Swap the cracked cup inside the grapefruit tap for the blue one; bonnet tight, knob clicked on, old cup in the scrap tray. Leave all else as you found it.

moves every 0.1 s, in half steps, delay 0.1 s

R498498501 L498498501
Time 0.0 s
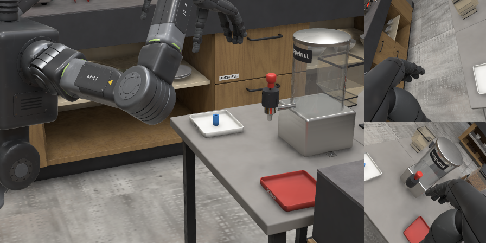C524 R518604603500600500575500567096t515488623i521606624m504606625r487607622l472604602e481610536 L481608701500600500425500433096t515512623i521394624m504394625r487393622l472396602e400579732

hold
Ri501500500r500489501l500498501
Ri502500500m501500500r500458494l502476507 L496498499
Ri502500500m502500500r502437467l506446496
Rm502500500r503451448l507440468
Rl505463455
Rl501490466
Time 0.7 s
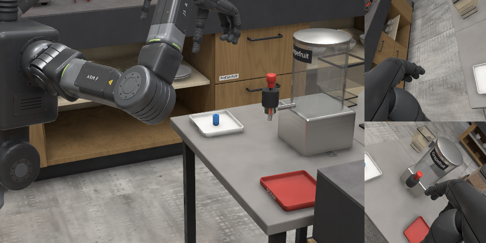C524 R518604603500600500575500566096t515488623i523605624m506606625r489542589l477548596e481610536 L481608701500600500425500433096t515512623i521394624m504394625r487393622l472396602e401579732

hold
Ri500498501r500501495l500501494
R504500507500502500500t500506501i500491501m500494500
R513506518500506500500t500511501i500486501m500488500
R530516534500510500500t500512501i501488500m500488500r500500499
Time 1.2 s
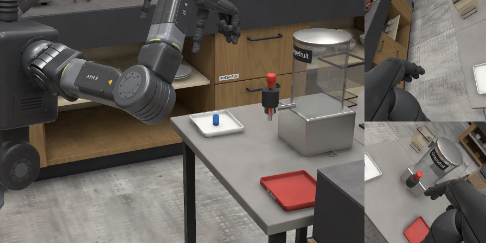C524 R519604603500600500575500566096t515489623i523602625m506605625r490540567l478539560e480609535 L481608701500600500425500433096t515512623i521394624m504394625r487393622l472396602e401579732

R544524550501516498500t500513500i501490500m500488500
R553530561501520498500t500512500i500489500m500488500
R560534566501520498500t500513500i500489500m500488500
R562534566501520498500t500502500i500501500m500496500
R560534566502522499500t501517498i499493499m500493498r500500499l500501499
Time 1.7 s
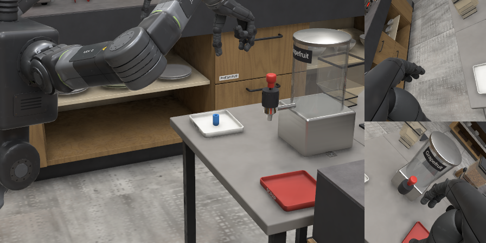C524 R531612617500600499584501555058t515510624i524581626m506584625r490540566l479539560e477589538 L481608701500600500425500433096t515512623i521394624m504394625r487393622l472396602e401579732

R559532567502522499500t500501500i500496500m500497500r499500500l501500500
R558530565502520499500t500503500m500496500r499500500
R547526553502516499500t501518497i500491499m500490499r500500499l500500499
R532518539501512498500t499500500i500500499m500498500r501500500l500501500
R519508522501508498500t499495501i500502500l500500501
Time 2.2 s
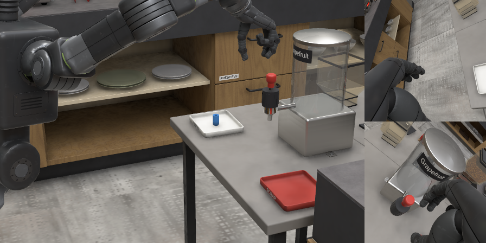C524 R547621633499600499592501539040t516521624i524575625m506576625r490540566l479539559e483573557 L481608702500600500425500433096t515512623i521394624m504394625r487393622l472396602e401579732

Rt499490501m500504501r500500501l500500501
hold
hold
hold
hold
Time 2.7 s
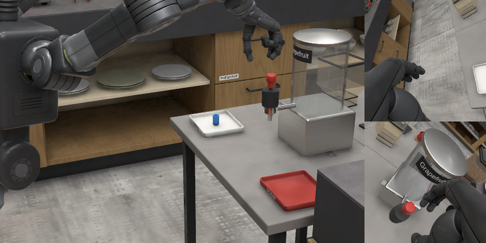C524 R550622636500600500594500535045t515517624i524577625m506577625r490540566l478539560e484571561 L481608701500600500425500433096t515512623i521394624m504394625r487393622l472396602e401579732

hold
R496494501
hold
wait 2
R510510509t500504500i500497500m500497500
R524524519t501505500i500498500m500498500
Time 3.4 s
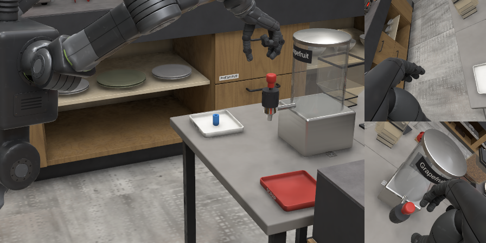C524 R550622636500600500594500535046t515517624i524577625m506577625r490540566l478539560e484571561 L481608701500600500425500433096t515512623i521394624m504394625r487393622l472396602e401579732

R533536524t502518497i499492499m500492498r500500498l501500498
R534542525t500502500i500499500m500499500r500500499l501500500
R522544517t501513497i499492499m500492498r500500498l500500498
R508540509t499492501i501502500m500502501r500500501l500500501
R498536501
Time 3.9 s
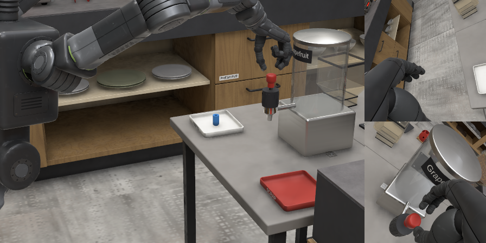C524 R558632642499600499594501535028t516528623i523571625m506571624r490540565l479539559e489573569 L481608702500600500425500433096t515512623i521394624m504394625r487393622l472396602e401579732

R496532499t499491502
R496518499
R498504501
hold
Rt500504500i500498500m500498500
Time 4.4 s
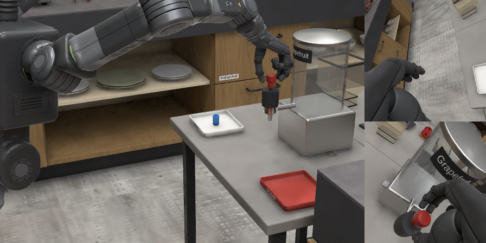C524 R558639642500600500594500535038t515521624i524573625m506573625r490540566l479539560e491575570 L481608701500600500425500433096t515512623i521394624m504394625r487393622l472396602e401579732

R496496499t500506500i500496500m500495500
Rt500506500
Rt500505500i500496500m500495500
Rt500505500i500496500m500495500
Rt500505500m500495500
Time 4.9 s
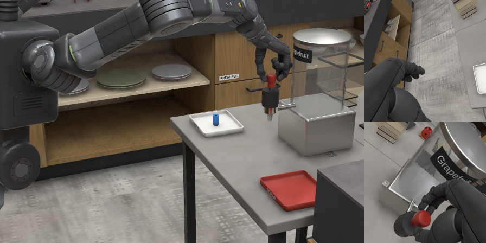C524 R558639642500600500594500535026t515527625i524569625m506568625r490540566l479539560e491575569 L481608701500600500425500433096t515512623i521394624m504394625r487393622l472396602e401579732

Rt500499500i500496501m501500500
Rt501507498i499498500m500497499
Rt502524492i498491497m500489496r500500498l500500498
Rt504536484i497484494m499483492r500500497
Rt503529489i498486496m499486494r500500497l501500497
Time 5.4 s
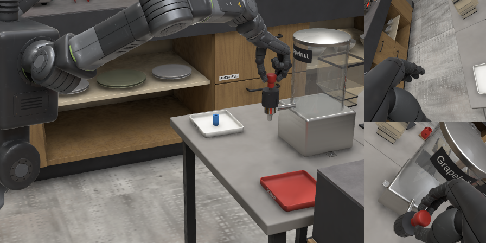C524 R558639642500600500594500535021t515530624i524566625m506565625r490540566l479539559e491575569 L481608701500600500425500433096t515512623i521394624m504394625r487393622l472396602e401579732

Rt503527489i498486496r500500497
Ri498486495r500500497l501501497
Rr500500497
hold
Rt502527489r500501497l500500498
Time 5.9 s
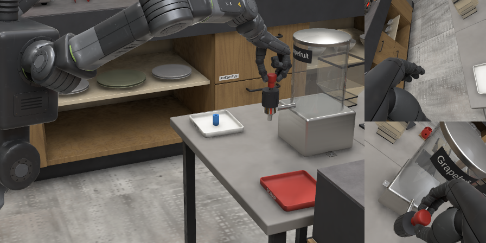C524 R558639642500600500594500535019t515532624i523566625m506565625r490540561l479540555e491575569 L481608701500600500425500433096t515512623i521394624m504394625r487393622l472396602e401579732

hold
R498494501
R498492501r499501498l500501498
R496490501501500498500
R496488499
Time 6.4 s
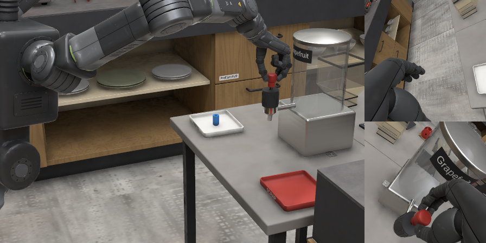C524 R558639642500600500594500535019t515532624i523566625m506565625r490541557l479541552e491575570 L481608701500600500425500433096t515512623i521394624m504394625r487393622l472396602e401579732

R498486499t503530487i498484495m500484493r500502499l500501499
R498484501t503534484i498482494m500482492
R496482501t504537481i498480492m499480490
R496480501
R496476501
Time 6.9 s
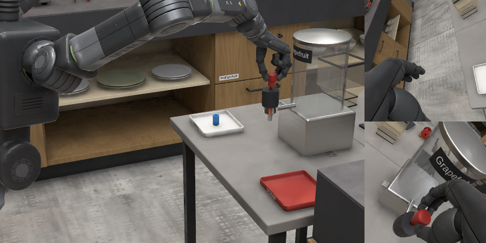C524 R558637642501600500594499535018t515532624i525566625m505564625r490543556l478542551e490575569 L481608701500600500425500433096t515512623i521394624m504394625r487393622l472396602e400579732

R496490499m501483492
R498492499
R500492500t505532485
R498488499t504529487i495481493m501485493
R496488501t504526489i495484495m501487494
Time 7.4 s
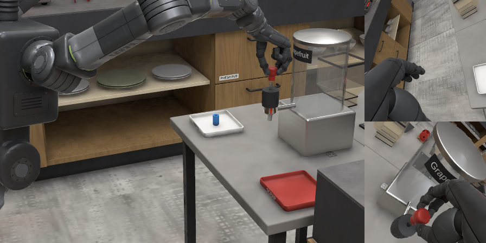C524 R558634642500600500594500535016t514534623i527567625m505563624r490543556l478542551e490574569 L481608701500600500425500433096t515512623i521394624m504394625r487393622l472396602e401579732

Rt503524490i495485495m501489495
Rt503522492i496486496
Rt502521492i496484495m500490496
Rt502522492
R494496498t502520492i496487496m500491496
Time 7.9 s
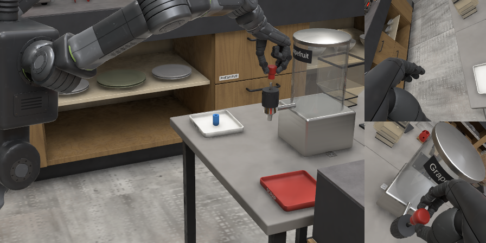C524 R558634642500600500594500535017t515533624i526567625m505563625r490543556l478542551e490573569 L481608701500600500425500433096t515512623i521394624m504394625r487393622l472396602e401579732

R477494500t501516495i497489497m501493497
R456494502t501513496i497490497m501495498
R429496502t501510497i497491498m501496498
R408500502t501509498i497492498m501497499
R405520504t500508498i498493498m501498499
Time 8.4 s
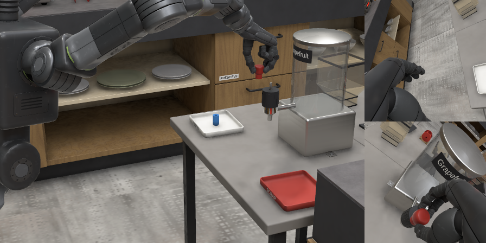C524 R547633643501600500594499535018t515532624i524568625m505563624r490543556l478542551e487572566 L481608701500600500425500433096t515512623i521394624m504394625r487393622l472396602e401579732

R416544502t500508498
R441572502t500508498i499492498m501499500
R468592503t500507498i499493498
R487604502
R496602501t501507498
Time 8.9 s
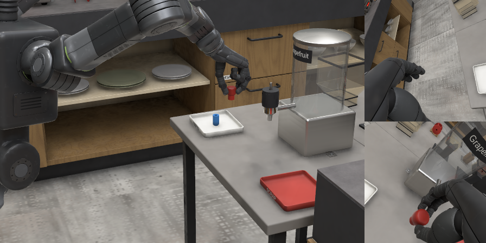C524 R531651643501600500594499535020t514531624i524567625m506563625r490543556l478542551e486573563 L481608701500600500425500433096t515512623i521394624m504394625r487393622l472396602e401579732

R496600499
R496600499
R498592499i498494499
R498582501
R498560501m500499500
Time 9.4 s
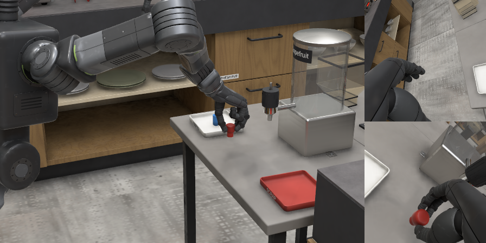C524 R531679643500600500594500535020t514531624i524567625m507563625r490543556l478542551e496584570 L481608701500600500425500433096t515512623i521394624m504394625r487393622l472396602e401579732

R498536499
R498522499
R496518499
hold
R498502499
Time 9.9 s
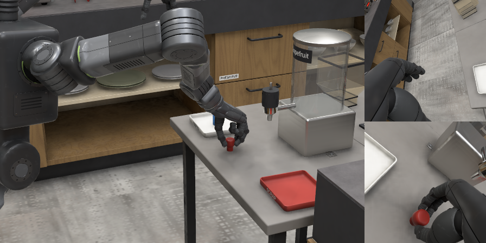C524 R531688643501600500593499535020t514530624i523567625m506563625r490543556l478542551e499590573 L481608701500600500425500433096t515512623i521394624m504394625r487393622l472396602e401579732

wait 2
Rt501505499i500496499
R496500499t500502500i500499500m500499500
Rt500499500i500501500m500501500
R498498499t500499500i500501500m500502500
Rt500498500i500502500m500503500
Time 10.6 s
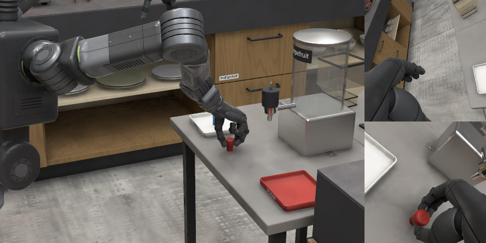C524 R531688643501600500594499535022t514529624i523568625m506564625r490543556l478542551e499590573 L481608701500600500425500433096t515512623i521394624m504394625r487393622l472396602e401579732

R498490499t500501500i499500500m500501500
R496472499t500498500i500503500m500502500
R496454501500502500500t501491500i500508500m500509500r500498504l501498502
R496438501500512500500t501485500i500514500m500515500r500499503l500499503
R498430499500522500500t501487500i500511500m500513500r500498507l501498506
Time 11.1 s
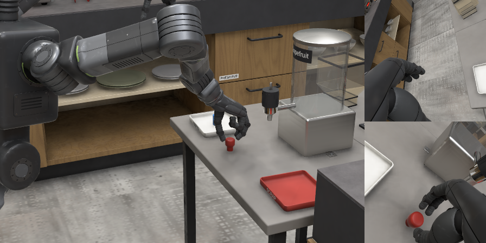C524 R531681643500600500594500534035t514523625i523574625m506571625r490542558l478541552e498588571 L481608701500600500425500433096t515512623i521394624m504394625r487393622l472396602e401579732

R498428499500530500500i500505500r500499505l500499504
R498430501500534500500r500500504l500500502
R498432501500536500500r500500502l500500502
R498430501500538500500r500500502
R498432499498538501500
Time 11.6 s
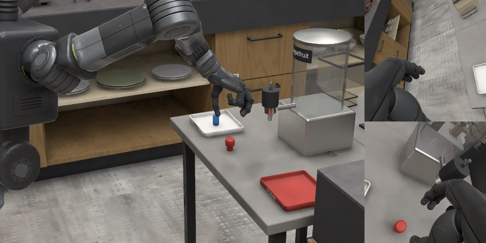C524 R531663643500600501600500504055t515512624i523582625m506581625r490541564l478540558e493578573 L481608701500600500425500433096t515512623i521394624m504394625r487393622l472396602e401579732

R498430499498538501500r500499501l501500501
R500434500500536500500
R504438501500536500500l500500501e497490516
R510444501500538500500e506502516
R517454499500538500500e511508520
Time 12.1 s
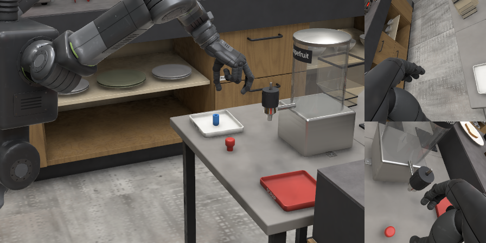C524 R532646643500600500595500469055t515512624i523582625m506581625r490540566l479539559e490570578 L481608701500600500425500433096t515512623i521394624m504394625r487393622l472396602e401579732

R529460500498536499500e509504528
R538466499498536499500e511508532
R551476498500536500500e517518534
R561486497500538500500e517518542
R568496497500538500500e515518554
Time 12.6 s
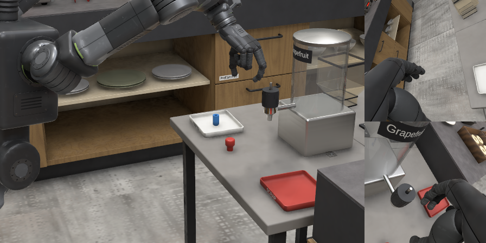C524 R543637643499600500578501438055t515512624i523582625m506581625r490540566l478539559e493572585 L481608701500600500425500433096t515512623i521394624m504394625r487393622l472396602e401579732

R567498499501534498500
R554498499499526498500
R538498499499520498500
R518498497501510498500
hold
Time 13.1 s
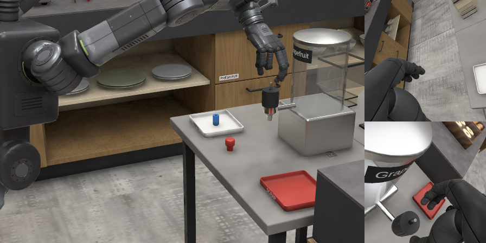C524 R558638642500600500560500420055t515512624i523582625m506581625r490540566l478539559e496577598 L481608701500600500425500433096t515512623i521394624m504394625r487393622l472396602e401579732

R498496499
hold
R498500501
R498514501t500506500i500497500m500498500
R498528501t500501500i500498500m500499500
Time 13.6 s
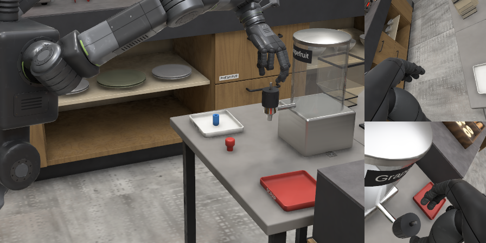C524 R558638642500600500560500420054t515512624i523582625m506581625r490540566l478539559e497577599 L481608701500600500425500433096t515512623i521394624m504394625r487393622l472396602e401579732

R498540499
R498544499
R498538499
R496530501t500503500i500497500m500497500
R496516501t500505500i500495500m500495500
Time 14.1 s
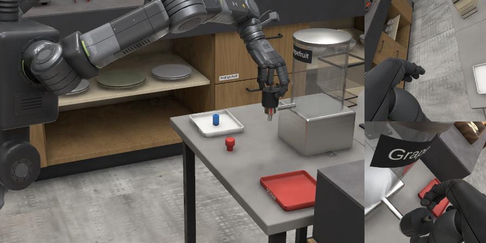C524 R559649642500600500560500420052t515514624i523580625m506580625r490540566l478539559e499581599 L481608701500600500425500433096t515512623i521394624m504394625r487393622l472396602e401579732

Rm500495500
R498500499t500504500i500495500m500495500
Rt500499500i501495500m500495500
Ri501495500m500495500
R498500501t500507499i500498499m500497499
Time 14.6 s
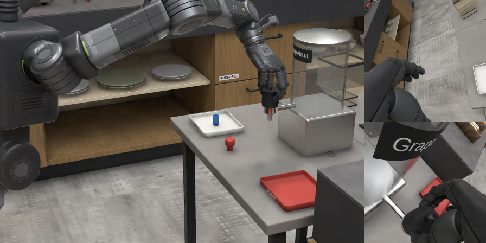C524 R559651642500600500560500420042t515517625i524573625m506573625r490540566l478539559e499582599 L481608701500600500425500433096t515512623i521394624m504394625r487393622l472396602e401579732

Rt502524495i499492498m500492497r500501498l501500498
Rt503537488i498485496m499486494r500500497
Rt504539486i498482495m499482493r500500497l501500497
Rt504539486i498480495m499481493r500500497
Rr500500497l500500498
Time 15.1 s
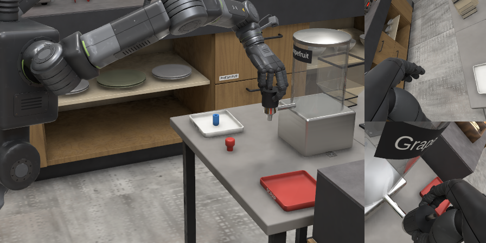C524 R558651642500600500560500420037t515521624i524572625m506572625r490540563l479540557e499582600 L481608701500600500425500433096t515512623i521394624m504394625r487393622l472396602e401579732

R498498499500492500500r500500497l500500498
R498498499500482500500i497480494r500500497l500501498
R496498499500474500500
R498498499500468500500r500501498l500501498
R498498501500462500500
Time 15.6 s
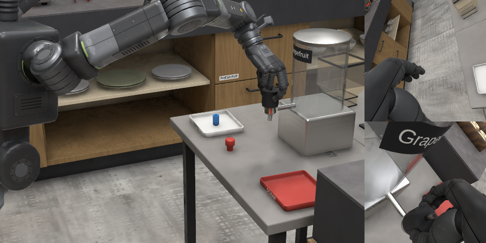C524 R558651642500600500571500429036t519520624i524572625m505571624r490540559l479541554e499581596 L481608701500600500425500433096t515512623i521394624m504394625r487393622l472396602e401579731

R498498501500456500500t497539485m501484494r500501498l500501498
R499498502500444500500
R499498502500434500500
R498498501501422498500t496539486r499501499
R496498501501412498500
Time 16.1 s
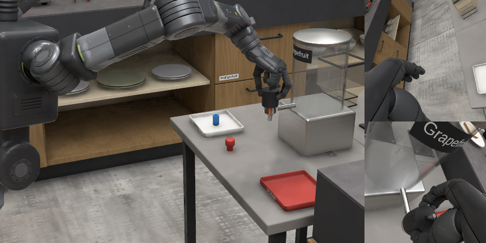C524 R559651642500600500596500472036t516520624i524571625m505572625r490541557l478542551e498581584 L481608701500600500425500433096t515512623i521394624m504394625r487393622l472396602e401579732

R496498499500410500500
R497498497500414500500t504538486m500481493r500502500
R499498498500416500500
R499498498500422500500
R499498498502424501500
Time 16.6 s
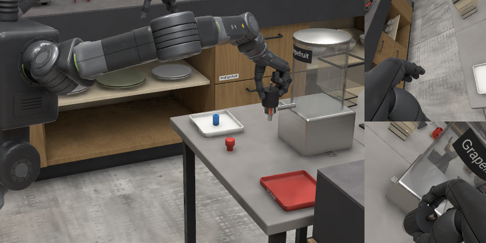C524 R558651643500600500587500550036t513521624i524571625m506572625r490543556l478542551e496589565 L481608701500600500425500433096t515512623i521394624m504394625r487393622l472396602e401579732

R499500498502424501500
R499500498500426500500
R501500498500424500500t505538486
R501500498499420502500
R499500498499416502500
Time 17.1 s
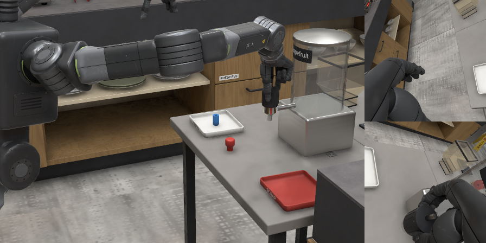C524 R558651642500600500533500594036t514521624i525571625m506572625r490543556l478542551e498597563 L481608701500600500425500433096t515512623i521394624m504394625r487393622l472396602e401579732

R498500499500414500500
R498500499500414500500
R498500499501430502500t502520495i498490498m500490497
R498500499501462502500t499500500i500499500m500499500
R498500499499486502500t499499500i500501500m500501500
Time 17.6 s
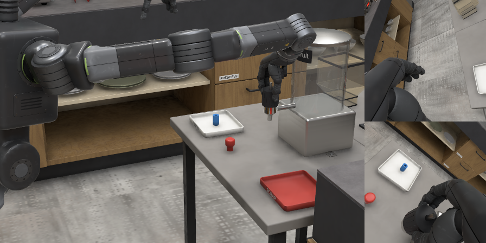C524 R558651642500600501464499593037t516520624i524572625m506572625r490543556l478542551e504602581 L481608701500600500425500433096t515512623i521394624m504394625r487393622l472396602e401579732

R496498499498494501500t498499500i500501500m500502500
R496498499t499499500i500501500m500502500
Rt499498500i500502500m500502500
Rt500495500i499505500m500505500r500498503l500499501
Rt500497500i499505500r500499503l501497503
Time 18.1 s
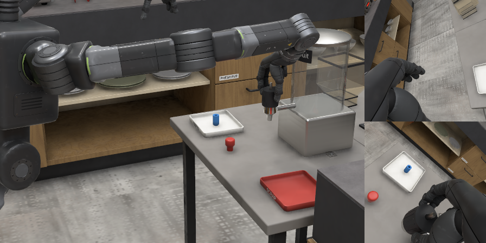C524 R559651642500600500460500592044t514517624i525576625m506576625r490543556l478542551e505602584 L481608701500600500425500433096t515512623i521394624m504394625r487393622l472396602e401579732

Ri499502500m500502500r500498506l501498505
Rt501501500i500499500m500499500r500499504
Rr500500504l500500502
Ri500499500r500500502l500500502
R496496501r500500502
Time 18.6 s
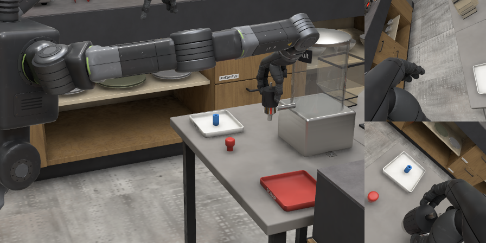C524 R559651642500600500460500592048t515515624i524578625m506578625r490541563l479539557e505602584 L481608701500600500425500433096t515512623i521394624m504394625r487393622l472396602e401579732

Rr500500502l500500502
Rl500500502
Rr500499501
R496498501501506498500r500499501
R496498499500538500500
R496496499500574500500
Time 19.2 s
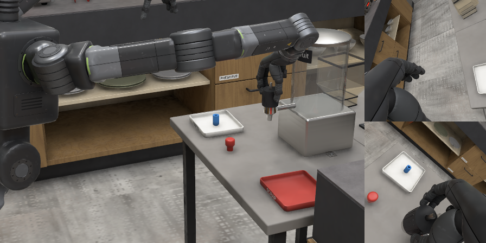C524 R558651642500600500462500592048t515515624i524578625m506578625r490540566l478539559e504602583 L481608701500600500425500433096t515512623i521394624m504394625r487393622l472396602e400579732

R496496499500590500500
R496496501501592498500
R496496501501588498500
R495496503502582501500
R497496503502576501500
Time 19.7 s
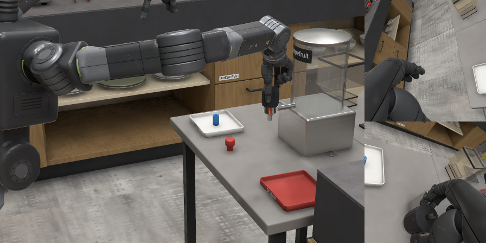C524 R558651642500600499537501593048t515515624i524578625m506578625r490540566l478539560e498596564 L481608701500600500425500433096t515512623i521394624m504394625r487393622l472396602e400579732

R498496501500574500500
R498496499500576500500
R498496499500576500500
R498496499500578500500
R498498501500590500500e502458563
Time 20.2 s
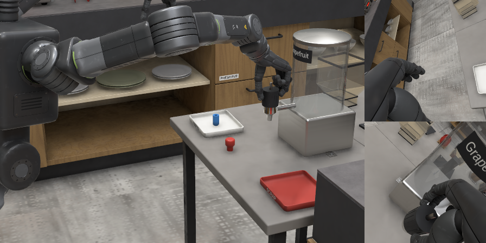C524 R558651642500600500588500547048t515515624i524578625m506578625r490540566l478539560e494585566 L481608701500600500425500433096t515512623i521394624m504394625r487393622l472396602e401579732

R498498501500600500500
R499496502500606500500e511478597
R498496501500610500500e518506595
R498498501500610500500e524532588
R496500499500598500500t500503500i500496500m500497500
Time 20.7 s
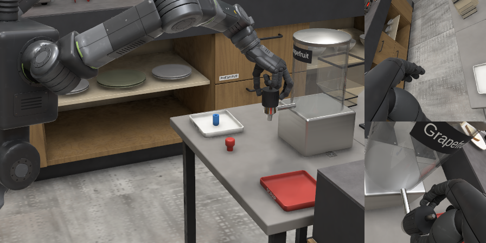C524 R558651642500600500591500458048t515515624i524578625m506578625r490540566l478539560e497578587 L481608701500600500425500433096t515512623i521394624m504394625r487393622l472396602e401579732

R494498500499562502500t500505500i500495500m500495500
R494498500499524502500i500495500m500495500
R496496499500508500500t500504500i500495500m500495500
R496496499500494500500i499497499m500498499
R498498501500454500500t501512498i499494499m500495498r500500498l501500498
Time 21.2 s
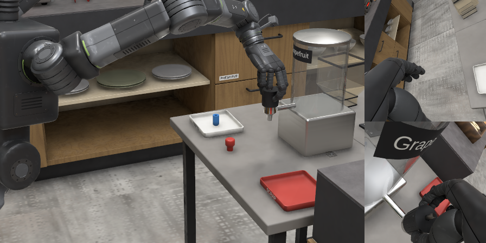C524 R558651642500600500560500420040t515519625i524574626m506574626r490540566l478539560e499581599 L481608701500600500425500433096t515512623i521394624m504394625r487393622l472396602e401579732

R498498501500414500500t501520495i499491498m500492497r500500497e498500414
R496496499500394500500t501521495i499489498m500491498r500500497l501500497
R498496499500390500500t501522495i499488498m500489498r500500497
R498496501502392501500t500521495m500489497r500500497l501500497
R496496501502394499500r500500497
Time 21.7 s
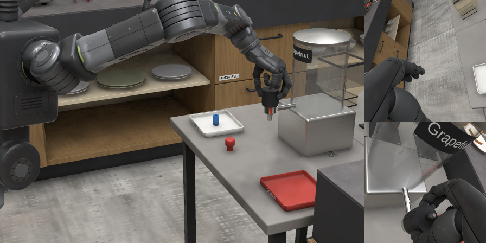C524 R558651642499600499598501482038t516521624i524573625m506573625r490540563l479539557e498583579 L481608701500600500425500433096t515512623i521394624m504394625r487393622l472396602e401579731

R496496501502404499500r500500497l500500498
R496496501500416500500r500500497l500500498
R498498501500420500500
R498498501500424500500r500501498l500501498
R496496499500426500500
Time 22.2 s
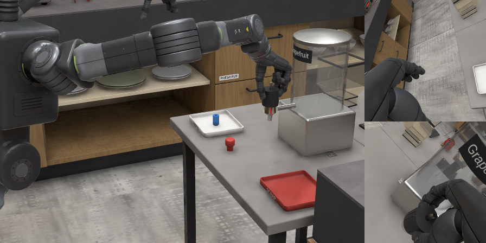C524 R558651642500600500577501563037t515520624i524572626m506573625r491540558l479539553e496592562 L481608701500600500425500433096t515512623i521394624m504394625r487393622l472396602e400579732

R498498499500424500500
R498498499501420498500t502521495r499501499l500501499
R496498501501418498500
R496498501500412500500
R498498499500402500500m500490497r500502499l500501500
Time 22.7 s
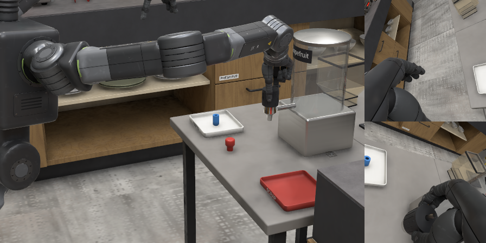C524 R558651642500600500517500599037t515520624i524572626m506572625r490541557l478541551e500599567 L481608701500600500425500433096t515512623i521394624m504394625r487393622l472396602e400579732

R496498501502418501500t501511498i499494499m500495499r500501500
R496498501500456500500t499500500i500499500m500499500r500499500l500499500
R496496501499484498500t499499500i500501500m500501500l500499500
R496496499499494498500t499499500i500502500m500502500
R497498497500518500500t500499500i500503500m500503500
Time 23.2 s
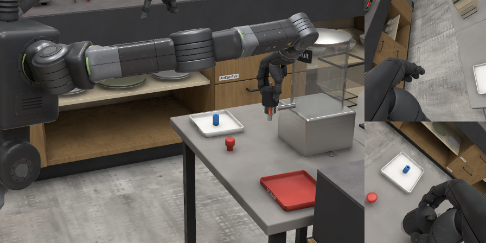C524 R558651643500600500461500592040t516518625i524573626m506573625r490541556l478541551e504602583 L481608701500600500425500433096t515512623i521394624m504394625r487393622l472396602e400579732

R498498499500558500500t500498500i500503500m500503500
R498496499500584500500t500497500i500503500m500503500
R496494499500590500500t500498500i500503500r500499502l501500501
R496496501500588500500r500501505l501498503
R495496503501582498500t500501500i499501500r500500505l501499505
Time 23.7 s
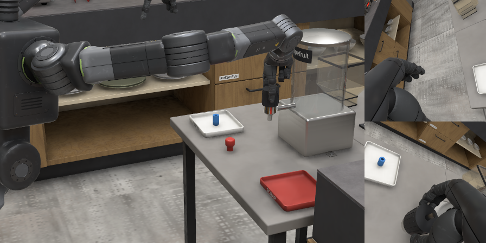C524 R558651642499600500512501599048t515515625i524577626m506577625r490541557l478541551e500599568 L481608701500600500425500433096t515512623i521394624m504394625r487393622l472396602e400579732

R496496501501578498500i499500500m501500500
R498496501502576501500r500500502l500500502
R498496501502576501500r500500502l500500502
R498496501500574500500r500500502
R498496499500574500500r500500502l500500502
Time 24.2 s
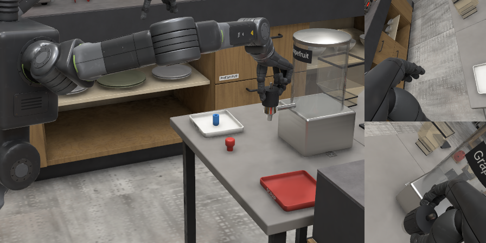C524 R558651642500600500576500565047t515516625i523578626m506577625r490541563l478539557e495589563 L481608701500600500425500433096t515512623i521394624m504394625r487393622l472396602e400579732

R498498499500584500500r500500502e501458552
R498498499500596500500l501500502
R498496501500602500500r500499501
R498496501500608500500e514486600
R498496501500610500500r500500501e522516596
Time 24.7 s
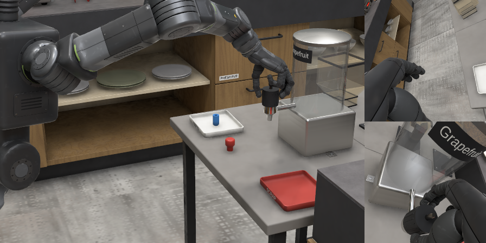C524 R558651642500600501599500490047t515516625i523578626m507577625r490541565l479539559e495577579 L481608701500600500425500433096t515512623i521394624m504394625r487393622l472396602e401579732

R498498501499608502500e525536593
R496500501499584502500t500505500i500494500m500495500
R494500500499546502500
R494496500500516500500t500505500i500494500m500495500
R496496499500506500500t500501500i500498500m500499500
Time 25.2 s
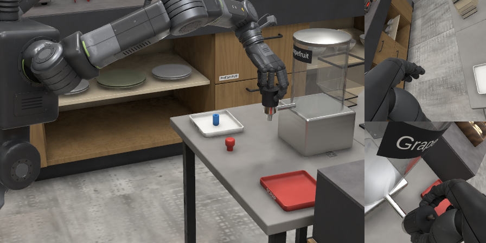C524 R559651642500600500562500421041t515518625i524574626m507574625r490540566l479539560e499582599 L481608701500600500425500433096t515512623i521394624m504394625r487393622l472396602e401579731

Rt501509499i499495499m500496499r500500498l500500499
Rt501518496i499491498m499492497r500500497l500500497
Rt502523494i499489497m499490496r500500497
Rr500500497l501500497
Rt502522494i498487497m500489497r500500497
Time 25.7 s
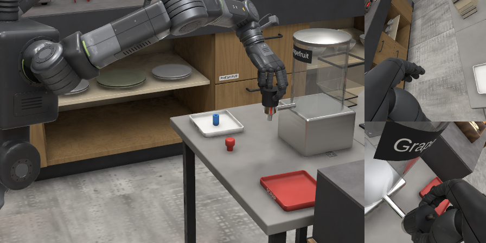C524 R558651642500600500560500420038t515520624i524573626m506573625r490540564l479539557e499582599 L481608701500600500425500433096t515512623i521394624m504394625r487393622l472396602e401579732

Rt502522495r500500497l501501498
Rr500500497l500500498
hold
R497494497r500501497l500500498
hold
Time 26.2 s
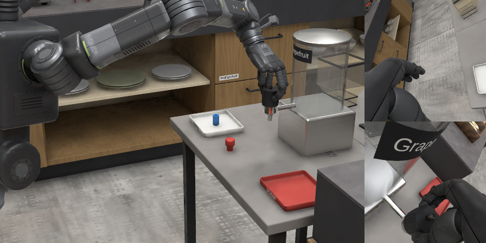C524 R558651642500600500560500420038t515520624i524572625m506573625r490540559l479540554e499582599 L481608701500600500425500433096t515512623i521394624m504394625r487393622l472396602e401579732

hold
R496496499500456500500r499501499l500501499
R498496499500412500500
R496494499500394500500e495508394
R496496499500392500500r500501499l500501499
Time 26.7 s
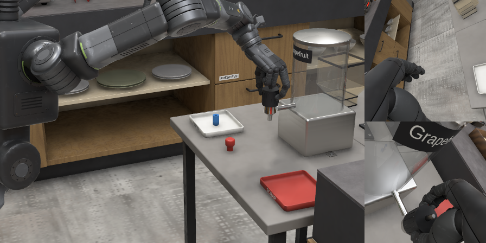C524 R558651642500600500587500451038t517520624i524572625m506572625r490542557l478541552e498581590 L481608701500600500425500433096t515512623i521394624m504394625r487393622l472396602e401579732

R498496499502390499500
R496496501502392499500t499523494r500501499
R496496501501402498500
R496496499501414498500
R496496499500420500500
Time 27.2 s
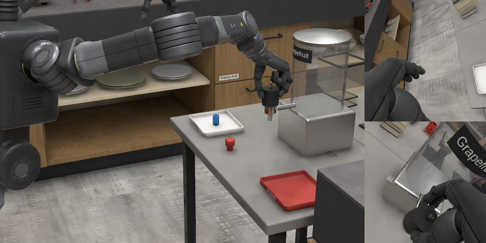C524 R558651642500600500590500543038t517520624i524573625m506572625r490543556l478542551e496589565 L481608701500600500425500433096t515512623i521394624m504394625r487393622l472396602e400579732

R498496499500420500500t498522494
R498496499502422501500
R498496499502422501500
R498496499502420501500
R498496499500418500500
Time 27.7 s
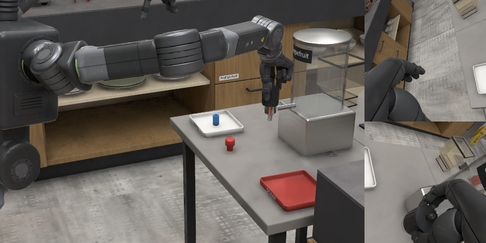C524 R558651642500600500538500592038t515520624i524573625m506573625r490543556l478542551e497597562 L481608701500600500425500433096t515512623i521394624m504394625r487393622l472396602e400579732

R498496499500414500500
R498498499500406500500
R498496499502420501500t499512498i499493499m500494499
R498496499501454502500t500501500i500499500m500499500
R496496499499482502500t500499500i500501500m500501500
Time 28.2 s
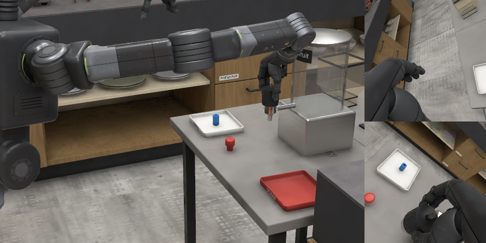C524 R558651642500600500465500594038t516520624i524573626m506573626r490543556l478542551e504601580 L481608701500600500425500433096t515512623i521394624m504394625r487393622l472396602e400579732

R496498499500492500500t500499500i500501500m500501500
R496498499500514500500t499498500i500501500m500502500
R498496501498554499500t499497500i500502500m500502500
R496496499500584500500t500497500i500503500m500503500
R494496498502590501500
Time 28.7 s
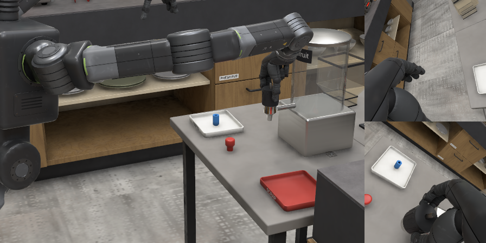C524 R559651642500600499486501599045t515517624i524577626m506577626r490543556l478542551e503601577 L481608701500600500425500433096t515512623i521394624m504394625r487393622l472396602e401579732

R496496501500588500500t500499500i500501500r500499502l500498502
R497496503500582500500l500498504
R497496503502578501500r500498506l500499503
R498496501502576501500r500499504
R496496501500574500500l501498503
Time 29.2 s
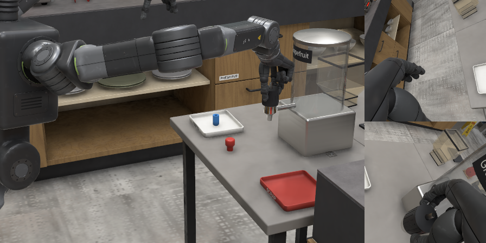C524 R559651642500600500560500580048t515515624i524578626m506578626r490541560l478540554e496594562 L481608701500600500425500433096t515512623i521394624m504394625r487393622l472396602e400579732

R496496501500574500500r500500502l501498503
R498496501500574500500l501499503
R498498499500582500500r500500502e502460551
R498498499500594500500r500500502
R498498501500602500500r500500502l500500501
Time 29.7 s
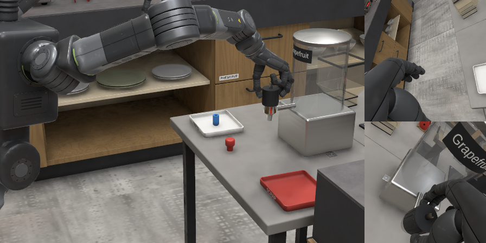C524 R558651642500600500598500520048t515515624i524578626m506578626r490540564l479538558e495583569 L481608701500600500425500433096t515512623i521394624m504394625r487393622l472396602e400579732

R499494502498608499500r500500502e512478601
R498496501498610499500l500501501e521510600
R498498501500608500500e523532592
R496500501501588502500t500505500i500494500m500494500e518536572
R496498501499550502500
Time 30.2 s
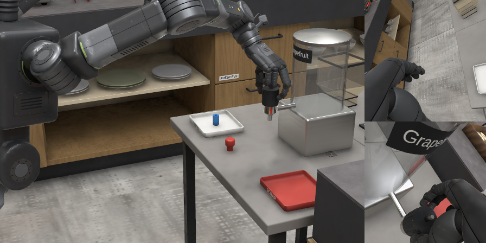C524 R559650642501600500571500430048t515516624i524578626m506578626r490540566l478539559e498580593 L481608701500600500425500433096t515512623i521394624m504394625r487393622l472396602e401579732

R494498498500518500500t500505500i500494500m500494500
R494496498500506500500t500499500i500494500
R496496499500484500500t501507499i499495499m500496498
R498498501500440500500t501516497i499492498m500493497r500500497l501500498
R498496501500406500500t501524495i498489497m500490497
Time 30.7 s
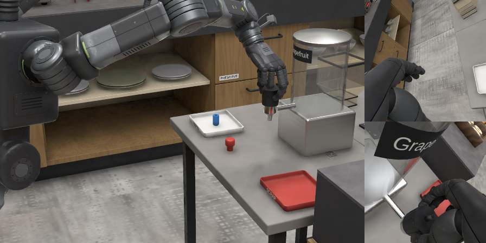C524 R559650642500600500568500427040t515518625i524572626m506572625r490540566l478539559e499582597 L481608701500600500425500433096t515512623i521394624m504394625r487393622l472396602e401579731

R496496499500392500500m500491497r500500497l501500497
R496496499500392500500t501523495i499488497m500490497r500500497
R496496501500390500500l501500498
R496498501500396500500i499487497r500500497l500500498
R496498501502408501500
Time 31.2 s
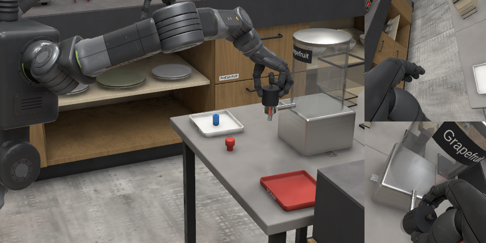C524 R559650642500600499598500518038t516520624i525573626m506572625r490540561l479539555e497585571 L481608701500600500425500433096t515512623i521394624m504394625r487393622l472396602e401579732

R496496499502418501500i498487497m500489497r500500497l500500498e496544455
R496496499502422501500
R496498499502422501500r500501498l500501498
R496498499500422500500
R496498499500422500500
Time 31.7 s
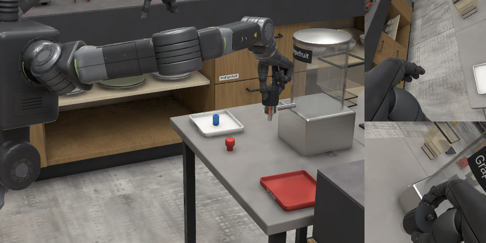C524 R559650642500600500559500581038t515520624i524573626m506572625r490541558l479540552e496595561 L481608701500600500425500433096t515512623i521394624m504394625r487393622l472396602e400579732

R496498499502420501500t500521495r499501499l500501499
R496498499501418502500
R496498499499410502500
R496498499500406500500t500518496i498488498m500490497r500501499
R496498499500432500500t500508499i499495499m500496499
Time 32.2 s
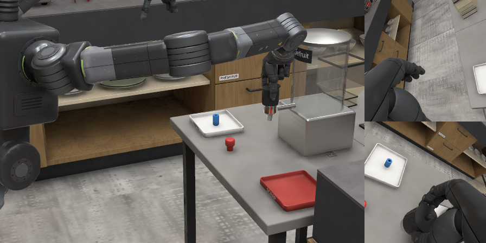C524 R559650642500600500484500599038t515520624i524573626m506572626r490542557l478541551e502600572 L481608701500600500425500433096t515512623i521394624m504394625r487393622l472396602e400579732

R496498499499466502500t500499500i500501500m500501500r500499500
R496498499499488502500t500499500r500499501
R496498499t500498500i500501500m500501500
Rt500498500i500502500m500502500
Rt500496500i500503500m500503500
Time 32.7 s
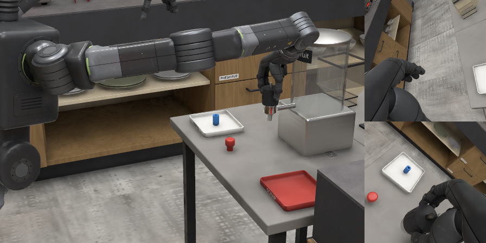C524 R559650642500600501460499592043t515518624i524576626m506575626r490541557l478541551e505602584 L481608701500600500425500433096t515512623i521394624m504394625r487393622l472396602e401579732

Rt500497500i500503500m500503500
R496496501500498500500r500500501l500499501
Rt500501500r500498503l500499504
Rt500501500i500499500r500499506l500499503
Rl501499505
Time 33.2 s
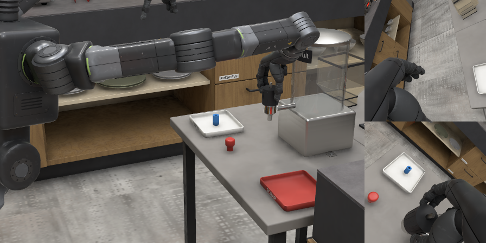C524 R558650642500600500460500592048t515515624i524579626m506578626r490540559l478540554e505602584 L481608701500600500425500433096t515512623i521394624m504394625r487393622l472396602e401579732

Rl501499504
Rr500500502l501499504
Rr500500502l500500502
R496498501r500500502
hold
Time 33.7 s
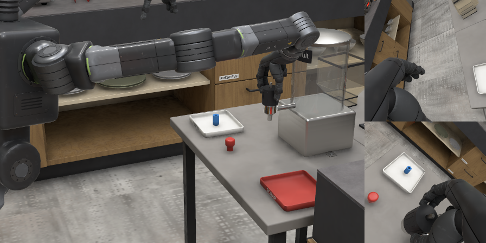C524 R558650642500600500460500592048t515516624i524578626m506578626r490540565l479539559e505602584 L481608701500600500425500433096t515512623i521394624m504394625r487393622l472396602e400579732

Rr500500501
hold
R498496499500516500500
R498496499498552499500
R496496499498582499500e474476409 Le502502499
R494496498501590498500
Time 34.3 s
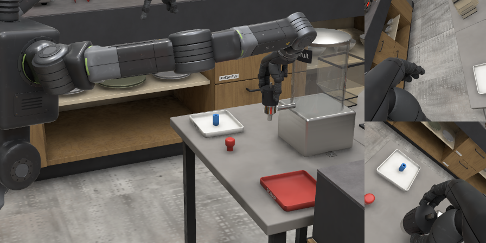C524 R559650642500600499476501597048t515516624i524578626m506578626r490540566l478539559e503601578 L481608702500600500425500433096t515512623i521394624m504394625r487393622l472396602e400579732

R496496501502590499500
R497498503502586501500e476482453
R497496503502580501500
R498496501500576500500
R496496499500576500500
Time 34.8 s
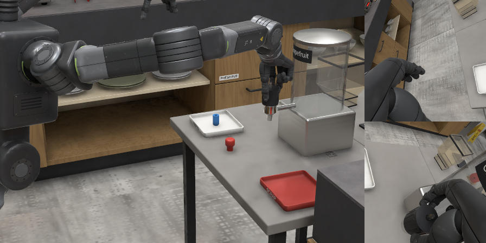C524 R558651642500600500554500584048t515516624i524578626m506578626r490540566l478539559e496594562 L481608701500600500425500433096t515512623i521394624m504394625r487393622l472396602e401579732

R496496499500576500500e494460519
R498496499500578500500
R498498501500584500500
R498498501500594500500
R498496501500604500500
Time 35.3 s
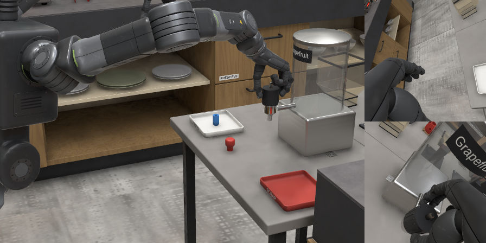C524 R558651642499600500596501527048t515516624i524578626m506578626r490540566l478539559e495583569 L481608701500600500425500433096t515512623i521394624m504394625r487393622l472396602e401579732

R500496500498610499500e511480603
R498496501498610499500e520514595
R498498501500608500500e522532594
R496500501499584502500t500505500i500494500m500494500e517534572
R494498500499546502500
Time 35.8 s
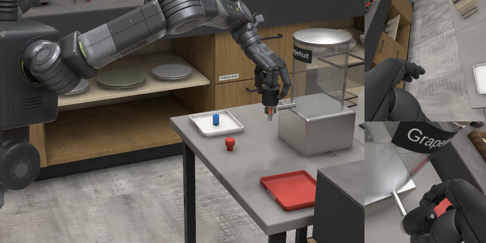C524 R559650642501600500576500434048t515516624i524578626m506578626r490540566l478539559e498580593 L481608701500600500425500433096t515512623i521394624m504394625r487393622l472396602e401579732

R496496499500516500500t500505500i499494500m500494500
R496496499i499497499m500498499
R496496499500478500500t501512498i499494499m500494498r500500498l501500499
R496496499500436500500t502520495i499490497m500491496r500500497l501500497
R496496499500406500500t501522494i499489497m500490496r500500497
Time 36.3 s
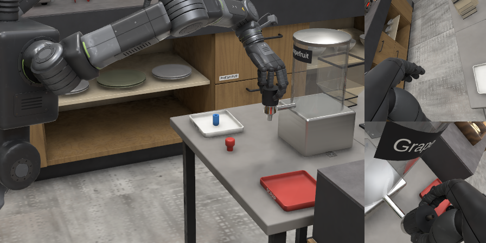C524 R558650642500600500565500424040t516519625i524573626m506573626r490540565l479539559e499582597 L481608701500600500425500433096t515512623i521394624m504394625r487393622l472396602e401579732

R496496499502392501500t501523494i499487497m500489496r500500497l501500497
R498496501500388500500t500522495m500489497r500500497
R498496501500390500500r500500497l500500498e491542402
R496496501501398498500r500500497l500500498
R496496501502408499500
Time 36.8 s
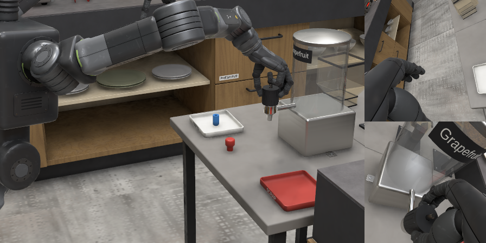C524 R558650642499600499600501510038t516520624i525572625m506573625r490540560l479539555e497586571 L481608701500600500425500433096t515512623i521394624m504394625r487393622l472396602e401579732

R496496501502416501500r500501498l500501498
R496496499502420501500
R496496499501422498500
R496496499501424498500r500501499l500501499
R498496499502420501500
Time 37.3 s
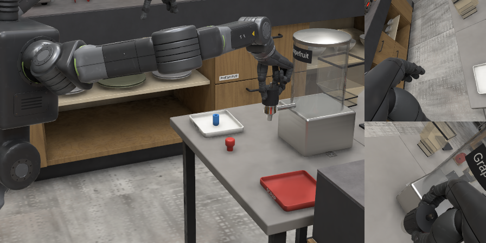C524 R558650642500600500563500577038t515520624i525572625m506573625r490541558l479540552e496595561 L481608701500600500425500433096t515512623i521394624m504394625r487393622l472396602e400579732

R498496499501418502500
R498496501500416500500r499501499l500501499
R498498499500410500500
R496496499500408500500t501518496i498490498m500491497r500501499
R496496501502436501500t500507499i499496499m500496499r501500500
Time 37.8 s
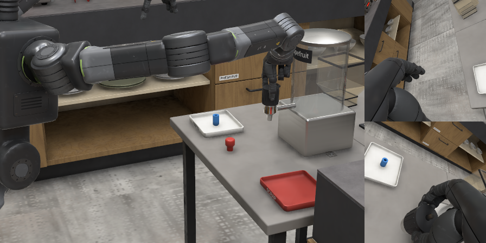C524 R558650642500600500491500600038t515520624i525572625m506573625r490542556l478542551e502600573 L481608701500600500425500433096t515512623i521394624m504394625r487393622l472396602e400579732

R496496501500470500500t500499500i500501500m500501500l500499501
R496496499r500499501
R496496499500500500500t500499500i500502500m500502500
R498496499500534500500t500498500i500502500m500502500
R498496499498572499500t500497500i500503500m500504500
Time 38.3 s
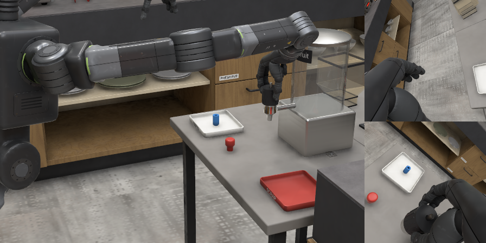C524 R558650642500600500461500592042t516518624i525574625m506575625r490541557l478541552e504602584 L481608701500600500425500433096t515512623i521394624m504394625r487393622l472396602e401579732

R496496499500588500500m500502500
R494496500502588499500i500502500m500501500r500500502l501500501
R496498501501586498500l501499504
R498498501500580500500i499501500r500499505l501499503
R497496503502576501500t500501500i499500500
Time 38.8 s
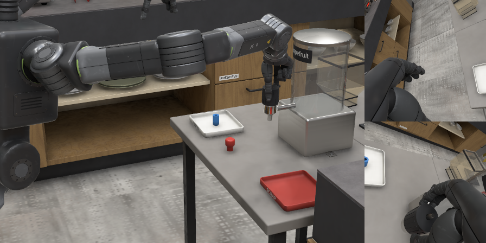C524 R558650642500600500534500594048t515515624i525578625m506578625r490541559l478541553e498597564 L481608701500600500425500433096t515512623i521394624m504394625r487393622l472396602e401579732

R498496501500574500500l500500502
R496496499500576500500r500500502
R496496499500578500500r500500502
R498496501500580500500r500500502l500500502e500460542
R499496502500590500500r500500502
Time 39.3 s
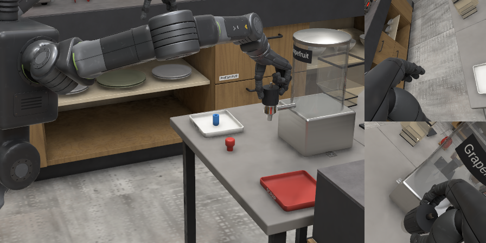C524 R558650642500600500587500549047t516516624i524578625m506578625r491540564l478540557e495586565 L481608701500600500425500433096t515512623i521394624m504394625r487393622l472396602e401579732

R498498501500600500500
R498496501500606500500l500500501
R498496501500610500500l501499501e514492602
R498498501500608500500e521520598
R496500499499600502500t499503500i500497500m500497500
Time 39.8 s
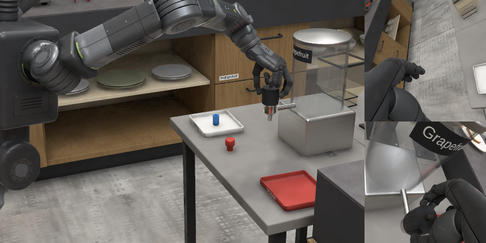C524 R559650642500600500592500460047t516516624i524578625m506578625r491540565l478540559e497578586 L481608701500600500425500433096t515512623i521394624m504394625r487393622l472396602e401579732

R496498501499566502500t499505500i500495500m500495500
R496496501500528500500t500505500i500495500m500495500
R496496499500508500500t500499500i500495500m500495500
R496496499500504500500t501504499i500498499m500498499
Rt501513498i499495499m500495498r499501498l500500498
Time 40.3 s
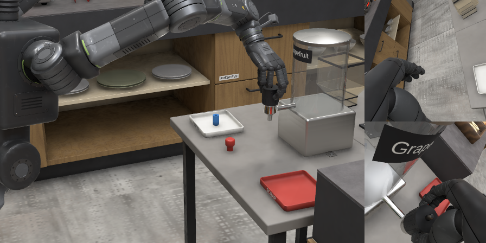C524 R558650642500600500560500420041t515518625i524573626m506574626r491540566l479539559e498581599 L481608701500600500425500433096t515512623i521394624m504394625r487393622l472396602e401579732

Rt502522495i499492498m500492497r500500497
Rt502522495i499490498m500491497r500500497l501500497
Rt502522495i499489498m500489497r500500497
Rr500500497l501501498
Rr500500497l500500498
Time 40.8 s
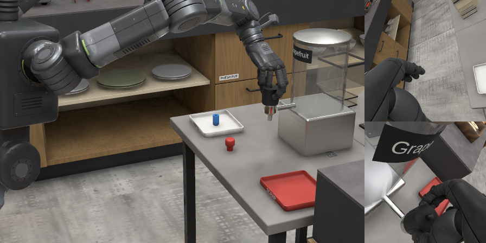C524 R558650642500600500559500420038t515521624i524573625m506573625r490540562l479539556e498581600 L481608701500600500425500433096t515512623i521394624m504394625r487393622l472396602e401579732

R498496499i498489498r500500497l500500498
hold
Rr500501498l500501498
hold
hold
R499496498500456500500m500490497r499501499l500501499
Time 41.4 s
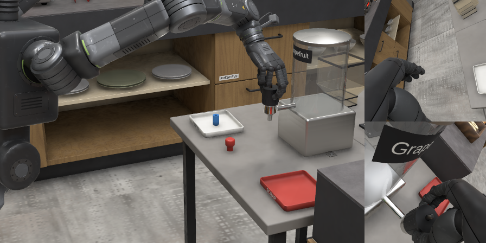C524 R558650642500600500559500420038t515520624i524572625m506572625r491541558l479540552e499581600 L481608701500600500425500433096t515512623i521394624m504394625r487393622l472396602e401579732

R499496498500412500500
R497496497500394500500e496508393
R498496499500390500500r500501499l500501499
R498496501502390499500
R496496501502392499500
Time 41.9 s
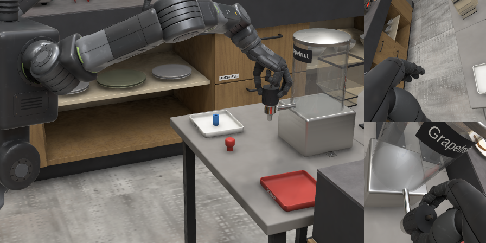C524 R558650642499600500599501489038t516520624i524572625m506572625r490542556l478542551e497582579 L481608701500600500425500433096t515512623i521394624m504394625r487393622l472396602e401579732

R496496501501402498500
R498496501501412498500
R498496499500418500500
R496496499502422501500
R496498499502422499500
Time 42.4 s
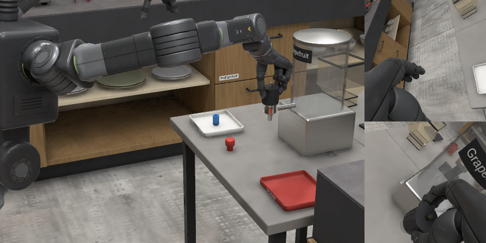C524 R559650642500600499574501568037t516520624i524573625m506572625r490542556l478542551e496591562 L481608701500600500425500433096t515512623i521394624m504394625r487393622l472396602e401579732

R496498499501422498500
R496498499500420500500
R498498499500414500500
R498498499500410500500t500521495r500501500
R496498499500404500500
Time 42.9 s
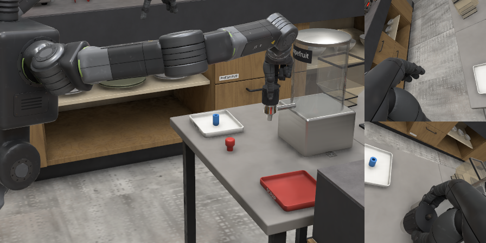C524 R559650642500600500507500600037t516521624i524573626m506573625r490542556l478542551e500598567 L481608701500600500425500433096t515512623i521394624m504394625r487393622l472396602e401579732

R496498499500422500500t500511498i499494499m500495499
R496498501501456498500t501500500i500499500m500499500r500499500
R496498499501482498500t500499500i500501500m500501500
R496496499498494499500t500499500i500502500m500502500
R496498499498516499500t500499500i500502500m500502500
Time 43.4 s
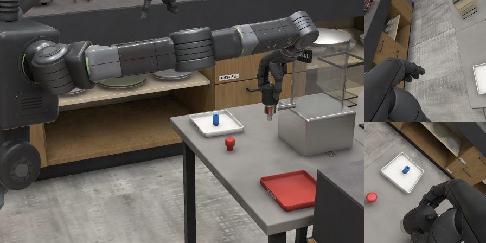C524 R559650642500600501460499592041t516519624i524575626m506574626r490542556l478542551e504601583 L481608701500600500425500433096t515512623i521394624m504394625r487393622l472396602e401579732

R498498499498550499500t500497500i500502500m500502500
R496494499500576500500t500496500i500503500m500503500
R496494499500588500500t500497500
R496496501500590500500t500499500r500500501l500499501e469472435
R495498503502584499500r500499502
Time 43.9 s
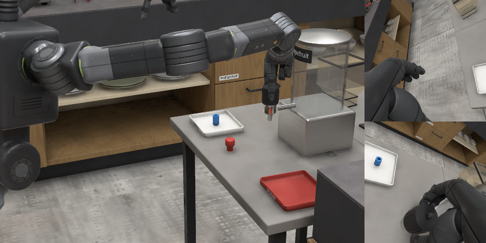C524 R559650642500600499517501598048t516515625i524578626m506578626r490542556l478542551e500598569 L481608701500600500425500433096t515512623i521394624m504394625r487393622l472396602e401579732

R497496503502578499500r500499506l501498505e481476472
R498496501500576500500r500499505l500499504
R498496501500576500500l501499506
R498496501500576500500t499501500i500499500r500500502
R498496499500578500500r500500502l501499503e497458532
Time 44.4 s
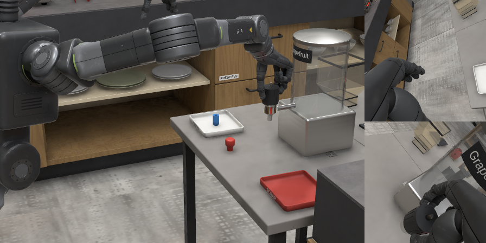C524 R558650642500600500578500562048t516515624i524578626m506578626r490541562l479540557e495589563 L481608701500600500425500433096t515512623i521394624m504394625r487393622l472396602e401579732

R498496499500584500500r500500502
R498496501500592500500r500500502l500500501
R498498501500600500500r500500502
R498496501500602500500e511482591
R498498501500594500500e518510580
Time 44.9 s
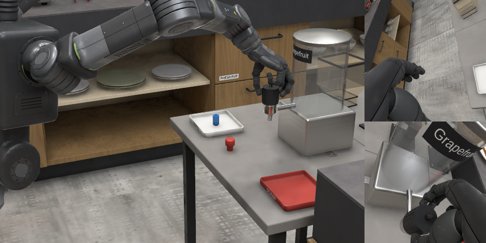C524 R558650642500600500599500483047t515516624i524578626m506578626r490540565l479539560e495577578 L481608701500600500425500433096t515512623i521394624m504394625r487393622l472396602e401579732

R498498501500578500500t500503500i500496500m500496500e517522561
R496498499500550500500t500505500i500494500m500494500
R496496499500522500500t500505500i500494500
Rt501499500i500494500m500494500
Rt501505499i499497499m500497499
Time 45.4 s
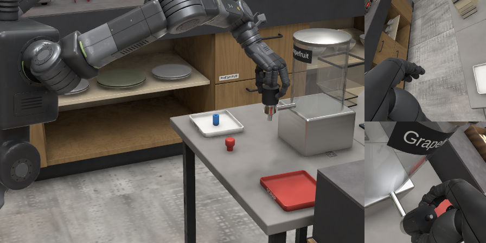C524 R559650642500600500579500438041t514517625i524573626m506573626r490540566l479539560e498579592 L481608701500600500425500433096t515512623i521394624m504394625r487393622l472396602e401579732

R498492501500484500500t501514498i499494499m500494498r500500498l500500498
R496488501500466500500t502523495i498491497m500492496r500500497
R496488501500446500500t502524495i499489498m500490497l501500497
R498488501500428500500i498487497m500489496r500500497
R498488501502410501500r500500497l501501497
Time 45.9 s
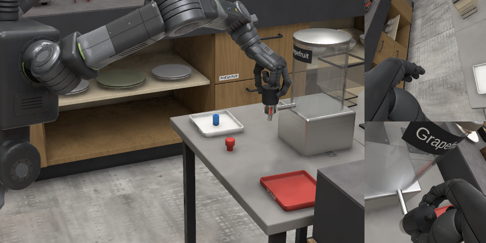C524 R558649642499600500594500465038t515519624i524573626m506572625r491540563l479539557e497579585 L481608701500600500425500433096t515512623i521394624m504394625r487393622l472396602e401579732

R498490501502402499500
R496490501501404498500t500523495r499500497l500500498
R496490501501410498500l500500498
R496490501502414499500i499486497r500501497l500500498
R496490501502420501500
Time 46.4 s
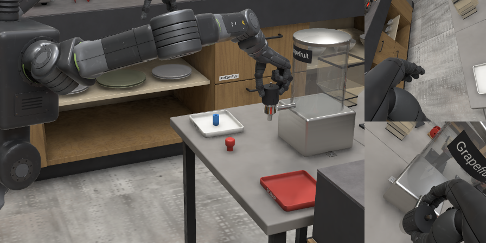C524 R559649642500600499587500549038t515520625i524573626m506572625r490540559l479540553e495587565 L481608701500600500425500433096t515512623i521394624m504394625r487393622l472396602e400579732

R496490501502422501500l500501498
R496490501502422501500
R496490499502422501500r499501499
R496490499500418500500
R496492501500412500500
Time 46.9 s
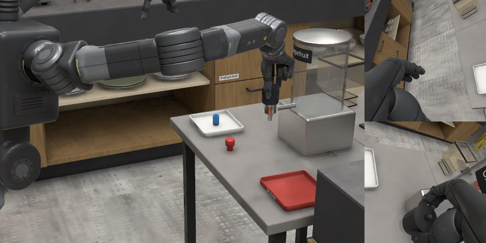C524 R559649642500600500532500595038t515520625i524572626m506572625r490542557l478541551e497596563 L481608701500600500425500433096t515512623i521394624m504394625r487393622l472396602e400579732

R495500503499410502500
R497500503502414501500
R495498503502430501500
R494498500500464500500
Rt501517496i498489498m500491498r500501499l500501500
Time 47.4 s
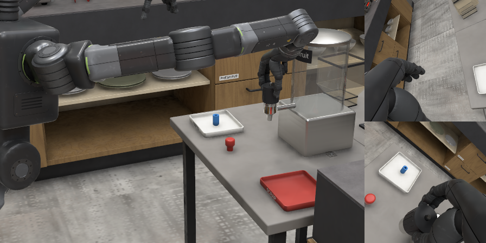C524 R559648642500600501461499592038t514520625i524572626m506572625r490542556l478541551e504600583 L481608702500600500425500433096t515512623i521394624m504394625r487393622l472396602e401579732

R497496497t501516497i499490498m500492498
hold
R498498501500500500500i499491498
hold
hold
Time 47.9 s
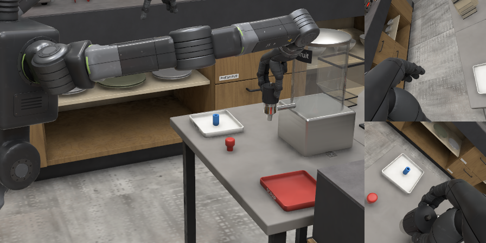C524 R559648642500600501460499592038t514519625i525572626m506572625r490543556l478542551e504601585 L481608701500600500425500433096t515512623i521394624m504394625r487393622l472396602e401579732

R496482499
R496466499500506500500
R496454499500518500500
R496448499498528499500
R496444499500534500500
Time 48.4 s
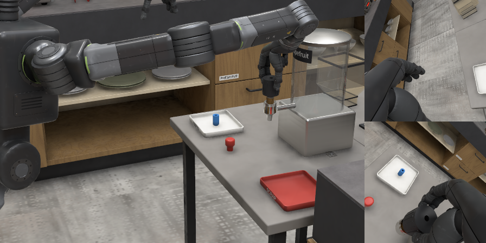C524 R559642642500600500468500595038t514519625i525572626m506572625r490543556l478542551e504598583 L481608701500600500425500433096t515512623i521394624m504394625r487393622l472396602e401579732

R496444499501536498500
R491450495501534498500
R482458489500534500500
R465476469500534500500
R446492451500534500500t502518496i498490498e467520401
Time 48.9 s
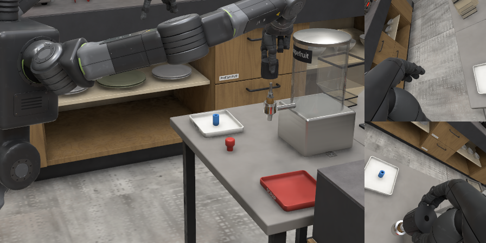C524 R556629640500600500501500600038t514519625i525572626m506572625r490543556l478542551e499592572 L481608701500600500425500433096t515512623i521394624m504394625r487393622l472396602e401579732

R438502442500534500500e459536396
R437510444500534500500t503520495i498489497m500491497e460546409
R445526455499534502500t503522495i498488497m500490497e465556427
R454544464499536502500t503523494
R469568476499534502500i499487497
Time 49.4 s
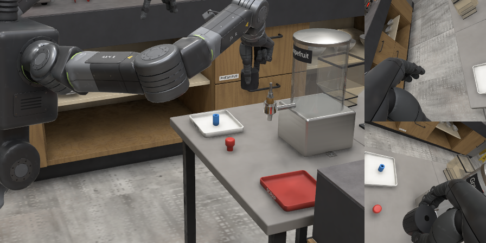C524 R542634626500600500533500594038t515519624i524572626m506572625r490543556l478542551e489602546 L481608701500600500425500433096t515512623i521394624m504394625r487393622l472396602e401579732

R481588488500532500500
R489600495500532500500
R494604498500532500500t501520496i498489498m500491498
R498604499500530500500t501517497i498490498m500492498
R498604501500528500500t501520496i498489498
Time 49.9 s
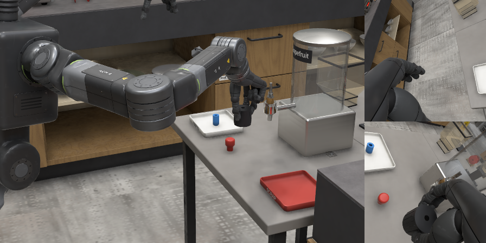C524 R538660623500600500560500580038t515519624i524572626m506572626r490543556l478542551e483615538 L481608701500600500425500433096t515512623i521394624m504394625r487393622l472396602e401579732

R496596501500528500500t502522495i498488497m500490497
R496586499500526500500t502523495i498487497
R498562499500516500500
R498540499501508498500
R498526501501504498500
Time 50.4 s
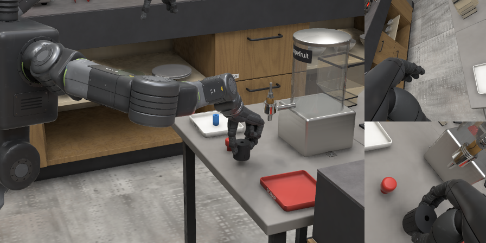C524 R538683623500600500575500566038t515519624i524572626m506572626r490543556l478542551e485614539 L481608701500600500425500433096t515512623i521394624m504394625r487393622l472396602e401579732

R496520501
R498508499
R498502499
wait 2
R498498499t501512498i499494499m500495499
R498496499t500499500i500499500m500499500
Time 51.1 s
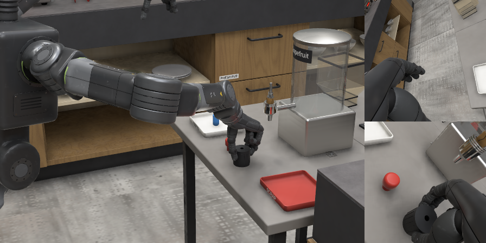C524 R538687623500600500576500565039t515518624i524572626m506572626r490543556l478542551e486614541 L481608701500600500425500433096t515512623i521394624m504394625r487393622l472396602e401579732

Ri500501500m500501500
Rt500499500i500502500m500502500
R498494501t500499500i500503500m500503500
R498490501t500498500i500503500m500503500
R498478501t500494500i500508500m500508500r500499504l501498502
R496468499t500496500i500506500l500499503
R498462499r500497504l501498506
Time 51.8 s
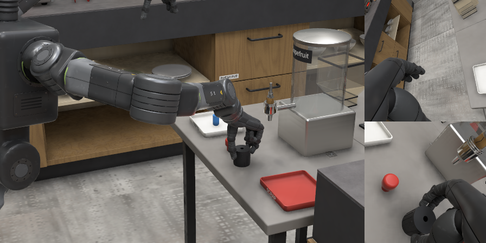C524 R538685623500600500576500565049t514514625i524578626m507577626r490542557l478541552e485614540 L481608701500600500425500433096t515512623i521394624m504394625r487393622l472396602e401579732

R498464499m500501500r500499505l500499504
R498476501r500499505
R498490501r500500504l500500502
hold
Rl501500502
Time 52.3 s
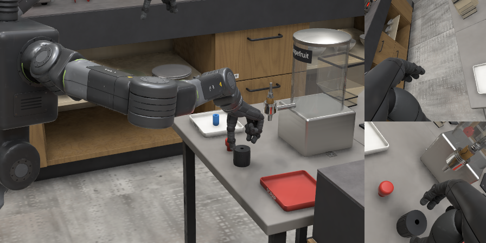C524 R538678623500600500576500565055t514512624i524581626m507582626r490540565l478540557e484615539 L481608701500600500425500433096t515512623i521394624m504394625r487393622l472396602e401579732

Rr500500501
hold
Ri499501500m500499499
Rt501495501i498507501m499487494
Rt500486500i495516500m498470479
Rt501480499i494520498m499466461
Rt500482498i493516497m501478459
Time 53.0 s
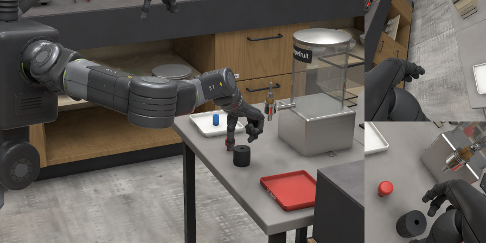C524 R538678623500600500576500565059t515502625i520594626m504558611r490540566l479539559e484615539 L481608701500600500425500433096t515512623i521394624m504394625r487393622l472396602e401579732

Rm501492476
Ri498503499
Rm501500495
hold
R496486499500502500500t500505502i500495502m500500497
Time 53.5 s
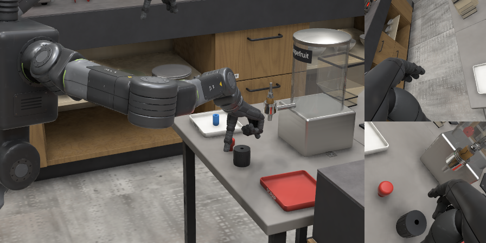C524 R538678623500600500576500565072t515488623i515606624m506543576r490540566l479539559e484615539 L481608701500600500425500433096t515512623i521394624m504394625r487393622l472396602e401579732

R496466499500504500500t500511502i500489502
R498438501500508500500t500511501i500489501
R498412501500512500500t500511500i500488500
R498394501500514500500i500489500
R498388501498516499500i500488500
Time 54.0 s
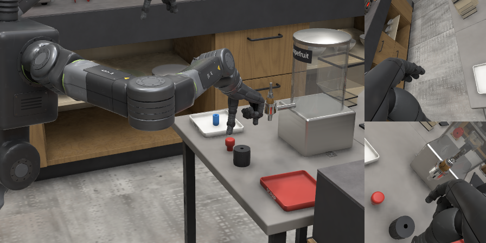C524 R538663623500600501581500559050t515502627i515590625m506543574r490540566l479539559e483615538 L481608701500600500425500433096t515512623i521394624m504394625r487393622l472396602e401579732

R504392507498516499500t500503498i500488500
R516398517500518500500t500509500i500489500e523450530
R537418536500520500500t500512500i500488500e533436551
R558452559500520500500t500511500i500495500
R569476570500518500500t500510500i500494500
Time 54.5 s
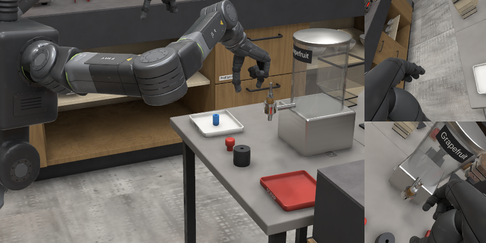C524 R545638629500600500589500545029t515513625i515572626m506543574r490540566l479539559e488603545 L481608701500600500425500433096t515512623i521394624m504394625r487393622l472396602e401579732

R570494568500516500500t500510500
R555512554501512498500t501500500
R528530527t501507499i501490498m500500499r500500499l500500499
R507530504t500504500i500499500m500501500r500501500l500500501
R499514498t500506499i500495499r500500499l500499500
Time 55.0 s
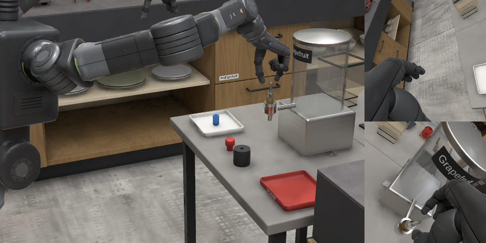C524 R558641642500600500594500535015t516524624i516563625m506543574r490540566l479539559e496591564 L481608702500600500425500433096t515512623i521394624m504394625r487393622l472396602e401579732

Rt499501500i499504500m500500501r500500501l500500501
Ri499503500
hold
hold
R499512498
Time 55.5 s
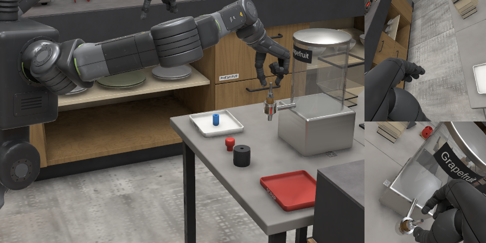C524 R558642642500600500594500535014t515526624i515567625m506543574r490540567l478539560e496591564 L481608701500600500425500433096t515512623i521394624m504394625r487393622l472396602e401579732

R499524498
R496530499
R496528499t500502500i500498500
R496518499t500504500i500496500
R498506499t500504500
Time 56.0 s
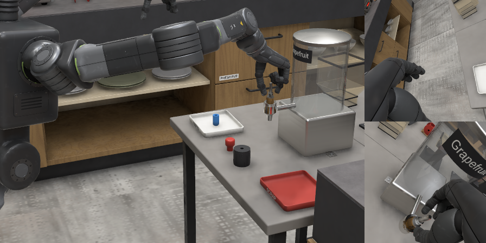C524 R559649642500600500594500535013t515527624i515566625m506543574r490540567l478539560e497593564 L481608701500600500425500433096t515512623i521394624m504394625r487393622l472396602e401579732

R498498501t500504500i500496500
R498498501t500504500i500496500
Ri500496500
R498500499t500504500i501496500
Rt500504500i501495500
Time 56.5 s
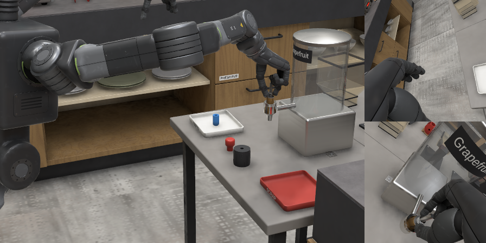C524 R559650642500600500594500535004t515533624i516560625m506543574r490540567l478539560e497593564 L481608701500600500425500433096t515512623i521394624m504394625r487393622l472396602e401579732

Rt500501500i500498500r500500499
Rt501505498i501495498m500500498r500500498l501500498
Rt501508497i501492497m500500497r500500497
Ri501493497m500500497r500500497l501500497
Rt501509498i501492498m500500497r500500497
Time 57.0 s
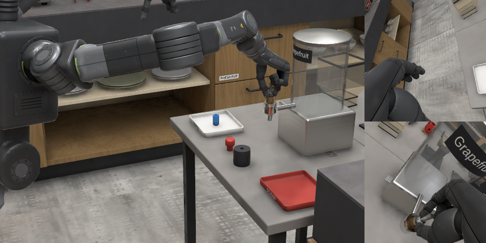C524 R559650642500600500594500535002t515534624i516558625m506543572r490540564l479539558e497594564 L481608701500600500425500433096t515512623i521394624m504394625r487393622l472396602e401579732

R496496501m500500497r500500497l501500497
R496488501m500500497r500500497
R496476501m500500497r500500497l500500498e500500500
R495462503i501491497m500500497r500500497l500500498e499496502
R494454505e499492504
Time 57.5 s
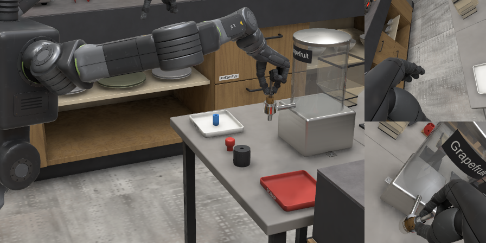C524 R558647642500600500594500535002t516535624i516558626m506544568r490540560l479540554e497593564 L481608701500600500425500433096t515512623i521394624m504394625r487393622l472396602e401579732

R479458521500496500500m500500497r500501498l500501498
R455474547500490500500
R436488569498486499500
R428496577498484499500m500501498r499501499l500501499
R428498577499484502500
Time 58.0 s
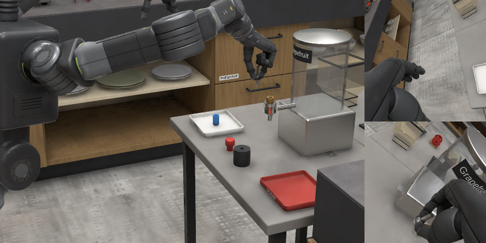C524 R549641653500600500591500542002t516534624i516558626m506544564r490541557l479541552e497589568 L481608701500600500425500433096t515512623i521394624m504394625r487393622l472396602e401579732

R428498577499486502500
R429504577500484500500r500502499e508486550
R432516576502482501500e510496551
R442536571502484501500e511504553
R455560562500486500500
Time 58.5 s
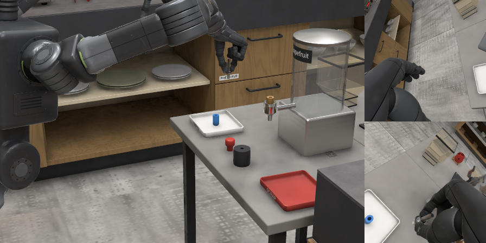C524 R530644674500600500583500556002t516534624i516558626m506545563r490543556l478541551e499584581 L481608701500600500425500433096t515512623i521394624m504394625r487393622l472396602e401579732

R468578551500486500500
R479586537502488501500
R486582527502490501500
R491574516
R493558508501498498500
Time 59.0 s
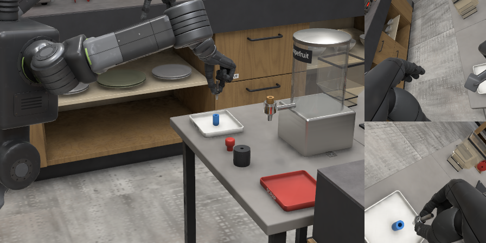C524 R524666685499600499576501565002t516534624i516558626m506545563r490543556l478541551e502590594 L481608701500600500425500433096t515512623i521394624m504394625r487393622l472396602e401579731

R494546505
R496532501
hold
hold
R498496499
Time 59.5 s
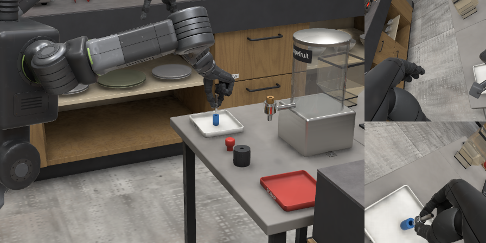C524 R524675686500600500576500565002t516534624i516558626m506545563r490543556l478541551e504594598 L481608701500600500425500433096t515512623i521394624m504394625r487393622l472396602e401579731

hold
hold
hold
R498498501
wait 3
R498506501
R497514503t499508498
R498516501
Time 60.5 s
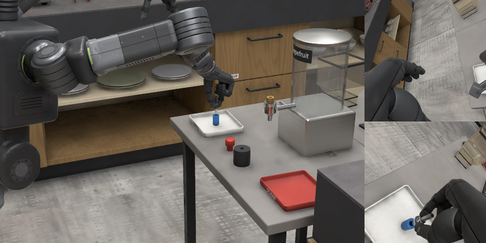C524 R524676686500600500576500565002t516534624i516558626m506545563r490543556l478541551e504595598 L481608701500600500425500433096t515512623i521394624m504394625r487393622l472396602e401579732

R498512501e504516501
hold
hold
hold
hold
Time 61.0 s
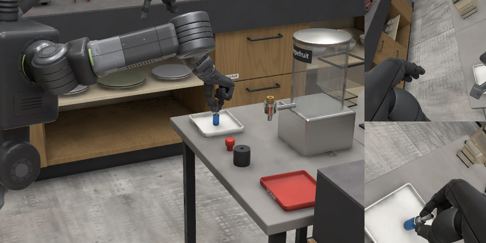C524 R524679687500600500576500565003t515534625i516558626m506545563r490543556l478541551e504597599 L481608701500600500425500433096t515512623i521394624m504394625r487393622l472396602e401579732

R496504499
R498510499
R498512499
R498508501t501508497
R496504501
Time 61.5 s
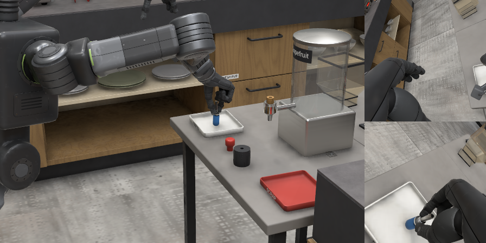C524 R524681687500600500576500565003t515534624i516558626m506545563r490543556l478541551e504598599 L481608701500600500425500433096t515512623i521394624m504394625r487393622l472396602e401579732

hold
hold
hold
hold
R498496499t501507498i501493497
Rt500503499i500497499
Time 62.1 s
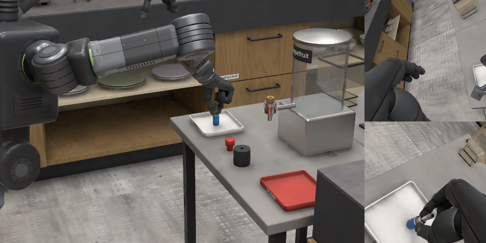C524 R523682687500600500576500565003t515534624i516558625m506545563r490543556l478541551e505599599 L481608701500600500425500433096t515512623i521394624m504394625r487393622l472396602e401579732

R498494499t500499500i500501500
Ri500501500
R498494501t500498500i500502500
R498490501t500500499i499500500
R498474499t500498500i500502500
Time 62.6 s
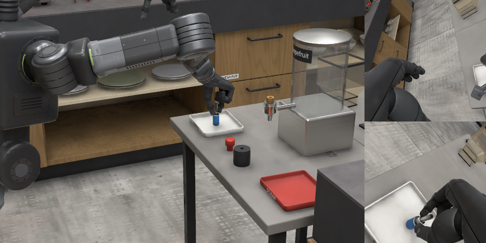C524 R523681687500600500576500565006t515532624i516560625m506545563r490543556l478541551e504598599 L481608701500600500425500433096t515512623i521394624m504394625r487393622l472396602e401579732

R498454499t500492500i499509500m500499504r500498503l500499502
R499432496500502500500t500490501i500511500r500497504l501498505
R502418486500504500500m500499507r500498506
R510406472500508500500l500499502
R521404456500512500500m500500506l500500502
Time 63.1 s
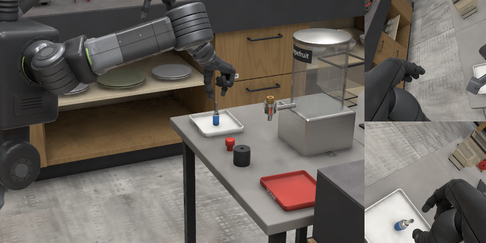C524 R524665685500600500578500563020t515523625i515571626m507543569r490540561l479539556e503591595 L481608701500600500425500433096t515512623i521394624m504394625r487393622l472396602e401579731

R533410443500514500500r500500502e489482438
R545426432500516500500r500500502e489492436
R556446423500518500500m500500501r500500502l500500502e489500438
R563464419498518499500r500500502e490506443
R570482418498518499500e492516448
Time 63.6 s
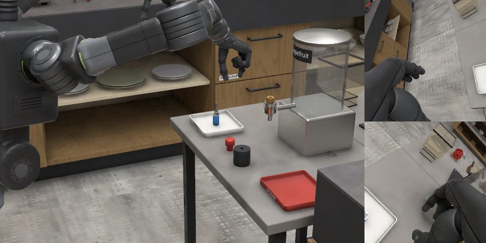C524 R537646667500600501586500551021t515522625i516571626m507543574r490540565l478539558e499586578 L481608701500600500425500433096t515512623i521394624m504394625r487393622l472396602e401579732

R572490419500518500500r500500501l501500501e493520452
R572500417500516500500e493524454
R569500420498516499500e494520465
R550510442498512499500
R529518467501506498500
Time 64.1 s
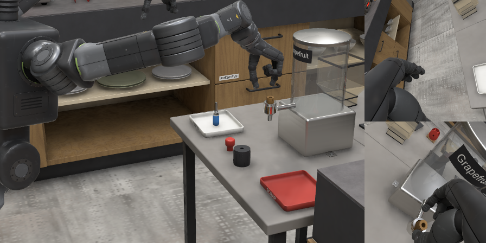C524 R556645645499600500593501537021t515522625i516571626m507543574r490540566l479539559e497591566 L481608701500600500425500433096t515512623i521394624m504394625r487393622l472396602e401579732

R510514486
R499502498498502499500
R496496501
hold
R498498499
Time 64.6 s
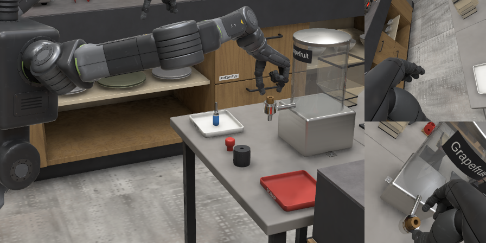C524 R559648642500600499594501535021t515522625i516571626m507543574r490540566l479539559e497593564 L481608701500600500425500433096t515512623i521394624m504394625r487393622l472396602e401579732

R498508501
R496518501
R496520499
R496518499t500504500i499497500
R496512499t500506500i499495500
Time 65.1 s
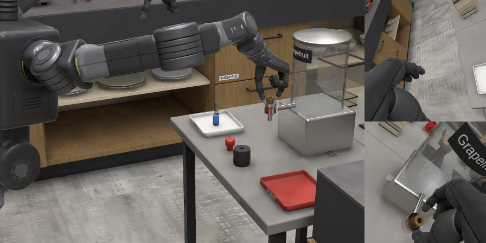C524 R559652642500600499594501535021t515522625i515571626m507543574r490540566l479539559e497594564 L481608701500600500425500433096t515512623i521394624m504394625r487393622l472396602e401579732

Rt500506500i500494500
R498500501t500505500i500494500
Rt500505500i501494500
Rt500505500i501494500
Rt500505500i501494500
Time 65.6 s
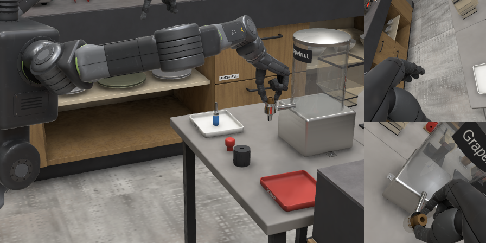C524 R559654642500600499594500535008t515530625i515563626m507543574r490540566l479539559e498594564 L481608701500600500425500433096t515512623i521394624m504394625r487393622l472396602e401579732

Rt500505498i500494498
Rt501510496i501489496m500500497r500500497l500500498
R498496499t501515494i502485494
R496482499t501515495i502486495m500500497r500500497l501500497
R496464499t501513496i502489496m500500497r500500497
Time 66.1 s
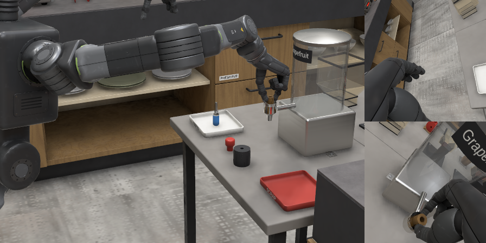C524 R559653642500600499594501535006t515531624i515561625m507544571r490540563l479539558e498594564 L481608701500600500425500433096t515512623i521394624m504394625r487393622l472396602e401579732

R496452491t501508498i501493498m500500497r500500497l501501498
R499452475t501506499i501494499m500500497r500500497l500500498
R503468438m500500497r500500497l500500498
R507486404i501493498m500500497r500501498l500501498
R510498388m500501498
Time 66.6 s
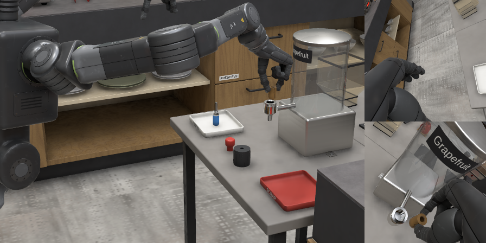C524 R559644633500600499594500535007t515531624i515562626m507544567r490540559l479540554e495594559 L481608702500600500425500433096t515512623i521394624m504394625r487393622l472396602e401579732

R510500386
R509506390501500498500
R508516394
R510538403500500500500r499501499
R513560414
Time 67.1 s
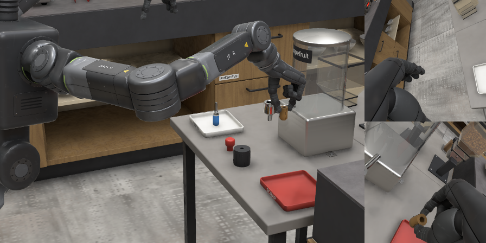C524 R563647602500600501594499535007t515531624i515561626m507545565r490541559l479541553e485610540 L481608701500600500425500433096t515512623i521394624m504394625r487393622l472396602e401579732

R516582432
R514594452
R510600465t501509498i501492498
R506600473t501510497i501491497m500500499r500501499l500501499
R503582484t501509498i501492498
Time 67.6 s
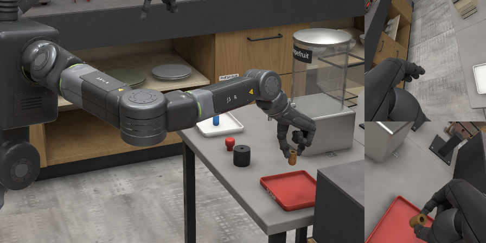C524 R567672587500600500594500535007t515531624i515561626m507545565r490542558l479541553e479621534 L481608701500600500425500433096t515512623i521394624m504394625r487393622l472396602e400579732

R500558494t501510497i502491497m500500498r500501499
R498538499t501511497i502489497r500501499l500500499
R498524501t501506498i501493498
R498508501m500500501
Rr500499501l501499501
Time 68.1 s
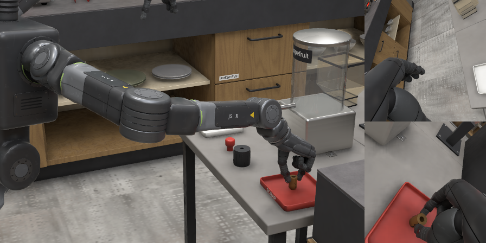C524 R567686586500600500594500535007t515531624i516561626m507545563r490543557l478542551e480620535 L481608701500600500425500433096t515512623i521394624m504394625r487393622l472396602e400579732

R496498499i501494498
hold
Rt500505499i500495499
Rt500502500i500498500
R498496501t500499500i500501500
Rt500499500
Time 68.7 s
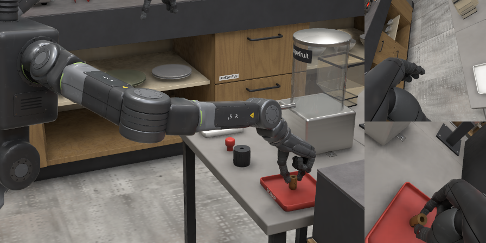C524 R567686586500600500594500535008t515530624i515562626m507545564r490542558l479541552e480620535 L481608701500600500425500433096t515512623i521394624m504394625r487393622l472396602e401579732

R498494499t500498500i500502500
Rt500497500i500502500
R498490501t500494500i500506500m500499501r500500501l500500501
R496478501t500493500i500508500m500498504r500500502l500500503
R496464501m500500503r500497504l500499503e497502495
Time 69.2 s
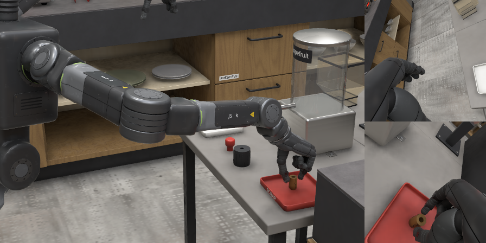C524 R567684586500600500594500535016t515525624i515567626m507544565r490542558l478541553e480620535 L481608701500600500425500433096t515512623i521394624m504394625r487393622l472396602e401579732

R498460499m499500506r500497504l500500503e497496495
R498462499m499500506r500498503l500500503
R498474501r500500502l500500502
Rr500500502l500500502
Rm500500501
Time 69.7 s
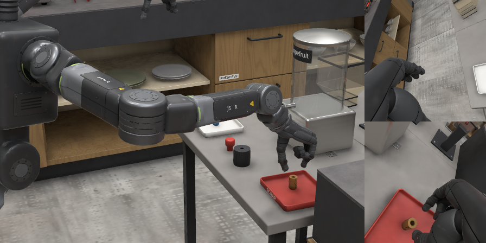C524 R567677586500600500594500535022t515521624i515572626m506543573r490539563l478540558e479621534 L481608701500600500425500433096t515512623i521394624m504394625r487393622l472396602e401579732

Rm500500501r500500502l501500501
Rr500501501l501499501
Rt500496501i500505501m500500505
Rt500486502i501516502m499503521
Rt500475500i504523500m498524542
Rt500473498i507525498m499555544r500500501
Rt500480497i506518497m500553527
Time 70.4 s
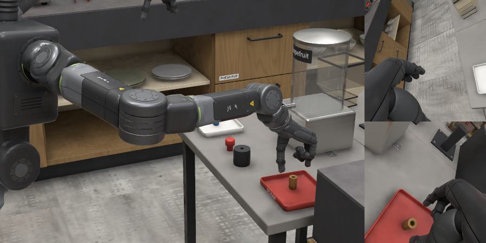C524 R567677586500600500594500535046t515507626i517588627m505548599r490540565l479539559e479621534 L481608701500600500425500433096t515512623i521394624m504394625r487393622l472396602e401579732

Ri504509498m502538507
Rm502516499
Rm501507499
R493496502t500502501i500497501m500497500
R482492513t500508501i500492500m500490500
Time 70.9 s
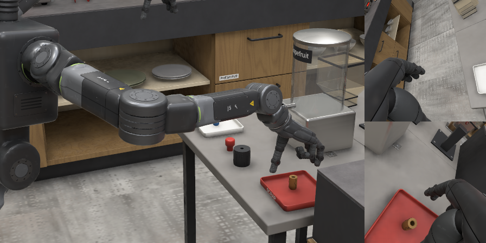C524 R567677586500600500594500535096t515488623i523604625m506606625r490540566l479539559e479621534 L481608701500600500425500433096t515512623i521394624m504394625r487393622l472396602e401579732

R469488528t500512501i500489500m500488500
R449482547t500513501i501490499m500488500
R431478565i501490500m500488500
R424476576i500487500m500488500
R427478579t500503498i500487500m500488500
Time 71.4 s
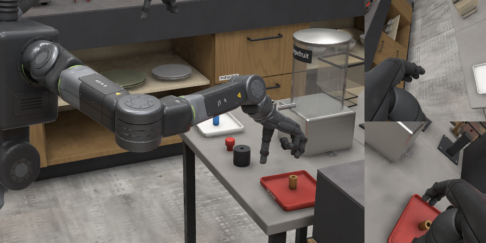C524 R557674596500600500594500535071t515503626i524589625m506589625r490540566l479539559e477623532 L481608701500600500425500433096t515512623i521394624m504394625r487393622l472396602e400579732

R432482584500498500500t500508499i500488500m500488500
R437486588499496502500t500511500i500495500m500495500
R441488593499492502500t500512500i500496500m500495500
R447490595500488500500t500502500i500499500m500499500
R453494597502488501500t500503500i500496500m500496500r500501499e547440560
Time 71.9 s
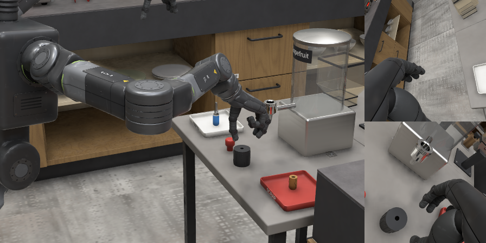C524 R539670619500600500593500538045t515514624i524574625m506575625r490540566l479539559e483615538 L481608701500600500425500433096t515512623i521394624m504394625r487393622l472396602e401579732

R456496600502488501500i500499500m500499500r500501500e548444572
R459496603500488500500t500505500e547444582
R462494601500488500500t500501500
R468494603502488501500t501506499i500497499m500497499r500500499
R473494605502486501500t500502500i499500500m501500500r500499500
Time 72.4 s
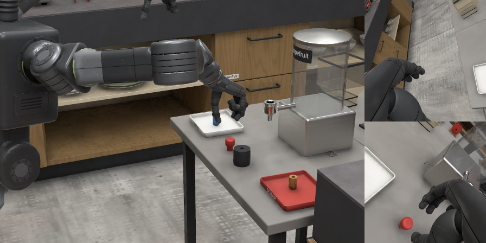C524 R528669647500600500588500548039t515518624i524572625m506572625r490541566l479539559e496598559 L481608701500600500425500433096t515512623i521394624m504394625r487393622l472396602e401579732

R479494606500484500500t500504500i500499500m500499500
R484492606500484500500t500500501i500502500m500502500e519484599
R488490605502484501500m500501500e512488593
R492494600502484499500t500499500i500501500e507494590
R493504573501488498500
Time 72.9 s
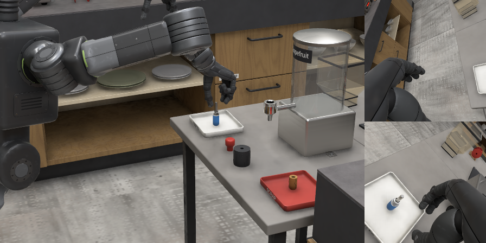C524 R524668676499600500580501560036t515521625i524572625m506572625r490540566l479539559e502591587 L481608701500600500425500433096t515512623i521394624m504394625r487393622l472396602e401579732

R494516542500492500500
R497510516
R499502504
hold
hold
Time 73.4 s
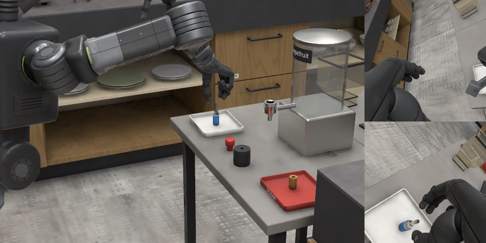C524 R523670687500600500576500565037t515521624i524572625m507572625r490540566l479539559e503591597 L481608701500600500425500433096t515512623i521394624m504394625r487393622l472396602e401579731

R498514499
R499532498
R499544498
R498544499
R496542499
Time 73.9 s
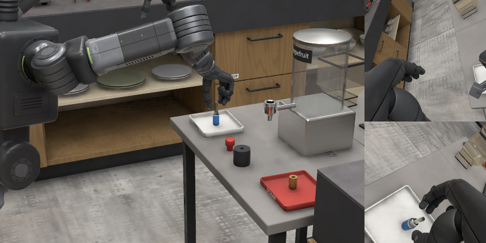C524 R523677686500600500576500565037t515521624i524572625m507572625r490540566l479539559e504594598 L481608701500600500425500433096t515512623i521394624m504394625r487393622l472396602e401579732

R496536499t500503500i500498500m500498500
R498522499t500506500i500496500m500495500
Ri500496500
R498500501t500505500i500496500m500495500
Rt500504500i500496500m500495500
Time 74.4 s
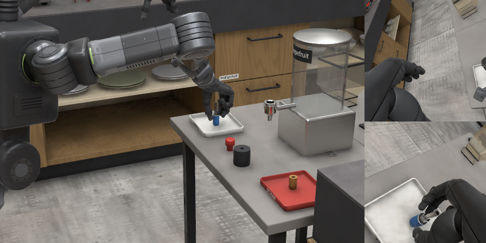C524 R523685686500600500576500565028t515526624i524569625m506568625r490540566l479539559e504598600 L481608701500600500425500433096t515512623i521394624m504394625r487393622l472396602e401579731

Rt500504500i500496500m500495500
R498498499t500504500i500496500m500495500
Rt500504500i500496500m500495500
Rt500505500i500496500m500495500
R498494499t499500500i500496500m499500500
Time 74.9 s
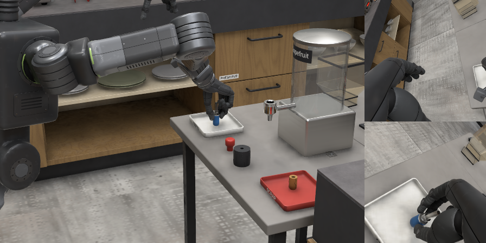C524 R523685686500600500576500565016t516531625i524563625m507561625r490540566l479539559e504599601 L481608701500600500425500433096t515512623i521394624m504394625r487393622l472396602e401579732

R498478499t500502499i499500500m500499499
R496456499t500508497i499498499m500496498r500501499
R497436497501502498500t501514496i499496499m500494498r500500497l500500497
R500424492t501511497
R503410482500506500500r500500497l501500497e490464464
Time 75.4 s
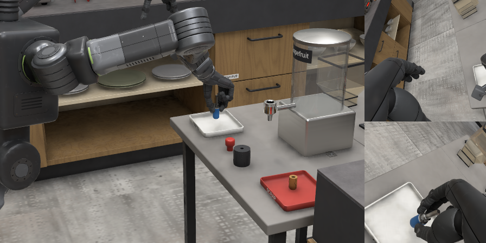C524 R523677686500600500576500565013t515533624i523562625m506560625r490540565l479539558e503594598 L481608701500600500425500433096t515512623i521394624m504394625r487393622l472396602e401579732

R508398473500510500500i500495498m500494497r500500497l501501498e488464457
R515396465500510500500r500500497l501501498
R520402460500510500500t501511497i499495498m499493497r500500497l500500498
R534416447498512499500r500500497l500500498
R549434433498516499500l500500498
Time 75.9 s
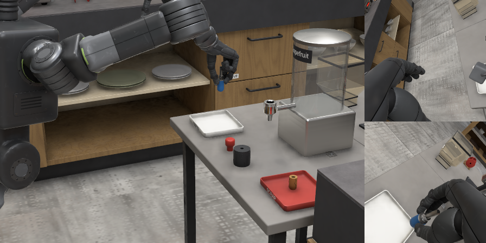C524 R527652678500600501581499559013t515533624i524561625m506560625r491540560l479540554e500584586 L481608701500600500425500433096t515512623i521394624m504394625r487393622l472396602e401579732

R560462424500518500500m500494498r500501498l500501498
R567482420500518500500e495522444
R570494418500516500500e496528449
R572498419500516500500i499495498r499501499l500501499e496526457
R569498422498516499500e496524463
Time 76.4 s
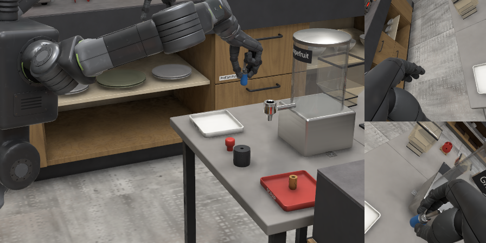C524 R544643658500600501589500545013t515533624i523561625m506559625r491541557l479541552e497586571 L481608701500600500425500433096t515512623i521394624m504394625r487393622l472396602e401579732

R562500431498516499500t501513496i499494498r499501499
R541512452m500493497r500502499
R519524476501504498500t500511497i500495499m500494498
R507516492t500510497i500496499m500495498
R499504498
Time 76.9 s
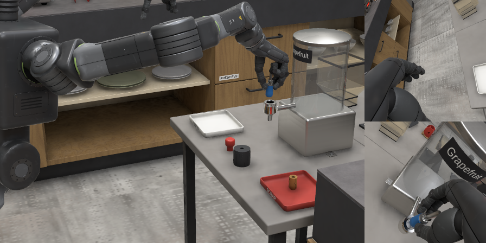C524 R558646642500600501593500536012t515533624i523561625m506560626r490543556l478542551e496591564 L481608701500600500425500433096t515512623i521394624m504394625r487393622l472396602e401579732

hold
R496496501m500494497
hold
hold
R499506502
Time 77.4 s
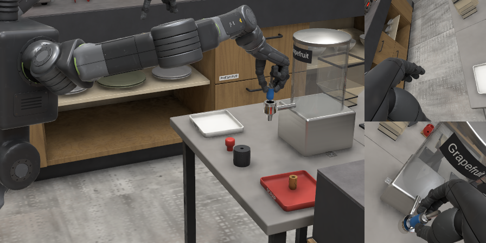C524 R558647642501600501594499535013t515533624i524561625m506560625r490543556l478542551e496592563 L481608701500600500425500433096t515512623i521394624m504394625r487393622l472396602e401579732

R500516500
R498520499
R496520499t501511497i499495498
R496518499
R496516501
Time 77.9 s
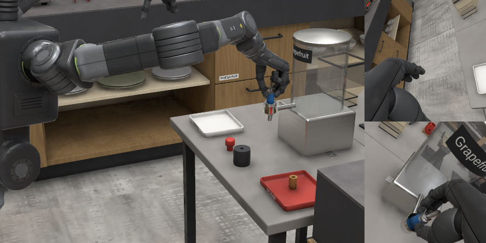C524 R558651642500600501593499535013t515533624i524561625m507560625r490543556l478542551e497593564 L481608701500600500425500433096t515512623i521394624m504394625r487393622l472396602e401579732

R498508501i499495499
hold
hold
hold
Rt501506499i499498499m500497499
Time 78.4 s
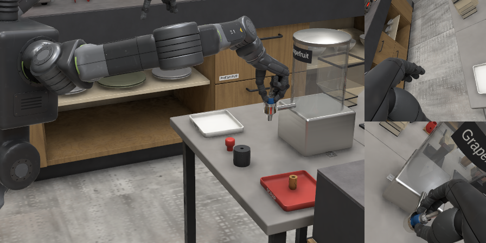C524 R558654642501600501593499536013t515533624i524561625m507560625r490543556l478542551e497594564 L481608701500600500425500433096t515512623i521394624m504394625r487393622l472396602e401579732

R496496499t500501500i500500499m500499500
R496494499t500499500i500501500m500501500
Rt500499500i500502501m500502500
R498494501t500498499i500502500m500502499
R498490501t500501500i500499500m500499500
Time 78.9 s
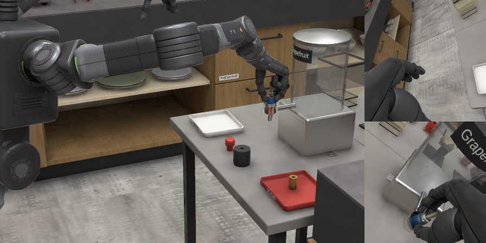C524 R558654642500600500594499535017t515531625i524563625m507562626r490543556l478542551e497594564 L481608701500600500425500433096t515512623i521394624m504394625r487393622l472396602e401579732

R498472501t500496500i500505500m500506500r500500501l500500501
R498452501t500490500i500511500m500511500r500498504l500498504
R496430501t500485500i500516500m500516500r500499503l500499503
R491420495t500485500i500515500m500515500r500498506l501498505
R468442474498486499500i500509500l500500503
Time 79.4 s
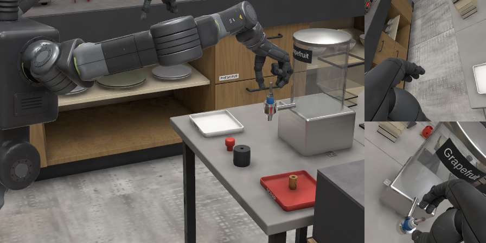C524 R558642642501600501594499535042t515519625i524576625m507575625r490541559l478540554e496591564 L481608701500600500425500433096t515512623i521394624m504394625r487393622l472396602e401579732

R444476450498472499500r500500504l500500503
R431498436499466502500r500500502l500500502
R431510436499462502500r500500502
R439534447499462502500r500500502
R451558461499462502500l501500501
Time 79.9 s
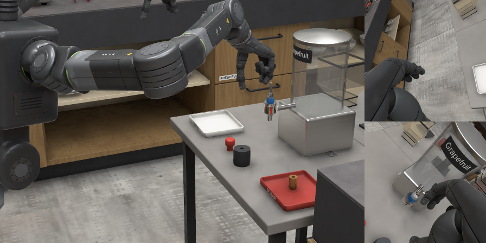C524 R544639628501600500580499559056t515511625i524582625m507582625r490540565l478540558e488600546 L481608701500600500425500434096t515512623i521394624m504394625r487393622l472396602e401579732

R469584476498464499500r500500501
R486600490500468500500l500499501
R495606496499470502500
R498602499500472500500
R498582499501476498500
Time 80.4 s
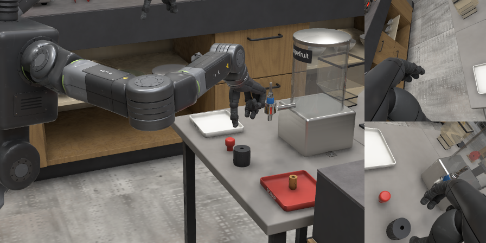C524 R538664624500600500558500582056t515511625i524582625m507582625r490540566l478539560e483615538 L481608701500600500425500433096t515512623i521394624m504394625r487393622l472396602e401579732

R496554499501484498500
R496526499500492500500
R498506499
hold
hold
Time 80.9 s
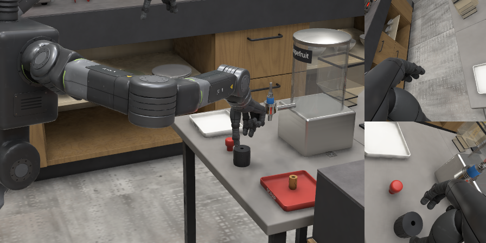C524 R538675623500600500549500587056t515511625i524582625m507582625r490540566l478539560e484614539 L481608701500600500425500433096t515512623i521394624m504394625r487393622l472396602e401579732

R496512499t500502500i500498500m500498500
R494526498t500506500i500497500m500497500r500500499
R494534498t500502500i500498500m500499500r499500500
R496534501
R498530501t500498500
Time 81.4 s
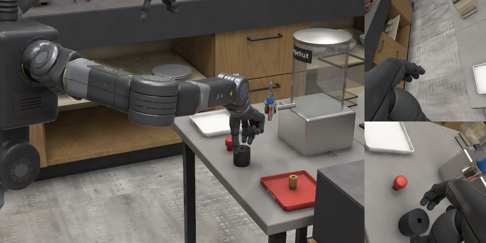C524 R538681623500600500549500587051t515515625i524580625m507580625r490540566l478539560e484614539 L481608701500600500425500433096t515512623i521394624m504394625r487393622l472396602e401579732

R498524499t500502500i500497500m500497500l501500500e505500506
R498516499t500505500i500495500m500495500r501500500e501504502
Ri500495500m500495500
R498498499t500505500i500495500m500495500
Rt500504500i500495500m500495500
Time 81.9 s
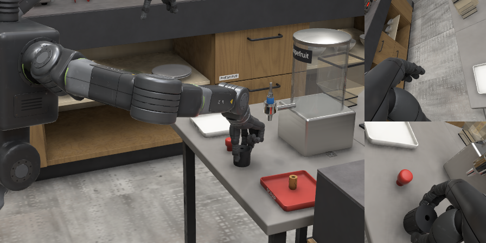C524 R538686623500600500549500587043t515518625i524575625m507576625r490540566l479539560e486614540 L481608701500600500425500433096t515512623i521394624m504394625r487393622l472396602e401580732

Rt500499500i500498500m500499500
R498498501t500508499i500497500m499497499r500500499l500500499
Rt501517497i499494499m499494498r500500497l500500498
Rt502524494i499491498m500491497l501500497
R496494499t502522495m500490497r500500497
R496476499500494500500t502522495i499488498m500488497r500500497l501501497
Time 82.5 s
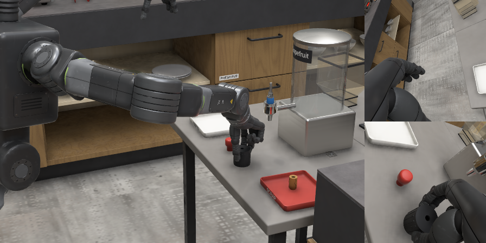C524 R538686623500600500549500587038t515520624i524573625m506574625r490540564l479539558e486614541 L481608701500600500425500433096t515512623i521394624m504394625r487393622l472396602e401580732

R498454501500488500500
R498424501500482500500r500500497l500500498
R498398499500476500500l500500498
R496388499500472500500t502522494i498489497r499500497l500500498
R496388501500472500500
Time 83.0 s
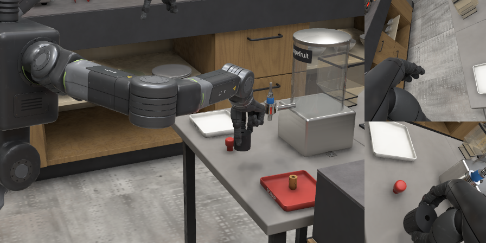C524 R538671623500600500538500593038t515520625i524573626m506573625r491540560l479539554e484614539 L481608701500600500425500433096t515512623i521394624m504394625r487393622l472396602e401580732

R498386501500472500500r500501498l500501498
R499386502500470500500e517462520
R506388508500468500500
R512400516499468502500r499501499l500501499
R524424526500466500500
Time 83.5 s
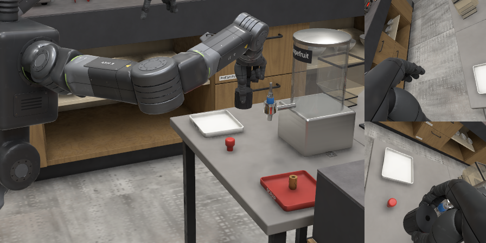C524 R539641624500600500510500599038t515520624i524573625m506573625r491541557l479540551e487605543 L481608701500600500425500433096t515512623i521394624m504394625r487393622l472396602e401579732

R535452535498464499500
R547476545498464499500r500502499
R554490551500464500500
R554496551500466500500
R551498548501470498500
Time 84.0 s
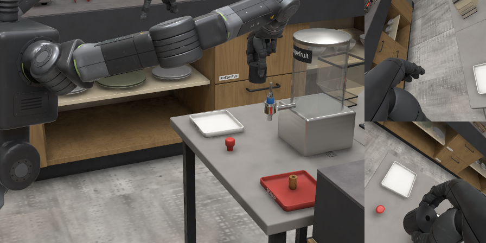C524 R550630634499600500477500597038t515520624i524573625m506573625r490543556l478541551e497591567 L481608701500600500425500433096t515512623i521394624m504394625r487393622l472396602e401579732

R535510535501478498500
R517522520501488498500
R507518506501496498500
R501506498
hold
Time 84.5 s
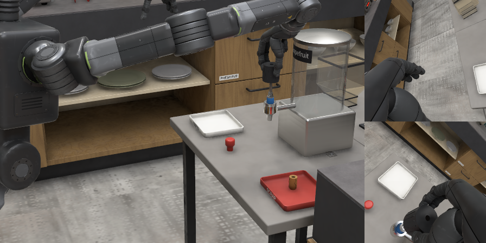C524 R558634642500600500460500592038t515520624i524573625m506573625r490543556l478541551e503593588 L481608701500600500425500433096t515512623i521394624m504394625r487393622l472396602e401579732

hold
hold
hold
R496512501
R496528501
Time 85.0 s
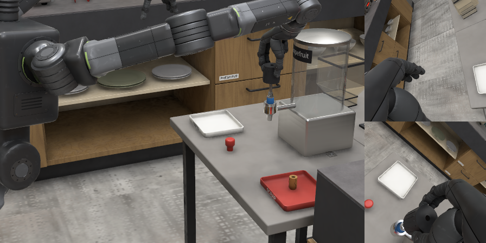C524 R558634642500600500460500592038t515520624i524573625m506573625r490543556l478541551e503593588 L481608701500600500425500433096t515512623i521394624m504394625r487393622l472396602e401579732

R498540499
R498540499
R498532501t501522495
R496524501
R496518501
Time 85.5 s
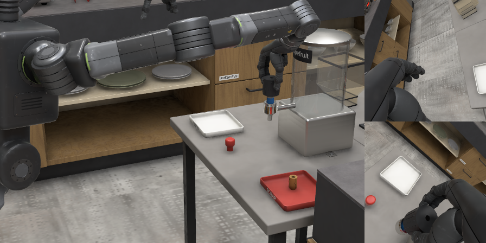C524 R559644642500600500460500592038t515520624i524573625m506573625r490543556l478541551e504597586 L481608701500600500425500433096t515512623i521394624m504394625r487393622l472396602e401579732

R496516499
R496516499
R496516499
R496508501
hold
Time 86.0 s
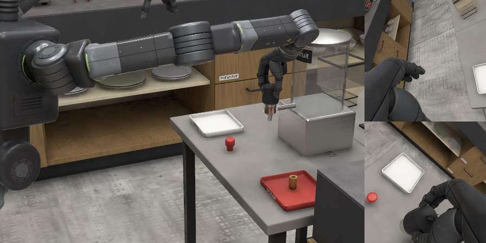C524 R558649642500600500460500592038t515520624i524572625m506573625r490543556l478541551e504599585 L481608701500600500425500433096t515512623i521394624m504394625r487393622l472396602e401579732

hold
hold
R498502499
R498502499500510500500
R498502499500530500500
R498502499500552500500
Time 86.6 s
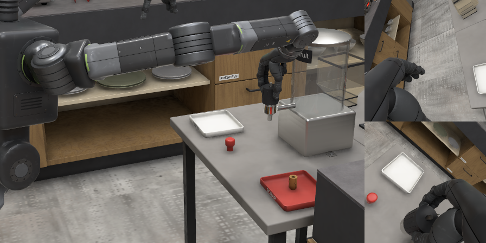C524 R558649642500600500463500593038t515520624i524572625m506573625r490543556l478541551e504599584 L481608701500600500425500433096t515512623i521394624m504394625r487393622l472396602e401579732

R498502499500570500500
R498502499500580500500
R498502499500584500500
R498502499500582500500
R498502499500580500500
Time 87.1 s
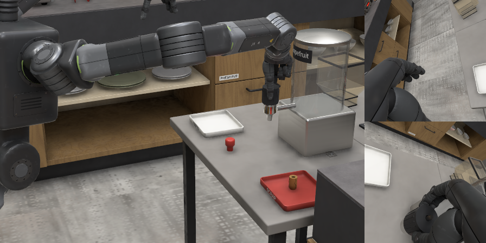C524 R558649642500600500524500597038t514520624i524572625m506573625r490543556l478541551e498593567 L481608701500600500425500433096t515512623i521394624m504394625r487393622l472396602e401579732

R498502501500576500500
R498502501500574500500e476420531
R498502499500576500500
R496502499500576500500
R496500499498576499500
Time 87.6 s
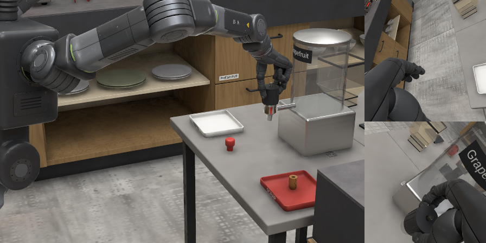C524 R558650643500600500582500558038t513520624i524572625m506573625r490543556l478541551e492576571 L481608701500600500425500433096t515512623i521394624m504394625r487393622l472396602e401579732

R497502497498582499500t504523494i499490498e491464572
R497502497500592500500e512504551
R499500498500602500500e527528550
R498500499500606500500e538546557
R498500499498604499500e539558559
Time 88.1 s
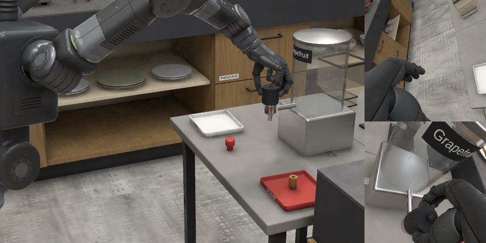C524 R558650642500600501598500481038t514520624i524572625m506573625r490543556l478541551e491569588 L481608701500600500425500433096t515512623i521394624m504394625r487393622l472396602e401579732

R498500499498596499500e538566557
R496500499500570500500t502512498i499495499m500494498e529554544
R496498499500538500500t501500500i500500501m500499500
R496498499499516502500t500499500i500501500m500501500
R496496499t500499500i500502500m500502500
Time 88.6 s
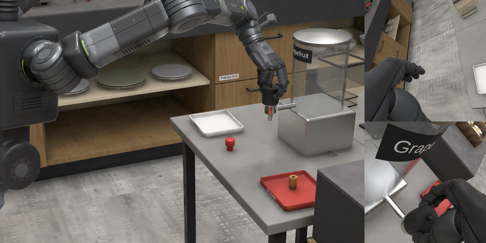C524 R559650642501600500562500422039t514519624i524573625m506574625r490543556l478541551e499581599 L481608701500600500425500433096t515512623i521394624m504394625r487393622l472396602e401579731

R496496501500480500500t500499500m500502500
R496496499501436498500t500498500i500503500m500503500
R496496499500406500500t500497500
R496496499500392500500r500499501l500499501
R498496499500390500500t501499500i500501500r500499502l501497503
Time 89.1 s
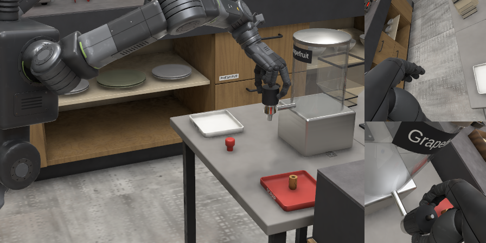C524 R558650642500600500587500451046t513516624i524576625m506577626r490543556l478541551e498580588 L481608701500600500425500433096t515512623i521394624m504394625r487393622l472396602e401579732

R498498501502392501500r500498506l501498505
R498496501502400499500r500499504
R498496501502410499500r500499507e496550436
R498496499501418498500r500499505l500501503
R498498499500422500500r500499503
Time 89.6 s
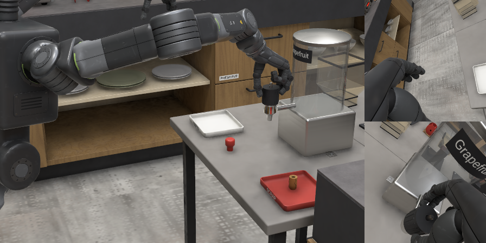C524 R558650642500600500590500543048t514515624i524577625m506578626r490541562l479539556e496589565 L481608701500600500425500433096t515512623i521394624m504394625r487393622l472396602e401579732

R498496499500422500500t501501500r500500502l500500503
R498496499501422498500r500500501
R498498499501420498500
R498498499500416500500
R498496501500412500500
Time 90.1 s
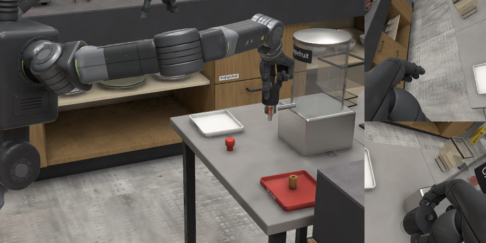C524 R558650642500600500538500592047t515516624i524577625m506578626r490540566l478539559e498597563 L481608701500600500425500433096t515512623i521394624m504394625r487393622l472396602e401579732

R496496501500406500500
R496498501501408498500t500503500i499497500m500497500
R496498501502438499500t500505500i499495500m500495500
R496498501500472500500i500495500m500495500
Rt499500500i500495500m500495500
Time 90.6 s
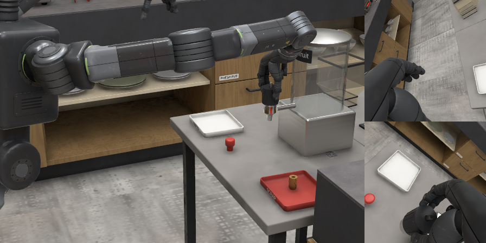C524 R558650643500600501464499593043t515517624i523575625m506575626r490540566l478539559e504601582 L481608702500600500425500433096t515512623i521394624m504394625r487393622l472396602e401579732

R496498499500504500500t499501500i500499500m500499500
R498498499500538500500t500510498i499496499m500496498r500500499l500500499
R499496498498574499500t501519496i499493498m500493497r500500497l501500497
R497496497500588500500t503524495i499490498m500490497
R496496499501588498500t503521496r500500497l501501497
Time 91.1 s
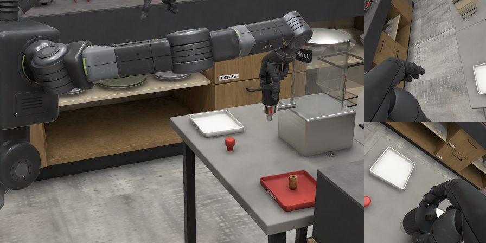C524 R559650642500600499488501599039t514519624i524573625m506573625r490540565l479539558e502600574 L481608701500600500425500433096t515512623i521394624m504394625r487393622l472396602e401579732

R496496501501584498500t503521496i499488498m499489497r500500497
R496496501501580498500r500500497l500500498
R498496501500576500500t504521495r500500497l500500498
R498496501500576500500
R496496501500576500500r500501497l500501498
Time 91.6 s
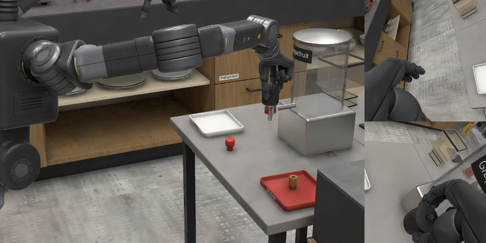C524 R558650642500600500560500580038t514520624i524572626m506573625r490540560l479540554e496593562 L481608701500600500425500433096t515512623i521394624m504394625r487393622l472396602e401579732

R496496501501576498500
R498496501498582499500e499456546
R498496501498592499500i498488497r499501498l500501499
R498496501498600499500
R498494501498606499500
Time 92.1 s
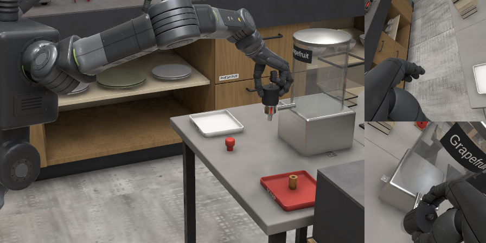C524 R558650642499600501599500517038t514520624i524573626m506573625r490541557l478541552e495581571 L481608701500600500425500433096t515512623i521394624m504394625r487393622l472396602e401579732

R498494501498610499500t504521495r500502499e516498601
R498494501498608499500e524528595
R498494501498598499500t503515497i499492498m500492498r500501500e523538586
R498494501498562499500t501505500i500498500m500498500r500499500
R498494501500526500500t500499500i500501500m500501500
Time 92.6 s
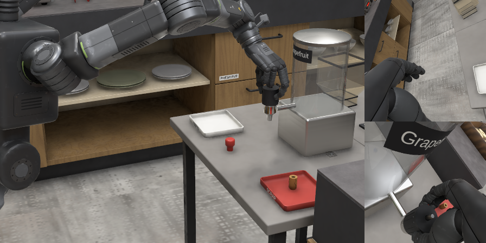C524 R558650642500600501570500428038t515520624i524572625m506572625r490543556l478542551e499581595 L481608701500600500425500433096t515512623i521394624m504394625r487393622l472396602e401579732

R496496501500508500500i500502500m500501500
R496496501498504501500t501499500i500502500m500502500
Rt501498500i500502500m500502500
R498496501500500500500t500497500i500503500m500503500
Rr500499502l500499501
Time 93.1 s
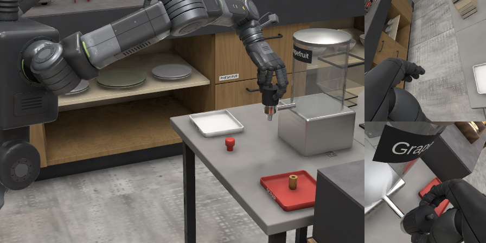C524 R558650642500600500560500420043t515517625i524575626m506575626r490542556l478542551e499582599 L481608701500600500425500433096t515512623i521394624m504394625r487393622l472396602e401579732

Rt500499500r500497503l500500503
Rr500499506l501498505
Rl500499503
R498498499500474500500m501500500r500499503l501498503
R498498499500432500500r500500502l501499503
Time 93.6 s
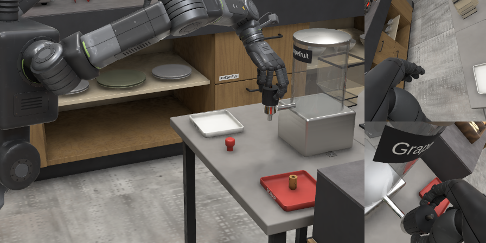C524 R558650642500600500560500420048t515515624i524578626m506578626r490540562l478540556e499582599 L481608701500600500425500433096t515512623i521394624m504394625r487393622l472396602e401579732

R497496497500402500500r500500502
R496496499501392498500r500500502l500500502
R496498501501390498500r500500502
R496498501500392500500l500500501
R498496501500400500500
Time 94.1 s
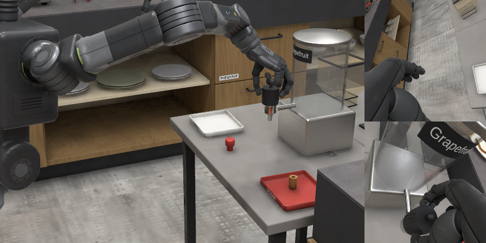C524 R558650642500600500600500492048t515515624i524578626m507578626r490540565l479539559e497584575 L481608701500600500425500434096t515512623i521394624m504394625r487393622l472396602e401579732

R498496499502412501500e495544444
R500496500502418499500
R498498499502422499500
R498496499500422500500
R498496499500422500500
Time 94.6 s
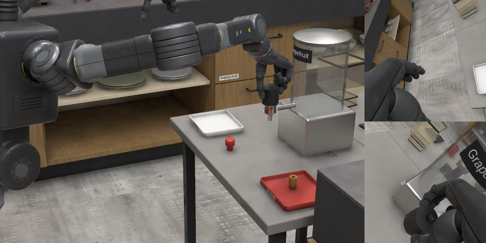C524 R558650642500600500573500569048t515515624i524578626m507578626r490540566l479539560e496594561 L481608701500600500425500433096t515512623i521394624m504394625r487393622l472396602e401579732

R498498499501420498500
R498498499501420498500
R496496501500416500500
R496496501500408500500
R496498501501408498500t500503500i500497500m500496500
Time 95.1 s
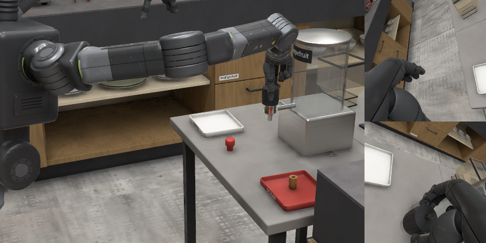C524 R559650642500600500507500600048t515515624i524578626m507578626r490540566l479539560e500599569 L481608701500600500425500433096t515512623i521394624m504394625r487393622l472396602e401579732

R496498501501438498500t500505500i500495500m500494500
R498496501500474500500t500505500i500495500m500494500
R496496499500492500500t500500499i500494500m500494500
R496498499500502500500t500501500i500499500m500498499
R499498498498538499500t500510499i499496499m500495498r500501499l500500499
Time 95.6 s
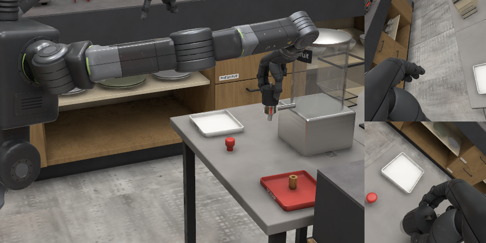C524 R558650643500600501461499592041t515517625i524573626m507572626r490540566l479539560e504602584 L481608701500600500425500433096t515512623i521394624m504394625r487393622l472396602e401579732

R499496498498576499500t501520497i499493498m499492497r500500497l501500497
R497496497500590500500t502524495i499490498m499489497
R496496499501588498500t503522495m499489496r500500497l501501497
R496496501501586498500t503522495i498488498m500487496r500500497l501500497
R496496501502582499500i498488497r500500497l500500498
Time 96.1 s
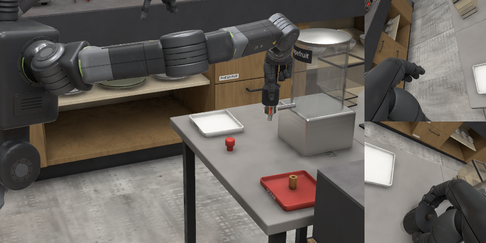C524 R559650642500600499520501598038t514520624i524573625m506572626r490540562l479539556e499598567 L481608701500600500425500433096t515512623i521394624m504394625r487393622l472396602e401579732

R496496501502578501500r500500497l500500498
R496496501500576500500
R496496501498576499500t504522495r500501498l500501498
R496496501501576498500
R496496501501580498500e500460542
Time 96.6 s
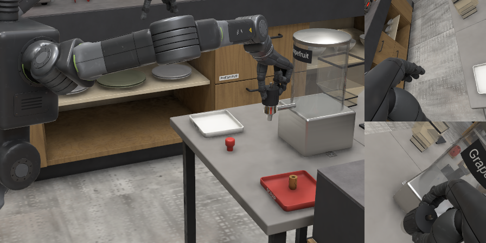C524 R559650642499600500580501560038t514520624i524572625m506572626r490540559l479540553e495589563 L481608701500600500425500433096t515512623i521394624m504394625r487393622l472396602e401579732

R496496501500590500500r499501498l500501499
R496496501498600499500
R498494501498608499500
R498494501498610499500r500502499l500501499e516496603
R498494501498608499500e520522595
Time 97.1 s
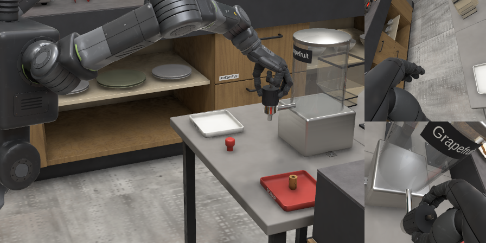C524 R559650642499600500597501478038t515519625i524572625m506572626r490541556l478541552e496577582 L481608701500600500425500433096t515512623i521394624m504394625r487393622l472396602e401579732

R498494501500598500500t502516497i499492499m500491498r500501500
R495494503501564498500t501505500i500498500m500498500r500499500l500499501
R495496503499526498500t500499500i500501500m500501500
R498496501498508499500i500501500r500499500
R498496501500494500500t501498500i500502500m500501500
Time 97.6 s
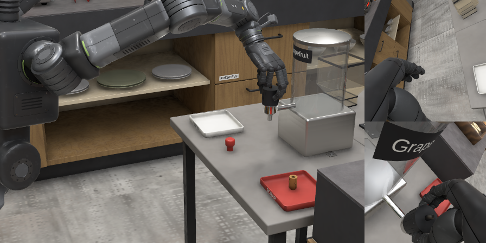C524 R558650642500600500561500421040t514518625i524573626m506573626r490542556l478541551e499581599 L481608701500600500425500433096t515512623i521394624m504394625r487393622l472396602e401579732

R498496499500454500500t501498500i500502500m500502500
R498496499500416500500t501496500i500504500m500503500
R496496499500396500500t500497500i500502500m500503499
R496498499500390500500t500499500r500499502l501499502
R496498499502390501500t500501500r500499506l501498503
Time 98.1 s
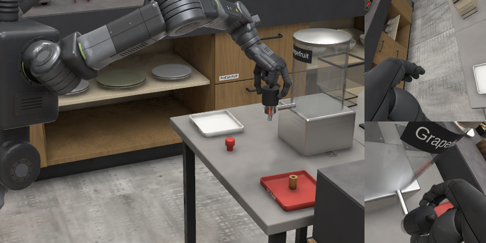C524 R558650642500600500592500462048t515514625i524577626m506577626r490541556l478541552e498580585 L481608701500600500425500433096t515512623i521394624m504394625r487393622l472396602e401579732

R498498501502394499500r500499505l501499505
R498496501501404498500
R498496501501416498500r500500502l500500502
R498496499502420501500r500500502l500500502
R499496498500422500500r500500502
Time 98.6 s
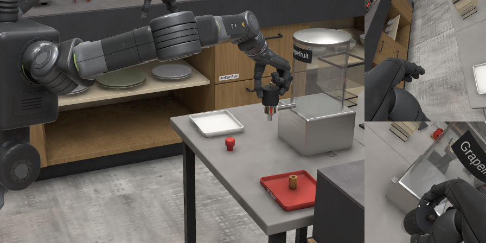C524 R558650643500600500586500551048t515515625i524577626m506578625r490540562l478539557e496589564 L481608701500600500425500433096t515512623i521394624m504394625r487393622l472396602e401579732

R499496498501424498500r500500502l500500502
R498498499501422498500r500500502
R498498499500420500500r500500502l501500501
R498496501500418500500
R496496501500412500500
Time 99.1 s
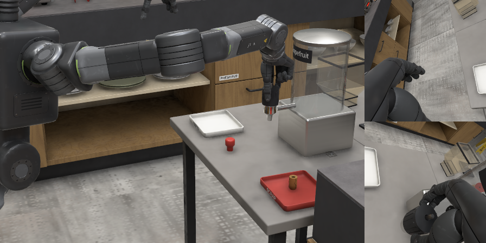C524 R559650642500600500530500596048t515515625i524577626m506578625r490540565l478539559e498597565 L481608701500600500425500433096t515512623i521394624m504394625r487393622l472396602e401579732

R496498501500406500500
R495498503502422499500t500506500i499494500m500495500
R496498501502456499500
R496496499498484499500t500501500i500494500m500495500
R498496499498494499500i500499500m500495500
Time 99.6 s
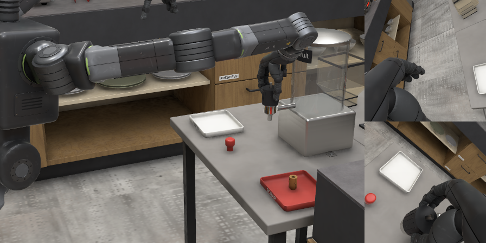C524 R558650642500600501462499593042t515518625i524573626m506574625r490540566l479539559e504602583 L481608702500600500425500433096t515512623i521394624m504394625r487393622l472396602e401579732

Rt500506499i500497499m500498499
Rt501515497i499493498m500496498r500500498l500500498
Rt501522495i499489497m500492497r500500497
Rt501523494i499488497m500490497r500500497l501500497
Rt501522495i499487497r500500497
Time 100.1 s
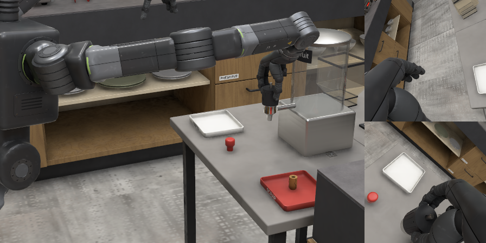C524 R559650642500600500460500592039t515519624i524573625m506573625r490540564l479539558e505602585 L481608701500600500425500433096t515512623i521394624m504394625r487393622l472396602e401579732

Rr500500497l501500498
Rt501515497i499491498m500493498r500500497l500500498
R494496500r500500497l500500498
Rl500500498
Rr500501497l500501498
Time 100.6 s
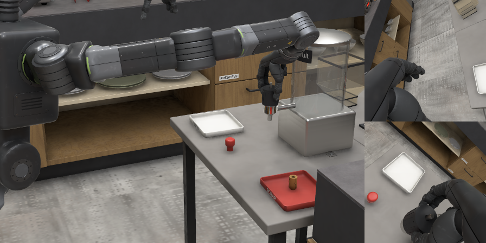C524 R558650642500600500460500592039t515519624i524572625m506573625r490540560l479539554e505602584 L481608701500600500425500433096t515512623i521394624m504394625r487393622l472396602e401579732

Rt502518496i498490498m500492498l500501498
hold
R496494499500506500500t502522495i499488498m499491497r499501499l500501499
R496496499500540500500l500501499
R496496499500576500500r499502499
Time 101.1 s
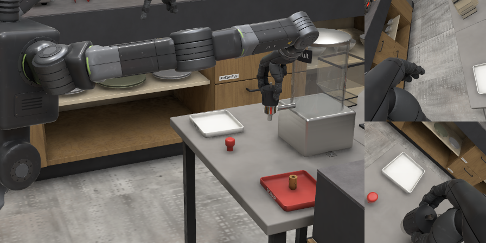C524 R558650642500600500462500592038t515519624i524572625m506572625r490541557l479541552e504601584 L481608701500600500425500433096t515512623i521394624m504394625r487393622l472396602e401579732

R496494499501588498500t503523495
R496496499501590498500
R496496501500588500500
R496494501500584500500
R496494501501578498500
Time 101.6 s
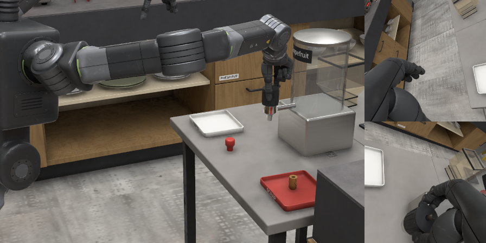C524 R558650642500600500536500593038t514520624i525572626m506573625r490543556l478541551e498596564 L481608701500600500425500433096t515512623i521394624m504394625r487393622l472396602e401579732

R496496501501576498500
R496494501500576500500e494460519
R498494501500576500500
R498496501498582499500t506521495i497487497m500489497
R496494501498592499500
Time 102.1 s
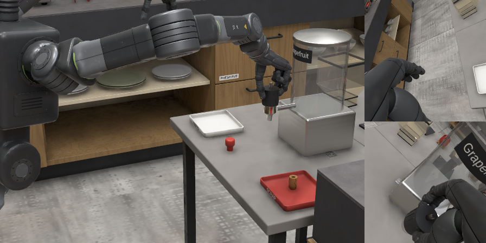C524 R558650642500600501589500546038t514520624i525572626m506574625r490543556l478541551e495586565 L481608701500600500425500433096t515512623i521394624m504394625r487393622l472396602e401579732

R498494499498602499500
R498494499498608499500e512476601
R498494501498610499500e521508598
R498494501498608499500e522526596
R496494501498594501500t501514497i499491498m500493498e518532587
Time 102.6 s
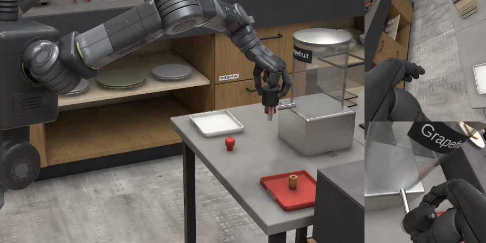C524 R558650642500600501590500456038t517520624i523573626m506573625r490543556l478541551e497578587 L481608701500600500425500433096t515512623i521394624m504394625r487393622l472396602e400579732

R496494501498558501500t500504500i500498500m500499500
R496494501500524500500t500499500i500501500m500501500
R496494501500508500500i500502500m500501500
R496496501500490500500t501499500i500502500m500502500
R498498501500450500500t500498500i500502500m500502500
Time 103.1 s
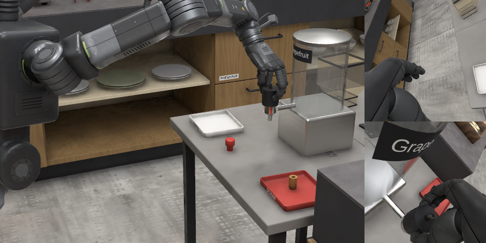C524 R558650642500600500560500420042t516518625i523575626m506575625r490543556l478541551e499582598 L481608701500600500425500433096t515512623i521394624m504394625r487393622l472396602e401579732

R498498499500412500500t500497500i500503500m500503500
R497496497500394500500
R496496499500390500500m500501500r500499501l500499501
R498498501500392500500t499499500r501497503l500499504
R498498501501396498500t499500500i500499500r500498506l500499503
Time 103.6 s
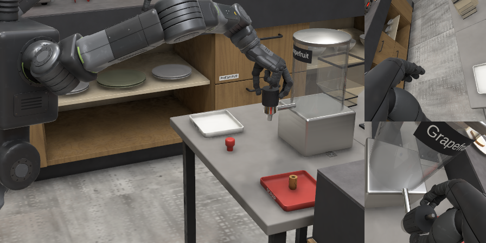C524 R558650642499600500599501484048t517515625i523579626m506578625r490542556l478541551e497583577 L481608701500600500425500433096t515512623i521394624m504394625r487393622l472396602e401579732

R498496499501406498500l501499505
R498496499502416499500m501500500r500500503l501499504e497544453
R498496499502422501500r500500502l501499504
R499498498500424500500r500500502l500500502
R498496499501422498500r500500502
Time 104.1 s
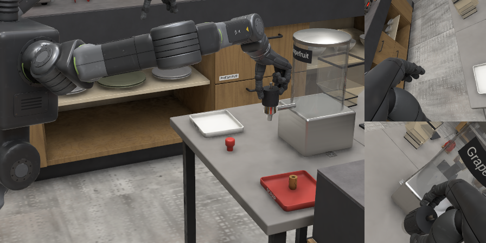C524 R558650642499600500576500564048t516515625i523578626m506578625r490540563l479539558e496593562 L481608701500600500425500433096t515512623i521394624m504394625r487393622l472396602e401579732

R498498499501422498500r500500502l500500501
R498498499500420500500r500500502
R498496501500418500500
R496496501501410498500
R496498501501402498500t499501500i500498500m500499500
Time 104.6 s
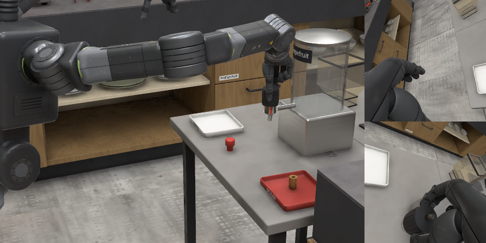C524 R558650642500600500513500599048t516515625i523578626m507578625r490540566l478539560e500599568 L481608701500600500425500433096t515512623i521394624m504394625r487393622l472396602e401579732

R496498501500424500500t499505500i500494500m500495500
R495498503500462500500i500494500
R496496499500488500500t500501500i500493500m500495500
Ri500498500m500495500
R498498499498526499500t500502499i500497499m500499499
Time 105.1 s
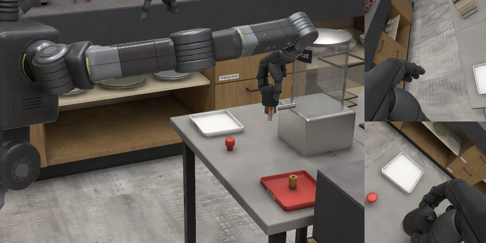C524 R558650642500600501461499592041t515517625i523573626m507573626r490540566l478539560e504602583 L481608701500600500425500433096t515512623i521394624m504394625r487393622l472396602e401579732

R498498499498566499500t501511498i500494498m500496498r500500499l501500499
R497496497501588498500t501520496i499490497m499493497r500500497l501500497
R497496497501592498500t502524495i499488497m499490497
R496496499500590500500t503522495i498487497r500500497l501500497
R498496501500584500500m500489497r500500497
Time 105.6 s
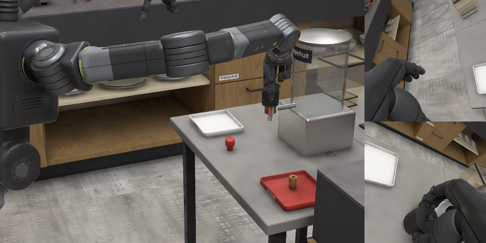C524 R558651642500600499516501599038t514520624i524572625m506573625r490540563l479539557e500599567 L481608701500600500425500433096t515512623i521394624m504394625r487393622l472396602e401579732

R498496501501578498500l500500498
R496494499501574498500r500500497l500500498
R496494499501576498500
R496496501500578500500i498486497r500501497l500501498
R496496501500580500500e500458542
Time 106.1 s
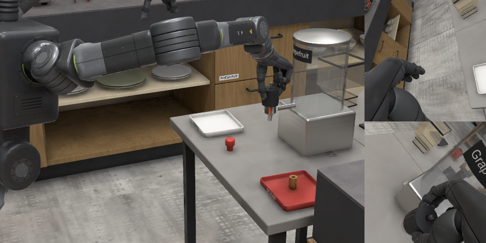C524 R558651642500600500578500562038t515520624i524572625m506573625r490540559l479539554e495589563 L481608701500600500425500433096t515512623i521394624m504394625r487393622l472396602e401579732

R496494501498588499500
R496496501498598499500r500501499l500501498
R496496499498606499500
R496494501500610500500e515494598
R496494501500608500500r499501499l500501499e522520596
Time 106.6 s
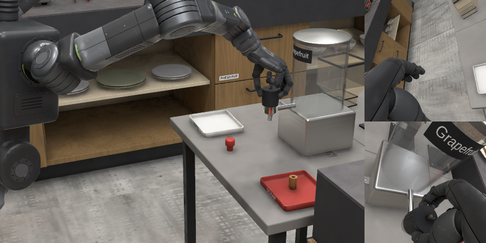C524 R558651642500600501598500481038t515520624i524572626m506573625r490541557l478541551e496578581 L481608701500600500425500433096t515512623i521394624m504394625r487393622l472396602e401579732

R496494501499602502500t502516497i498489498m500491498l500501500
R496494501498568501500t501506499i499496499m500497499r500501500l500500501
R496494501498530499500t500500499i500501500m500501500r501499501l500499500
R496496501500510500500t500499500i500501500m500501500
R496496501500504500500t500499500i500502500m500502500
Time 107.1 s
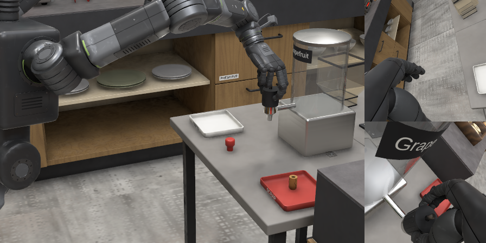C524 R558651642500600500561500421040t515519624i524573626m506573625r490542557l478541551e499581599 L481608701500600500425500433096t515512623i521394624m504394625r487393622l472396602e401579732

Rt500498500i500502500m500502500
Rt500497500i500503500m500503500
Rt500498500
Ri500502500r500500501l501500501
Rr500499503
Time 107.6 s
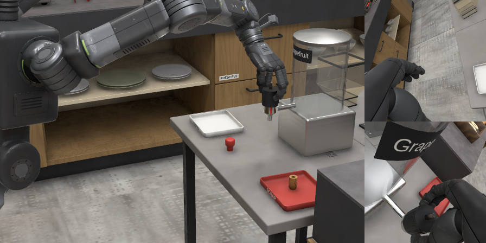C524 R558650643500600500560500420047t515516624i524578626m506578626r491541557l478541551e499581600 L481608701500600500425500433096t515512623i521394624m504394625r487393622l472396602e401579732

Rr499499505l501499505
Rr499500505l500499504
R497498497i500499500r500499503l500498504
Rr500500502l500499504
Rr500500502
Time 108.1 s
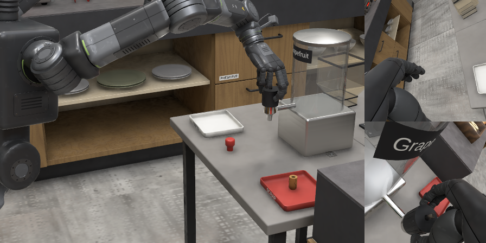C524 R558651642500600500560500420048t515515624i524578626m506578626r490540563l478539556e499581600 L481608701500600500425500433096t515512623i521394624m504394625r487393622l472396602e401579732

hold
Rr500500502
R498496501500480500500l500500501
R498496499500440500500
R496498499500408500500
R496496499502394501500
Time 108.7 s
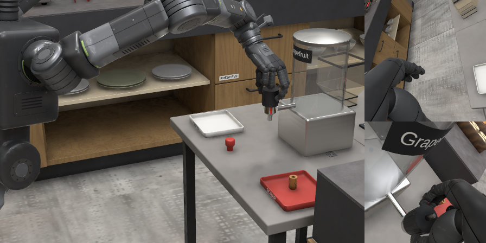C524 R558651642500600500575500434048t515515624i524578626m506578626r490540566l478539560e498580594 L481608702500600500425500433096t515512623i521394624m504394625r487393622l472396602e401579732

R496496501502390501500
R498498501501392498500
R498498501501396498500
R498496501502408501500
R498494499502416501500e499548454
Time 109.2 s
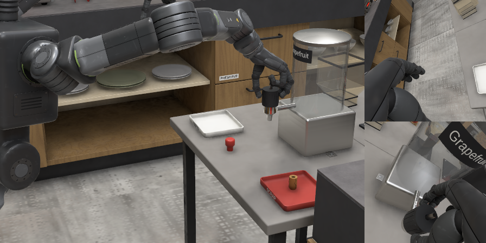C524 R558651642500600499596500526048t515515624i524578626m506578626r490540566l478539560e496586568 L481608701500600500425500433096t515512623i521394624m504394625r487393622l472396602e401579732

R498496499501422498500
R498498499501424498500
R498496499500424500500
R498496499500424500500
R498498499500420500500
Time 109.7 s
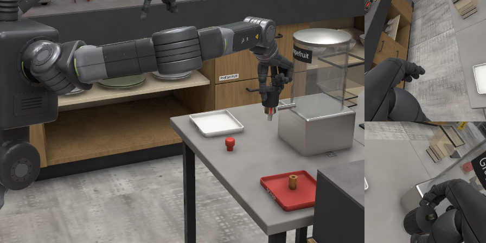C524 R558651642500600500553501585048t515515624i524578626m506578626r490540566l478539560e497596562 L481608701500600500425500433096t515512623i521394624m504394625r487393622l472396602e401579732

R498498501501418498500
R498496501501410498500
R496496501500404500500t500502501i500497500m500498500
R495498503502426501500t500505501i500494500m500494500
R496498501502464501500t500505500i500494500
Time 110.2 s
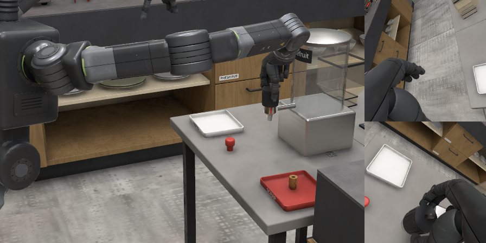C524 R558651642500600500476500597047t515516624i524577626m506577626r490540566l478539560e503601578 L481608701500600500425500433096t515512623i521394624m504394625r487393622l472396602e401579732

Rt500500499i500493500m500494500
Rt500503499i499497499m500498499
R497498497498530499500t500511498i499494498m500495498r500501498l501501499
R499498498498570499500t501520497i499491498m500492497r500500497l501501497
R499496498499588498500t502524495i499489498m500490497r500500497
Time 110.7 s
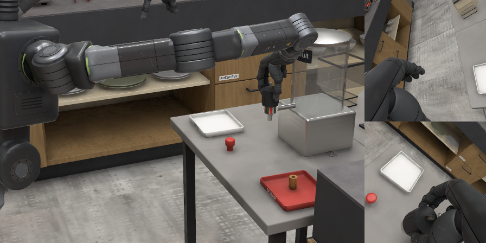C524 R558651643499600500469500595039t515518624i524572625m506572625r490540566l478539559e504601580 L481608701500600500425500433096t515512623i521394624m504394625r487393622l472396602e401579732

R496496499501588498500t503522495i498488497r500500497l501500497e473474429
R496496499500584500500i498487497m499488496r500500497
R498496501500580500500r500500497l500500498e479478465
R498496501501578498500r500500497l500500498
R496496499501576498500
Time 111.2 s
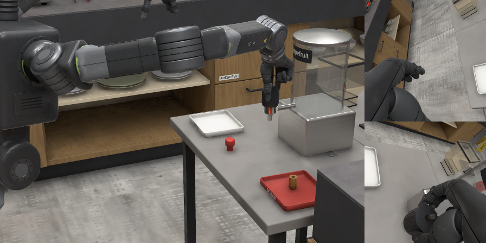C524 R558651642499600499544501590037t515520624i524572626m506572625r490540561l479540555e497595563 L481608701500600500425500433096t515512623i521394624m504394625r487393622l472396602e401579732

R496496499501576498500r500501497l500501498
R496496499500574500500
R496496499500576500500
R496496501500584500500i498487497r499501499l500501498
R496496501500596500500
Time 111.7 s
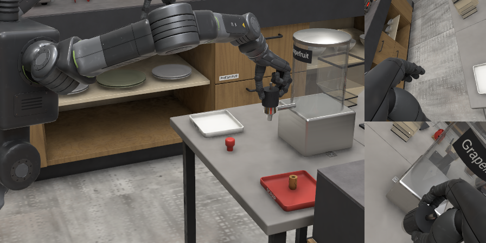C524 R558651642500600500592500539037t515520624i524572626m506572625r490541557l479541552e494583567 L481608701500600500425500433096t515512623i521394624m504394625r487393622l472396602e401579732

R496496499500606500500e507466596
R498494499498610499500r500502499e519498599
R498494501498610499500e526528591
R496496499500604500500t501519495i498488497m500491497e522534588
R496496499500576500500t501509499i499495499m500496499r500499500
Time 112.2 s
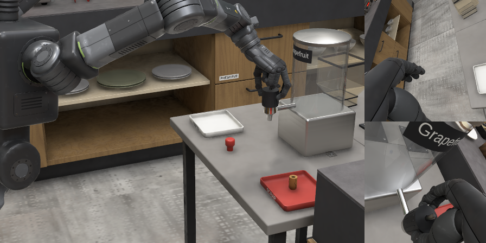C524 R559651642500600500585500447037t516520624i524572626m505572625r490543556l478542551e498579590 L481608701500600500425500433096t515512623i521394624m504394625r487393622l472396602e401579732

R496494501500538500500t501500500i500501500m500501500
R496496501500514500500t501499500i500502500m500501500
R496496499t501499500i500502500m500501500
R496496499500470500500t500498500i500502500m500502500
R498498499500426500500t500497500i500503500m500504500
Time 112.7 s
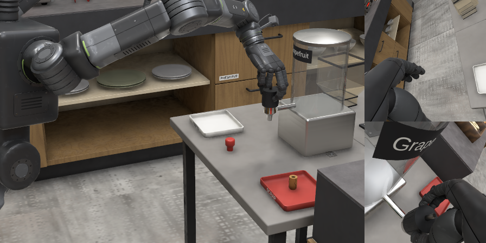C524 R558651642500600500560500420042t516518624i524574626m506574625r490542556l478542551e499582599 L481608701500600500425500433096t515512623i521394624m504394625r487393622l472396602e401579732

R496498499500400500500
R496496499500390500500t500499500i500503500r500499502l500499501
R496496501500390500500i500501500r500499504l500499503
R498498501501394498500t499501500m501500500l501498506e493544404
R498498501502400499500r500499506l500500504
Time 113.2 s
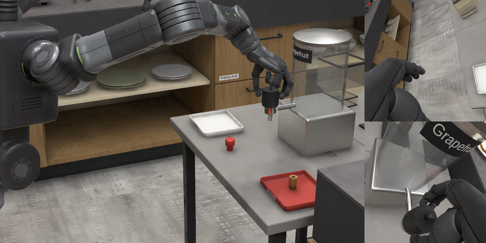C524 R558651642499600500600501494048t516515624i524578626m506578625r490541558l478541552e497583575 L481608701500600500425500433096t515512623i521394624m504394625r487393622l472396602e401579732

R498498499502412501500l500500502
R498496499500418500500r500500504l500500502
R498496499501422498500r500500502
R498496499502424499500r500500502
R498498499502426501500l500500502
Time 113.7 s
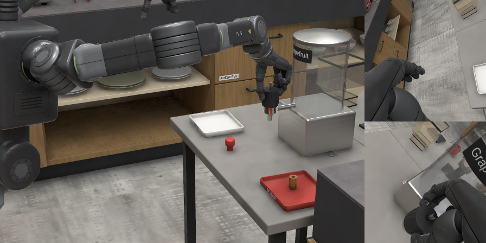C524 R558651642500600500572500570047t515516624i524578626m506578625r490540565l478540557e496593562 L481608701500600500425500433096t515512623i521394624m504394625r487393622l472396602e401579732

R498498499500422500500
R496496501501418498500l501500501
R496496501501414498500
R498498499500408500500
R498498501500408500500t500503500i499496500m500496500
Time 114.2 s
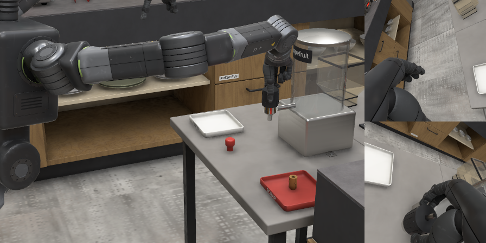C524 R558651642500600500506500600047t515516624i524578626m507578625r490540566l479540559e500599569 L481608701500600500425500433096t515512623i521394624m504394625r487393622l472396602e401579732

R495498503501440498500t500505500i499494500m500495500l500499501
R496496501501474498500t500505500i500494500m500495500
R497496497500492500500t499500500i500494500m500495500
R497496497500496500500t500504499i500497499m500498499
Rt501513498i499494499m500494498r500500498l500500498
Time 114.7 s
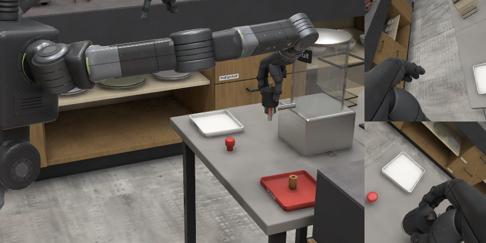C524 R558651642500600501461499592041t515518625i524573626m506573626r490540566l479539560e504602584 L481608701500600500425500433096t515512623i521394624m504394625r487393622l472396602e401579732

Rt501522496i499491498m500491497r500500497l501500497
Rt501522495i499489498m499490497r500500497
Rt501522495i499487497m499488496r500500497l501501497
R496496501498504499500t502527492i498485496m500485495r500500497
R496496501500512500500t503532490i498482495m500482494r500500497l500500498
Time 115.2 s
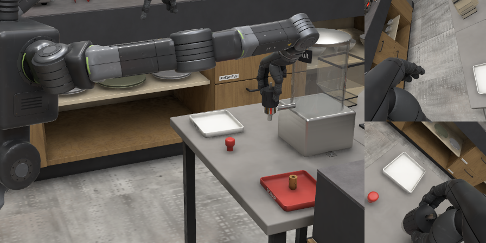C524 R558651642500600500460499592038t516520624i524572626m506573625r490540563l479539557e505602584 L481608701500600500425500433096t515512623i521394624m504394625r487393622l472396602e400579732

R496496499500528500500t503534489i498482495r500500497l500500498
R498496499501558498500l500500498
R498496499501584498500i497482495r500501497l500501498
R496496499500588500500l500501498
R496496499500584500500
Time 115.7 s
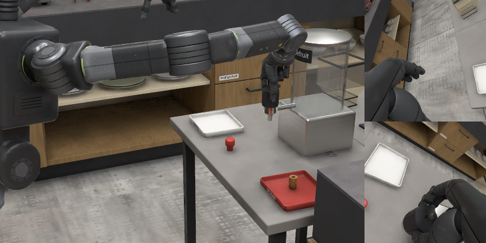C524 R558651642500600500500500600037t515521624i524572625m506573625r490540558l479540553e501600570 L481608701500600500425500433096t515512623i521394624m504394625r487393622l472396602e401579732

R498496499500578500500r499501499l500501499
R498496499500576500500
R496496499500576500500
R496496499500576500500t505534489r500502499l500501499
R496496499500576500500
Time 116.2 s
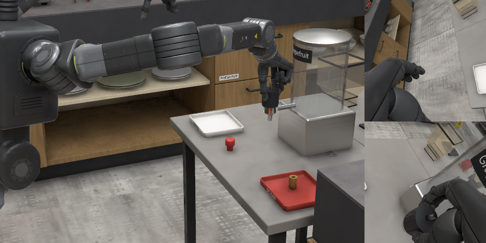C524 R558651642500600500567500574037t514521624i524572625m506573625r490541557l478541551e496592562 L481608701500600500425500433096t515512623i521394624m504394625r487393622l472396602e401579732

R496496499500576500500
R496496499500574500500
R496496499498574499500
R496496499498568501500
R496496499498558501500
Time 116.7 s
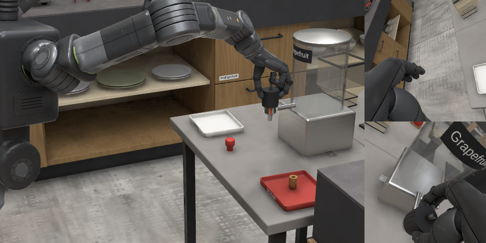C524 R558651642500600501599500515037t514521624i524572625m506573625r490543556l478542551e495580572 L481608701500600500425500433096t515512623i521394624m504394625r487393622l472396602e401579732

R497496497500548500500
R497496497500540500500t509533489m499481493
R497496497498528501500
R497496497498514501500t511533489i497482495
hold
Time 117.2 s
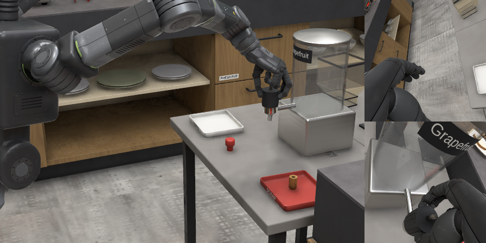C524 R558651643501600501597500476036t510521624i525571625m507573626r490543556l478542551e495576583 L481608701500600500425500433096t515512623i521394624m504394625r487393622l472396602e401579732

Rt514534489
Rt513531491i496484496m499483494
Rt506514498i498493499m499492498
R497494497t499500500i500501500m500500501
Rt500499500m500501500
R494492498t500499500i500501500m500502500
Rt500499499i500501499m500502499
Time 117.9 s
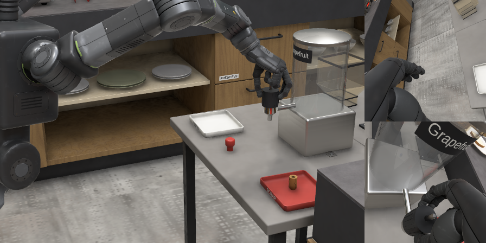C524 R558651642500600500597500474041t510518624i526573626m507574626r490543556l478542551e495576584 L481608701500600500425500433096t515512623i521394624m504394625r487393622l472396602e401579732

R498494501t500497499i500503499m500504499
R498482499500496500500t502493500i499508500m500507500r500498504l500498503
R496464499500492500500t503500500i498502500m500499500r500499504l500499504
R492442500500486500500t504502501i498498500r500498507l501498505
R487428500500480500500i499496500m499496500l501500503
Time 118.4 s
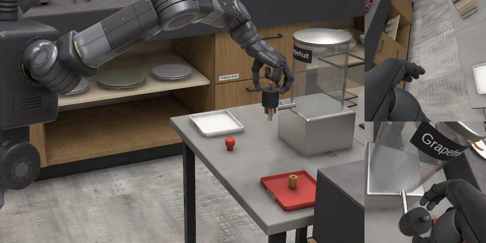C524 R558646642500600500598500478049t512515624i524579625m507578626r490542560l478541554e494575582 L481608701500600500425500433096t515512623i521394624m504394625r487393622l472396602e401579732

R460444503500476500500t502502500r500499505l500500503
R421476506500474500500r500500502l500500502
R402502507500472500500r500500502
R400518506500470500500l500500501
R417544505500470500500l500500501e501526463
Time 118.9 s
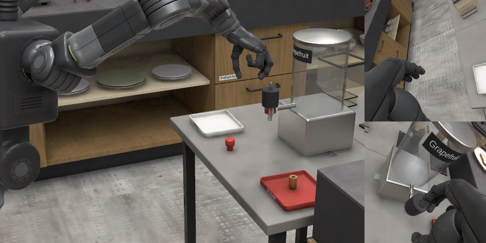C524 R542638643500600500600500502043t515518624i524576625m506576626r490540565l478540558e489571571 L481608701500600500425500433096t515512623i521394624m504394625r487393622l472396602e401579732

R443572504499472502500
R470592502499476502500
R487598500500480500500l501499501
R494598500500482500500
R496596501500482500500
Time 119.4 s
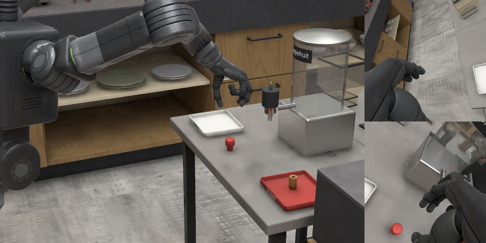C524 R531660644500600500597500525043t515518624i524576625m506576626r490540566l479540559e492580566 L481608701500600500425500433096t515512623i521394624m504394625r487393622l472396602e401579732

R496580499500484500500
R498556499500490500500
R498530499502494501500
hold
R498498499
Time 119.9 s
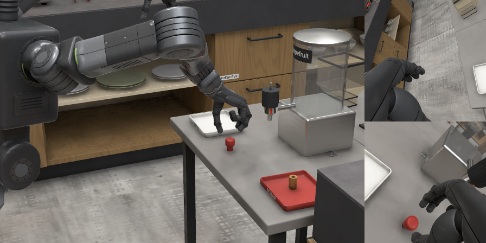C524 R531677644499600500594501535043t515518624i524576625m506576626r490540566l479539559e497588568 L481608701500600500425500433096t515512623i521394624m504394625r487393622l472396602e401579732

hold
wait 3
R499496502
hold
hold
R498508499i500499500m500499500
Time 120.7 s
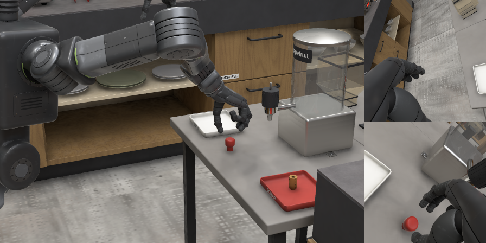C524 R531677644500600500594500535043t515518624i524576625m506576626r490540566l479539559e497588568 L481608701500600500425500433096t515512623i521394624m504394625r487393622l472396602e401579732

R498522499t501502500m500498499
R498530499t501508499i500496499m500495498r500500498l500500499
R498532499t500502500i500499500m500499500r499500500l500499500
R496530499t500499501m500501501r500500501l500500501
R496524499t500500501i500499501m500499501r500500501l500500501
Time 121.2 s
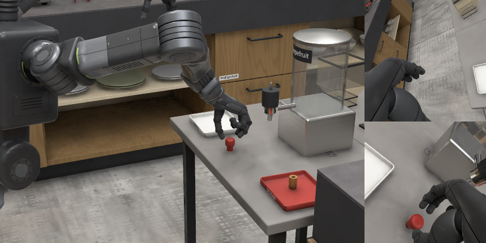C524 R532683644500600500594500535035t515523624i524573625m506572624r490540565l479539559e498591570 L481608701500600500425500433096t515512623i521394624m504394625r487393622l472396602e401579732

R498512499t500504500i500496500m500495500
R498502501t500505500i500495500
R498500501t500505500i500494500m500495500
Rt500504500i500495500m500495500
R498498499t500504500i500495500m500495500
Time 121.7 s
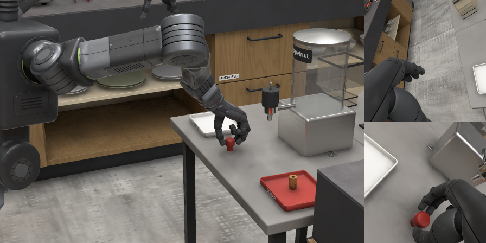C524 R531687644500600500594500535028t515526625i524568626m506568625r490540566l478539560e499593571 L481608701500600500425500433096t515512623i521394624m504394625r487393622l472396602e401579732

Rt500505500i500494500m500495500
Rt500501500i500499500m500499500
Rt500508498i499497499m500498499r500500499l501500499
Rt501515495i499494497m500495497r500500497l501500497
Rt501518494i499492497m500492496
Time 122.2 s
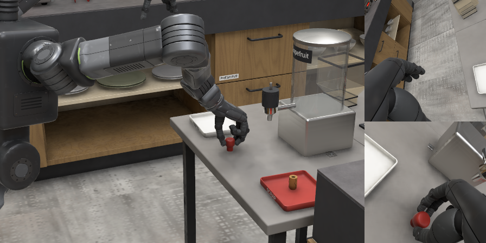C524 R531687644500600500594500535022t515528625i524565626m506564626r490540566l479539560e499593571 L481608701500600500425500433096t515512623i521394624m504394625r487393622l472396602e401579732

R498486501r500500497l501500497
R498466501i498491498m500491497r500500497l501500497
R498440499r500500497
R496412499t502516495r500500497l500500498
R496396499r500501497l500500498
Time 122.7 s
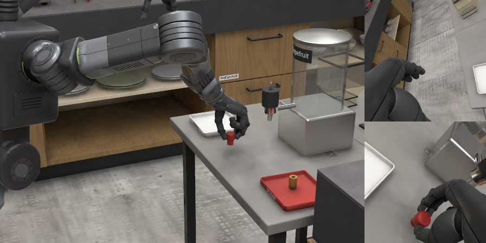C524 R532681644500600500594500535020t515529624i524564625m506564625r490540561l479539555e498590569 L481608701500600500425500433096t515512623i521394624m504394625r487393622l472396602e401579732

R498388501
R498388501498500499500r500501498l500501498
R498390501
R502390501
R511390499r499501499l500501499
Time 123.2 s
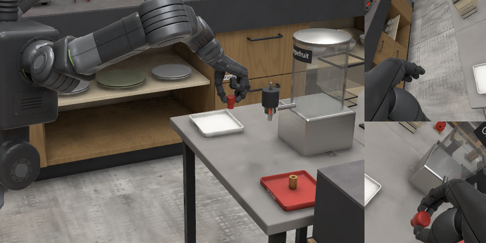C524 R531652644500600500594500535020t516529624i523564626m506564625r490541558l479540552e490578562 L481608701500600500425500433096t515512623i521394624m504394625r487393622l472396602e401579732

R534406497
R568432497
R592462493r500501499l500501499
R600484492
R583502493501500498500
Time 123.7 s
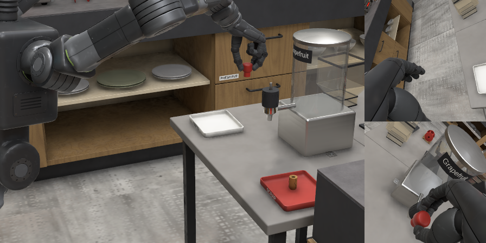C524 R545631643499600500594501535020t516529624i523564626m506564625r490542556l478541551e487574564 L481608701500600500425500433096t515512623i521394624m504394625r487393622l472396602e401579732

R551516496
R521516498
R504506499
hold
hold
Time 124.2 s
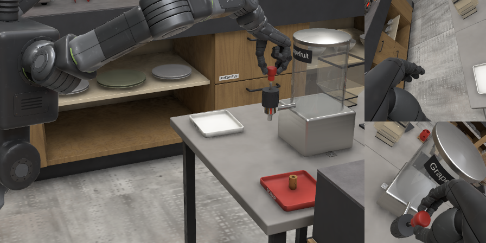C524 R558634642500600500594500535020t516529624i523564626m506564625r490542556l478542550e491576568 L481608701500600500425500433096t515512623i521394624m504394625r487393622l472396602e401579732

hold
hold
R496498501
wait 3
R496504499
R496510499
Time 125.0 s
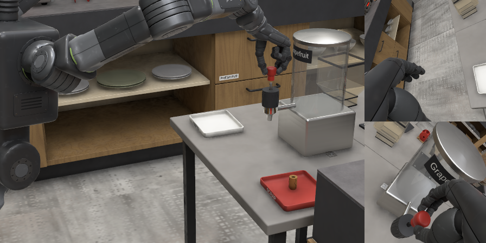C524 R558634642500600500594500535020t516529624i523564626m506564625r490542556l478542550e491576568 L481608701500600500425500433096t515512623i521394624m504394625r487393622l472396602e401579732

R496512499
R498510501
R498508501
R496508499
hold
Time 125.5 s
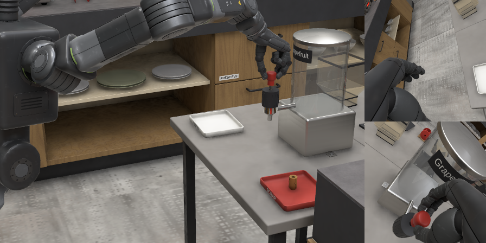C524 R558638642500600500594500535020t516529624i523564626m506564625r490542556l478542550e492577568 L481608701500600500425500433096t515512623i521394624m504394625r487393622l472396602e401579732

hold
hold
R498498501t502526491i498486495m499487494l501500501
Rt503536484i498480492m499482491
R498500499m499482491r500501500
R498502499t504537483m499482491
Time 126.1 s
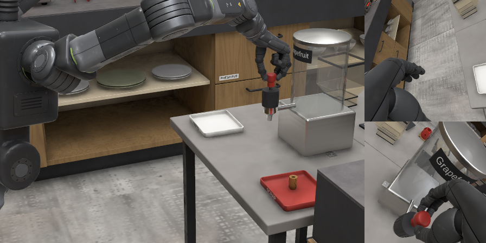C524 R558639642500600500594500535018t515530624i525563625m506563625r490542556l478542551e492577568 L481608701500600500425500433096t515512623i521394624m504394625r487393622l472396602e401579732

R496506499
R496510499t506536483i495482493
R498516499
R498524499
R498530499
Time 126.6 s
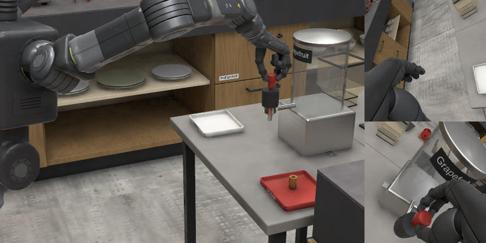C524 R558639642501600501594499535017t514531624i525563625m503562624r490543556l479542551e492578568 L481608701500600500425500433096t515512623i521394624m504394625r487393622l472396602e401579732

R497534497
R499536496
hold
R499524496
R499510498
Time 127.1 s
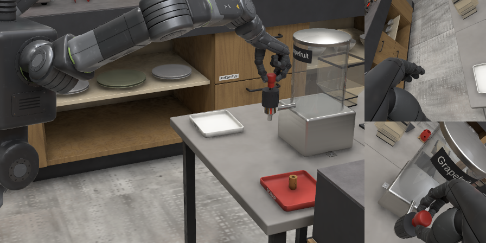C524 R558639642502600501593498536017t514531623i525563625m503562624r490543556l479542551e492578568 L480608701500600500425500433096t515512623i521394624m504394625r487393622l472396602e401579731

R499502498
R499494498
R496490499
R496488499
hold
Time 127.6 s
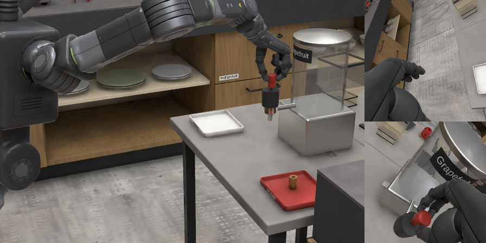C524 R558639642500600500594500535017t514531624i525563625m503562624r490543556l479542551e492578568 L481608701500600500425500433096t515512623i521394624m504394625r487393622l472396602e401579732

hold
R496490501
hold
Rt504528489i497485495m501487494
Rt501510497i499495498m501495498
R496488501t500499500i500501500m500501500
Rt500499500i500501500m500501500
Rt500499500i500501500m500501500
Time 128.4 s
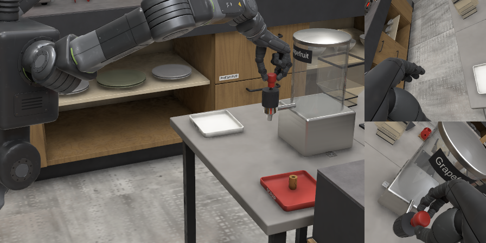C524 R558638642500600500594500535021t514529624i525565625m503564625r490543556l479542551e491577568 L481608701500600500425500433096t515512623i521394624m504394625r487393622l472396602e400579732

R498496499t500498500i500502500m500502500
R498494499t500494500i500505500m500506500r500499501l500499501
R498480499t501489500i499511500m501512500r500500503l500500503
R494462498t501497500i499502500m502503500r500500504l500499504
R475448493t501496500i499504500m502505500r500499503
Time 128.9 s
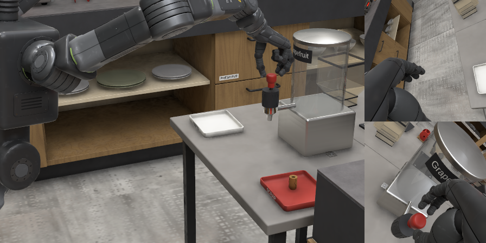C524 R558634642500600500594500535038t514521624i524573625m504573625r490543558l478541553e491576568 L481608701500600500425500433096t515512623i521394624m504394625r487393622l472396602e401579732

R454440485t500492500i500508500m502508500r500497504l501497504
R432446476t500487500i500513500m501513500r500498505l501498503
R421456471l501499503e474504447
R435468475
R455480483r500500501l500500501
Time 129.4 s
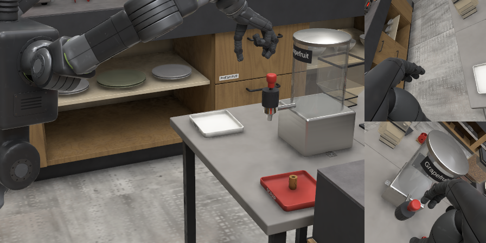C524 R544621637501600500594499535061t515509624i524585625m506585625r490540565l479539559e485574558 L481608701500600500425500433096t515512623i521394624m504394625r487393622l472396602e401579732

R475490493r500500501
R490496499
hold
hold
hold
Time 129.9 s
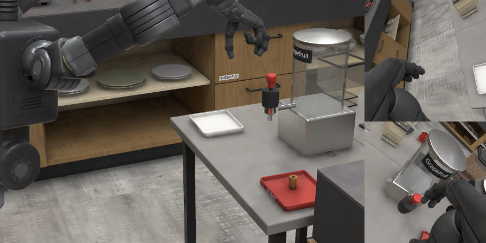C524 R540620635500600500594500535063t515508624i524585625m506585625r490540566l479539559e483575554 L481608701500600500425500433096t515512623i521394624m504394625r487393622l472396602e401579732

hold
hold
hold
hold
hold
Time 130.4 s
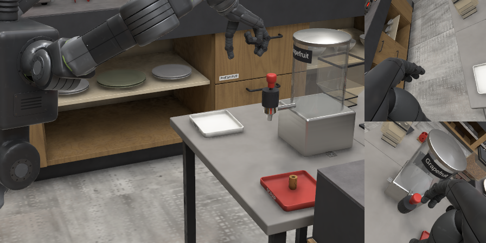C524 R540620635500600500594500535063t515508624i524585625m506585625r490540566l479539559e483575554 L481608701500600500425500433096t515512623i521394624m504394625r487393622l472396602e401579732

hold
hold
hold
hold
hold
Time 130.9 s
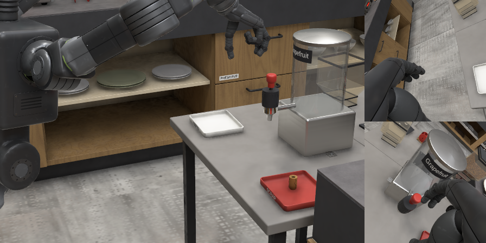C524 R540620635500600500594500535063t515508624i524585625m506585625r490540566l479539559e483575554 L481608701500600500425500433096t515512623i521394624m504394625r487393622l472396602e401579732

done
